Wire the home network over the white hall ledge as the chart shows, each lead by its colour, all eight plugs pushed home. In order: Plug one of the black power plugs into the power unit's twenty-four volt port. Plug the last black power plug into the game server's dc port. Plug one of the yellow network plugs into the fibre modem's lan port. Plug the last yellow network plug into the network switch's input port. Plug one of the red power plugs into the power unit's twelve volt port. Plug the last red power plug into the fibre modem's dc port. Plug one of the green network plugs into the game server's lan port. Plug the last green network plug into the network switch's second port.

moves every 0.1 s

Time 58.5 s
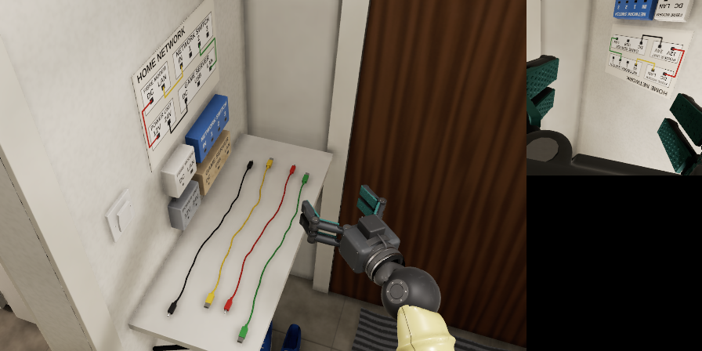C544 R532676412458506591410489459112e563699243

R499500500
B505500506
B516500521
R499501504 B529501538
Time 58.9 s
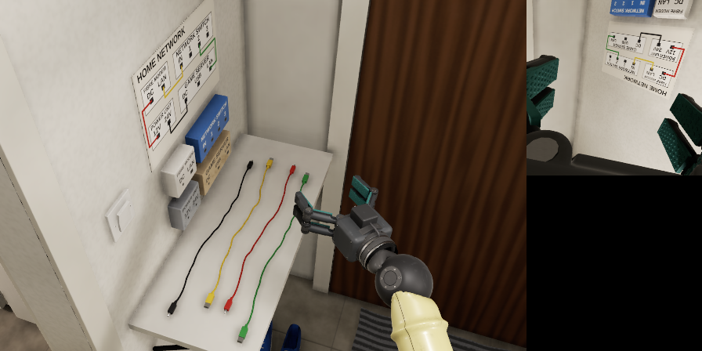C544 R527675421454506589411489455112e565699251

R498502509 B537502549
R496501507 B539502550
B532501541
B519501524
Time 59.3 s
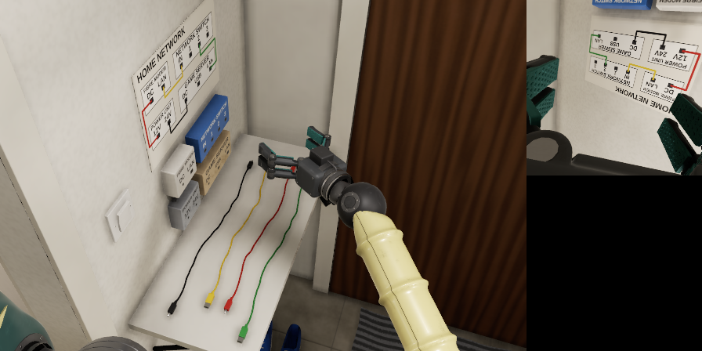C544 R509677456443507582418489444112e570697291

R496495492
hold
hold
hold
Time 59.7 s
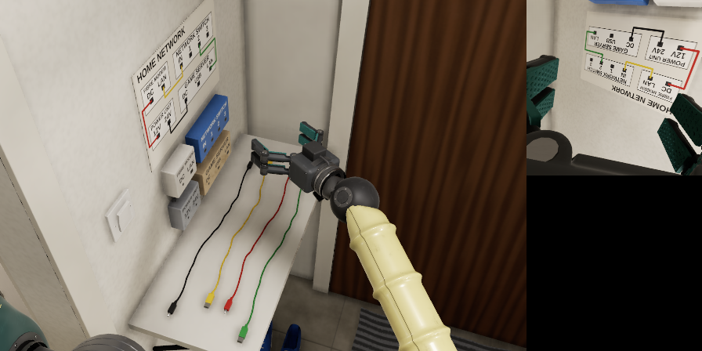C544 R507676456442507581419490443112e570697296

hold
hold
R504500498
hold
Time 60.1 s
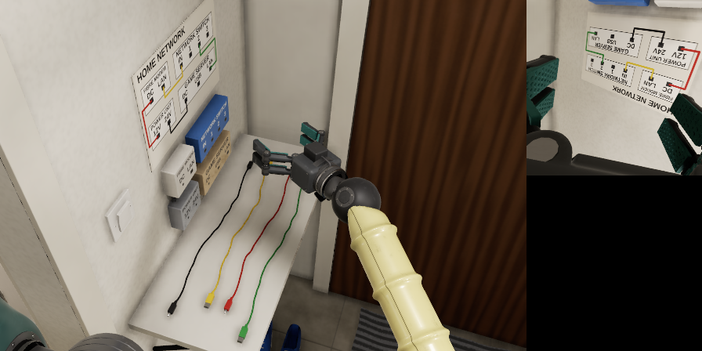C544 R508676456442506581418489443112e570699295

hold
hold
R497499499
R497500499500500499500
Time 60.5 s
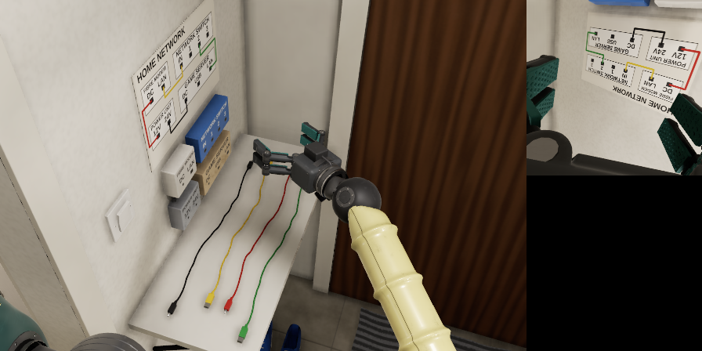C544 R508676456442506581418489443112e570698296

R497501500501499498500
R497502501501499496500
R498503501501499494500
R497504500502498493500
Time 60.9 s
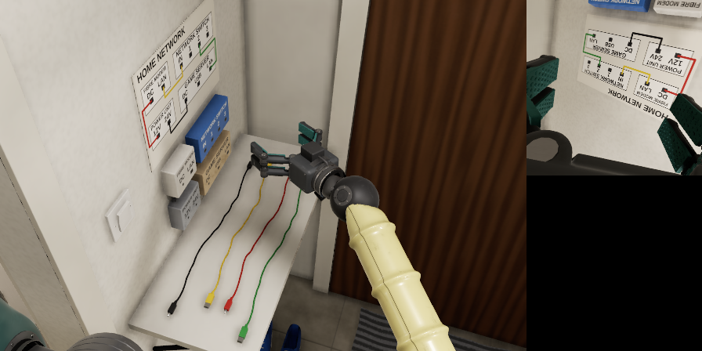C544 R507677456441509581419496442112e570698296

R495505500503497491500e502494503
R493506501504497489500e503489503
R491508501504497487500e503489505
R490509500504496486500e503490505
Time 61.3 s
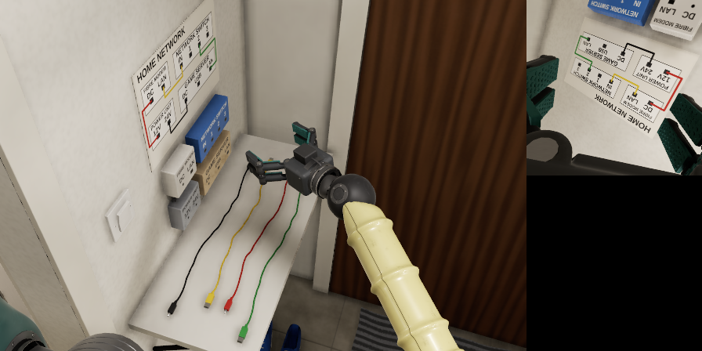C544 R504680456440515578423513438112e571694297

R490509500504495485500e504488505
R490510500505494484500e504487506
R490511500506493483500e503488509
R489513500506492481500e504487508
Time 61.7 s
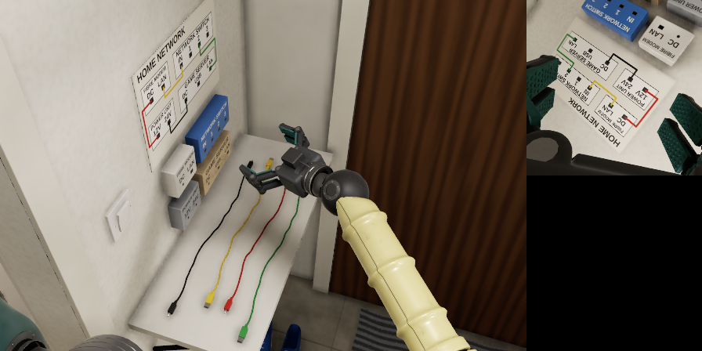C544 R500685456437524574435537433112e573690300

R488514500506491480500e504486510
R488515500507490479500e504485511
R488516500508489479500e504484511
R487517499508488479500e503485514
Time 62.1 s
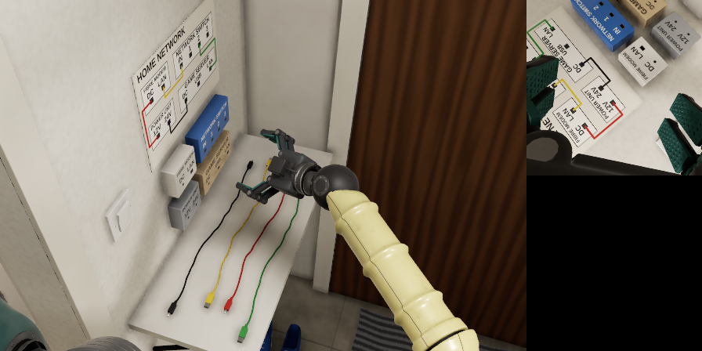C544 R495692456436536568462562431112e574683305

R486518498508486478500e503485515
R486519498509485477500e503486515
R487520498510484477500e502486517
R487521497510482477500e502485518
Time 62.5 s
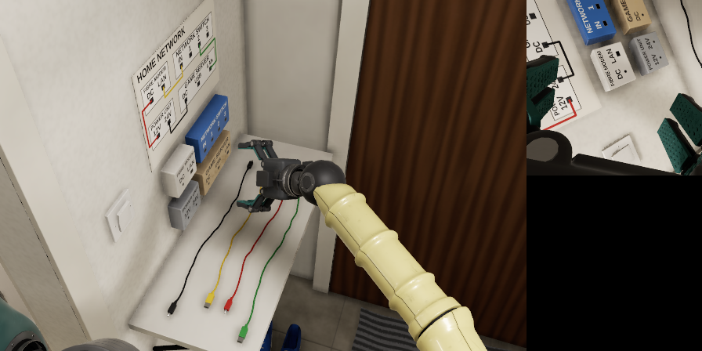C544 R489701456436549559502578438112e575677311

R486521497510480477500e502484520
R486522497510480477500e501486522
R486523496510478477500e501486522
R486524495510477478500
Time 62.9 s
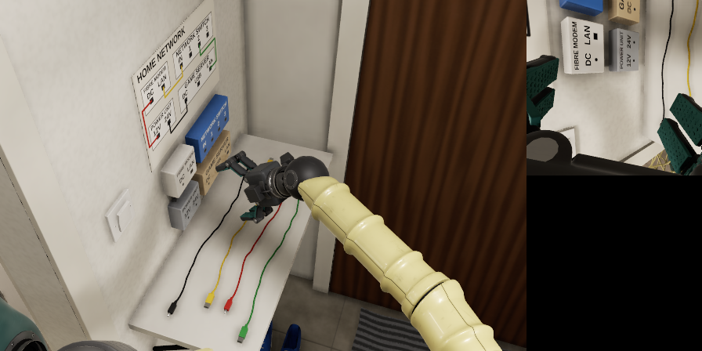C544 R483711454438563547547578458112e576671320

R486523495510476479500
R486523495510474479500
R487524494510473480500
R487525493510472481500e499492525
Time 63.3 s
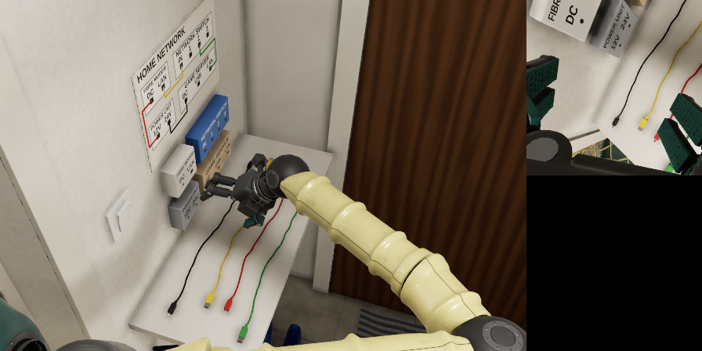C544 R478722452443575534579562496112e576666330

R487524493510472482500e498495526
R487523493509471483500e497496527
R487523493509470484500e496496528
R487523493509469485500e496497526
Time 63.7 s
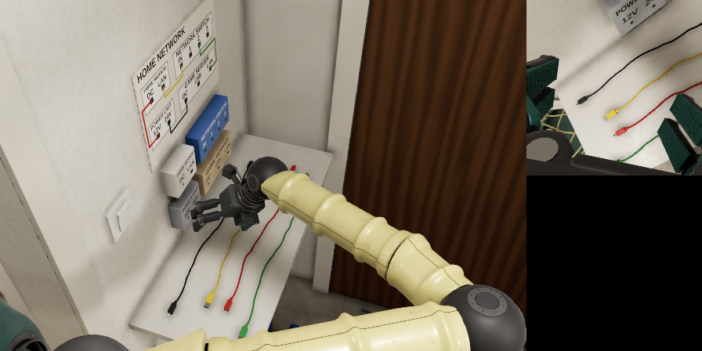C544 R472733449451584522583538541112e574664342

R487523492508469486500e495498527
R488523491507468487500e494499527
R488522492507468488500e494501526
R488521492507468489500e493503526
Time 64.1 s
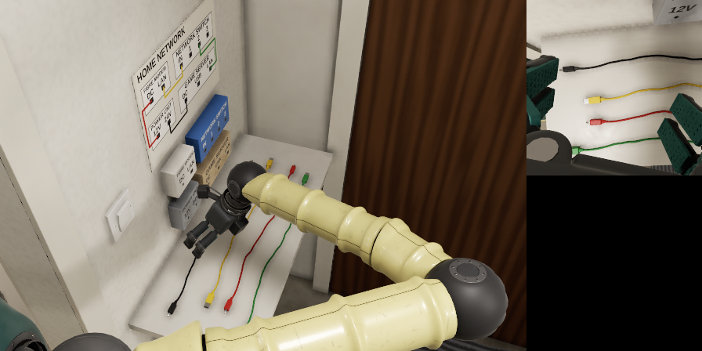C544 R467743445460591511558516580112e572664353

R488520491506468490500e494504524
R488520491505469491500e492505526
R488519492505470492500e492505524
R488519492505470493500e492505524
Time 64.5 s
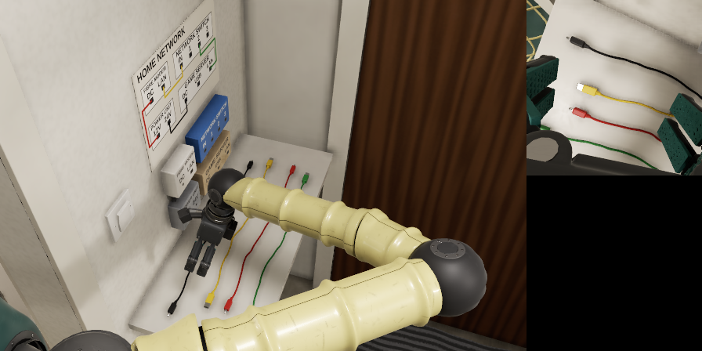C544 R462752441470595501515503599112e568666364

R489518492504470494500
R489516492503472495500
R489516492503472495500
R489516492502473496500
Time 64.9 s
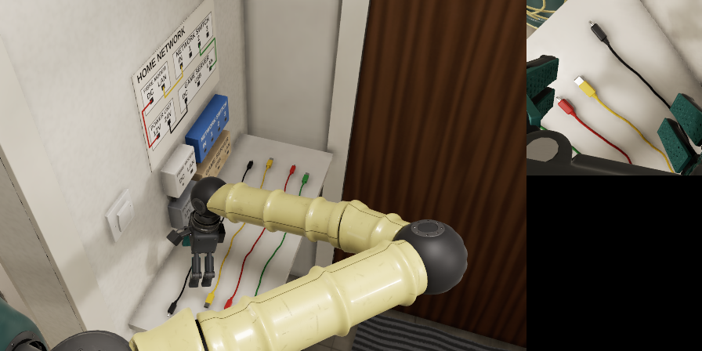C544 R457759438478597495472499596112e564666374

R489515493502474496500
R490514493502475497500
R490512493501477498500
R490511493501478498500
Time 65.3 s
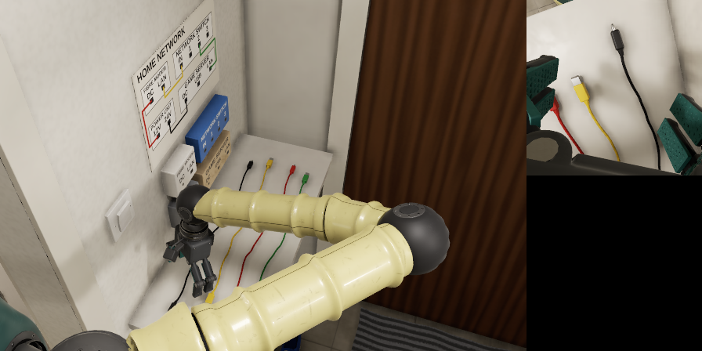C544 R453766435485598490438498579112e560666383

R490511494501479498500
R491510494501481498500
R492509494501483499500
R493508495500484499500
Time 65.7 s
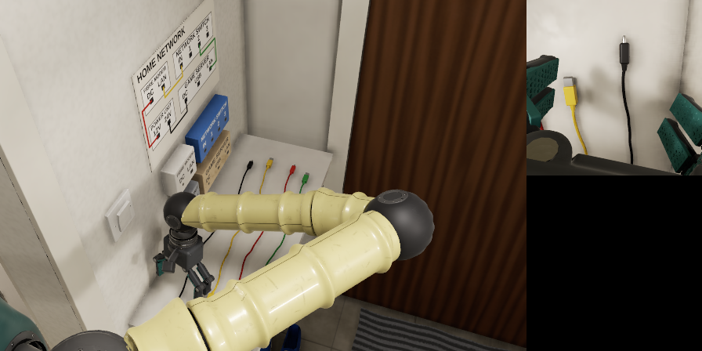C544 R449770433490599488419499558112e555666390

R494507495500485499500
R493506496500487499500
R494505496500489500500
R495505497500491500500
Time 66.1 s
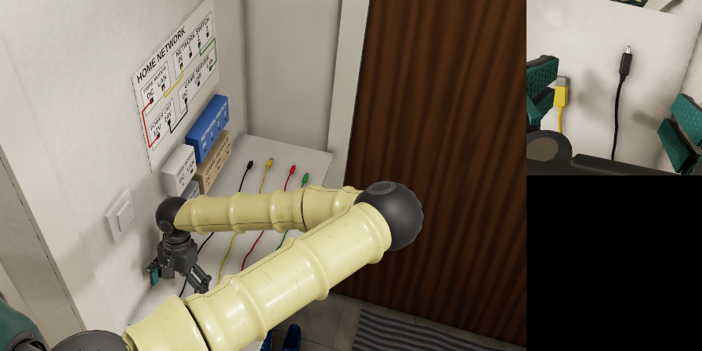C544 R447773431493599486409500542112e552666395

R496504497500492500500
R497503498500493500500
R498502499500495500500
R498501499
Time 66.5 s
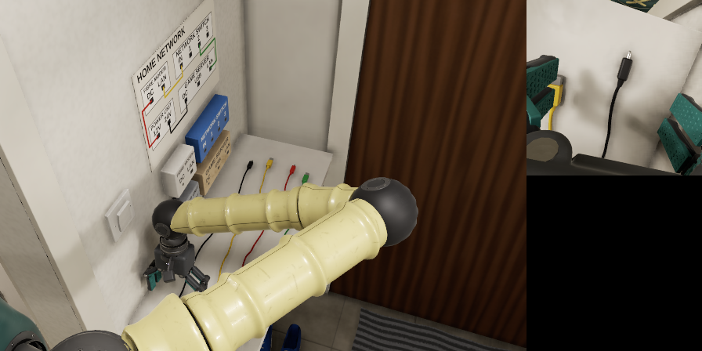C544 R446774430495599486406500533112e550666398

hold
hold
R499500500500500500478
R499501500
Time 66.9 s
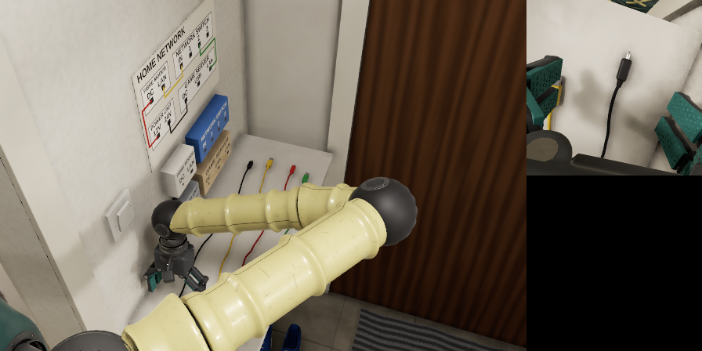C544 R446774430495599486406500533098e550666398

R498503501500500499460
R498504501
R498504501500500500469
R498504501
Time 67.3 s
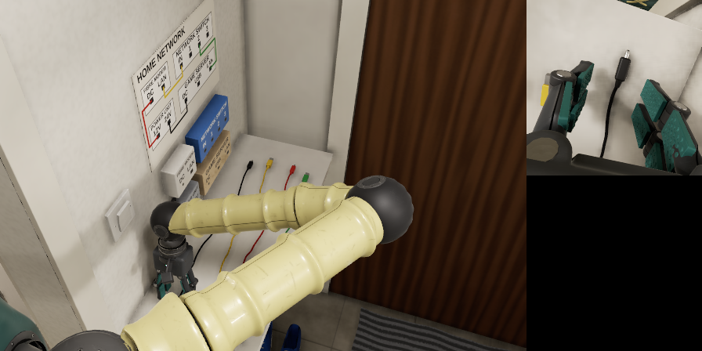C544 R445776430495599486406500533046e549667399

R498504501501500500470
R498504502
R498504502500500499489
R498505501
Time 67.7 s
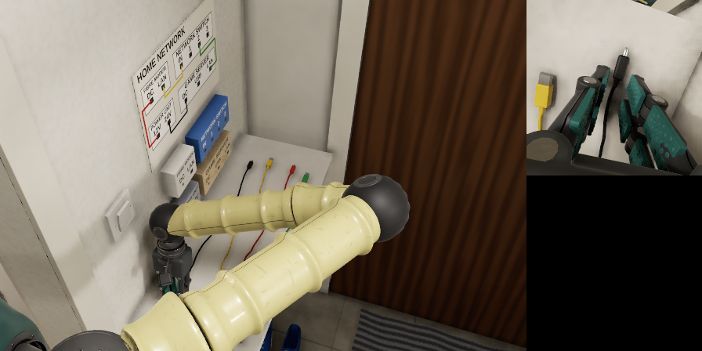C544 R444778431496599486406501533023e547668401

R499505500
R499505499
R499505499
R499505498
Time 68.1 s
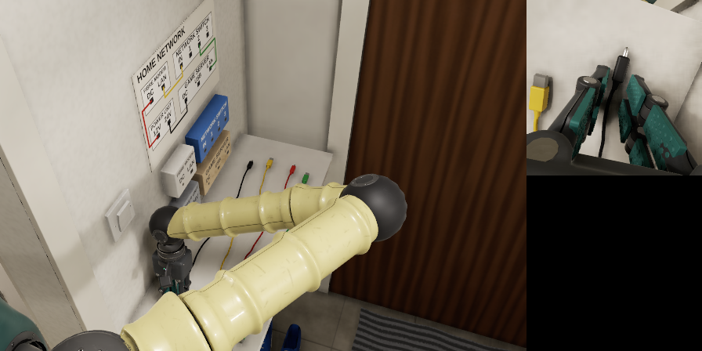C544 R444781431496599486406501533023e547669402

R499504497500500500503
R499504498500500500503
R499505499500500500503
R500499500500500500496
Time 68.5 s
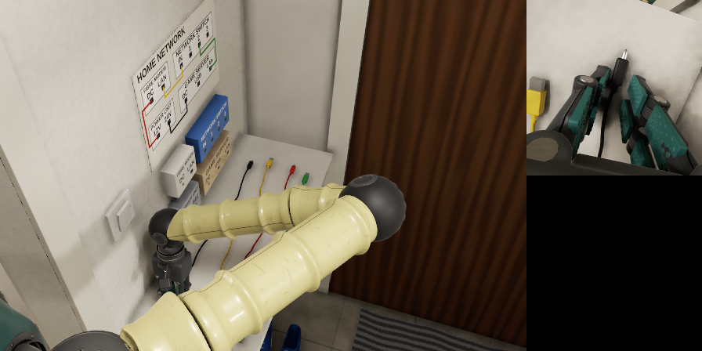C544 R444781430496599487406501533026e546669402

R500499499
hold
R500500500499500500506
hold
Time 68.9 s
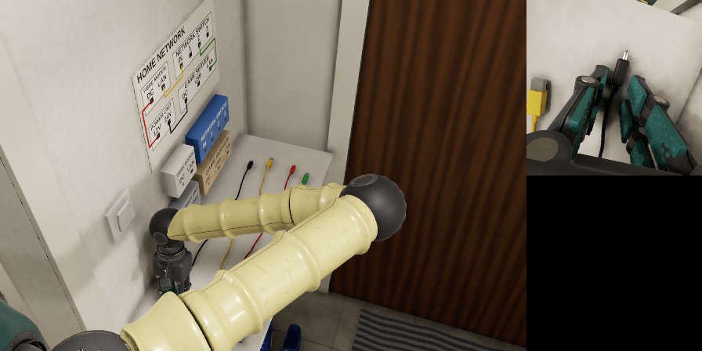C544 R444781430496599486406501533022e546669402

hold
R499500499501499500478
hold
R500500500500500500500
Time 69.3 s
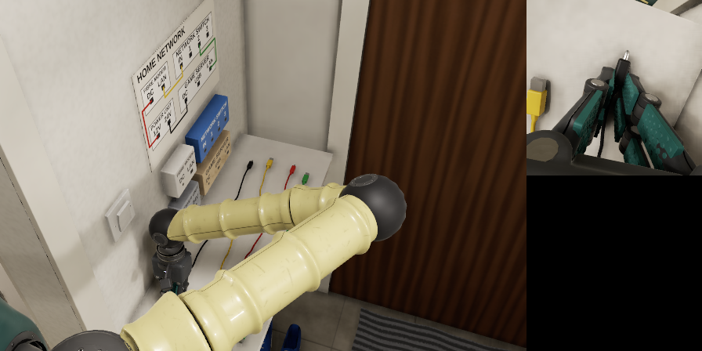C544 R444781430496599487405500532012e546669402

hold
hold
hold
R501494500500503500500
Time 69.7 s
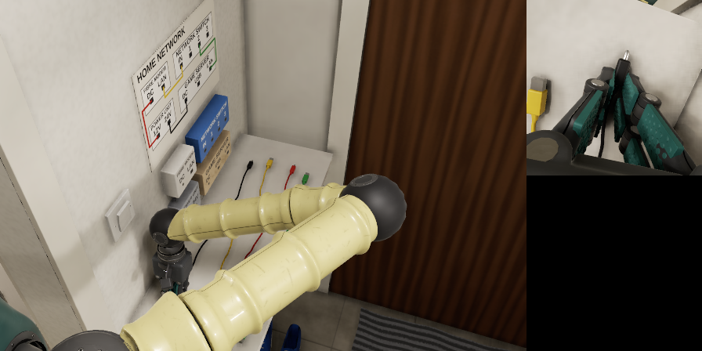C544 R444781430496599486406500533012e546669402

R504489501500506500500
R508485505500511500500
R511482509500516500500e512495484
R514483514500517500500e512497483
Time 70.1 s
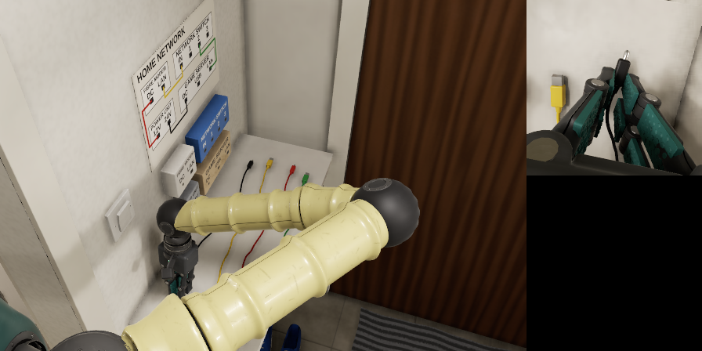C544 R448774433493599487414500550012e551666397

R515485517500517500500
R515486519500518500500
R515487520500518499500
R516489522500518499500
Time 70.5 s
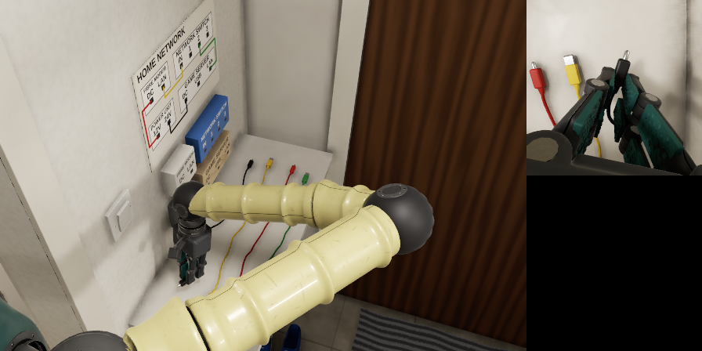C544 R455768442490599489430501572012e555664391

R516490522500517500500
R515491522501517500500e506499491
R515491522501518500500e504501492
R515493523500518500500e503498495
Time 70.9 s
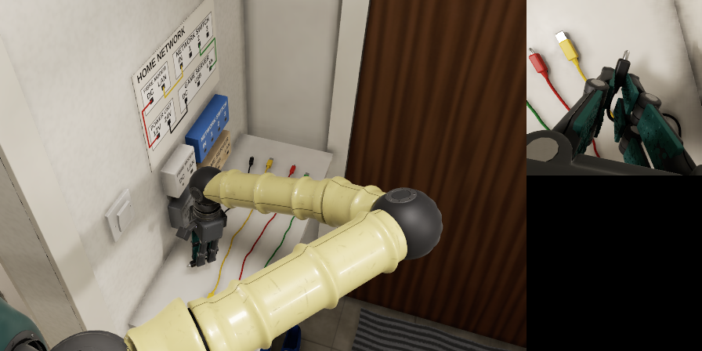C544 R462765452487599493452500588012e557662388

R515493523500518500500e503500495
R516492524500518499500e502498497
R515495523500517499500
R514494524501517500500
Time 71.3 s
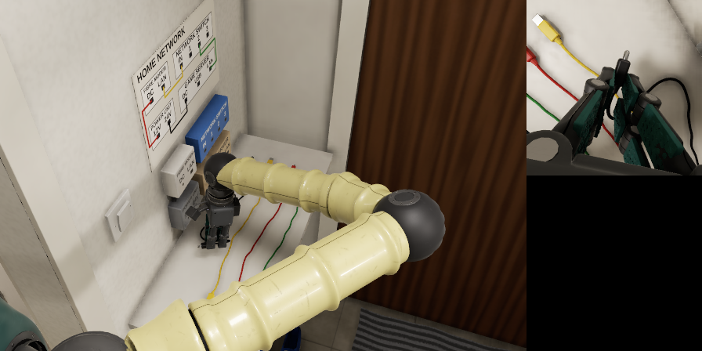C544 R469762462486599496477501597012e557662386

R513495525501518500500
R510495526501518499500
R506495526500517499500
R503495528500518500500e493500511
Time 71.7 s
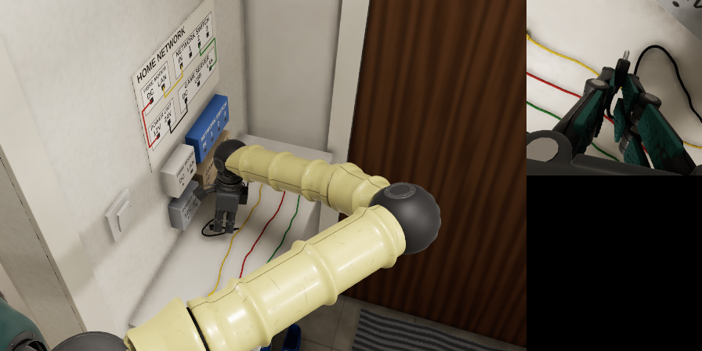C544 R473760474486599500504501600012e556660389

R500495528501518500500e493501511
R496496526501518499500e490499515
R492496523501516499500e489499516
R489498517501512500500e489499515
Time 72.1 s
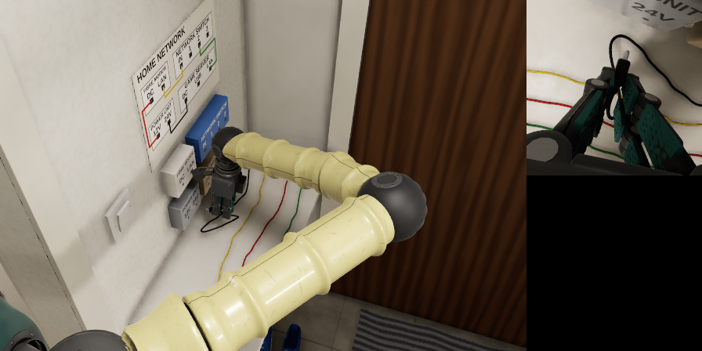C544 R471758485487599504529500596012e552660395

R489499510501507500500e493499509
R493498505500503500500
R497499501500501500500
R499499500
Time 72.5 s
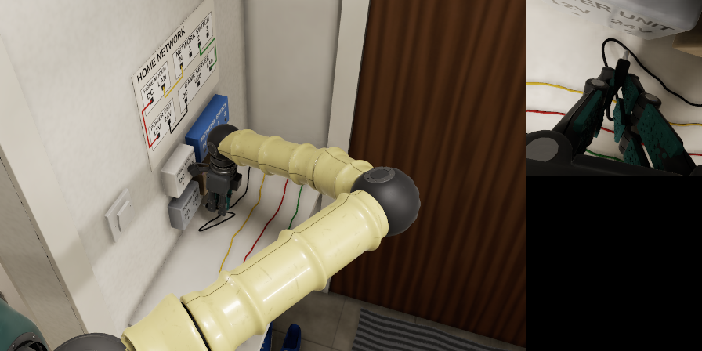C544 R469758486487599504533500594012e550660398

hold
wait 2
R498499500
R496499500
R494499500
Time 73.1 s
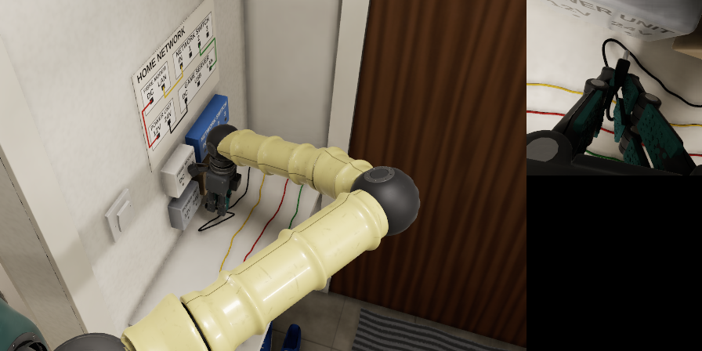C544 R468758487487599505533500594012e549660398

R494499499
R494499499
R494499500
R494499501
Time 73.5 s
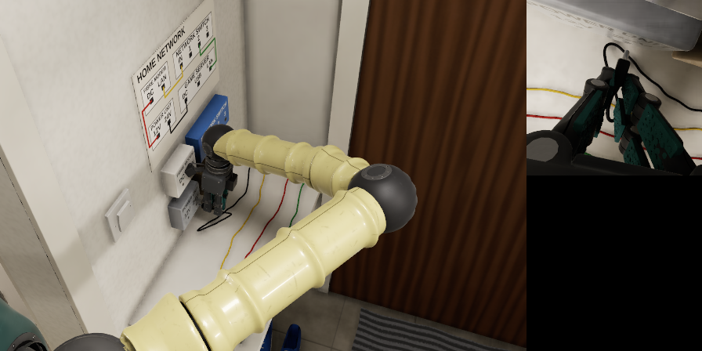C544 R466758486487599505533500594012e548660399

R494499502
R494499502
R494499501
R494499502
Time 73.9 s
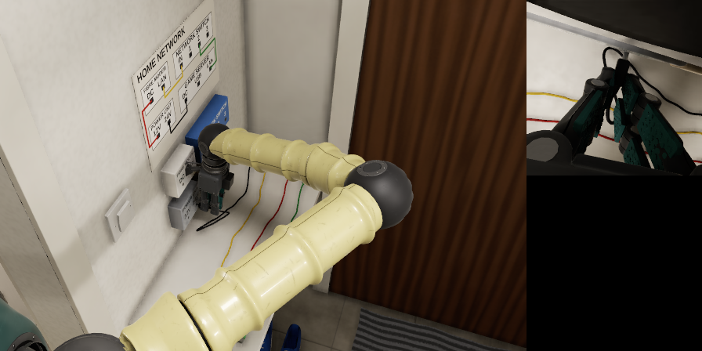C544 R464758487487599504533500594012e547659401

R493499502
R492499503
R491499503
R491499503
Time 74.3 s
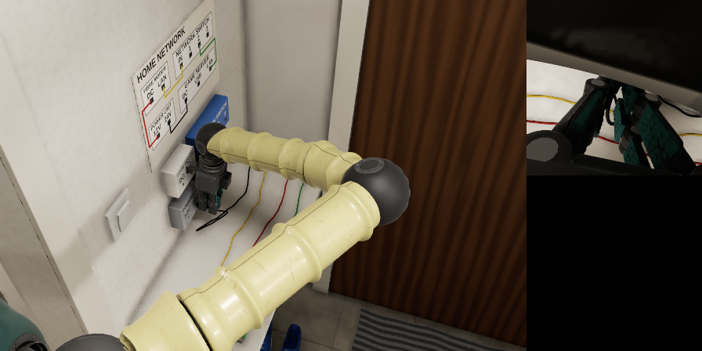C544 R462758488487599504533500594012e546659403

R491499503
R491499503
hold
R490499503
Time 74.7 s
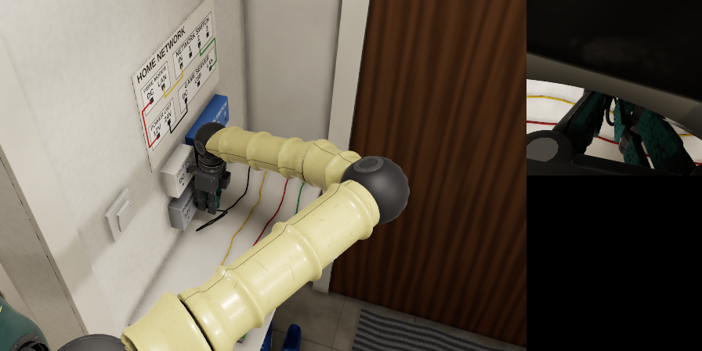C544 R462758488488599504533501594012e545659403

hold
hold
R495499502
R499499500501500502522e508506491
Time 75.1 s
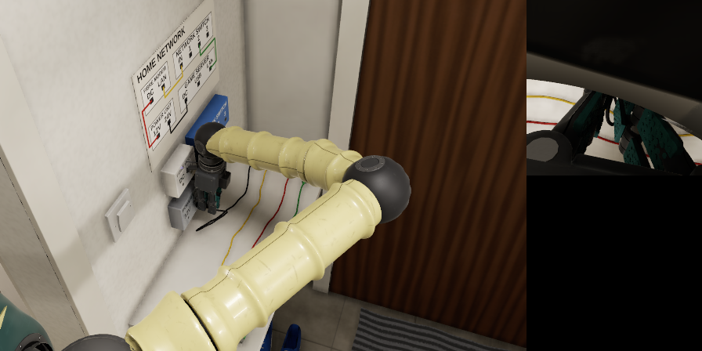C544 R462758488487599504533501594012e545658404

R500499500
hold
R502500499
R504499499
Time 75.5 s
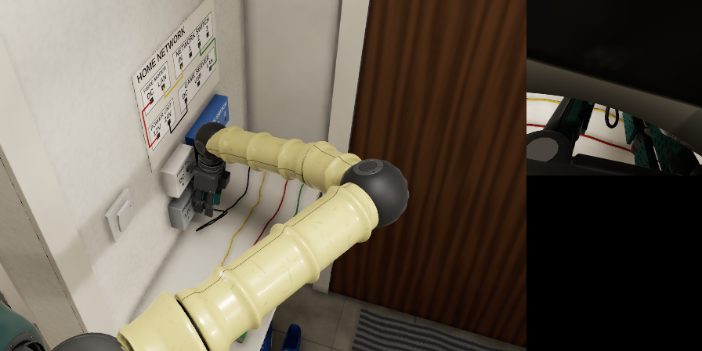C544 R461758488486599505533500594034e546660402

R506496499502502499500
R505490499504504498500
R507485500508507496500
R513484501511510495500
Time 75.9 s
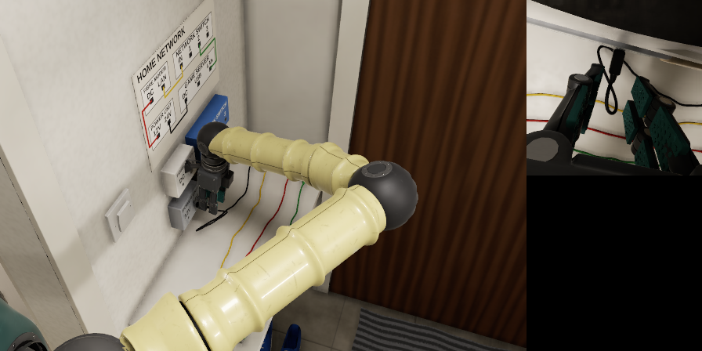C544 R465754488489599512539493592034e549657398

R519486503513512496500
R524489506513513496500e513499482
R526491509512512496500e512502483
R528494512513513496500e510501485
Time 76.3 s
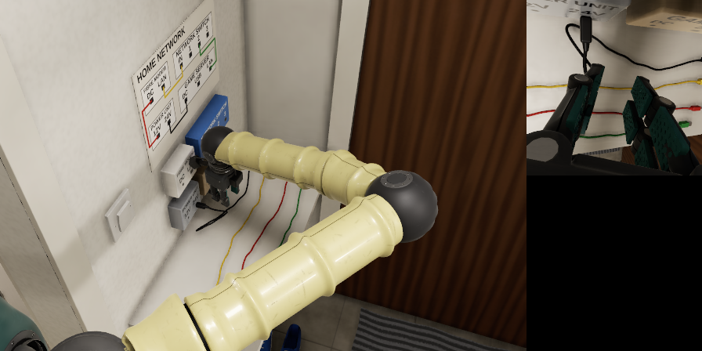C544 R475749490499595531554474580034e555656390

R530499514512514497500e509507487
R532500519512514498504
R534507522510515499500
R534510526509516501500
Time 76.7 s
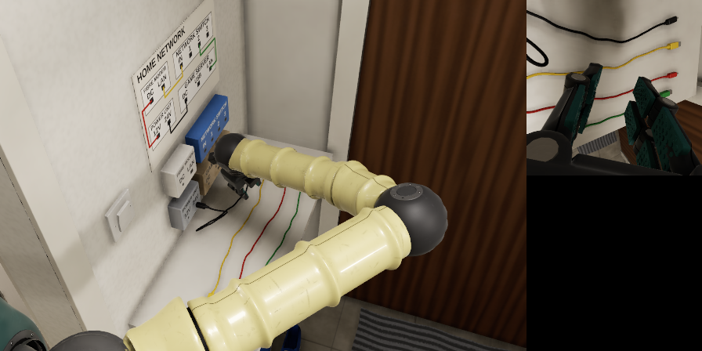C544 R489749498510588546568460561038e557658386

R533513532507516503500
R531515536505517505500e493511512
R527516540504517507500e489514518
R519517542503515508500
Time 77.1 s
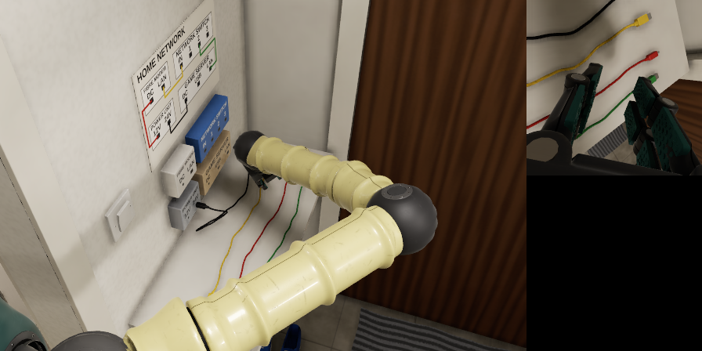C544 R503756514516586549584462539038e555663391

R510515545503514510504
R501515545502514511500
R493512544500514511500
R486510541497513511500e470514534
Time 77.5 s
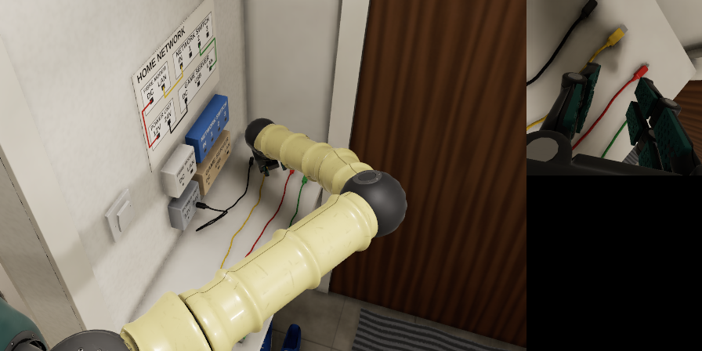C544 R505762533512587548595476519042e545667404

R480509535493512511500e467517535
R476509530491512510500
R474509527490511509500
R474510522488511508503
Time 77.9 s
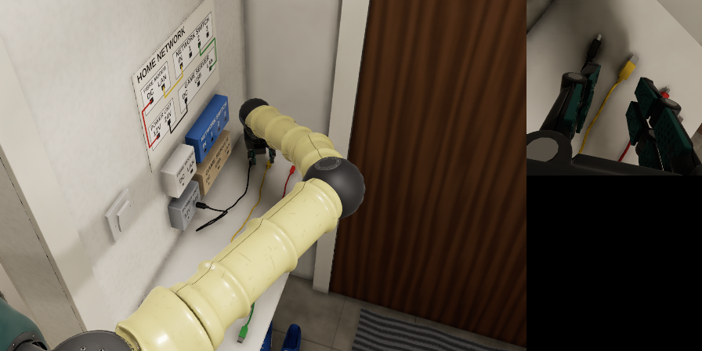C544 R496766547506594534600493503042e529673420

R477514516487511506503
R481516512488511505503
R487518506491508503495
R492516503495504501500
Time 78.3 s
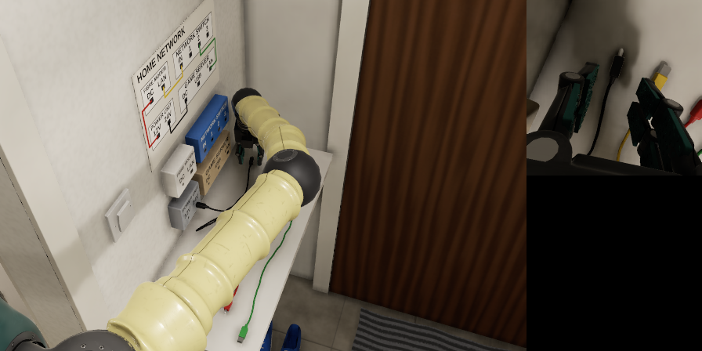C544 R488774553501599516599501488041e511680431

R497508500
R499502500
hold
hold
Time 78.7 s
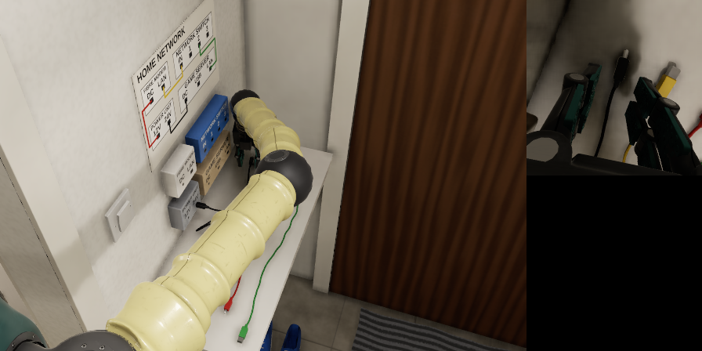C544 R487776553502599515599500487040e509681433

hold
hold
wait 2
R499500499500500500493
R500502499
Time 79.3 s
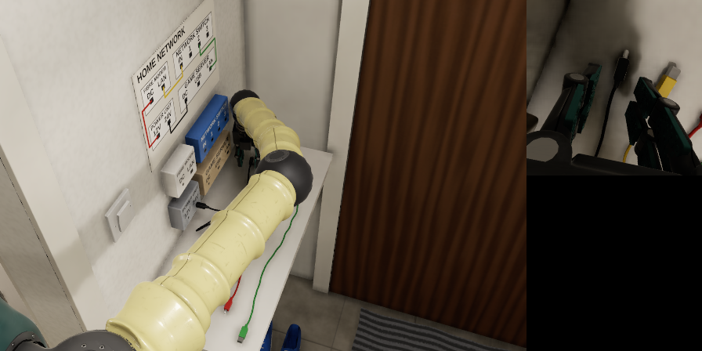C544 R487776553502599515599500487039e509681432

R501503499500500500487e501505498
R501504499
R501505499500500500497
R500506498
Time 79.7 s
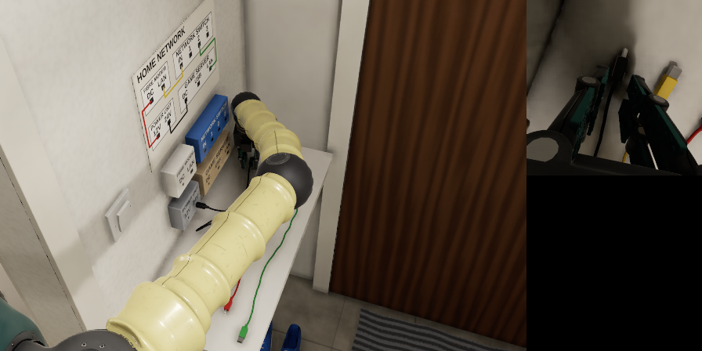C544 R488778553502599515599500487023e509683432

R500505499
R500505500
R499505501
R499504502
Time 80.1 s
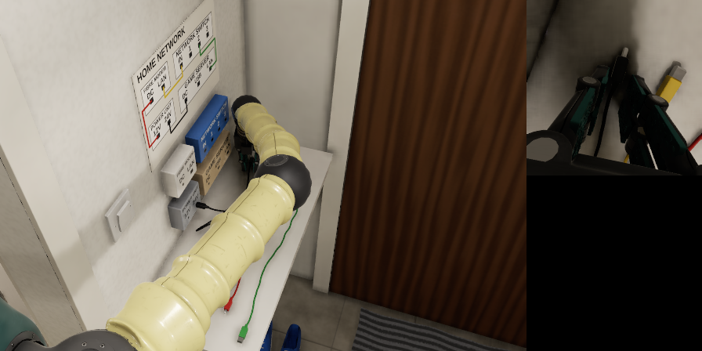C544 R488781553502599515599500487023e508684432

R499504502500500500503
R500504501
R500499500500500500497
hold
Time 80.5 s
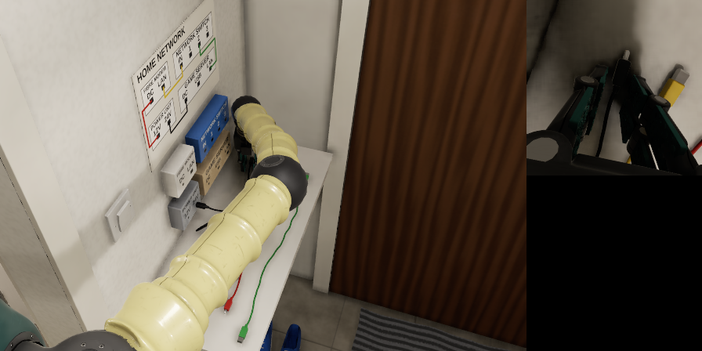C544 R488781553501599514599500487026e507685433

hold
hold
hold
hold
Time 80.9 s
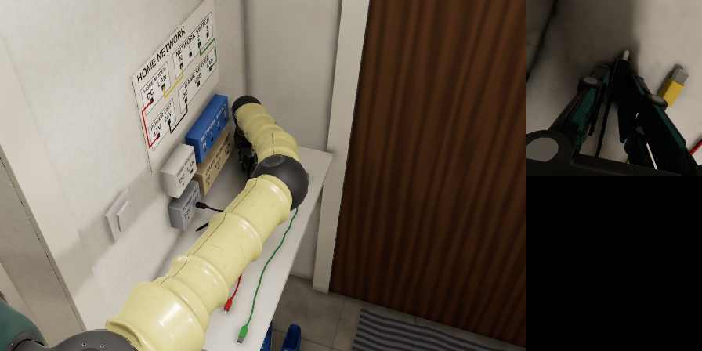C544 R488781553501599514599501487022e507685433

R500500500500500499478
hold
R499499500
hold
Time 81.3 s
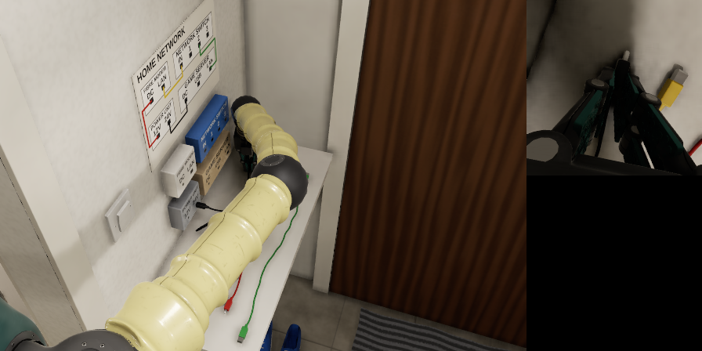C544 R488782553502599514599500487012e507685433

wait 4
R499499500
hold
hold
R500494497500497500500
R502489493500493500500
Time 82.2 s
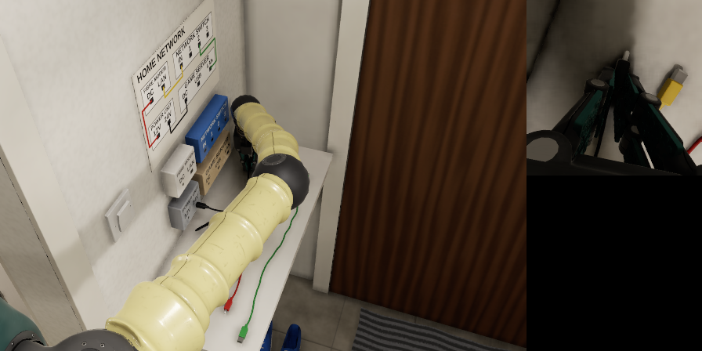C544 R488780553502599515600499490012e508684433

R504485488500488500500
R503483483500484501500
R504482480500482501500
R503483477499482501500e528490482
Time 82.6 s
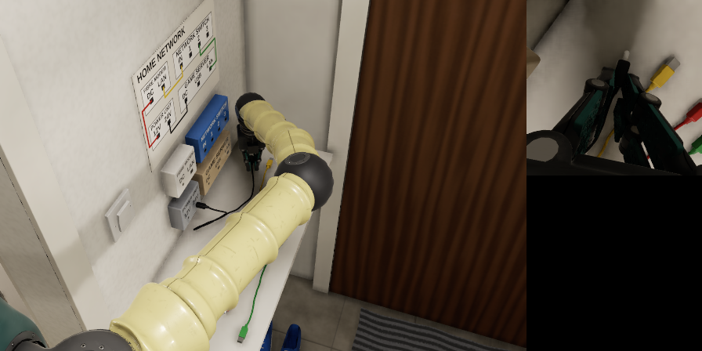C544 R490773545498599515599500514012e518678427

R503485474499482500500e528493481
R502486474499481500500
R502488474499481501500
R502489473499481501500
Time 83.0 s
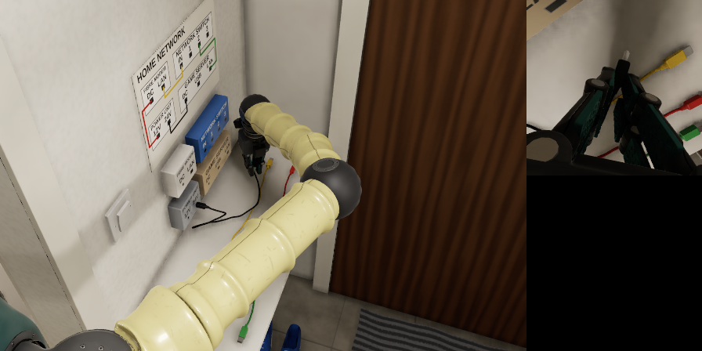C544 R491767534494599514591500541012e530674419

R501490472499482500500
R500490472500482500500e521495481
R497491473500481501500e519498482
R494492473499481501500e517498482
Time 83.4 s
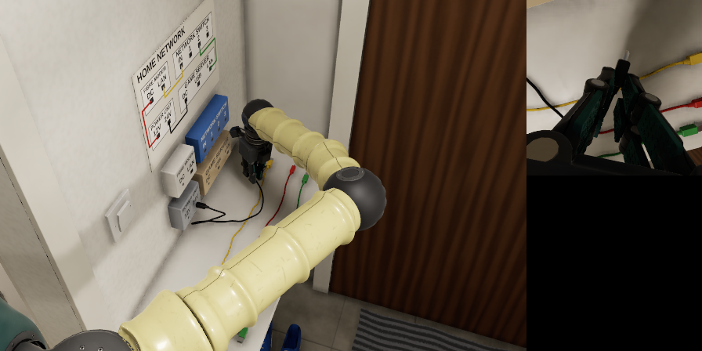C544 R491763522490599512576500565012e540671410

R491492474499482500500e513496486
R489491474499481500500e512496487
R486491476499481500500e509497490
R483493477499482500500
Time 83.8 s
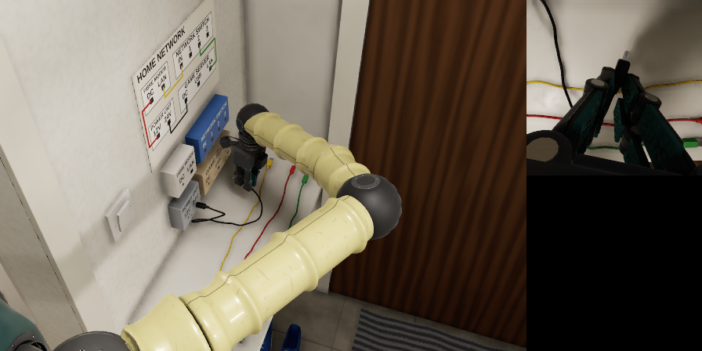C544 R485760511488599509555500583012e545670404

R480493482499482500500
R478495487499482500500
R480497494499487500500
R484498499500492501500
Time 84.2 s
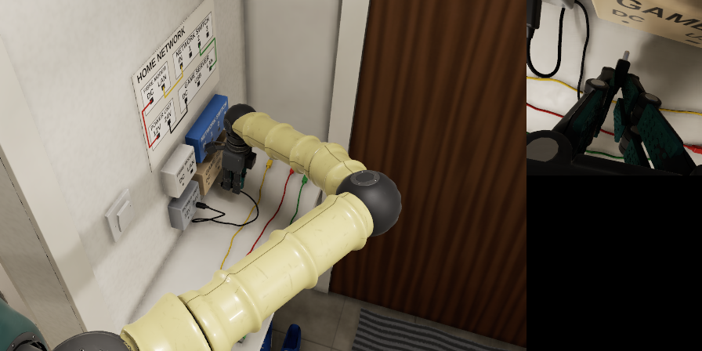C544 R477758507486599505535500594012e545668404

R492499500500496501500
hold
hold
R499499500
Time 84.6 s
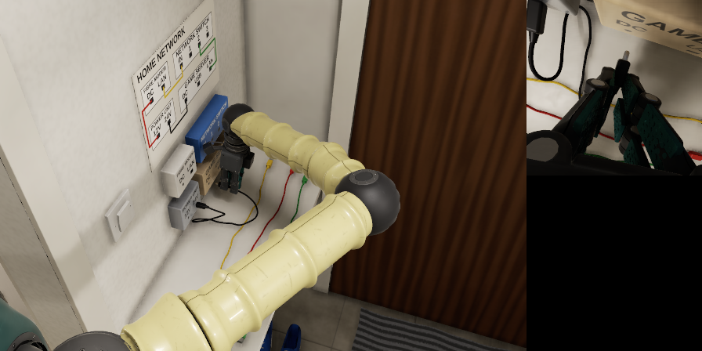C544 R476758507486599505533500594012e544668405

hold
hold
hold
R498500500
R495500500
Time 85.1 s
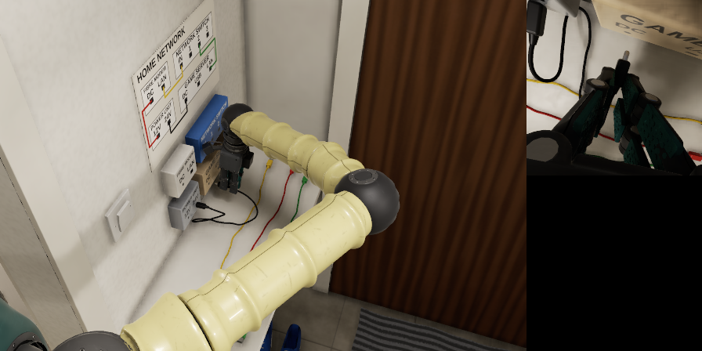C544 R475758507486599505533500594012e544668405

R494500500500500499500
R494500499e498502502
R494500499e499503501
R494500500e498502502
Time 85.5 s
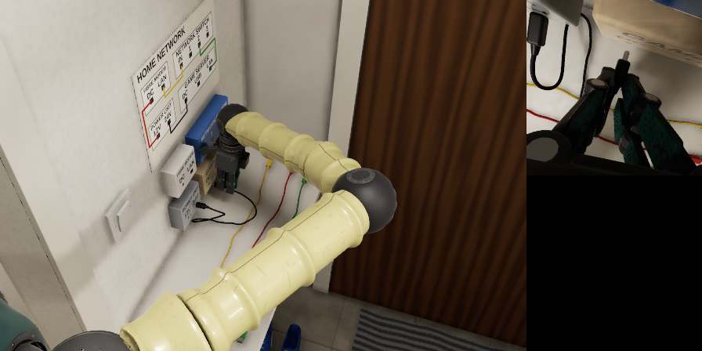C544 R473758507486599505533500594012e543669406

R494500501
R494499502
R494500501
R494499501
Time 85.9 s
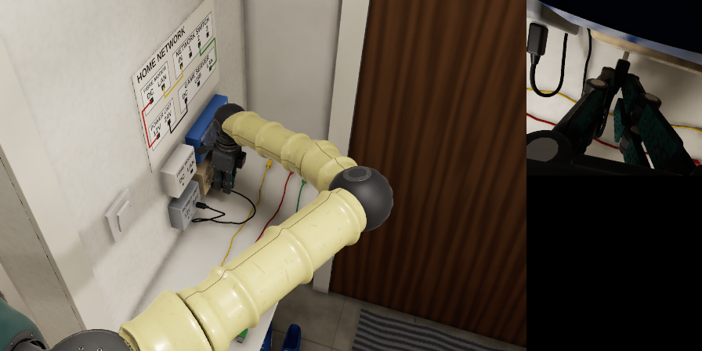C544 R471758507487599504533500594012e542669407

R494499502
R493499503
R492499503
R491499503
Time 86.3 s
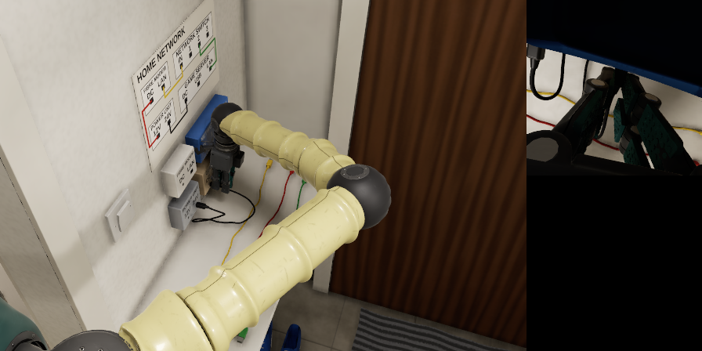C544 R470758507487599504533501594012e541668409

R489499504
R490499504
R490499503
hold
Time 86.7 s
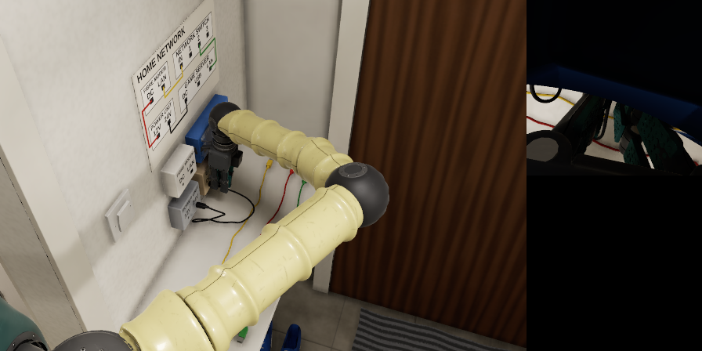C544 R469758508488599504533501594012e540668410

R490499504
hold
hold
R493499502
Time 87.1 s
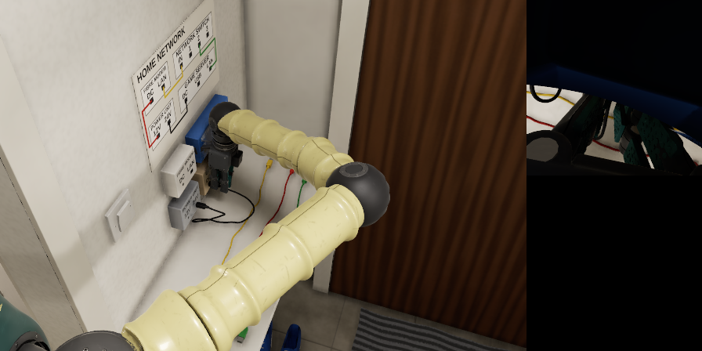C544 R469758508488599503533501594012e539668410

R498499500502501501522
R500499500
Re503505497
hold
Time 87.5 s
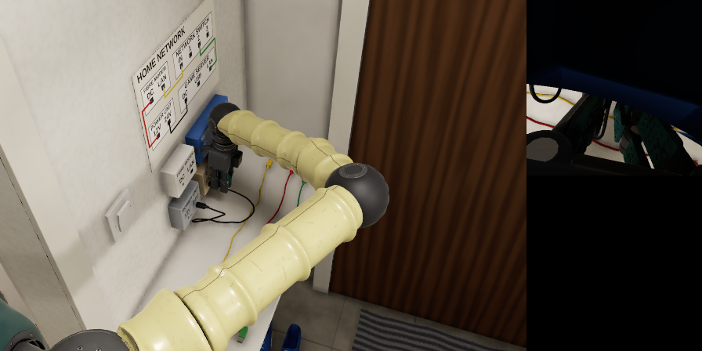C544 R469758508488599505533500594016e540668409

R500499500
hold
hold
R500496499501499499500
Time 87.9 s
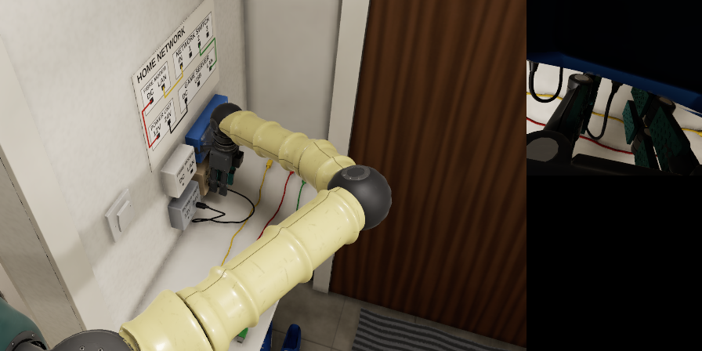C544 R469758508487599505533499594034e541669408

R503493497503497498500
R505490495507495497500
R507490491511492495500
R508490487513491493500
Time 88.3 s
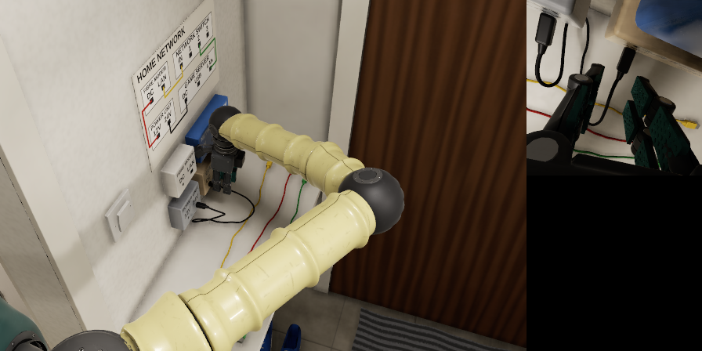C544 R472754505492598517524486596034e545666404

R508491484513490492500
R508491482512490491500
R508494480512490490500e516499478
R507495478511490490500e515501478
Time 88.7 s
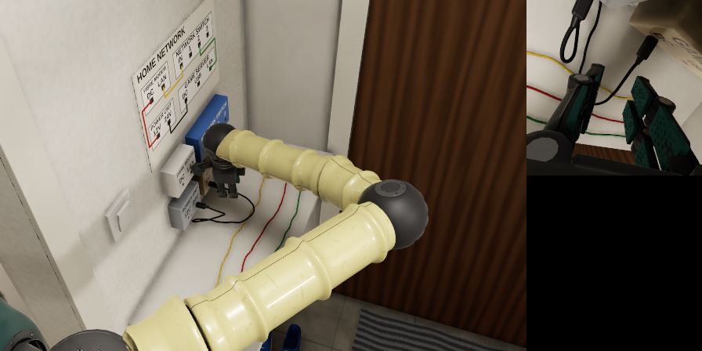C544 R476751497502594534506466594034e553664394

R505496477509490489500e513500481
R503497475508489489500
R501498474507488489505
R499501471504487488500
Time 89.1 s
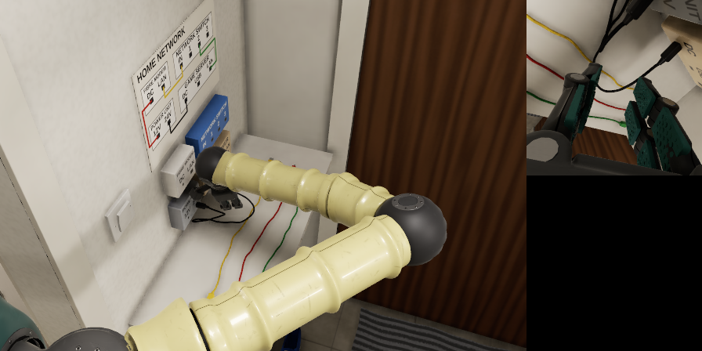C544 R477750485510588546483456588039e558663385

R496501470501486488500
R494503470498486489500e505500491
R493504470497486490500e505500492
R492505470496486490500e503501495
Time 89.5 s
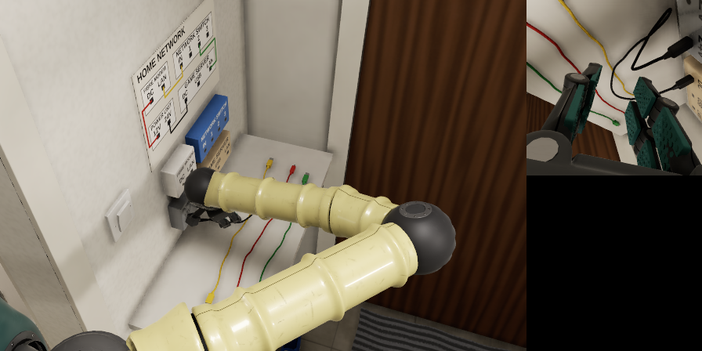C544 R475751472514587547458462582039e561663381

R492505471496485490500
R491509471495485491500
R491509471495485493504
R492511471493485495500
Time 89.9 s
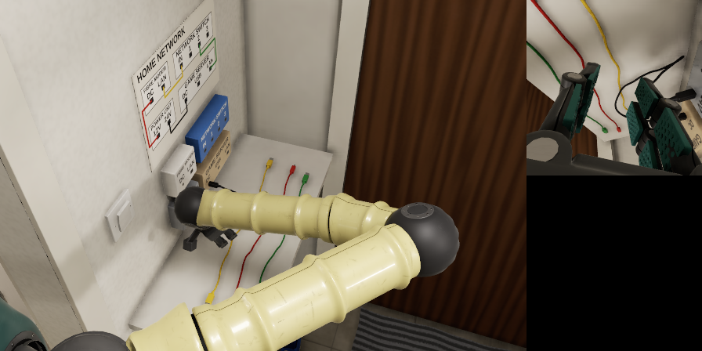C544 R471755459514588545436474572043e561662379

R493512472491485497497
R494512475490485499500e504500492
R494512478488486500500e503502494
R494513480487487501500
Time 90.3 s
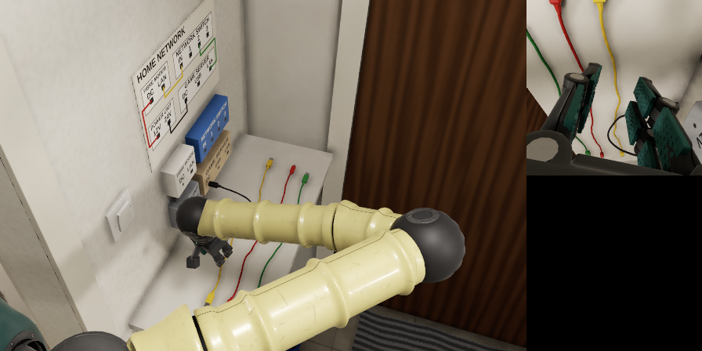C544 R469761449507594533421486559040e563662377

R495513482486488501500
R496513483486489502500
R496514485486489502500
R497514487485489502500
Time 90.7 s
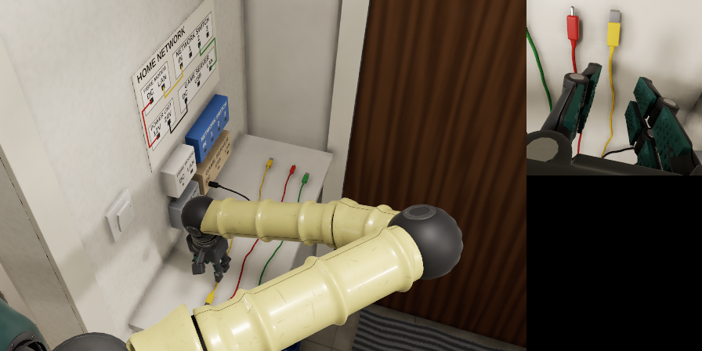C544 R467767441501599513412495546040e562662378

R497514489485490503500
R498514491485490503500
R499513493485490503500e492505514
R499513495488492503500
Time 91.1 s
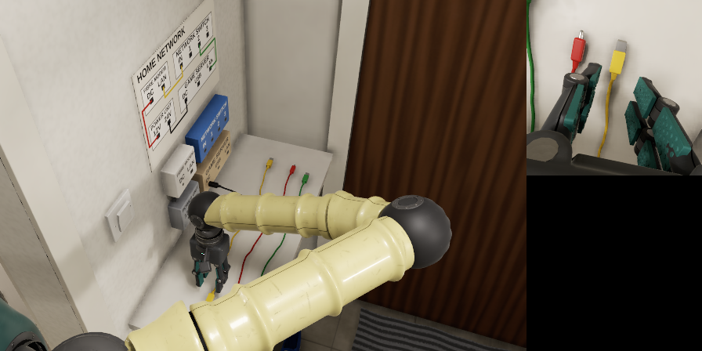C544 R467773438496600491406499533040e559662383

R499513497493495502500
R499509498497497500500
R499503499499499500500
hold
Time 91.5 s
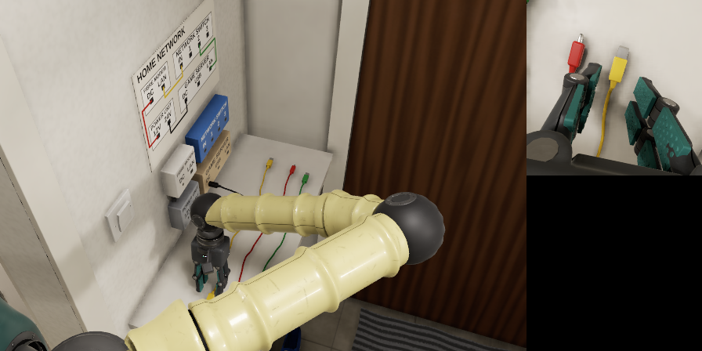C544 R466776437495599486405500530040e558664386

hold
R500500500500500500495
R500502500
R500504501500500499489
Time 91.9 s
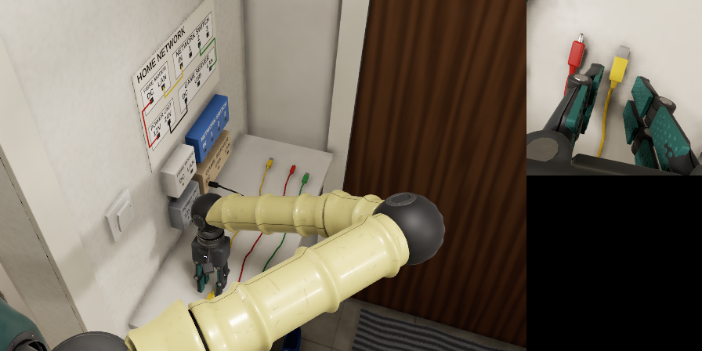C544 R467777437495599486405500530031e558664386

R500504501
R500504501
R500505501
R500505500500500500496
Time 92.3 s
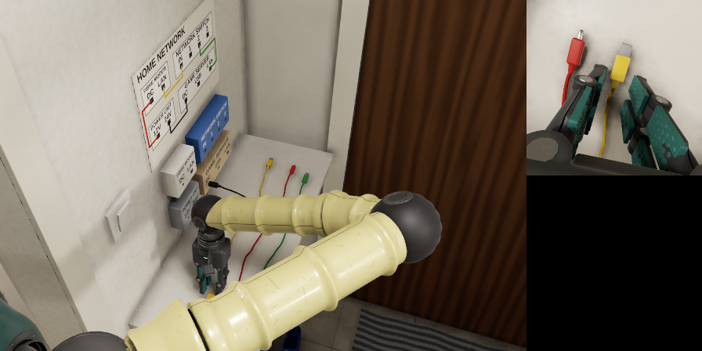C544 R467779438496599486405500530025e557664387

R499505499
R499505499
R499505498
R499504497
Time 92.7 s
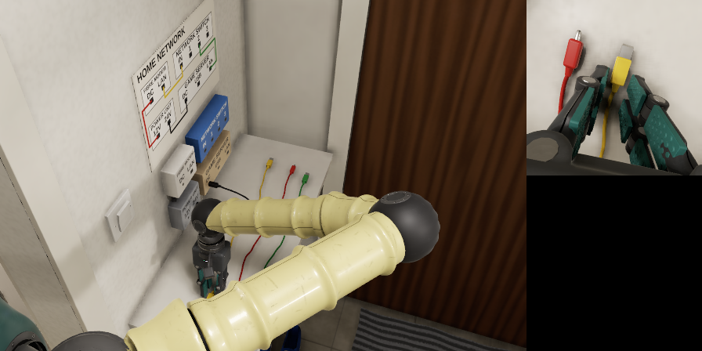C544 R467781437496599486405500530024e556665388

R499504498
R500500500
R500499499
hold
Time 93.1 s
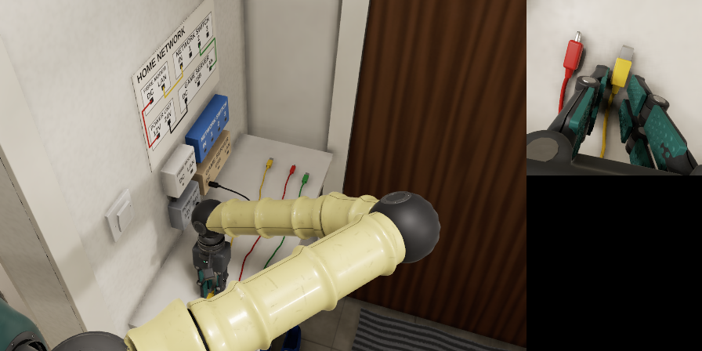C544 R467781437496599486405500530024e557665388

hold
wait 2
R499500500500500500476
hold
hold
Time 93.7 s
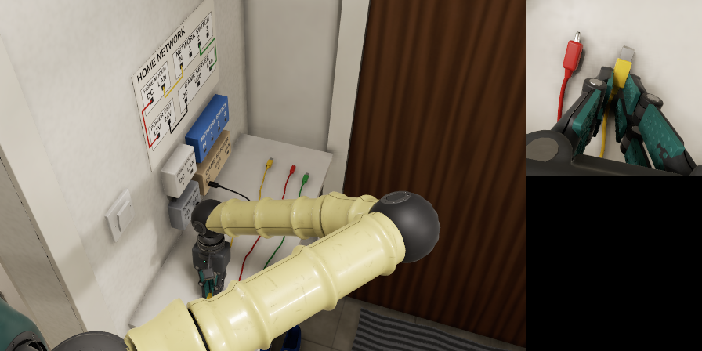C544 R467781437496599486405500530014e557665388

hold
hold
hold
R500494501500502500500
R501487502500506500500
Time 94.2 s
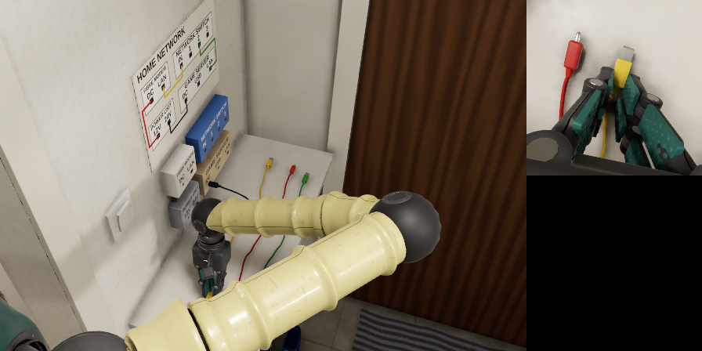C544 R467780437495599486405500532014e557665388

R502481506500511500500
R503478510499516500500
R505477514499518500500
R507476518500518500500e505494491
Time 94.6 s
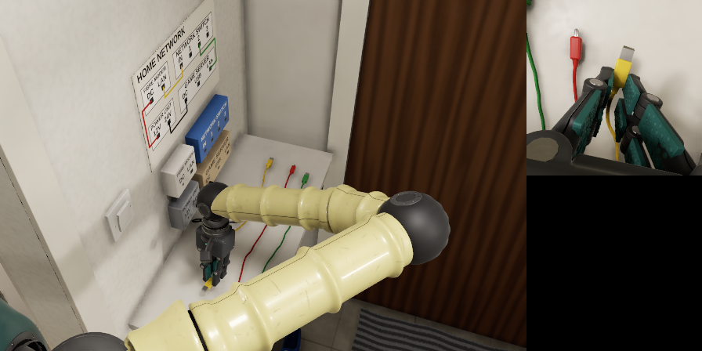C544 R469770442492599487416500554014e559661384

R507477520500518499500e504497493
R508478521500518499500e502494496
R508479522500518500500e501493497
R508479522500518500500e501493497
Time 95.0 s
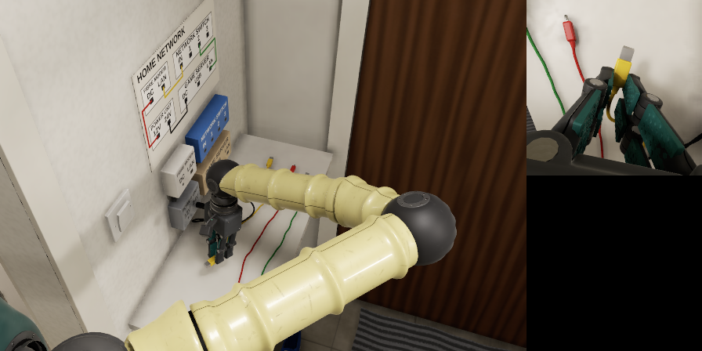C544 R472761452489599490433501575014e560659382

R508481521500518500500e502495496
R509480522501518499500
R508480522500518499500
R507479522500518500500
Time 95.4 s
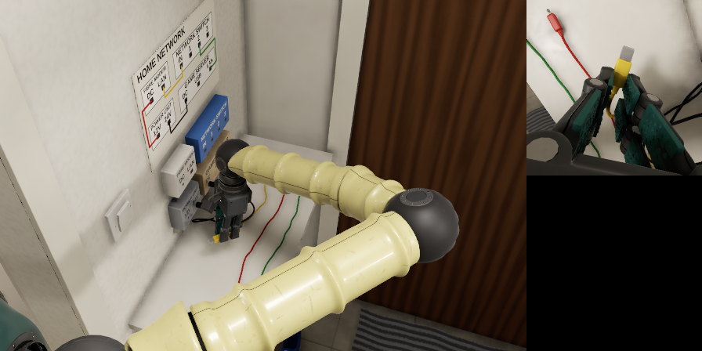C544 R476752461487599493456501590014e560656381

R506478521500518500500
R507478520501518499500
R504476519501518500500e499496501
R501475517500518500500
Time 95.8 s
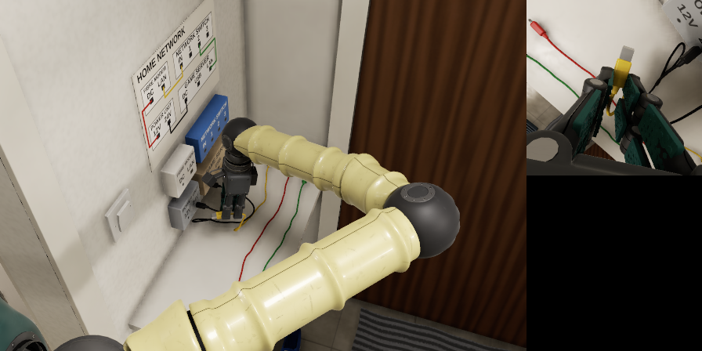C544 R479742470485599497483500598014e560653381

R499475517500518500500
R496476519500518499500
R493477520500517499500
R490480521500517500500
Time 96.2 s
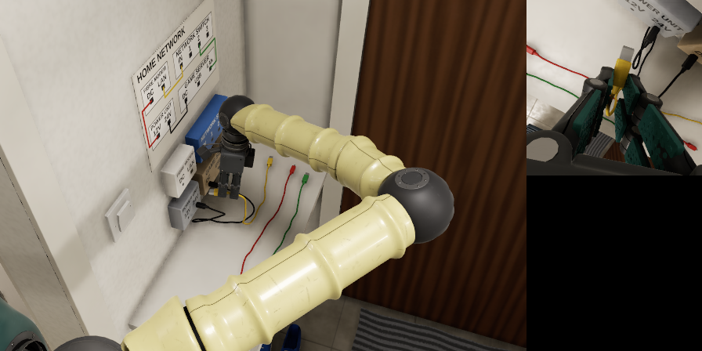C544 R477732478486599501510501600014e557648385

R488483521501518500500
R486487519501517500500e490494514
R486492514500513500500
R487496509500507500500
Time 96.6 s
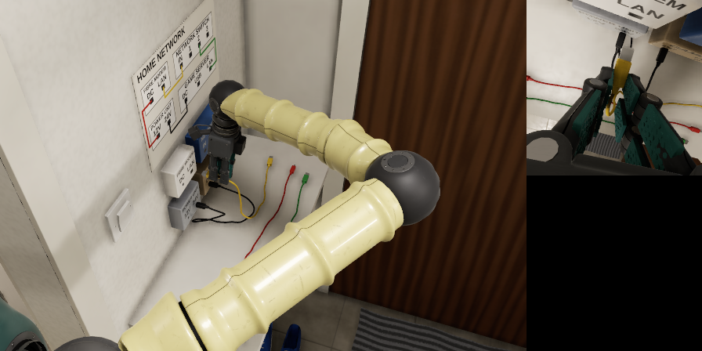C544 R471727486486599504531501595014e553645391

R491498505501503500500
hold
hold
R500499499500500500500
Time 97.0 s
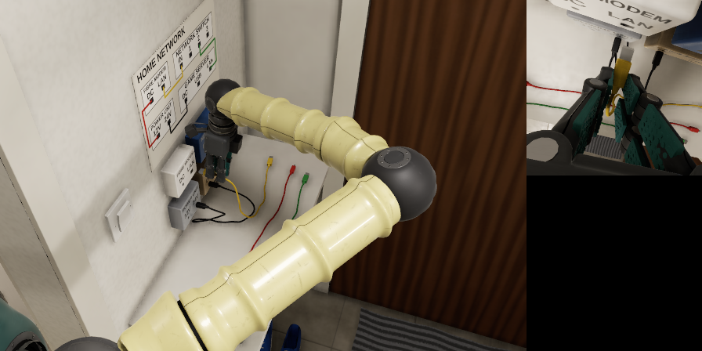C544 R470727487486599505533500594014e551644392

hold
R497500499
R495500498
R494500498
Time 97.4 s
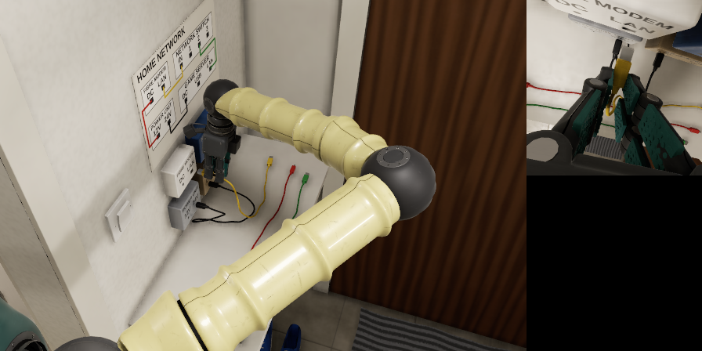C544 R469727486486599505533500594014e551644392

R494499499499500499500
R494499499
R494499500
R494500500
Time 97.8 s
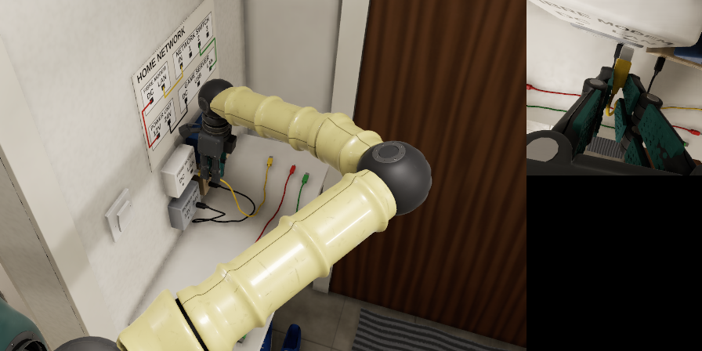C544 R467727486487599504533501594014e550643394

R494499501
R494499502
R494499502
R494500501
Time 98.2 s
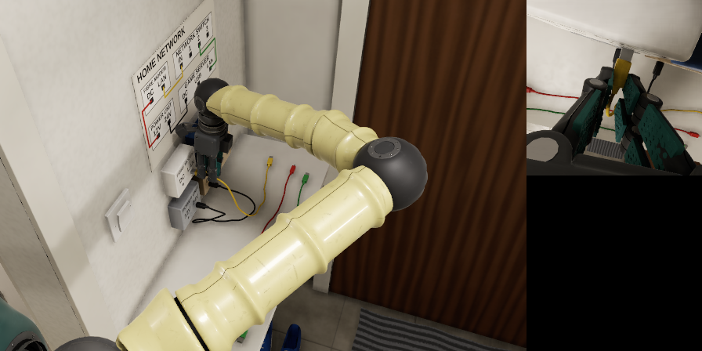C544 R464727487487599504533501594014e548642396

R493499501
R493499502
R493499502e498502503
R492500502e499505503
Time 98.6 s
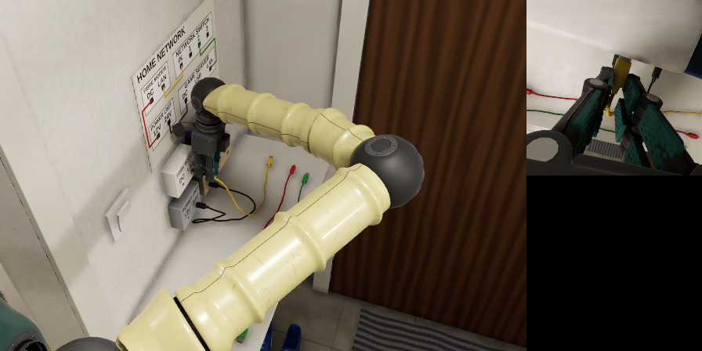C544 R463727487487599504533501594014e547642397

R491500502e498501503
R490500503e497499504
R491500502
R491500502
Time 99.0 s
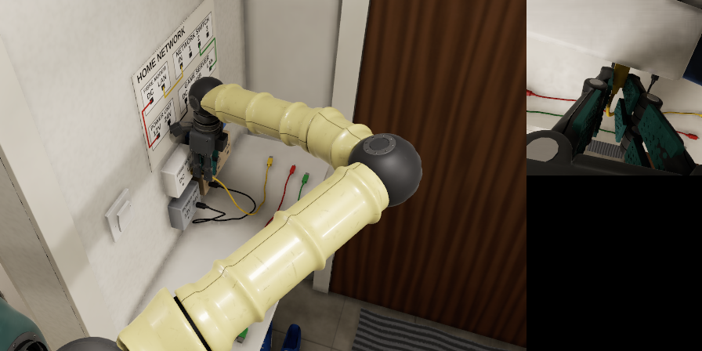C544 R462727488488599503533501594014e546642398

R491500502501500501500
hold
hold
R495500501
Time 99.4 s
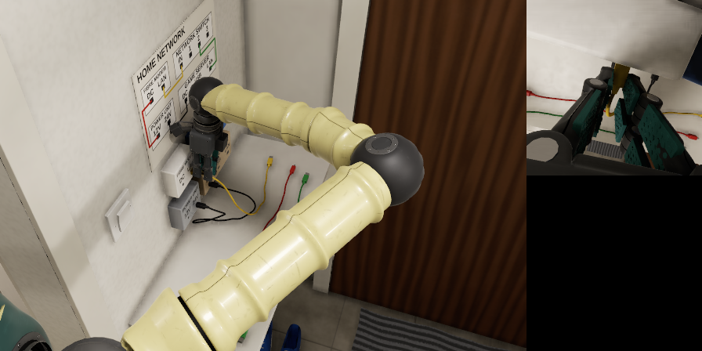C544 R462727488487599504533501594014e546642399

R497500500501500501520
R498500500
hold
hold
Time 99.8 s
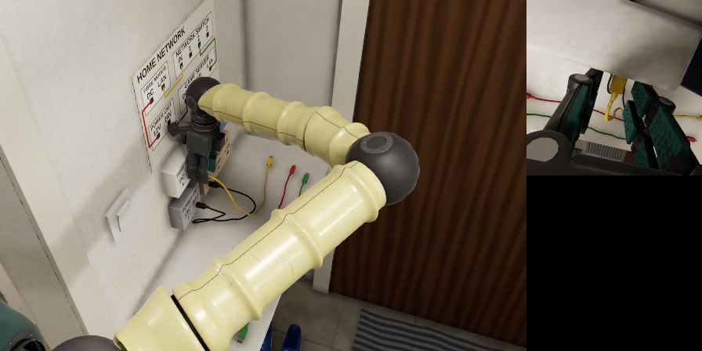C544 R460727488487599504533500595034e546642399

R505499499
R509496498502502500500
R508490499504504499500
R508485500508507497500
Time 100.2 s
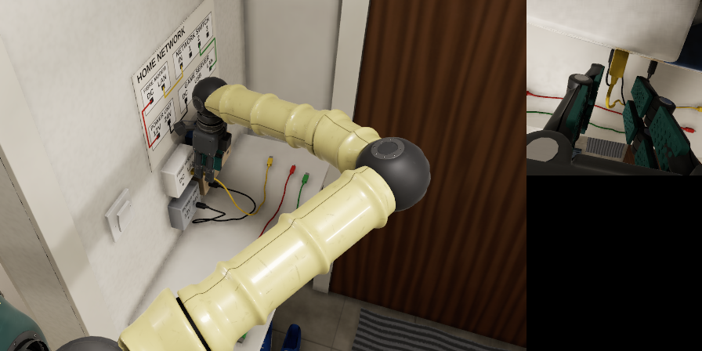C544 R465724488488599509537496593034e549642395

R512484501511511495500
R520486504513513495500e512497481
R526489508513513496500e513500480
R528493513513513497500e511502483
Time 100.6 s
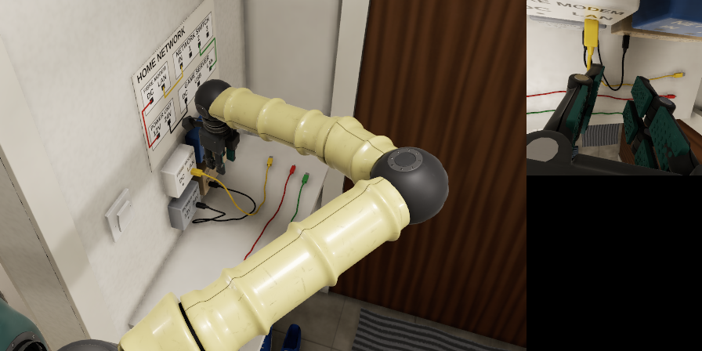C544 R474719490498596529553477582034e554640387

R527495518513513497500e508503488
R526500523512514497500e504504495
R525505528512515498504e500506502
R524511533510516500500e496507509
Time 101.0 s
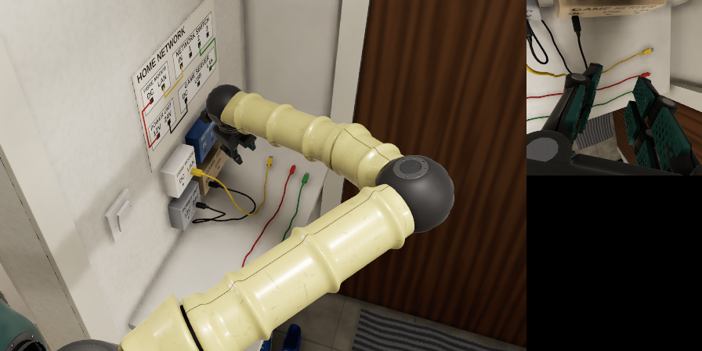C544 R485719501508589545568462563038e556642385

R523516537509516501500e493507514
R520522541507517503500e488509522
R517525542505517505500e485511526
R514529542504517506500e483514528
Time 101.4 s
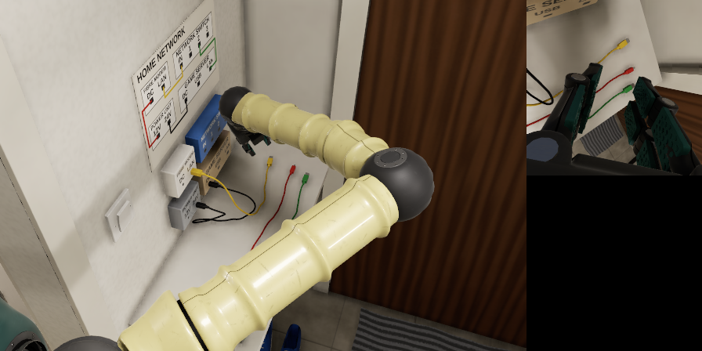C544 R494729519515586549583462540038e551646393

R512532541504517507504e482517528
R510534539503516509500
R509535537502515511500
R507535533500514511500
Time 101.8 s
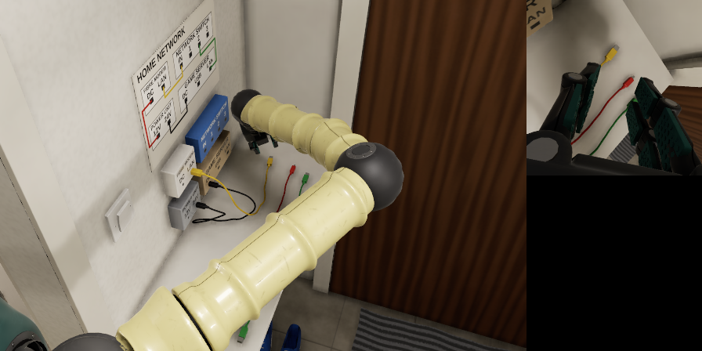C544 R499744535514587547595475518042e543653405

R505536530497514511500e479525525
R503535525494513511500
R502535522492512511503
R502533519490512509500
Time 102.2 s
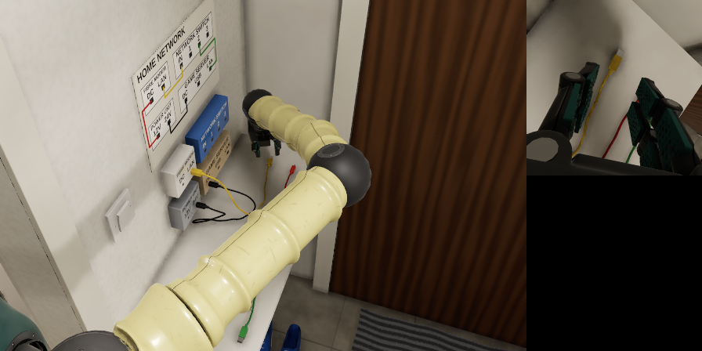C544 R501759546508593535600492501045e533663416

R501532516489512508495e469528525
R500530512488511507500e467529525
R501528507488511506500e466525524
R500523504491508503500e472520517
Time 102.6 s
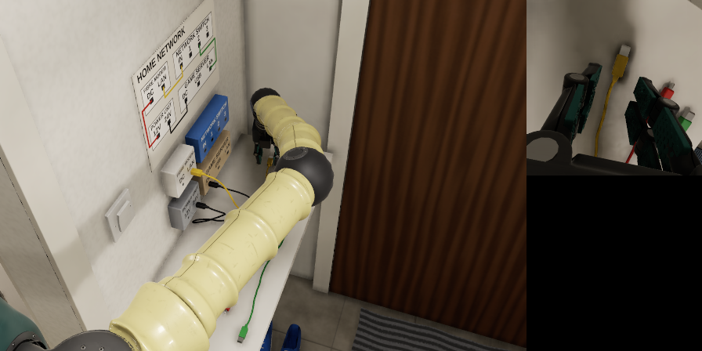C544 R502773551502599517599501485040e518675427

R499518502495504501500e482517509
R498510500
hold
R500499500
hold
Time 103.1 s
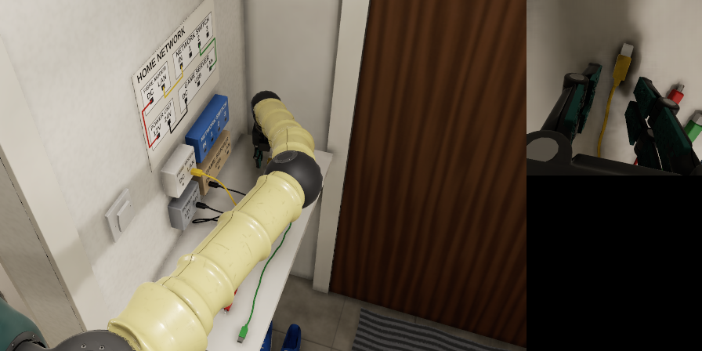C544 R502776551502599514598501483040e513680430

R499500500500501500495
R500501500
R501503500501500499494
R500505500
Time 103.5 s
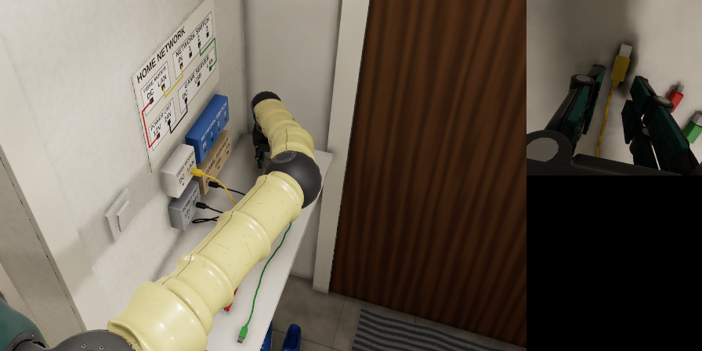C544 R502777551502599514598500482028e513680430

R500505499500500500497
R500505500500500500500
R500505500
R499504500
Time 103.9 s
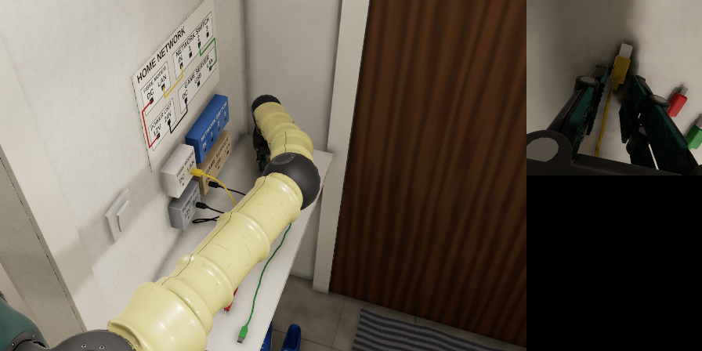C544 R503780551503599515598500482025e513681430

R499504501
R499504502
R500504502
R500504502
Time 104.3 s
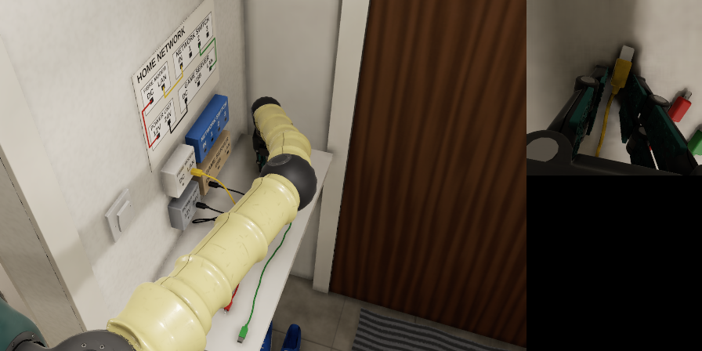C544 R503781552503599515598500482025e511683431

R500499500
hold
hold
hold
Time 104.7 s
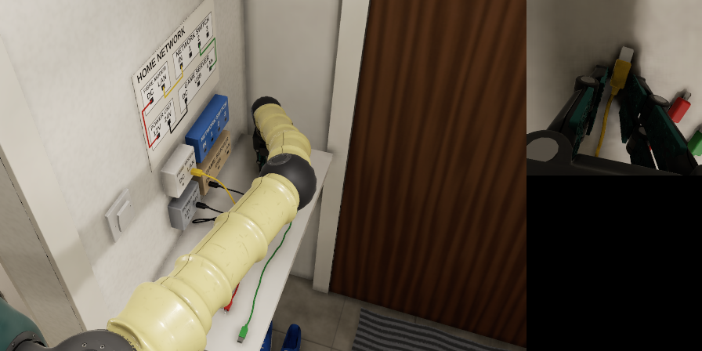C544 R503781552503599514598500482025e511683431

hold
hold
R500500500500500500475
hold
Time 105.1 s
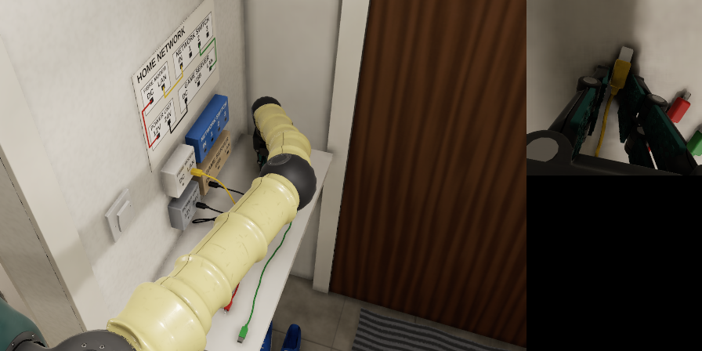C544 R503782552503599515598500482015e511683431

R499499500
hold
hold
hold
R499495498502498499500
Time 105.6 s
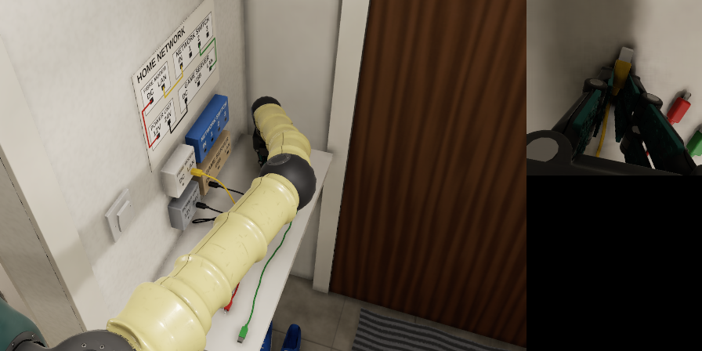C544 R503781552503599515598500482014e511683431

R499489496504496498500
R499484493508493497500
R497481490511490495500
R497479487511488494500
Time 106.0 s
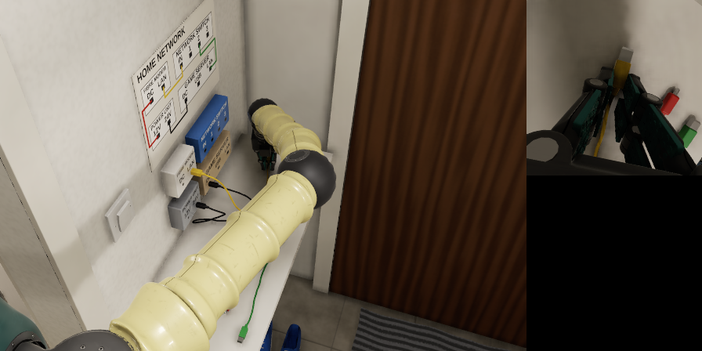C544 R502776550506596526600496492014e521674425

R497478486510487493500e530479478
R496477484509487492500e528480478
R496477481508487491500e524480480
R497475480506487490500
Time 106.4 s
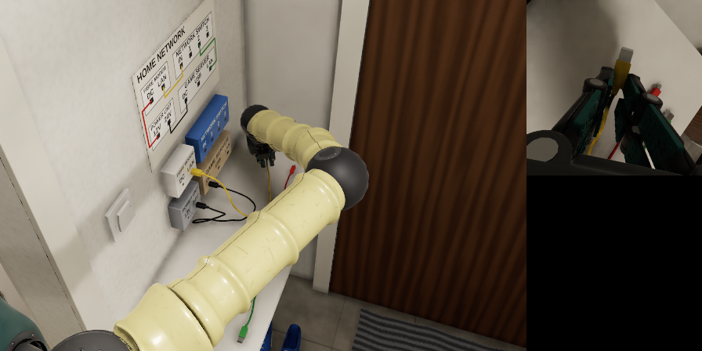C544 R501766543511590541598483510014e533665416

R497475478504487489500
R497474476501486489500
R497475475498486490500
R496475475497485491500e515483481
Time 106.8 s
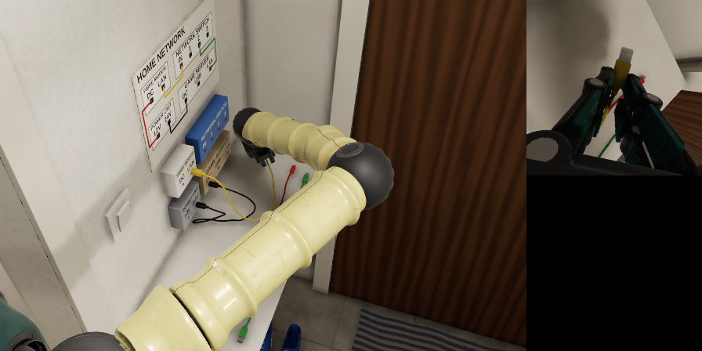C544 R499755532516587547590468529014e541655408

R496475474496484492500e515486481
R494475474495484493500e514486481
R492474475495484494500
R489476476494484496500
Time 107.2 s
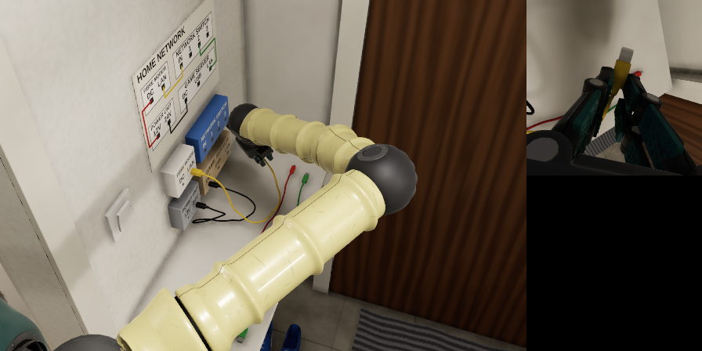C544 R497744521514587547576460552014e547649399

R487477478492484497500
R486480481490484499500
R484482483489485501500
R484484485488486503500e500497499
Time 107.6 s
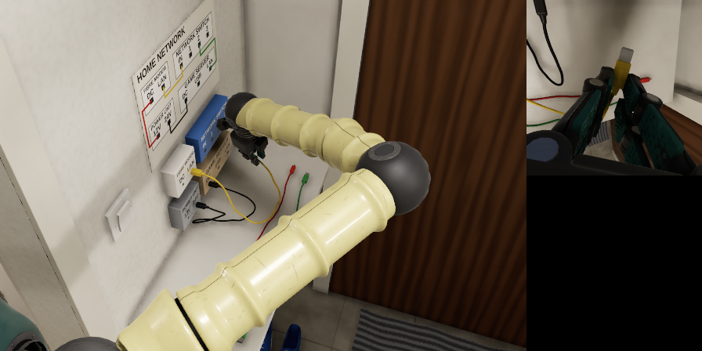C544 R491735512506592538560467572014e550643395

R483484487487486504500
R483486490487487505500
R482488493488487505500
R481491494487487505500
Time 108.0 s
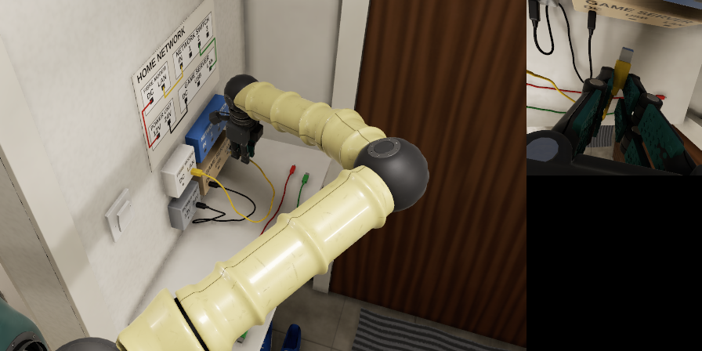C544 R484729507494598521545484588014e548642396

R482492496487488505500
R484494500491492505500
R486497501495495503500
R492498500
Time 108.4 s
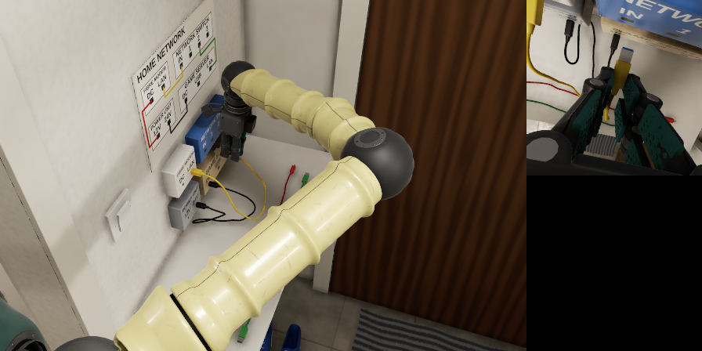C544 R478727506486599506534499594014e544642401

hold
R499499500
hold
R499500500499500500500
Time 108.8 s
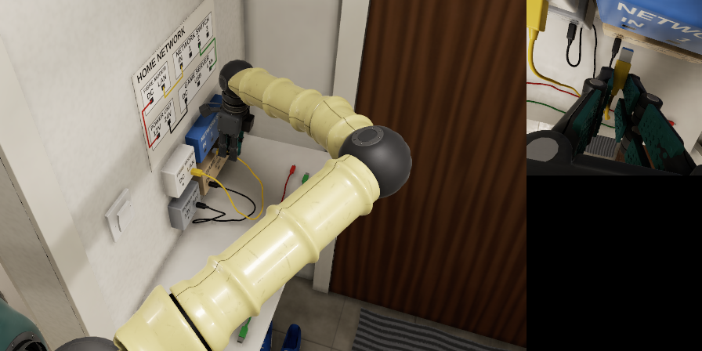C544 R477727506486599506533499594014e543642402

hold
hold
R498499500
R496500500
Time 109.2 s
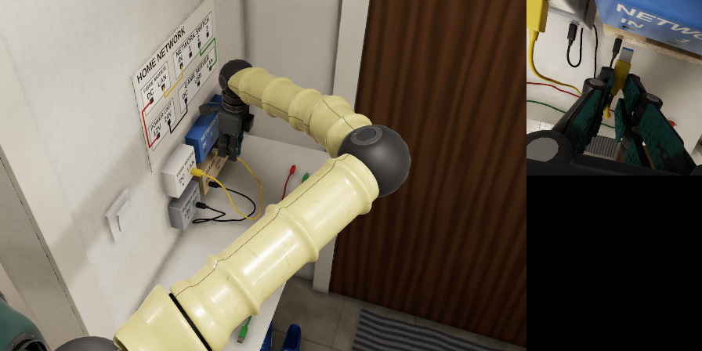C544 R476727506486599505533500594014e543641402

R494500500
R494500499
R494499499e500503501
R494499500
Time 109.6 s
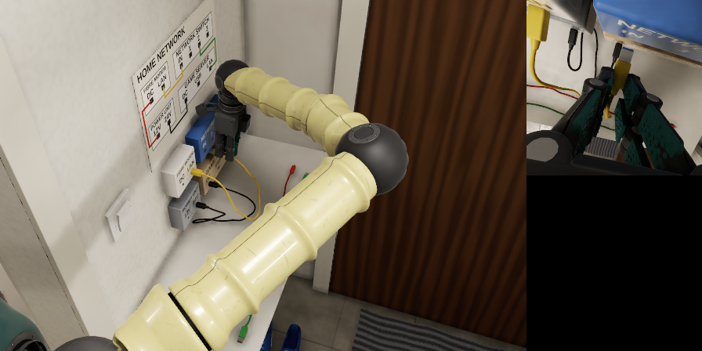C544 R474727506486599505533500594014e542642403

R494500501
R494500501
R494499501
R494499501
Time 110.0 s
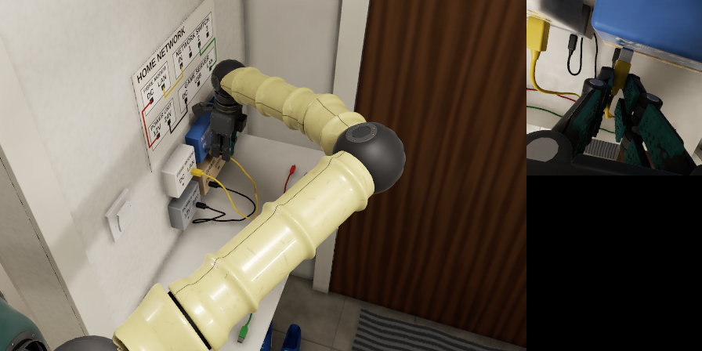C544 R472727507486599505533500594014e541642404

R494499502
R493499502
R493499502
R493499502
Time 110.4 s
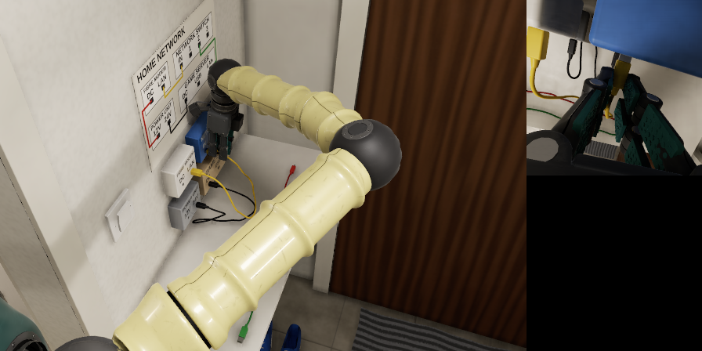C544 R470727507486599505533500594014e540641406

R493499502
R491499503
R490499504
R489499504
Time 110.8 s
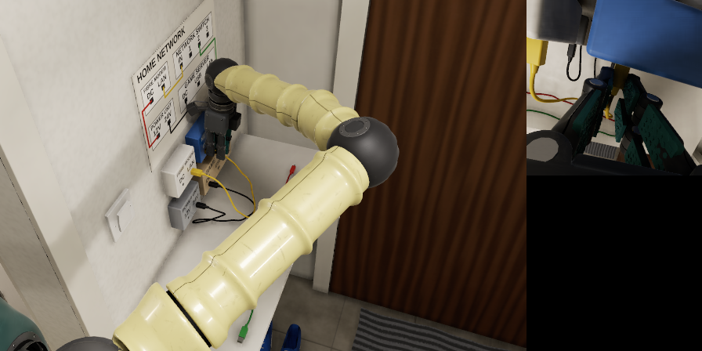C544 R469727508487599504533500594014e539641407

hold
R491500503
R490500503
hold
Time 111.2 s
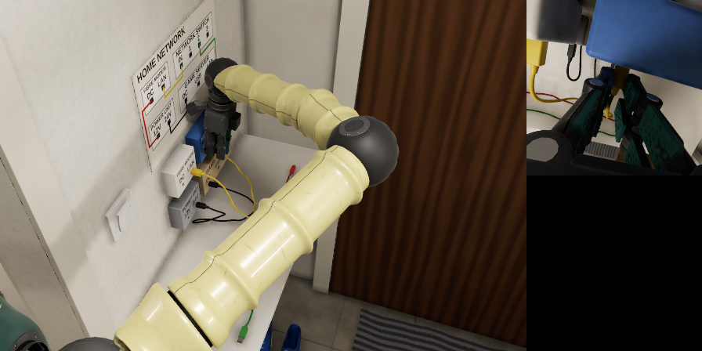C544 R469727508487599504533500594014e538640408

hold
R494500502
R498500500501500501520
R499499500
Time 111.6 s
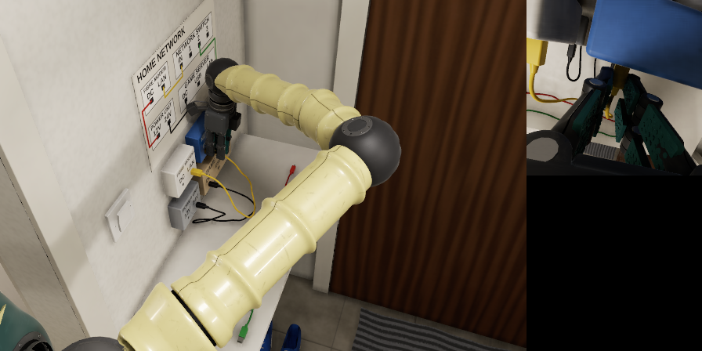C544 R468727508486599505533500595019e538640408

hold
R502499499
R506501498
R508498497501500501500
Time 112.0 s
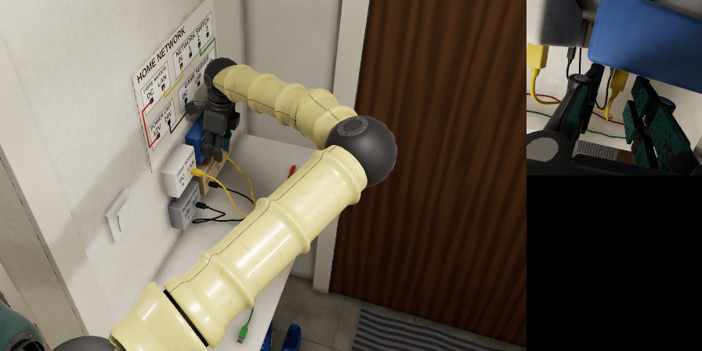C544 R469727508486599505533500594034e539641406

R505491496503498502500e511504489
R505486491507493503500
R509487484511489503500
R515489479514489504500
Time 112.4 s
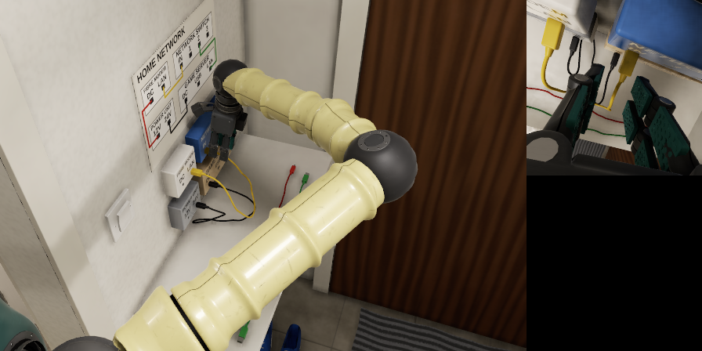C544 R472722504482597514524491597034e547642397

R517493474514488503500
R514496471514488501500
R511499468515488500500
R509504465514487499500e527521452
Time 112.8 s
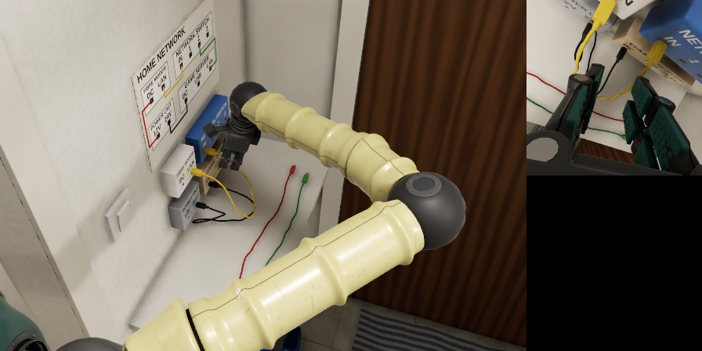C544 R479720492476592531507470595034e561647377

R509509463513487497505
R507515462511486494500
R503517462509485492500
R499520463507485491500
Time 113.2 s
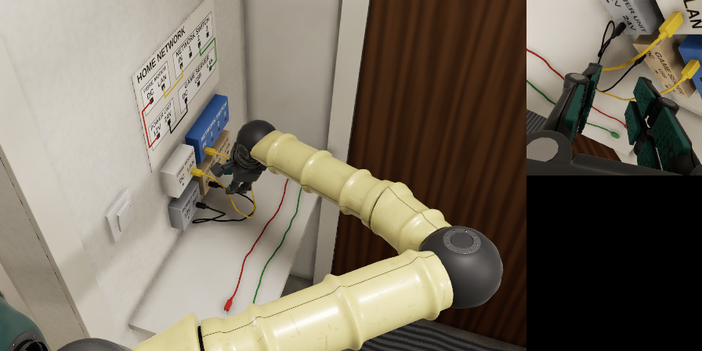C544 R482726475475588542484454587039e570655358

R496523463505485491500
R496526464504484490500
R496527466504484490500
R495529467502484491500
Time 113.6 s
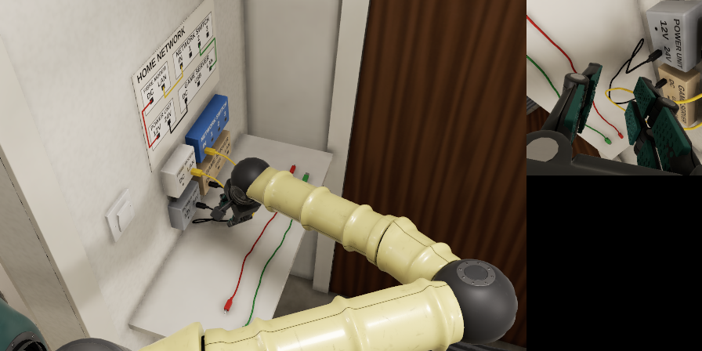C544 R481737460478588543458452577039e573660348

R495530468500483491504
R496529471497483492500
R496529473494484492500e501506501
R497528476492485492497
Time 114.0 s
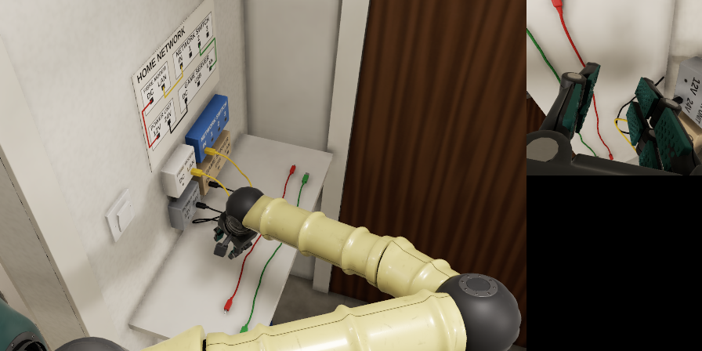C544 R479750447480591535434461564043e573663346

R497527478490485493500
R498524482488486493500
R498524484487487493500
R499523486487487493500
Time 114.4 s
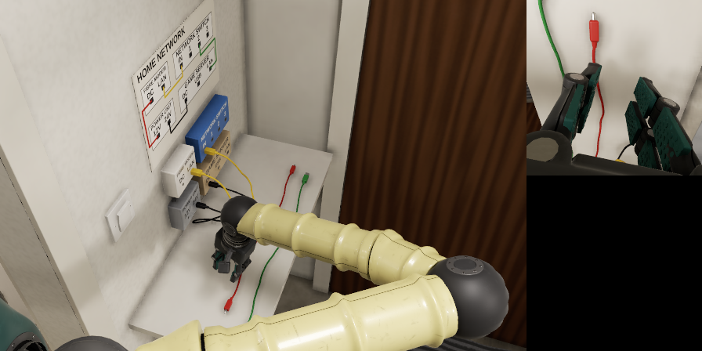C544 R478761438484598516418478553040e571662355

R499522488486488494500
R500521491486488494500
R500520492486488495500
R499518495489490496500e488501529
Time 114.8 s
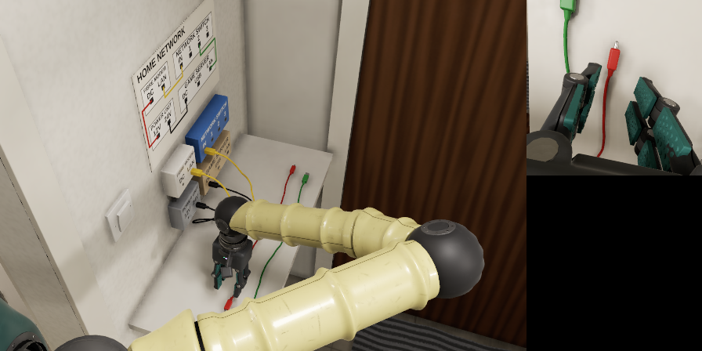C544 R478771434492599493408495540040e566659370

R499516497493494497500e491504521
R500512498e494501513
R500504499499499500500e498500504
hold
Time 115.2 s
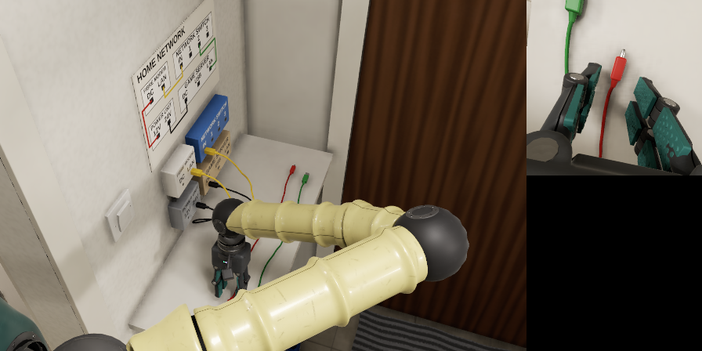C544 R478776433495599486406500534040e563660376

hold
R500499501500501500492
R500501501
R500503501500500499488
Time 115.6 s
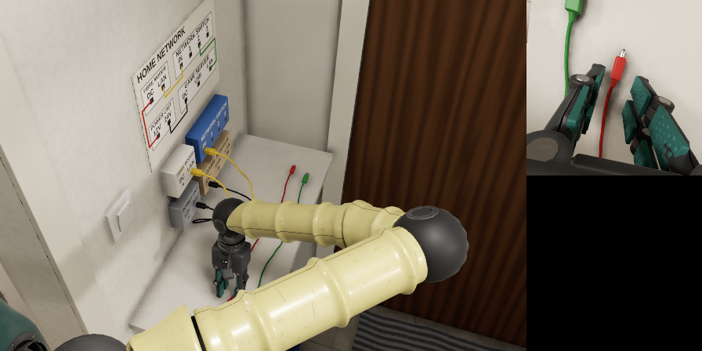C544 R479776433495599486406500535032e563660376

R500505501
R500505502501500500497
R500505501
R500504500
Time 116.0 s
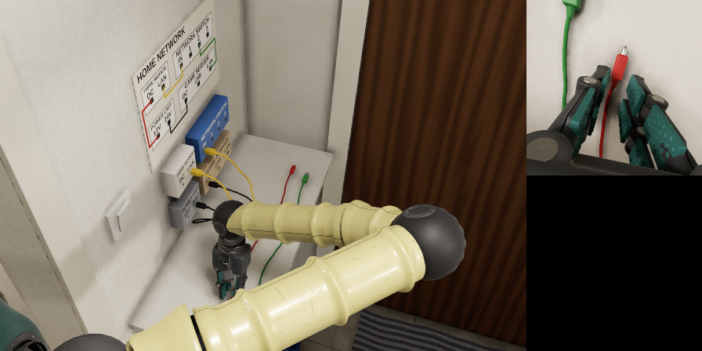C544 R479779434495599486406500535023e563661377

R500504500
R499504499
R499505498
R499504497
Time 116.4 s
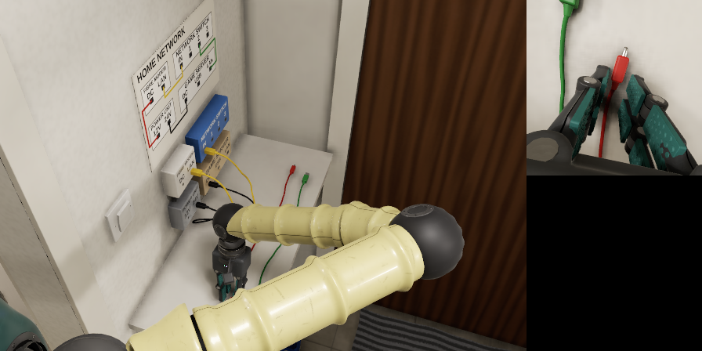C544 R479781433495599487406500535023e562661377

R499504498
R499505498
R500499500
R500499499
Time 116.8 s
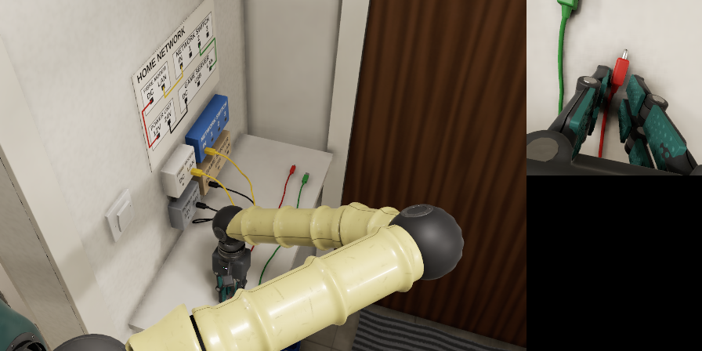C544 R479781433495599487406500535023e562661377

hold
hold
hold
hold
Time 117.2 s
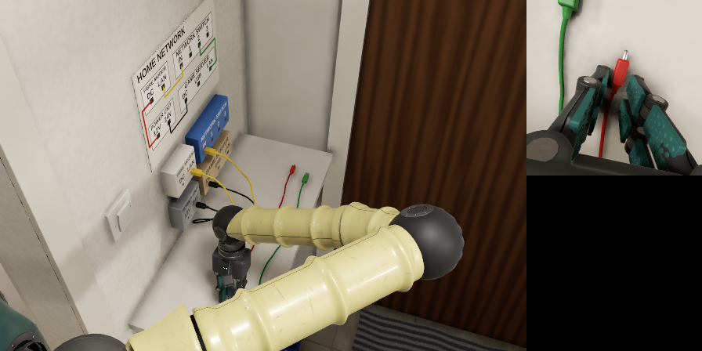C544 R479781433495599487406500535023e562661377

R500500500500500500477
hold
hold
hold
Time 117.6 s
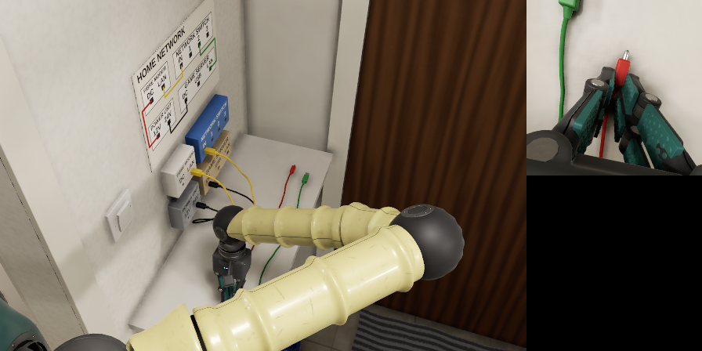C544 R479782433495599487406500535012e562661377

hold
hold
R499495500500503500500
R499490502500507500500
R498486505500513499500
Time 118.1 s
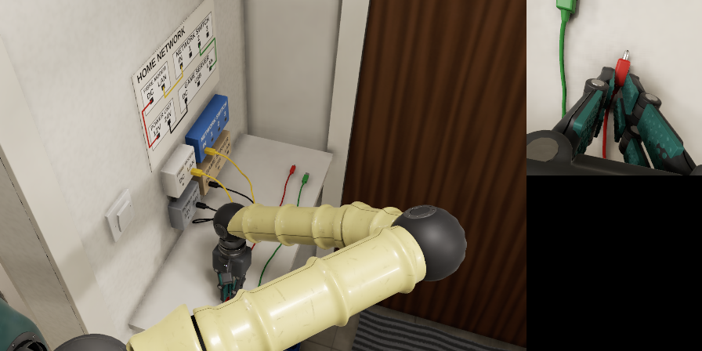C544 R479779433494599487409500542012e563661376

R497483508499517499500
R497483512499518500500
R497484516500519500500e501499498
R496485517500520500500e500499500
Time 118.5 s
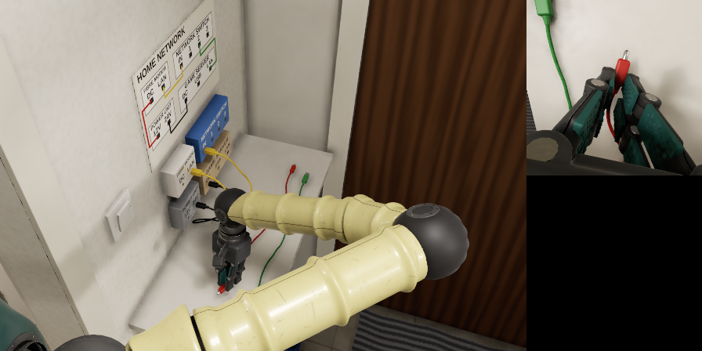C544 R477772439491599489424501566012e563659376

R496486518500519500500
R495487519500519500500
R495488519501519500500
R495489520501519500500
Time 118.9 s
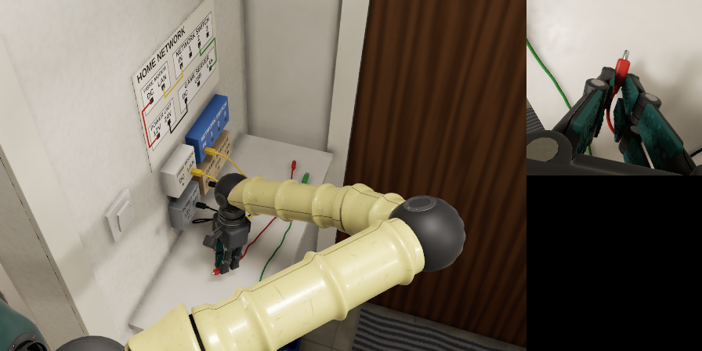C544 R476766447488599492447500585012e562657378

R495489520500519500500
R496491520500518500500e495498509
R495491520500518500500e495498509
R495492520501519500500e495496508
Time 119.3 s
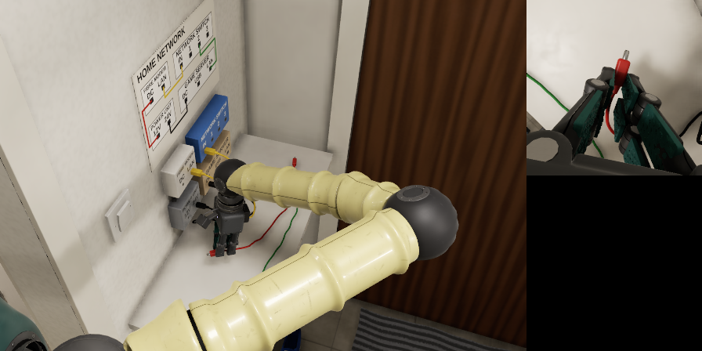C544 R474762456486599495472501596012e560655382

R495492521501519499500e494496510
R494492519500519499500e494497510
R493494519500519500500
R492495519501519500500
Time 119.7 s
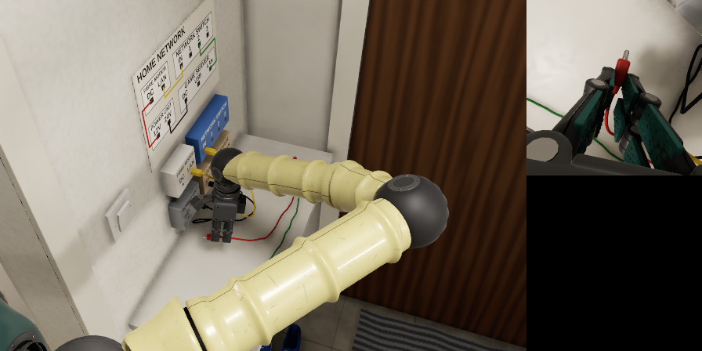C544 R471759465485599499501501600012e557654386

R490495519501519500500
R488496518500519500500
R487497517500518500500e490499515
R488498513500513500500
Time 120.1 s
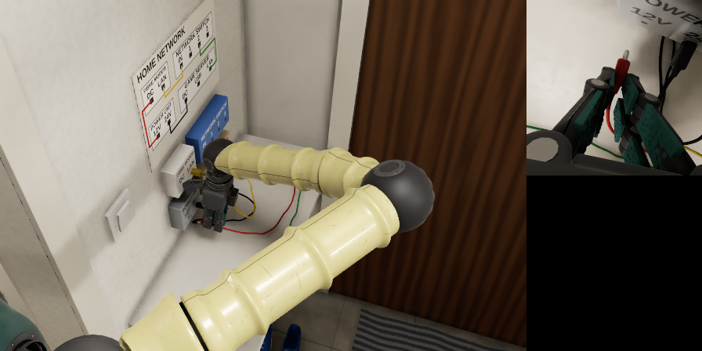C544 R466758473486599503529501596012e552652393

R491500508501508500500
R495499504501504500500
hold
hold
hold
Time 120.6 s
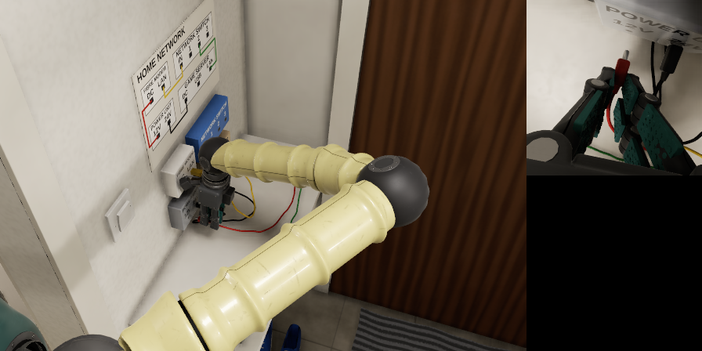C544 R465758474486599504533501594012e551651395

R498500500
R496500500
R494500500500500499500
R494499499
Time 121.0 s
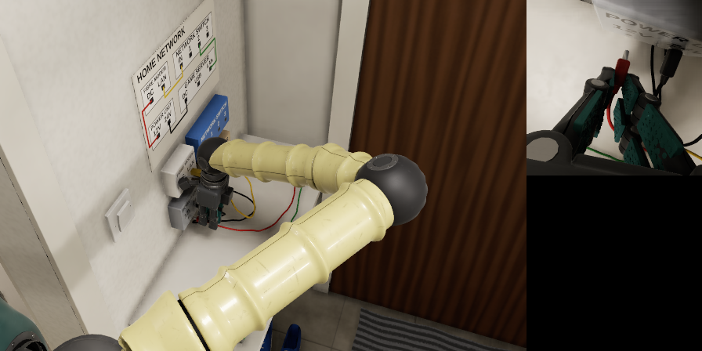C544 R463758474486599504533500594012e550651396

R494499500
R494500500
R494500501
R494500501
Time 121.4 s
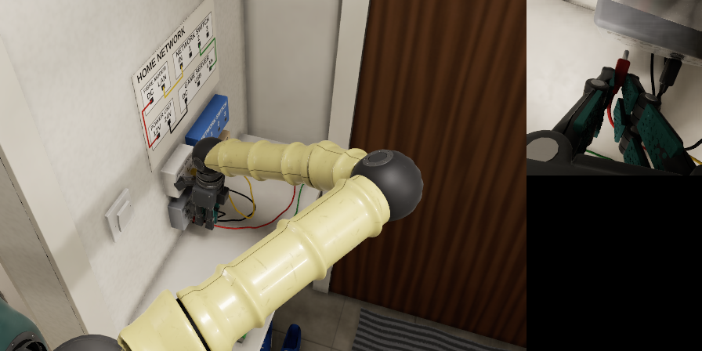C544 R461758475487599504533500594012e549650398

R494499502
R494499502
R494499502
R493499502
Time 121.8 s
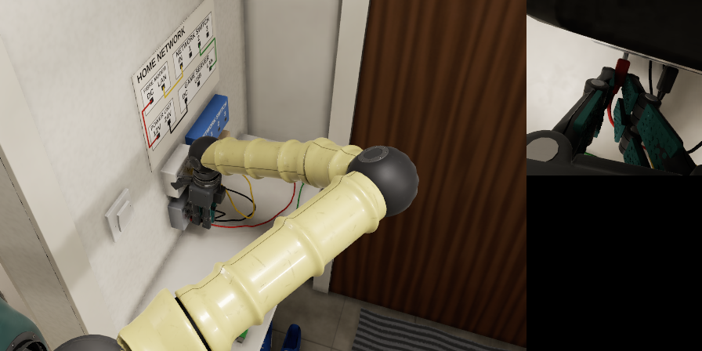C544 R459758475487599504533500594012e547650400

R492499502
R491499503
R491499503
R491499503
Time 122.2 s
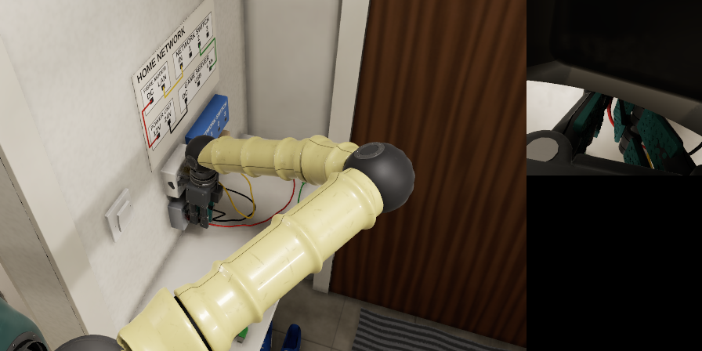C544 R458758476488599504533501594012e546649401

R490500503
hold
R490500503
Re499505502
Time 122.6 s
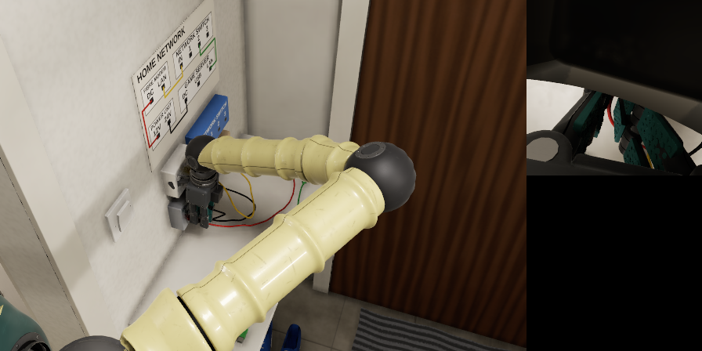C544 R458758476487599504533501594012e545649402

hold
R490499503
R492499502
R496499501
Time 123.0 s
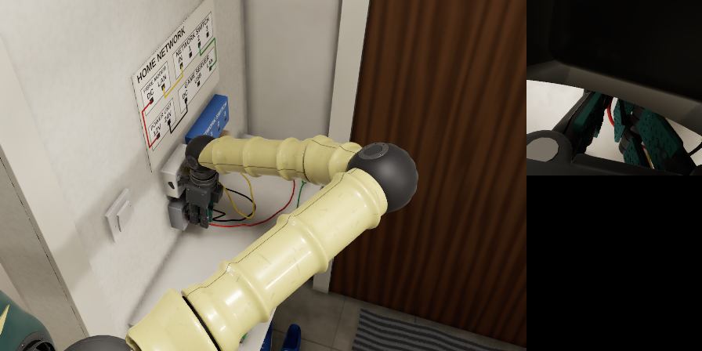C544 R458758476487599504533501594012e545650403

R498499500501500501522
R498499500
hold
R501500499
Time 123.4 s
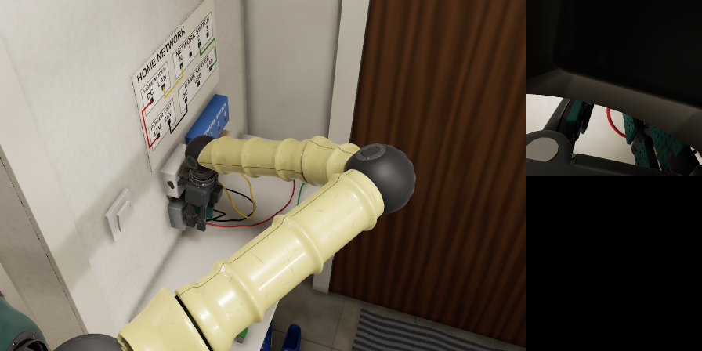C544 R457758476486599504533501594034e547650400

hold
hold
R502500499
R505497495
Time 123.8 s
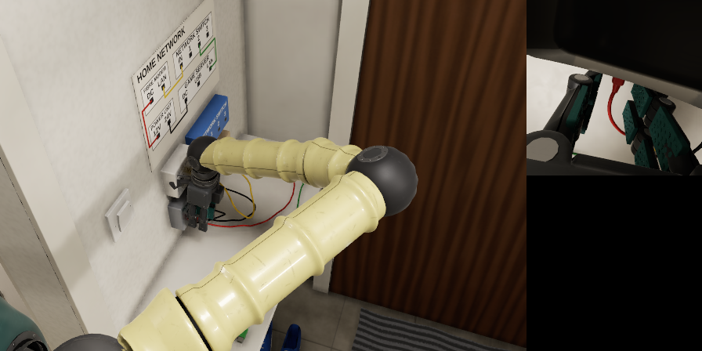C544 R458758476486599504533500594034e547650400

R509495491501501499500
R512494488502502499500
R514494485505505498500
R517494481510509496500e520501470
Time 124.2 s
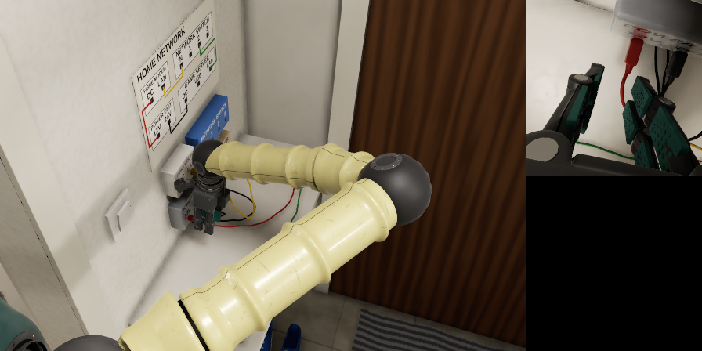C544 R464756470488599509537496593034e552649393

R522492478513511495500e524505462
R528492476513512495500e526508457
R534491480513513496500
R538491486513513497500
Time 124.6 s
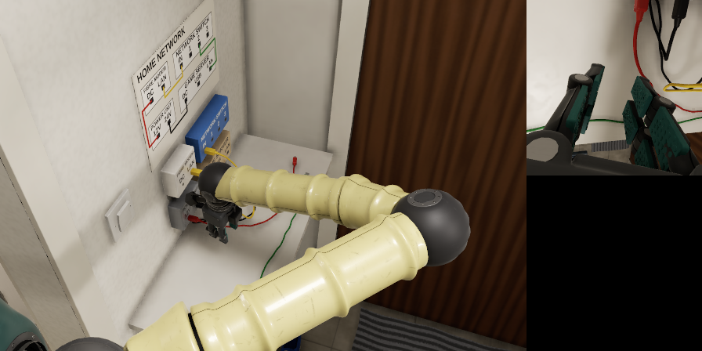C544 R476752461498596529552476582034e563652374

R542490496512514497500
R545488508511514497500
R545489521510514498504
R541491532509514500500e504506489
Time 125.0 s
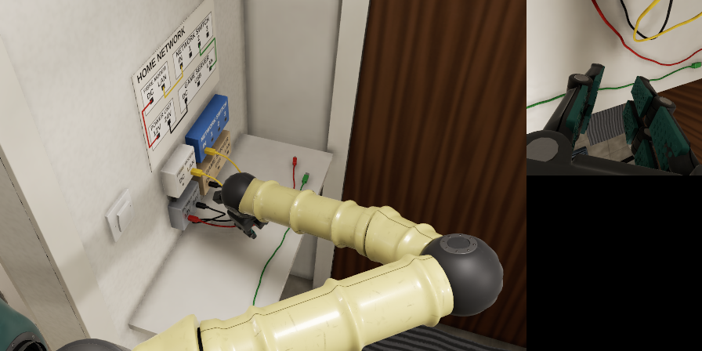C544 R495748464509589545566461564037e570657358

R536493541506514502500e499502504
R531495546504513503500
R525498548503513503500
R522500550503513504500
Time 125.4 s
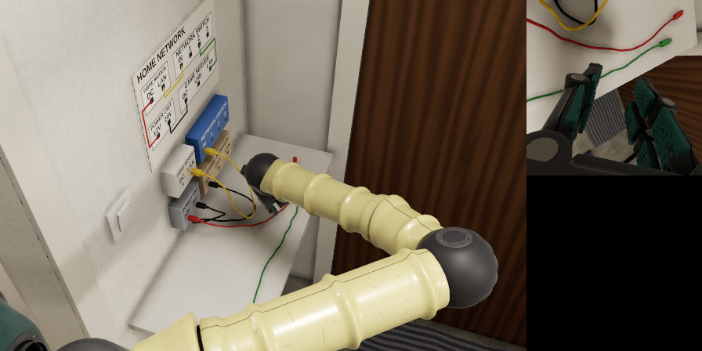C544 R509746483514586548579461546038e568656363

R519502551503512505500
R517505552503512505500e484498536
R514508553503512506505e482501538
R511510552502512507500e480503539
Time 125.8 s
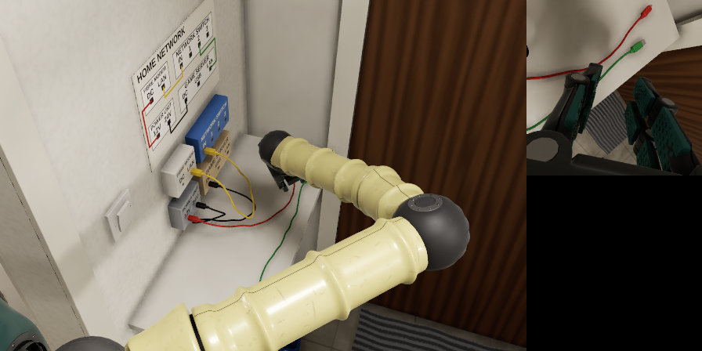C544 R518748505516586548590467529038e561654378

R509511553500511508500e477504541
R506514551497511509496e473506544
R505517551495511509500e468510548
R503520550493511510500e464515549
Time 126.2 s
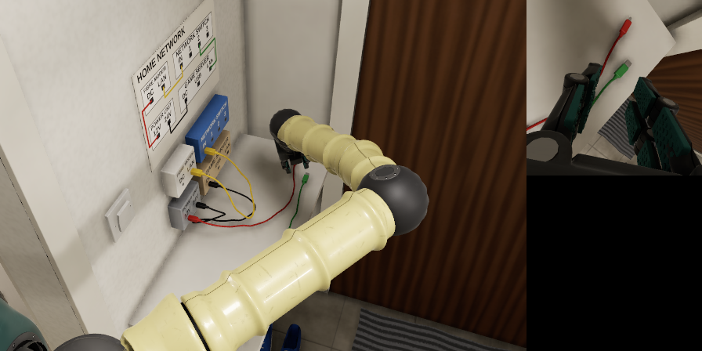C544 R522754527513590542597480514039e550657397

R501523548491511510500e460522548
R500525542490511509500e456528549
R498526535489511508500
R497526528489510507500
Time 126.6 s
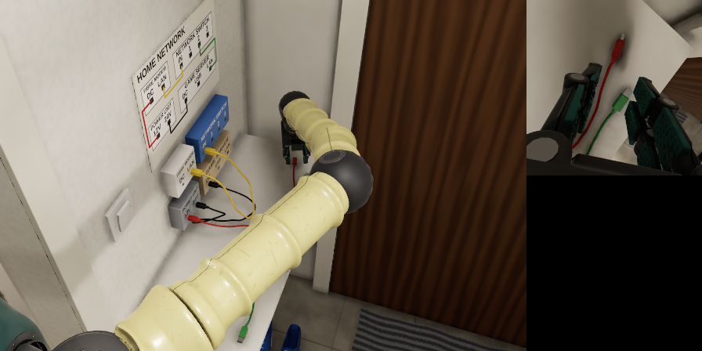C544 R524765545505597526600495499039e531668418

R495525522490508506500
R495523513493505503500
R496520507497503501500
R498511503
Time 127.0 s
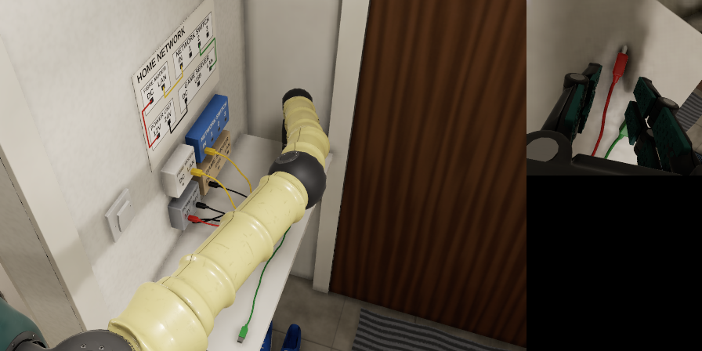C544 R523776552501599514600500491039e514680429

hold
R498499500500500500500
hold
R498500500
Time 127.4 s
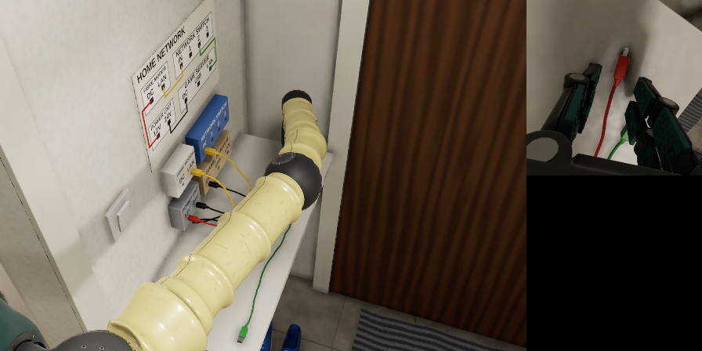C544 R523776552501599514600500491039e513681430

hold
R499500500500500500493
R500501500
R500502499500500499490
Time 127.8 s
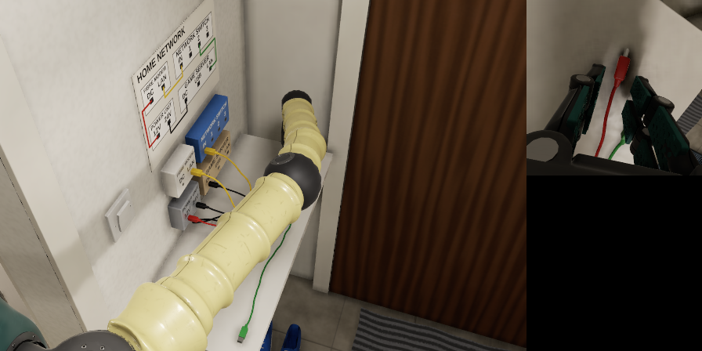C544 R523777552501599514600500491032e513681430

R501503499501499499500
R501504499
R501505499500500500497
R500505500500500500496
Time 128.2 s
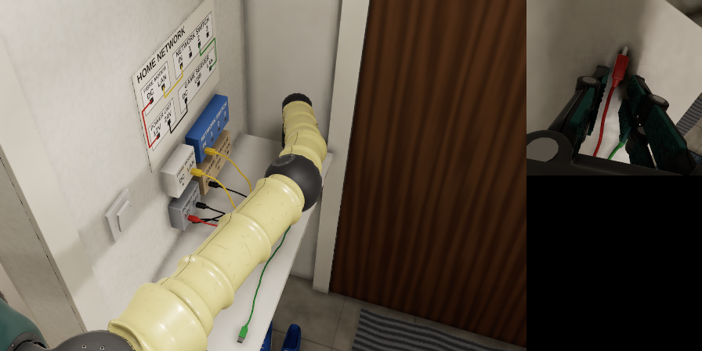C544 R523779552501599515600500491023e513682430

R499504500
R499504501
R499504502
R499504502
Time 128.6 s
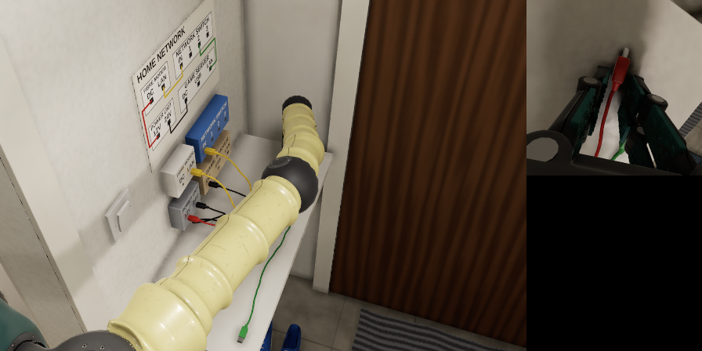C544 R523781552501599515600500491022e511684431

R500504501
R500504500
R500499500
hold
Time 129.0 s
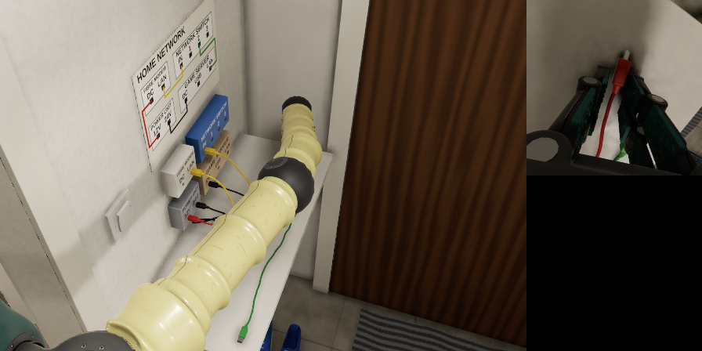C544 R523781553501599515600500491022e510685431

hold
hold
hold
hold
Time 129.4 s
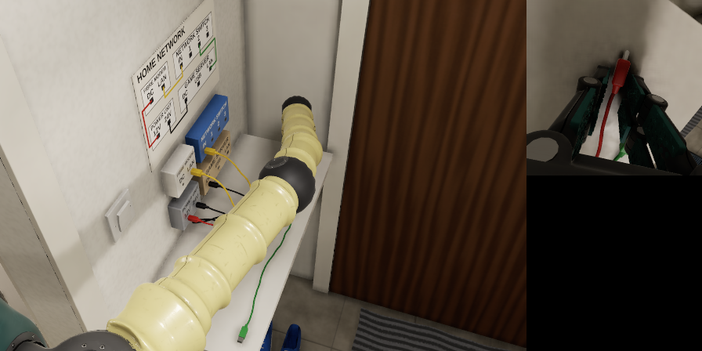C544 R523781553501599515600500491022e510684431

R500499500500500500478
R500499500
hold
hold
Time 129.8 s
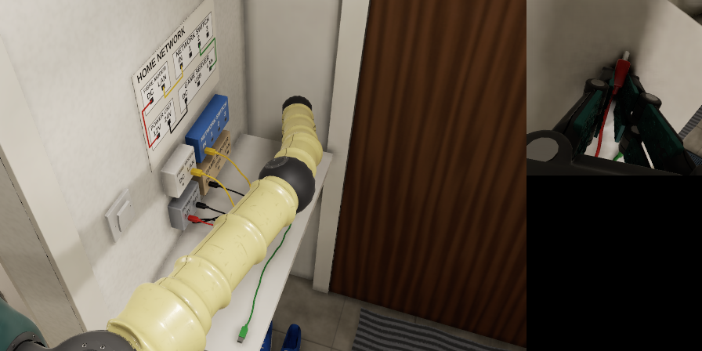C544 R523781553501599515600500491012e510685431

hold
hold
R498491496501499499500
R498483491503497498500
R499479483506495497500
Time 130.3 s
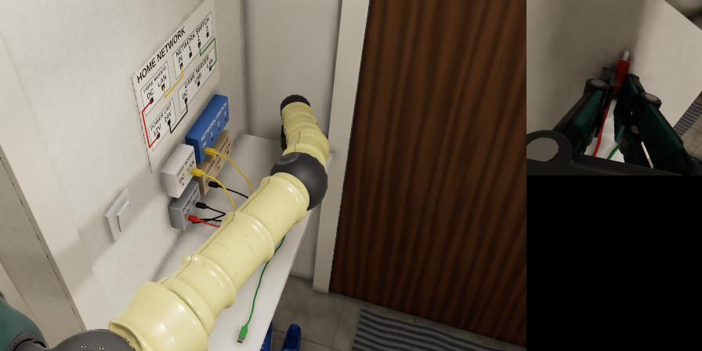C544 R523777550504598518600497494012e516679428

R499479475508493496500
R498481469509491495500e548468464
R498486460508490494500e546471459
R499491452508490492500e543474458
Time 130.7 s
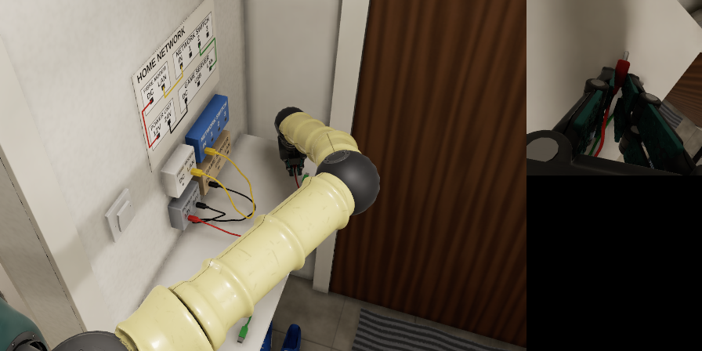C544 R522770535509594532599488507012e536665413

R500495448507490492500e539480457
R499499448505490492500e533487460
R500502447503490491500e530492460
R501503447502490491500
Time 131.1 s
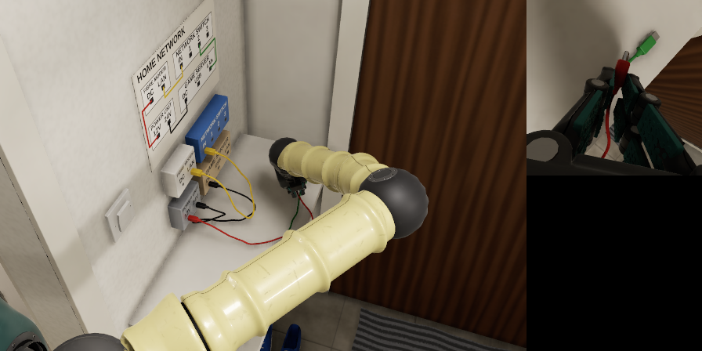C544 R522770512516590542594474520012e552658395

R502503447500490492500
R501501447498490493500
R501499447497490493500e522501460
R500497447496490494500e520503460
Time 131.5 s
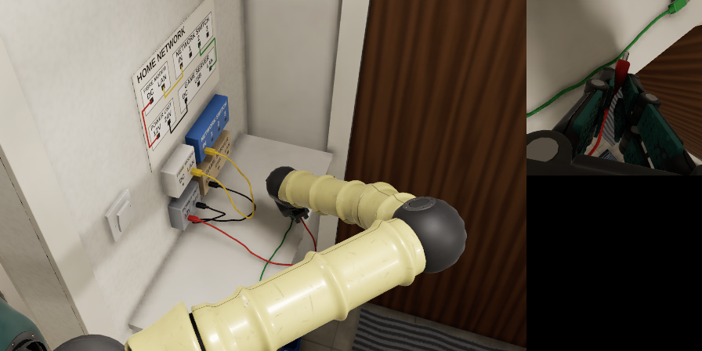C544 R522770489519588543587465535012e562657377

R498493448495490494500e519502458
R494487450495490494500
R488478454495490494500
R483470462495489495500
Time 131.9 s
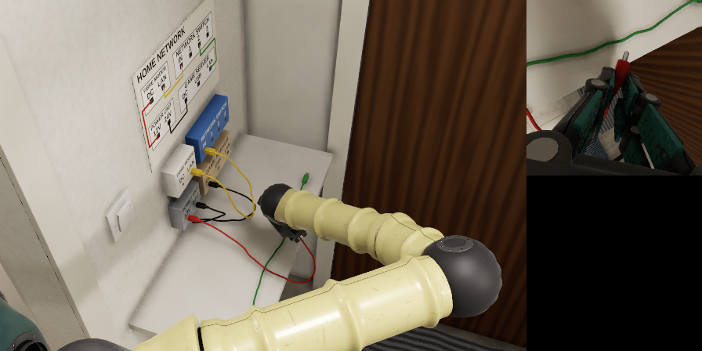C544 R518763468519589541577460550012e570658359

R477464472496489496500
R473460482496489498500
R470459491494488500500
R467460497493487501500
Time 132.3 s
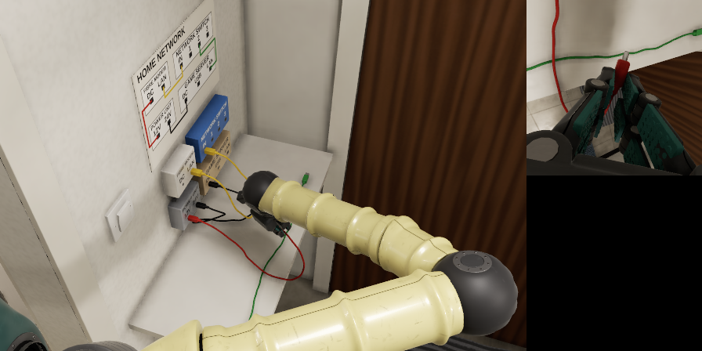C544 R506746461514591539566462565012e572656351

R463461503492487502500e495482515
R460463508491487503500e490478526
R459470513490487505500e486474533
R458476518489486506500e481472540
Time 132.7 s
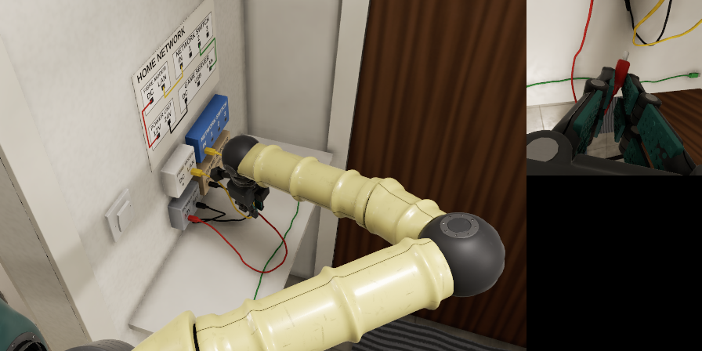C544 R489732464502596528553475581012e568647360

R457482520488486507500e478475544
R458488520488487507500e476479544
R460492519488487507500e475486544
R464495517490489506500
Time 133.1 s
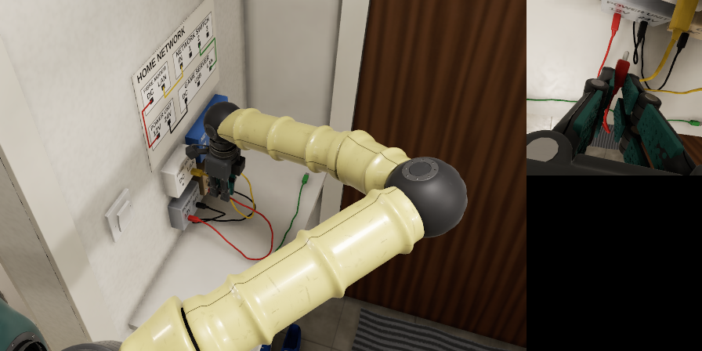C544 R472727472489599510537495593012e558638379

R471497513493493504500
R480498508497497502500
R490499504
R497499501500500501500
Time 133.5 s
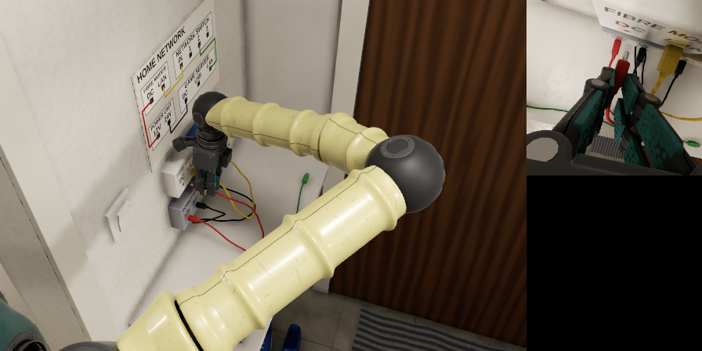C544 R465727475486599505533500594012e552635388

hold
hold
hold
hold
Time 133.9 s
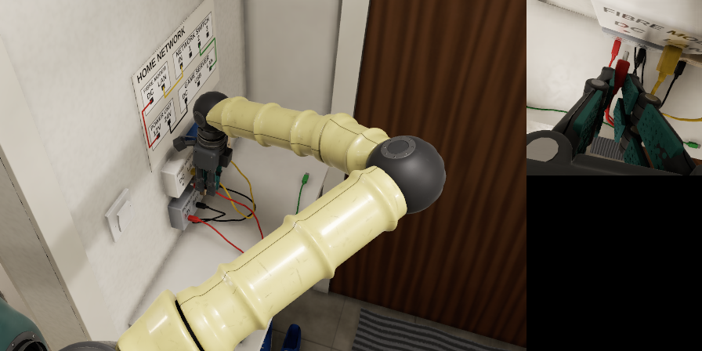C544 R465727475486599505533500594012e552635388

hold
hold
hold
hold
hold
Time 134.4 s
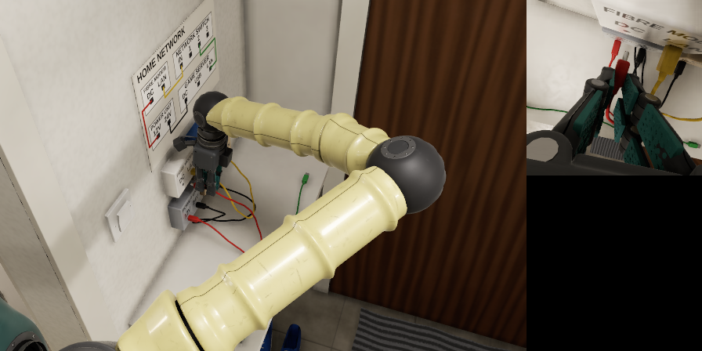C544 R465727475486599505533500594012e552635388

R497500500
R495500499
R494500499
R494499499
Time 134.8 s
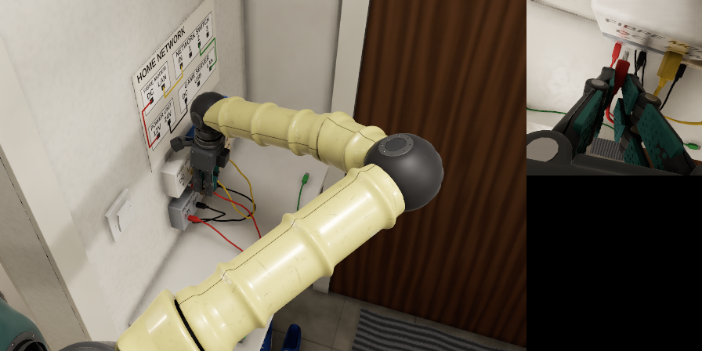C544 R463727475486599505533500594012e551635389

R494499499
R494499500
R494500501
R494500502
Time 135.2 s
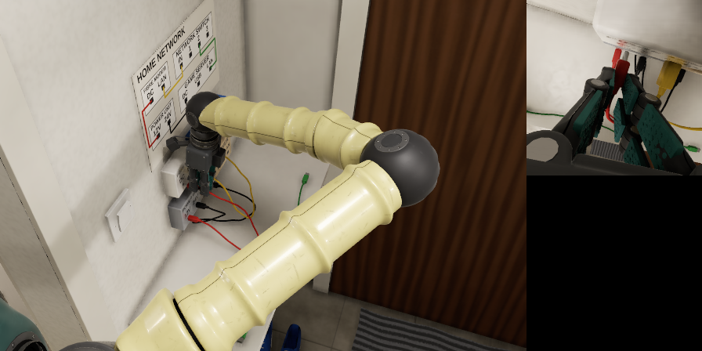C544 R460727475486599505533500594012e550634391

R494500502
R494499501
R494499502
R493499502
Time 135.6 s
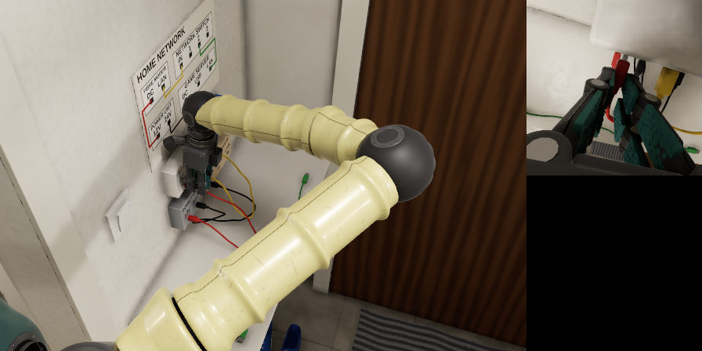C544 R459727475486599505533500594012e548633392

R492499503
R491499503
R491500503e497503505
R491500503
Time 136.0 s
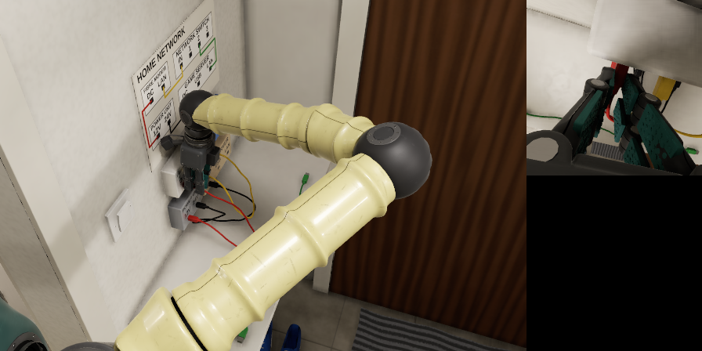C544 R458727476487599504533500594012e547633394

R490500503
hold
hold
R494500502
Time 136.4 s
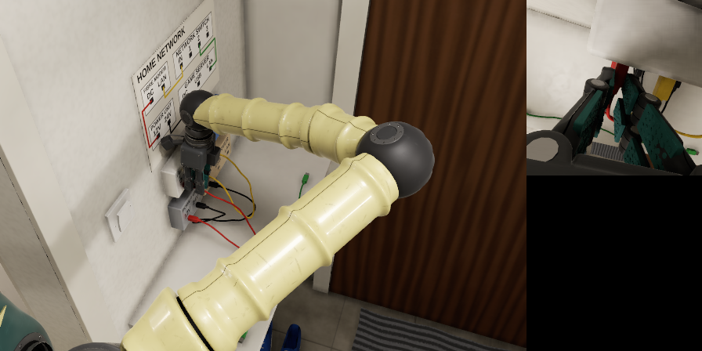C544 R458727476486599504533501594012e546633395

R498500500501500500522
R498499500
R498500500
hold
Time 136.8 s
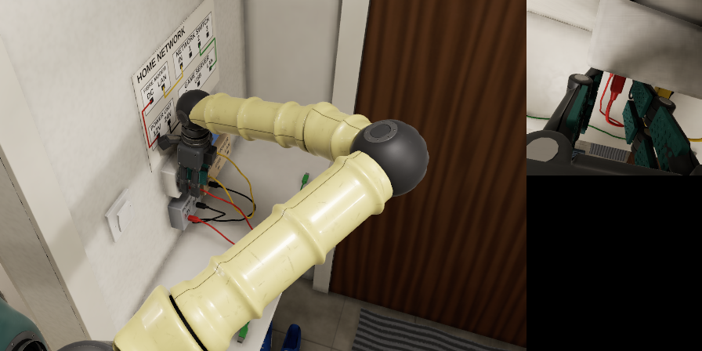C544 R456727476487599505532500595034e547633395

R506499499500501501500
R510496499502502500500
R509490499504504499500
R508485500507507497500
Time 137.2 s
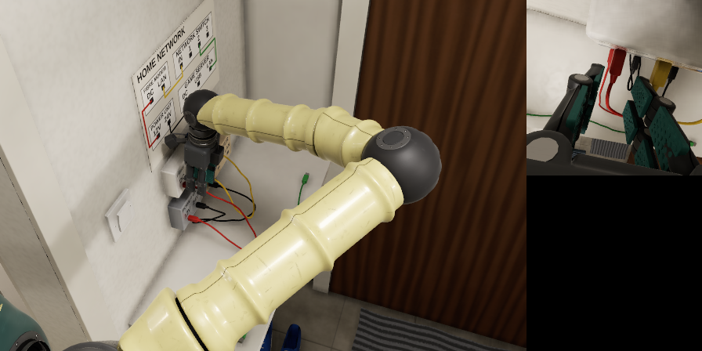C544 R461724476488599510537496593034e549633391

R513485501510511496500e511496481
R520486503512513496500e514499477
R527489505512513496500e515502477
R530492509512513497500
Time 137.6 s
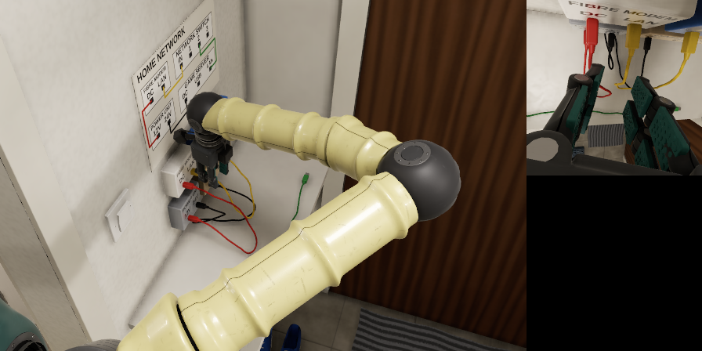C544 R470718478497596528553478582034e555632382

R530495512512514497500
R530498515511514497500
R531502518510515498500
R533507523510516500500e506513495
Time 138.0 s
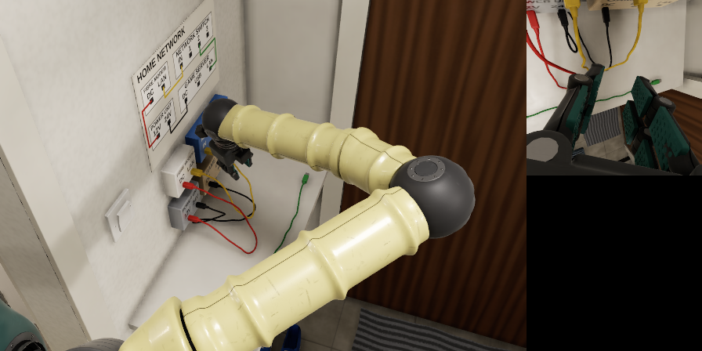C544 R484718485507590543569465564034e559634376

R534512526509516501505
R533517529507516503500
R532519531505516504500
R531523532504517505500
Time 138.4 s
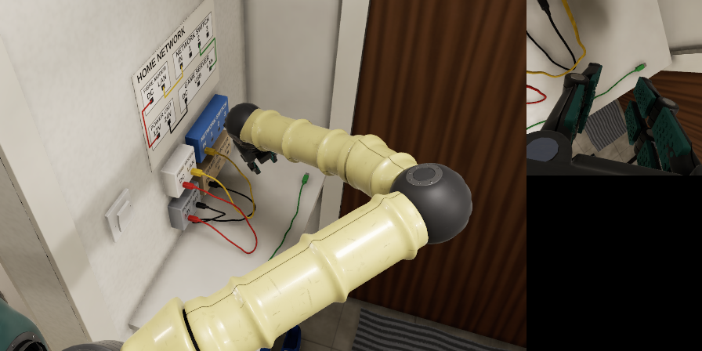C544 R499726498514587548584464541039e559639377

R529526532504517506500
R528528532503516506500e493513518
R527530532503516507500e492516520
R524531531502516508500e490515522
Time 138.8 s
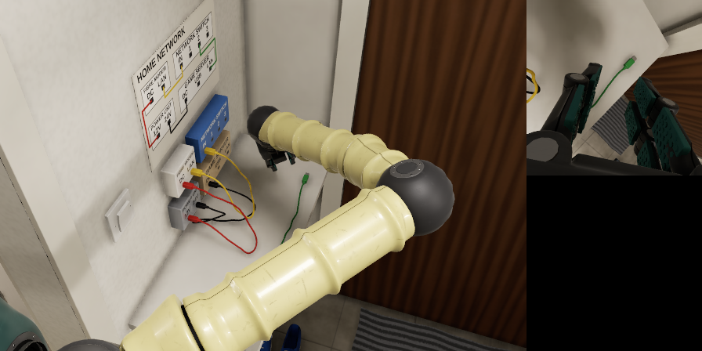C544 R511738512516586548594472518039e556644385

R523532530501516509500e488515524
R521533528499515509500e488515522
R520533525496514510500e486516524
R517532521494513510500e484517526
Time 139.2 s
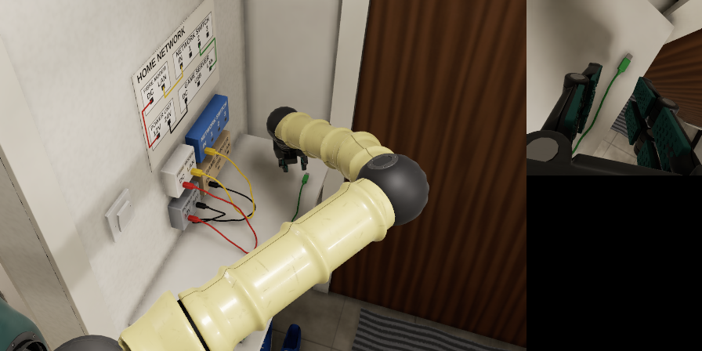C544 R521753523513591540599487497039e551650395

R515531519492513509500e482519527
R512531517491513508500e480520527
R510531514490513508500e479523527
R508529511489512507500
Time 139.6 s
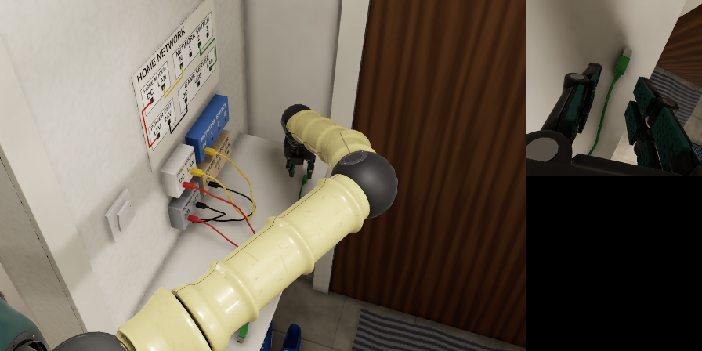C544 R527767530508597524598498479039e542659407

R506526507490511506500
R503522504493508504500
R501518501496505501500
R499510501
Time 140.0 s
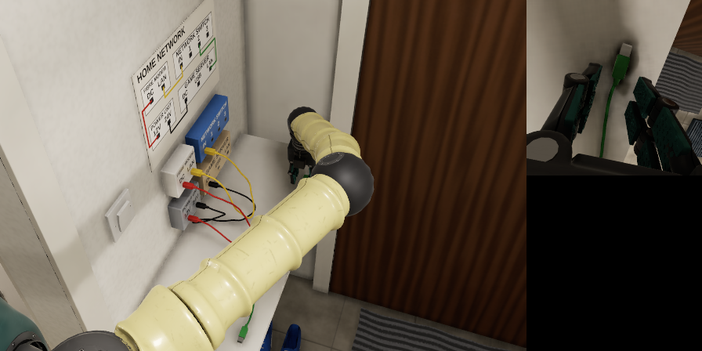C544 R528776532505599514595500469039e534667415

R499502500500500500500
hold
R500499499
R500500500500500500495
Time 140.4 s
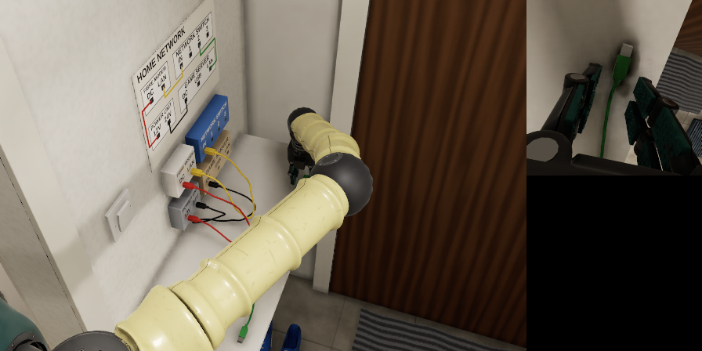C544 R528776532504599514595500469039e534668415

R500502500
R500503500500500499490
R501504499
R500505499500499500500
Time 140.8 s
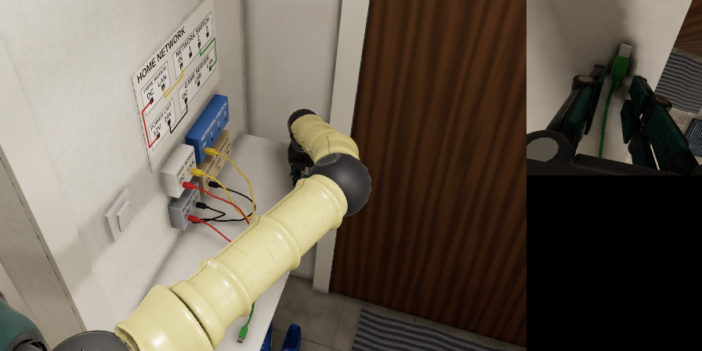C544 R529778532505599514595499469028e533668416

R500505499500499500497
R500505500501500500496
R500504501
R499504501500500500500
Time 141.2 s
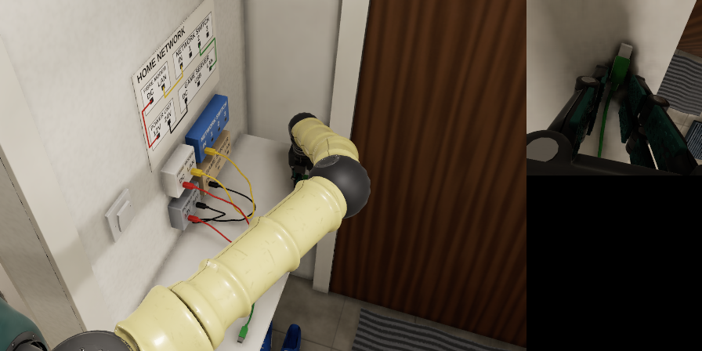C544 R529781532505599514595500469024e533670416

R499503502
R500504502
R500504501e499506501
R500499500
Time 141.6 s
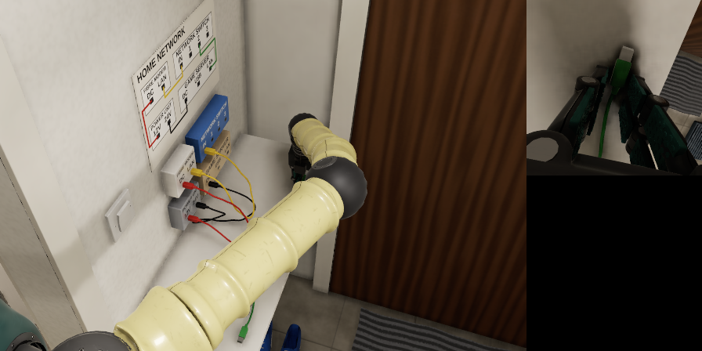C544 R529781533504599514595500469024e532672417

hold
hold
hold
hold
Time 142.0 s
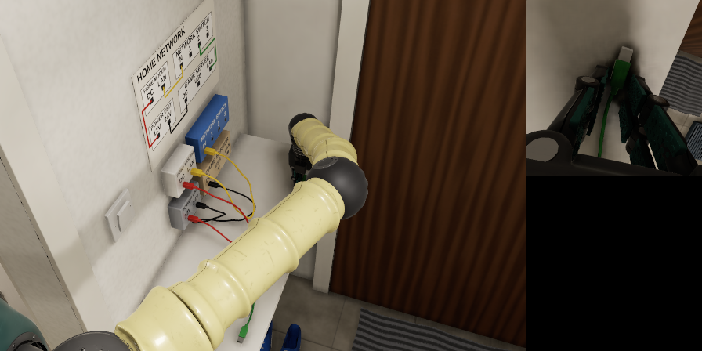C544 R529781533505599514595500469024e532671417

hold
R499500500500500500475
hold
R499499500
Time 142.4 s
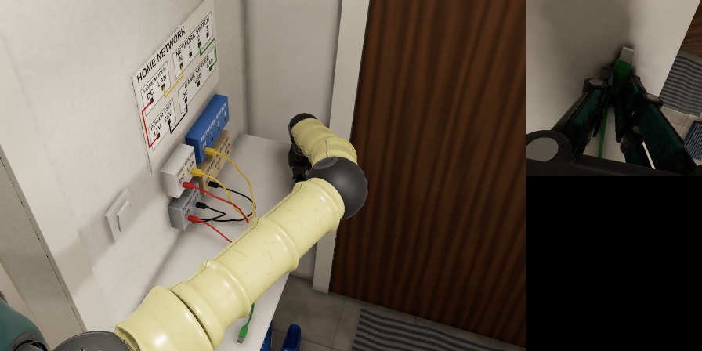C544 R529782533505599514595500469014e532672417

hold
hold
hold
R499495500500497500500
R498490500500493500500
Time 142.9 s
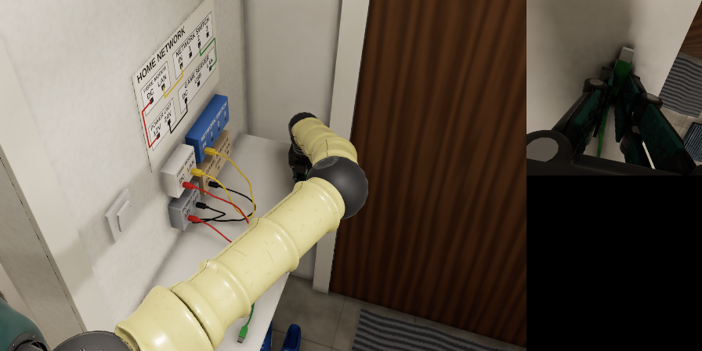C544 R529780533504599514596500473014e532671417

R496485500500488500500
R493483501500483500500
R489482501500481500500
R486483501500482500500
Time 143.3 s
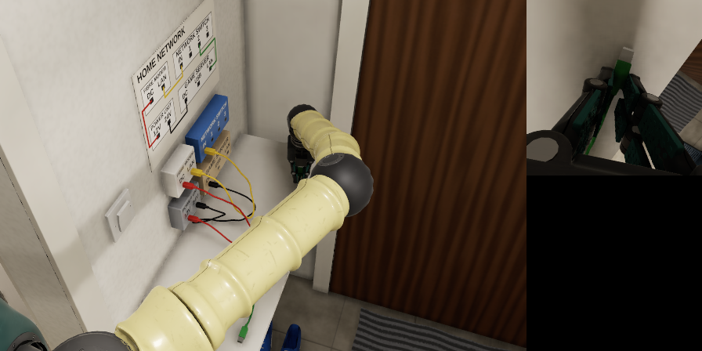C544 R525773533501599515600500497014e534668415

R485484501500481500500
R484484501500481500500
R483486501500481500500
R482488502500482500500
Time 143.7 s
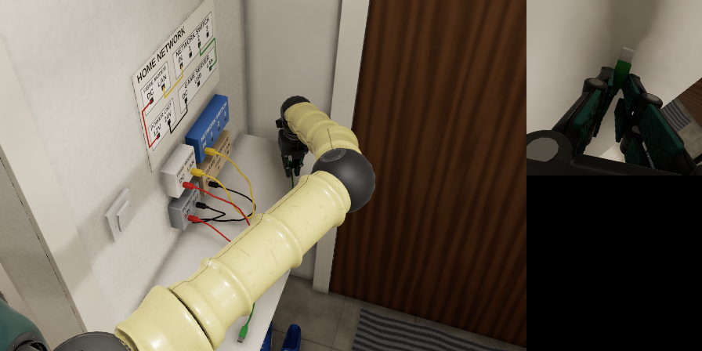C544 R519767534497599515597499526014e534665415

R481488503499482500500e497500502
R480489502499481500500
R480490502500481501500
R479490503500481501500
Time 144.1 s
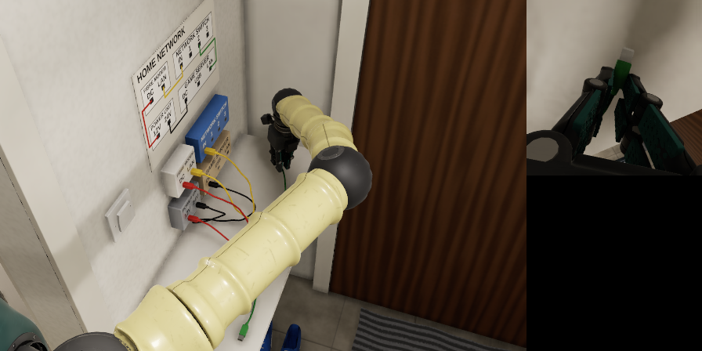C544 R510763535492599513586500552014e533664416

R479492502500481500500
R478493503500481500500
R479494503500481500500e494504505
R479494503500481500500
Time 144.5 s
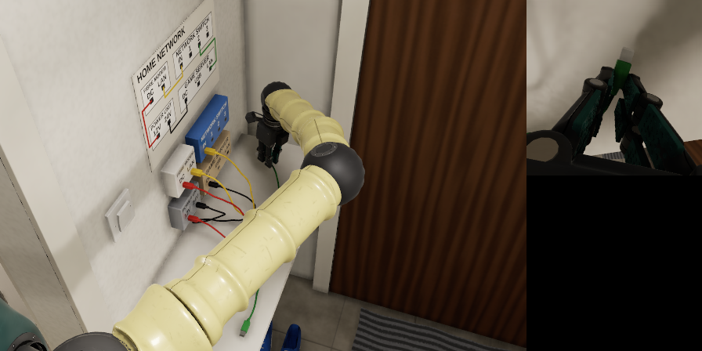C544 R501760536489599510567500574014e530664419

R479495503500482500500
R479495504500482500500
R479497504500481500500
R481497504500482500500
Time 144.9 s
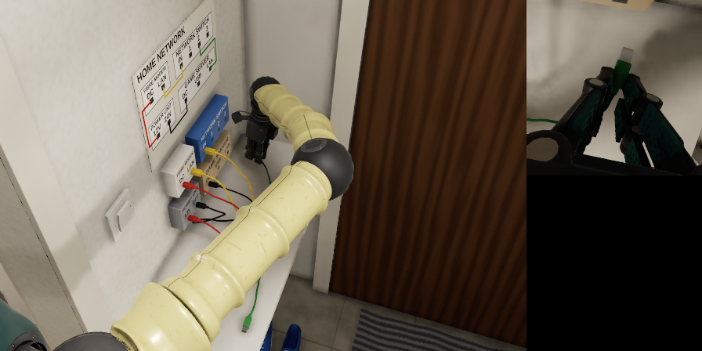C544 R492758538487599507543500590014e526665422

R484498504500487500500
R489499503500492500500
R494499501
hold
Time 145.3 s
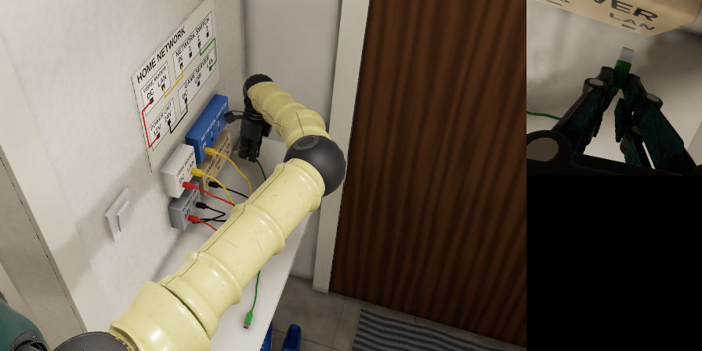C544 R488758539486599505534500594014e523665425

R499499500
hold
R499499500500499500500
hold
R498499500
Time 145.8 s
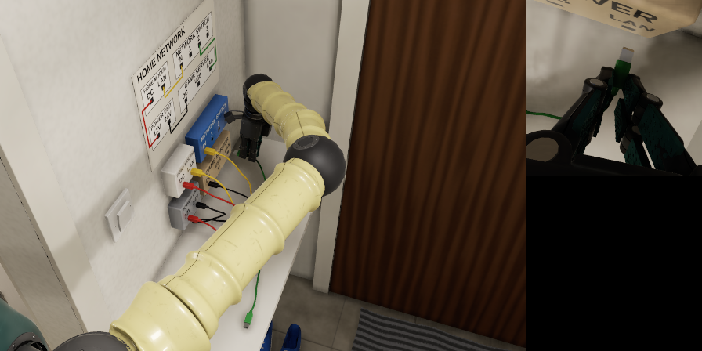C544 R488758539486599505533500594014e523665425

R496500500e500503500
R494500499e500504501
R494500499
R494500499
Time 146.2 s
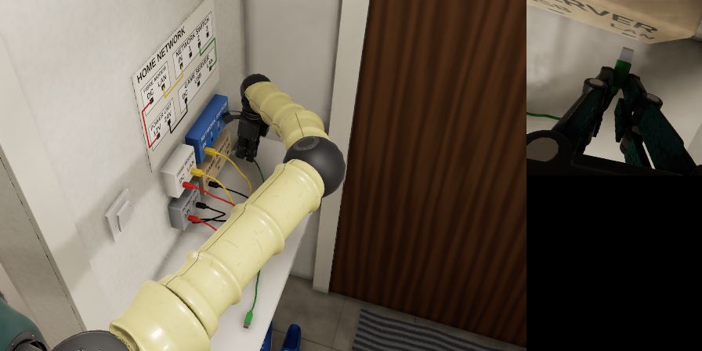C544 R486758539486599505533500594014e522666425

R494499500
R493499500
R493499501
R494499501
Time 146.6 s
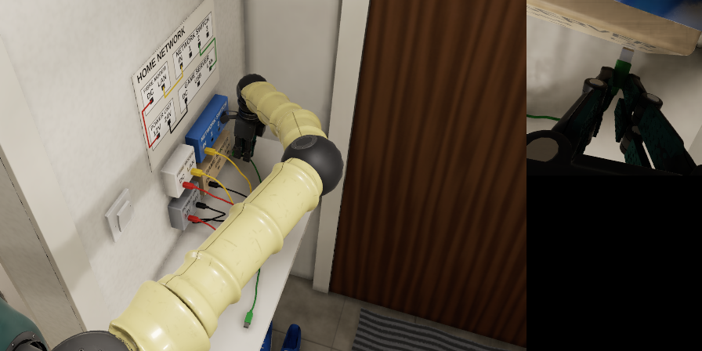C544 R484758540486599505533500594014e521666426

R495500501
R495500501
R494499502
R493499502
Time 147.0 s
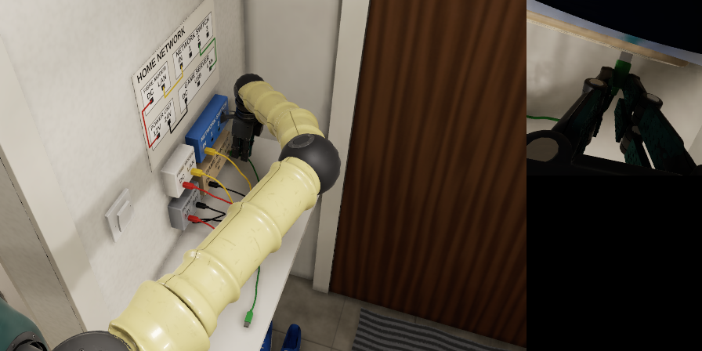C544 R482758540486599505533500594014e520666426

R492499502
R492499502
R491499503
R489499503
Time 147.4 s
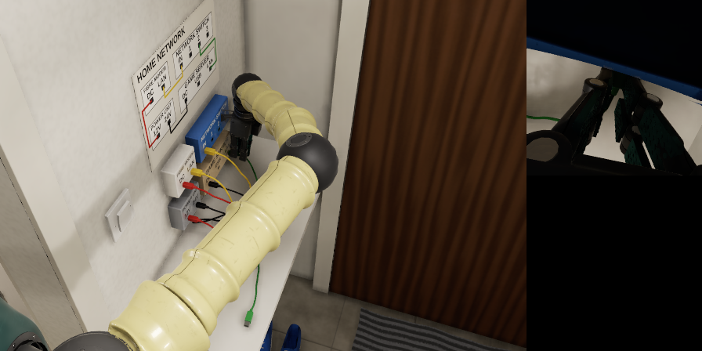C544 R481758541487599505533500594014e519666427

R488499504
R490499503
R489499503
hold
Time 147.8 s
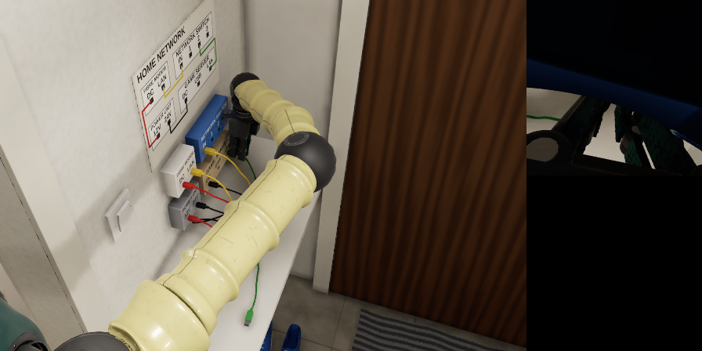C544 R480758541487599504533500594014e518665428

hold
R494499502
R497500500501500502520
R498500500
R498499500500500501500
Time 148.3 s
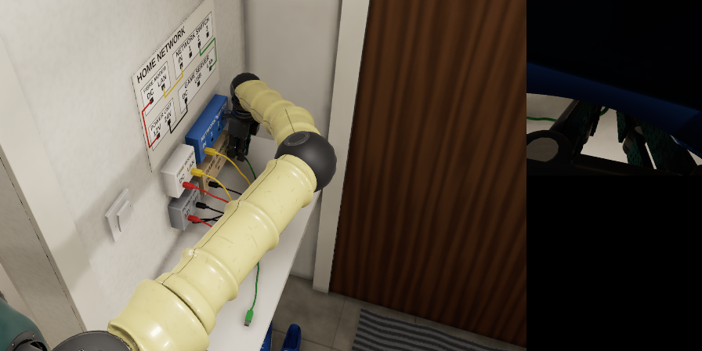C544 R480758541486599505533500595028e519665427

R499499500
R501498499
R505494497502499500500
R510488494504497501500e518495487
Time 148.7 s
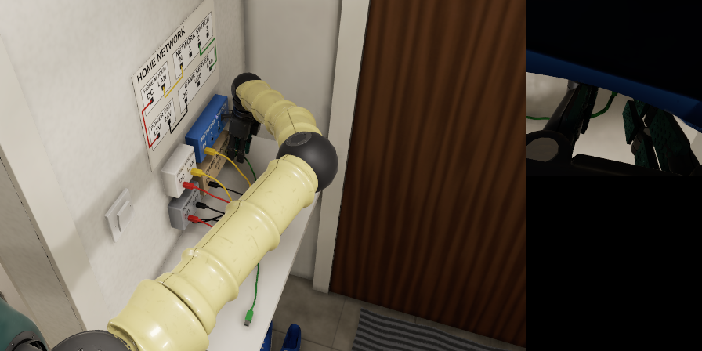C544 R481757541485599506532499595034e520665426

R516484488508493503500e532496476
R519484483512489504500e542497466
R523485478514488504500
R526485474514488503500
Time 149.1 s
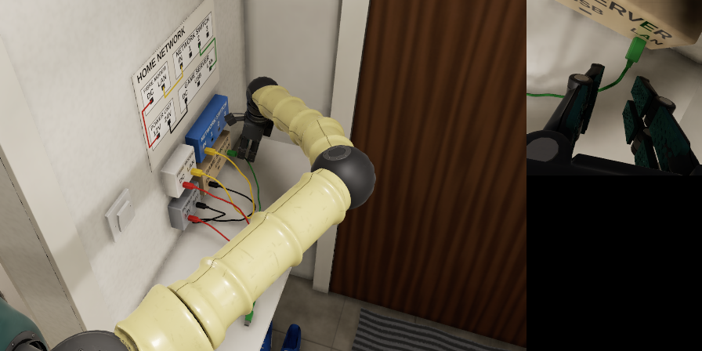C544 R489751534479596519519485597034e537663412

R527486471515488501500
R527487467515488500500
R526489463514488499500e540503444
R525491459513487497504e536506444
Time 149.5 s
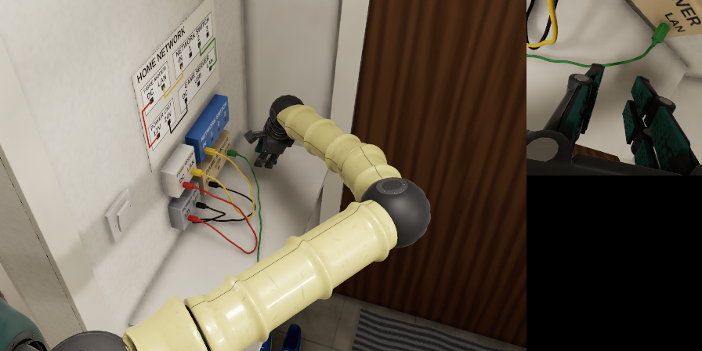C544 R501745520475590536502463593034e555662390

R520494455511486495500e531504445
R515496452510486493500e527502445
R509500449507485492500e522505450
R504503445505484491500
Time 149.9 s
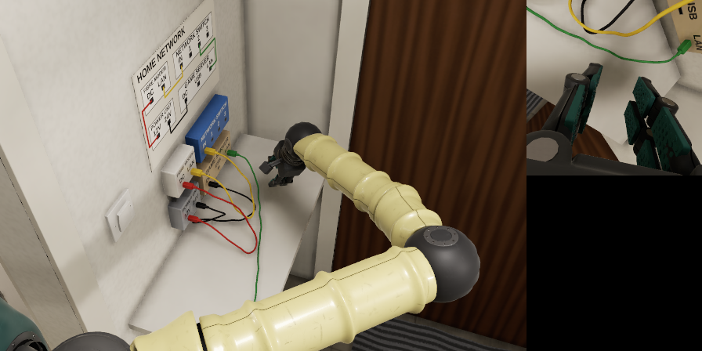C544 R508744499475586544478450584038e567664366

R498506446504484490500
R493508446504485490500
R488510447503484490500
R486512448501484490505
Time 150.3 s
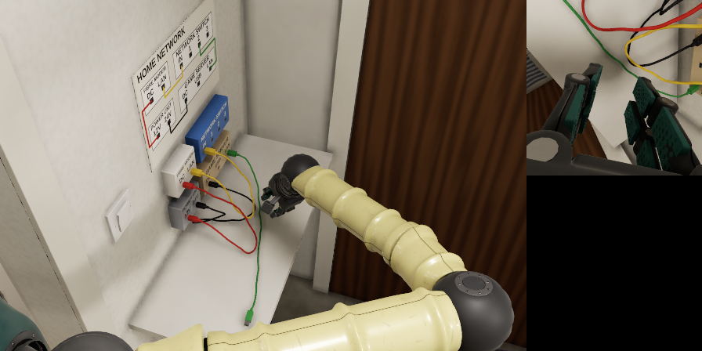C544 R506747475478587545451450572038e573666347

R486514450499484490500
R485515452497483491500
R486515456494484491500
R486515459491485491505
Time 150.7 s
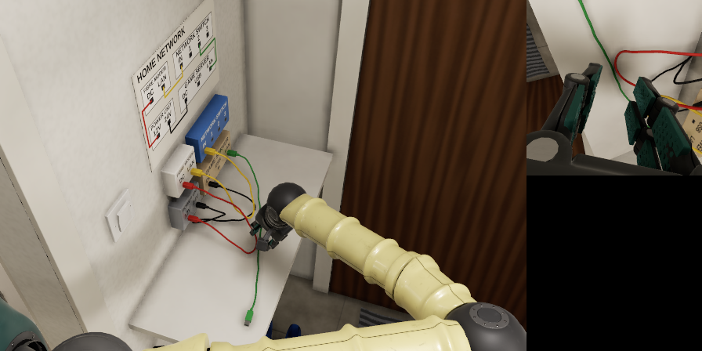C544 R500753454481591538429461559043e575668337

R487516463489485492497
R489516466488486493500
R490517468487487493500e497502512
R490518470486487493500e497503515
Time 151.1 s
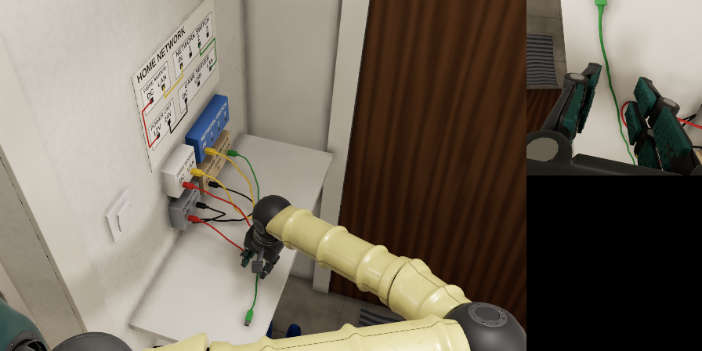C544 R495760439486597519414478546040e575668338

R492519473486488494500e497501521
R493520476485488494500
R494520480484488495500
R495521484485488496500
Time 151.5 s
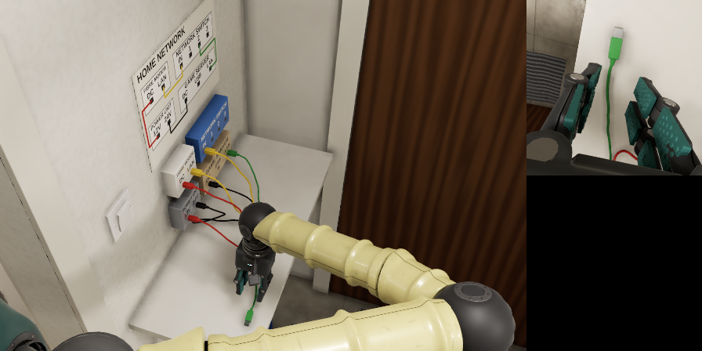C544 R492768428492600496406494532040e573668348

R497520490490492497500
R498519494494496498500
R499512497
hold
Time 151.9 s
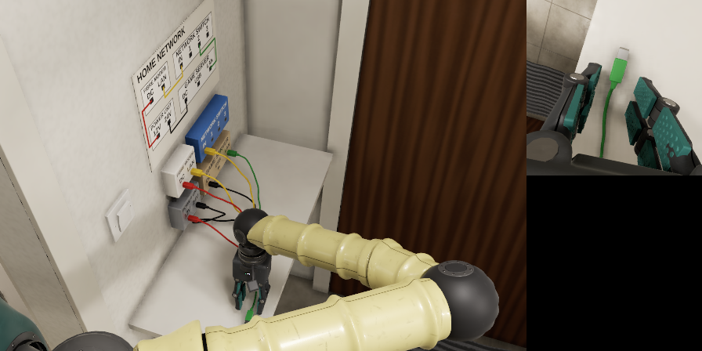C544 R491776425496599486403500525040e571669356

hold
hold
R500501500500499500495
R500503501
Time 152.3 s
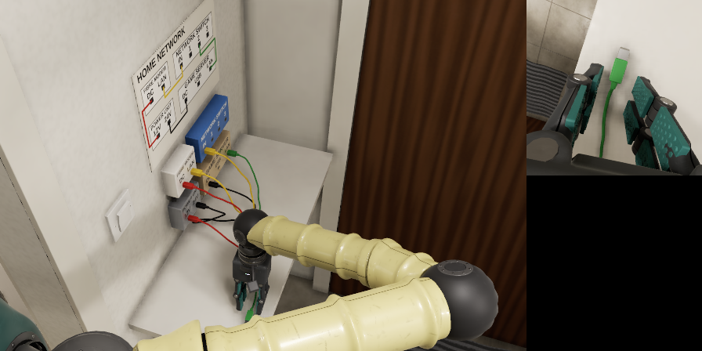C544 R491777425496599486403500524035e571669356

R500504502500500499494
R500505502
R500505502500500500497
R500505501
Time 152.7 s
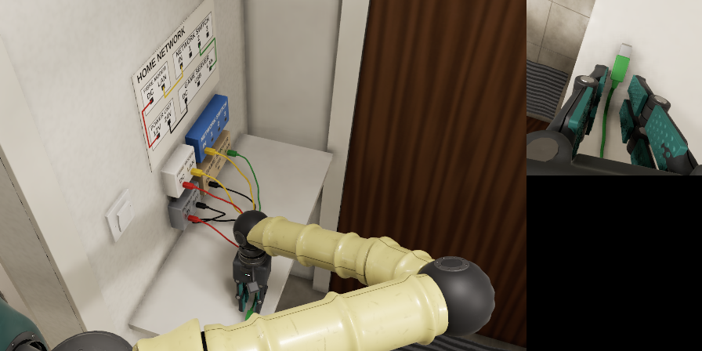C544 R492779426496599486403500524026e570669358

R499505500
R499505499
R499504498
R499504497
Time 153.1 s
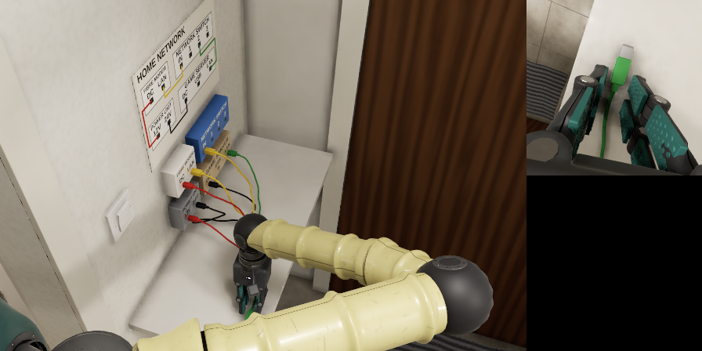C544 R491781425497599486403500524026e570669358

R499505498500500500503
R499505499
R500499500500500500495
R500499499
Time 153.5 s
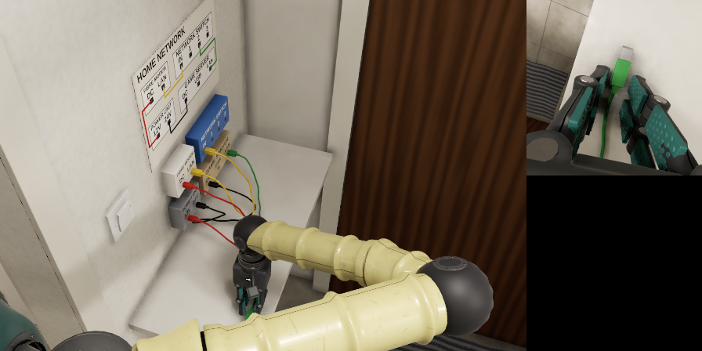C544 R492781425497599486403500524024e570670358

hold
hold
hold
hold
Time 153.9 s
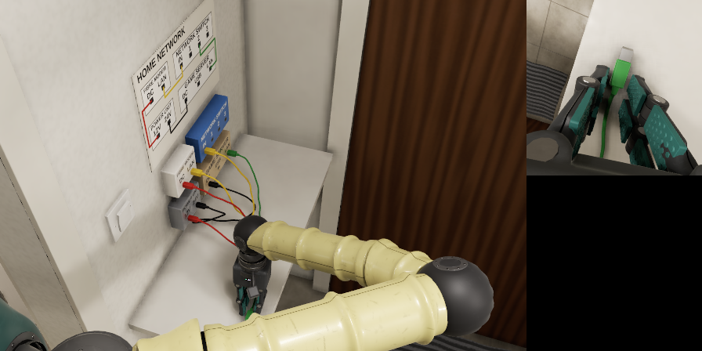C544 R491781425496599486403500524024e570670358

R499500500500500499476
hold
hold
hold
hold
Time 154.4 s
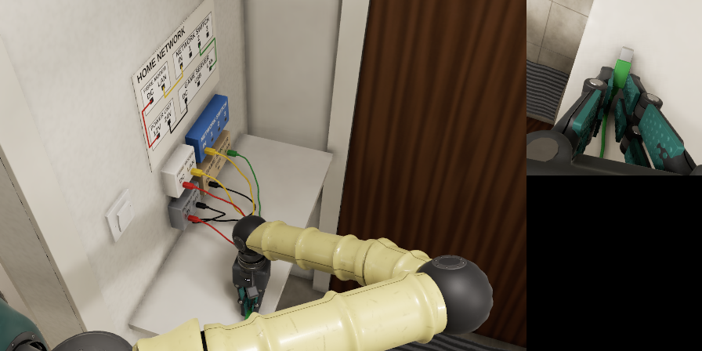C544 R491781425497599486403501524014e570670359

hold
R501492503501501500500
R503485507503503499500
R506481511508506497500
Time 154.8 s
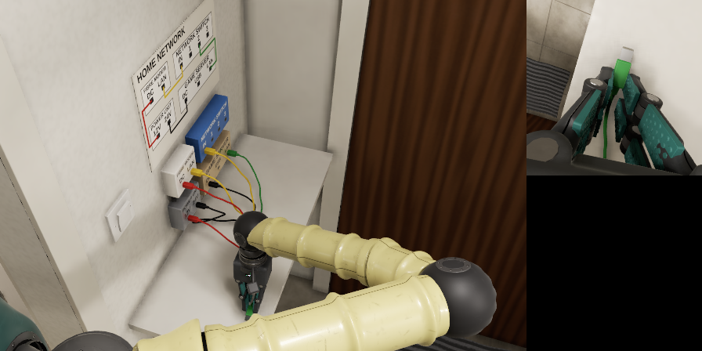C544 R492777427498599490404501528014e571669357

R509480516513509495500
R513481521514511495500
R516483526514512496500
R519487529515512496500
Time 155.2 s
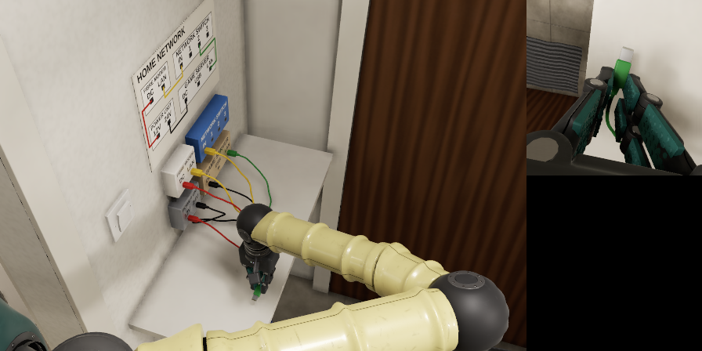C544 R499769437504599510410499543014e572668350

R521491531515512496500
R522494533514512496500
R523496536514513497500
R524498538514513498500e499503503
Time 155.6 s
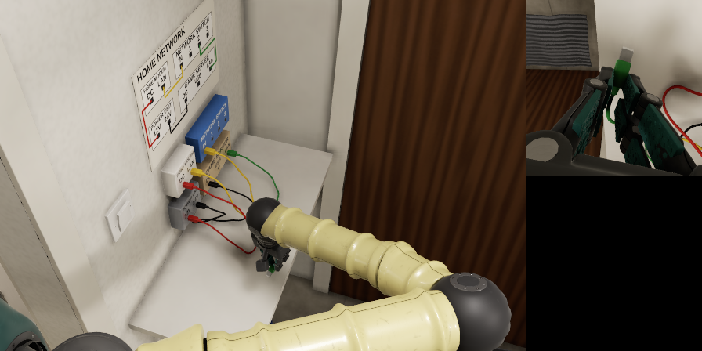C544 R509767452512595529420493559014e573667349

R526499539513514499500
R526499542512515500500
R525499546510515502500
R524498548508515504500
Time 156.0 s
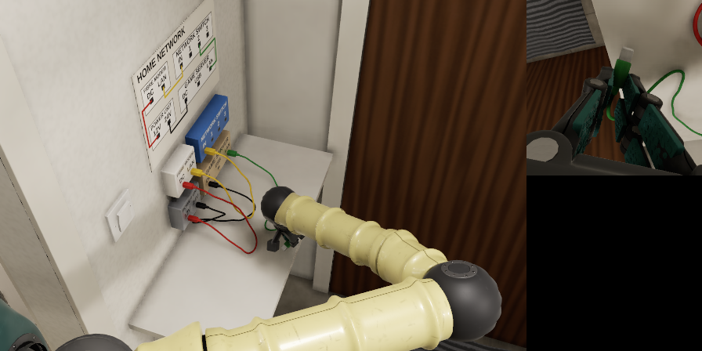C544 R520767471518590540435481574014e571667355

R522495549506516505500
R518490549505516506500
R513484550505516506500e491501528
R506477548506515507500e490503526
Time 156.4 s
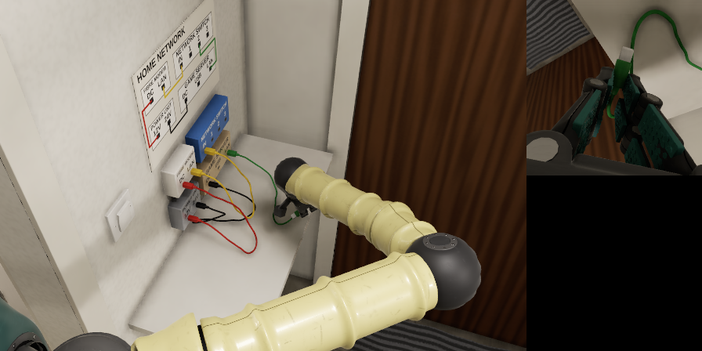C544 R528762492519589541457470585014e567666367

R499472545505515508500e489497526
R492466541504515509500
R485463537502514510500
R479463533499514511500
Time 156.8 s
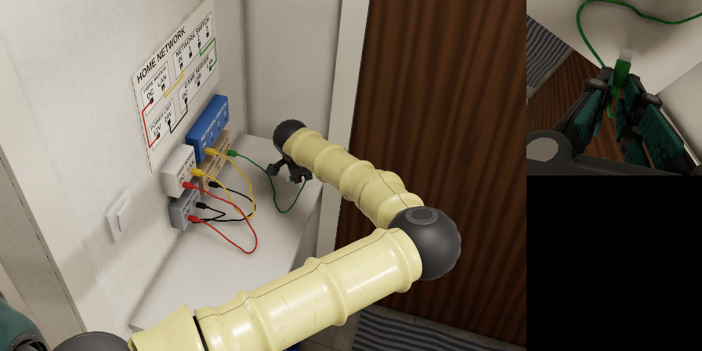C544 R524747510515590541481462590014e562663378

R475464529497513512500e484492529
R472469524495512512500
R469472520493512512500
R466476517491511512500
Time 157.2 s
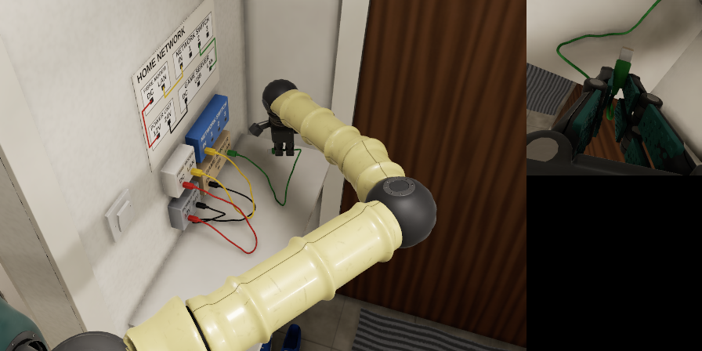C544 R511734520505595531505469595014e554659391

R464480515490510512500
R464484513489510511500e477498530
R464487511488510510500e476501529
R465492510488511509500
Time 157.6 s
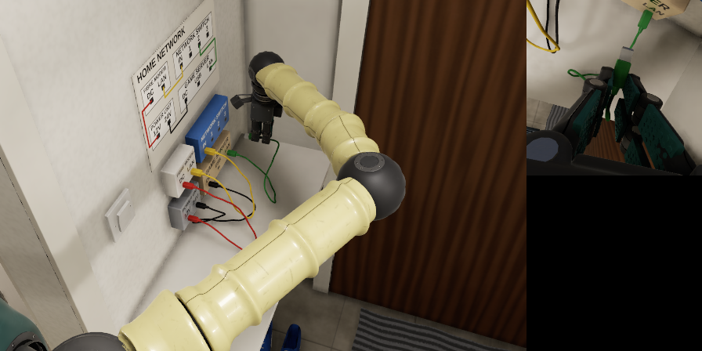C544 R496728526492599514524488596014e544657404

R467494510488510508500
R471496508492506505500
R477498506496503503500
R488499502
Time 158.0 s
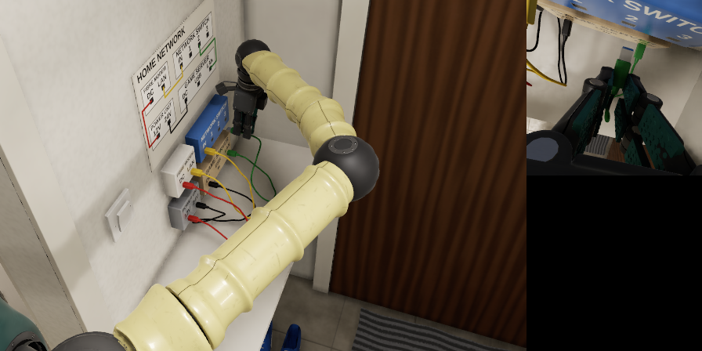C544 R485727529486599505533500594014e535657414

hold
R500499500
hold
R498500500
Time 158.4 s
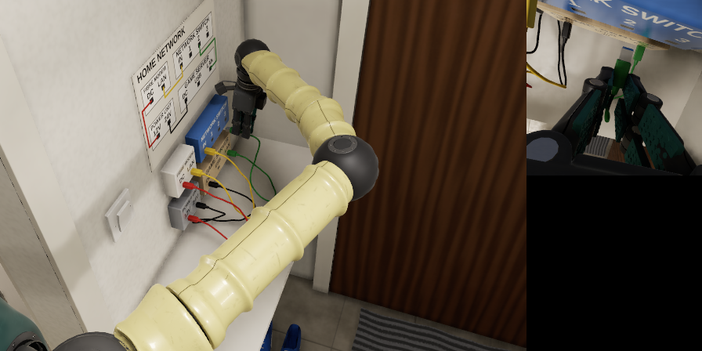C544 R485727529486599505533500595014e535657414

R497500499
R495500499
R494499499500501499500
R494499499e498502503
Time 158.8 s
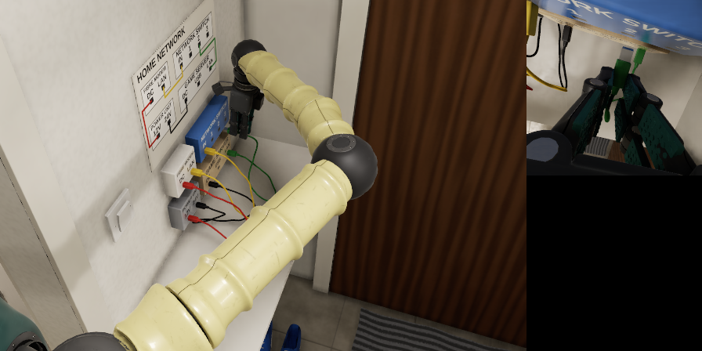C544 R483727529487599505533500594014e534656415

R494500499
R495500499
R495499500
R494499501
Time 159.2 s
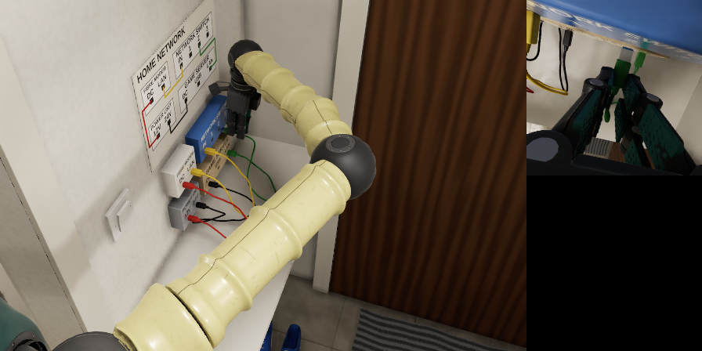C544 R481727529487599505534500594014e534657415

R493500501
R494499501
R495499501
R494500502
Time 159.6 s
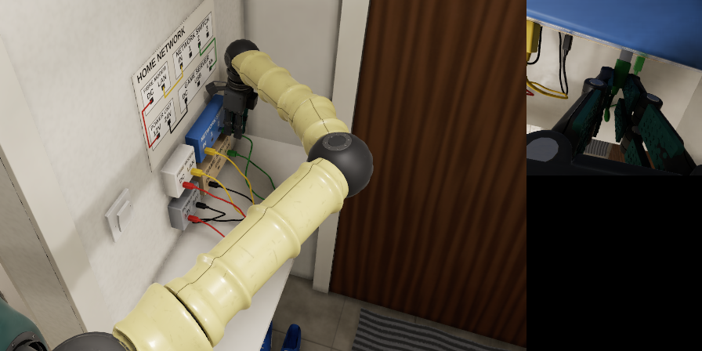C544 R479727529487599505533500594014e533656416

R493500502
R492500503
R493500503
R492500503
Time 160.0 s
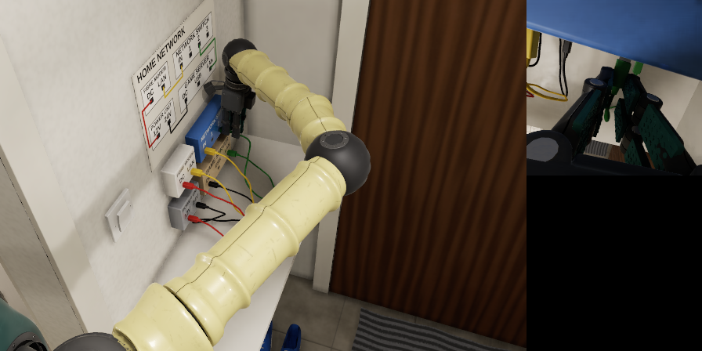C544 R478727530487599504533500594014e531656417

R490500503
R489500504
R490500503
R489500504
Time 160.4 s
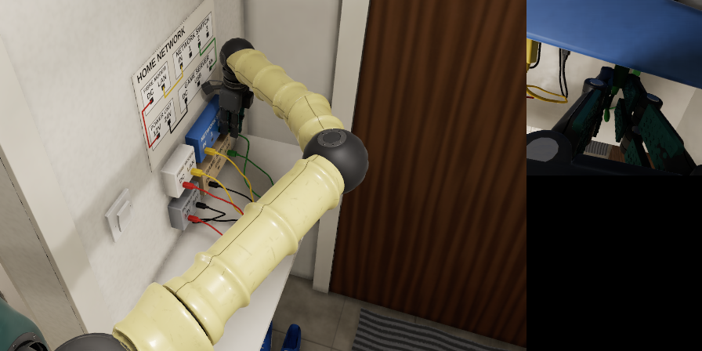C544 R477727530488599504534500594014e530656418

R488500504
hold
hold
R492500503
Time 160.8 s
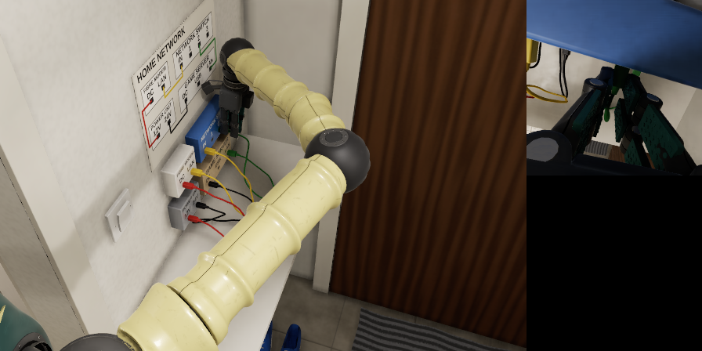C544 R477727530488599504533500594014e529655419

R496500501501500501520e504506498
R497500501
R497500501
hold
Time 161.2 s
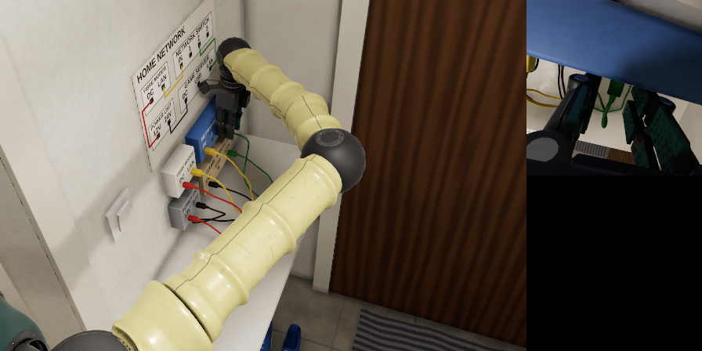C544 R474727531488599504533500595034e530657419

R507499497500501501500
R513493494501503502500
R515485490502505502500
R516475480503508502500
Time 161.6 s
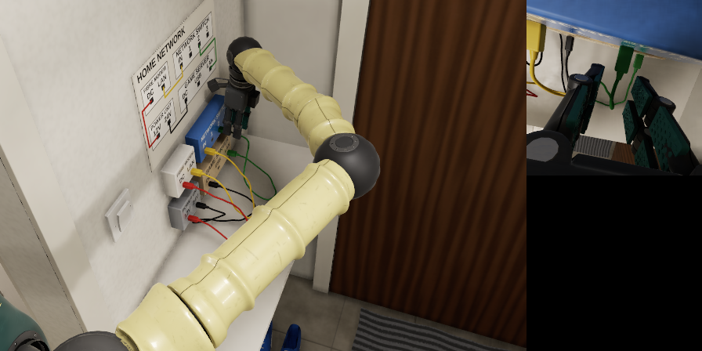C544 R481723527485599507538499592034e535655414

R522469471504511503507e535492463
R529468466504512504500e538494456
R533472465504512504521e537496453
R533475464503512504500e535499451
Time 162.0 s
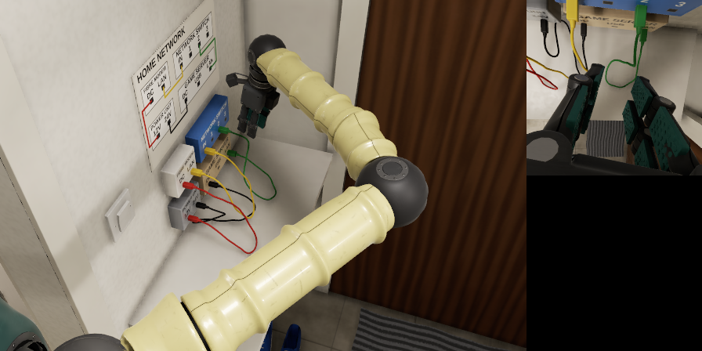C544 R494710513482597517555495584036e550652396

R531474464503512505535
R531474462503512505500
R532475462503512505508
R533478462503511505500
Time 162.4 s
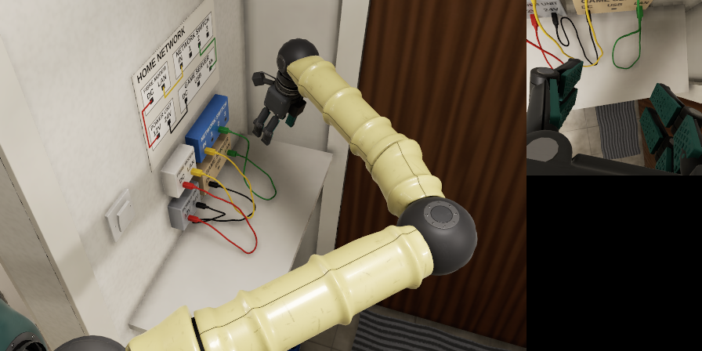C544 R508699496479594526569495572075e564652373

R534478463502511506500
R536478464502512506500
R535480466502511505500
R528486474501508504500
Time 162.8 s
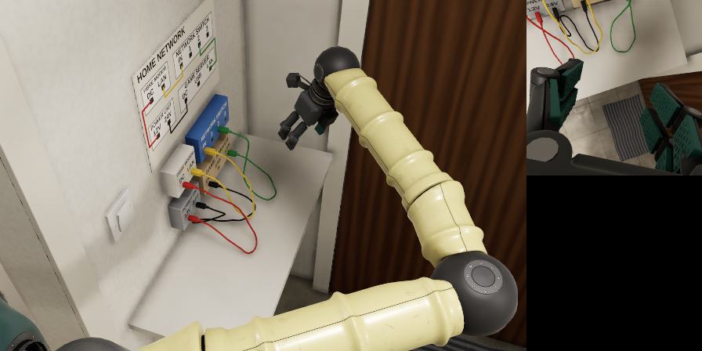C544 R523690481477591534581499559075e572656351

R519492485500505503500
R510498494
hold
R498499500
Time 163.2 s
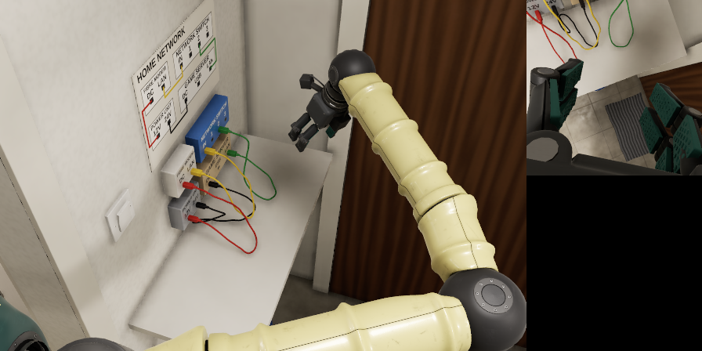C544 R527689478476591534582501557075e573658345

hold
hold
hold
hold
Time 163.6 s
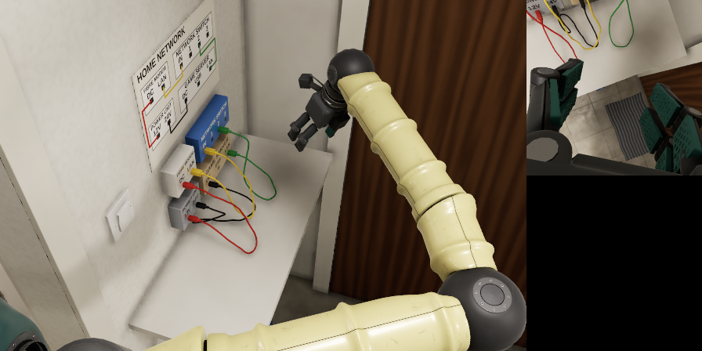C544 R527689478476591534582500557075e573658345

R499500500
R499500500
hold
hold
hold
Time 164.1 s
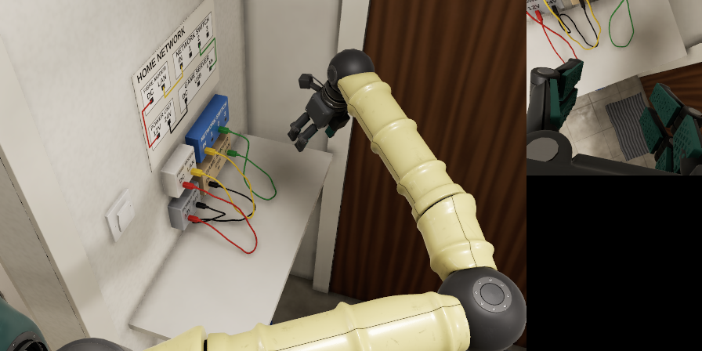C544 R527689479476591534582501557075e573658345

hold
hold
hold
hold
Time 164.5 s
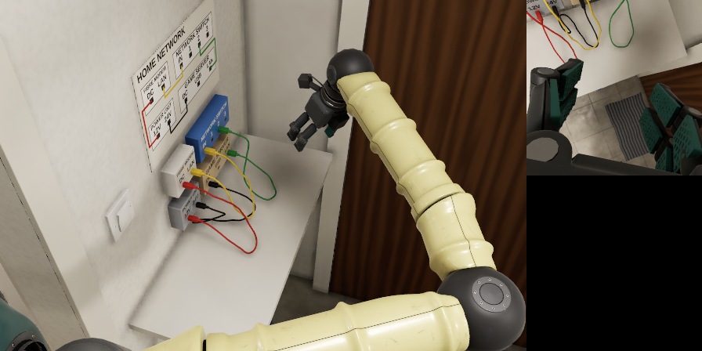C544 R527689479476591534582501557075e573658345

hold
hold
hold
hold
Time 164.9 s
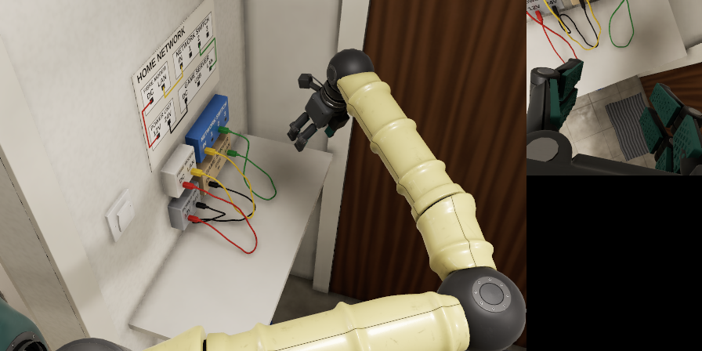C544 R527689479476591534582501557075e573658345

hold
hold
hold
hold
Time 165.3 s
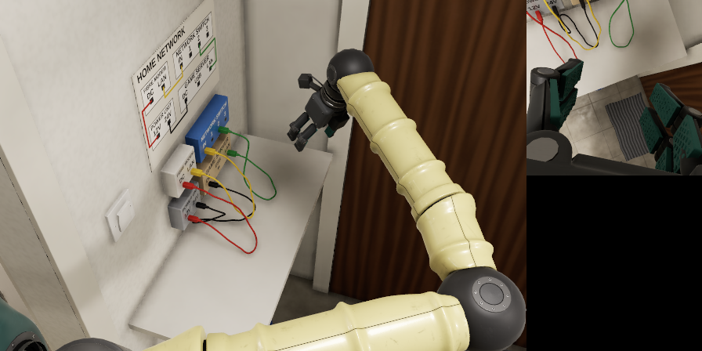C544 R527689479476591534582501557075e573658345

done
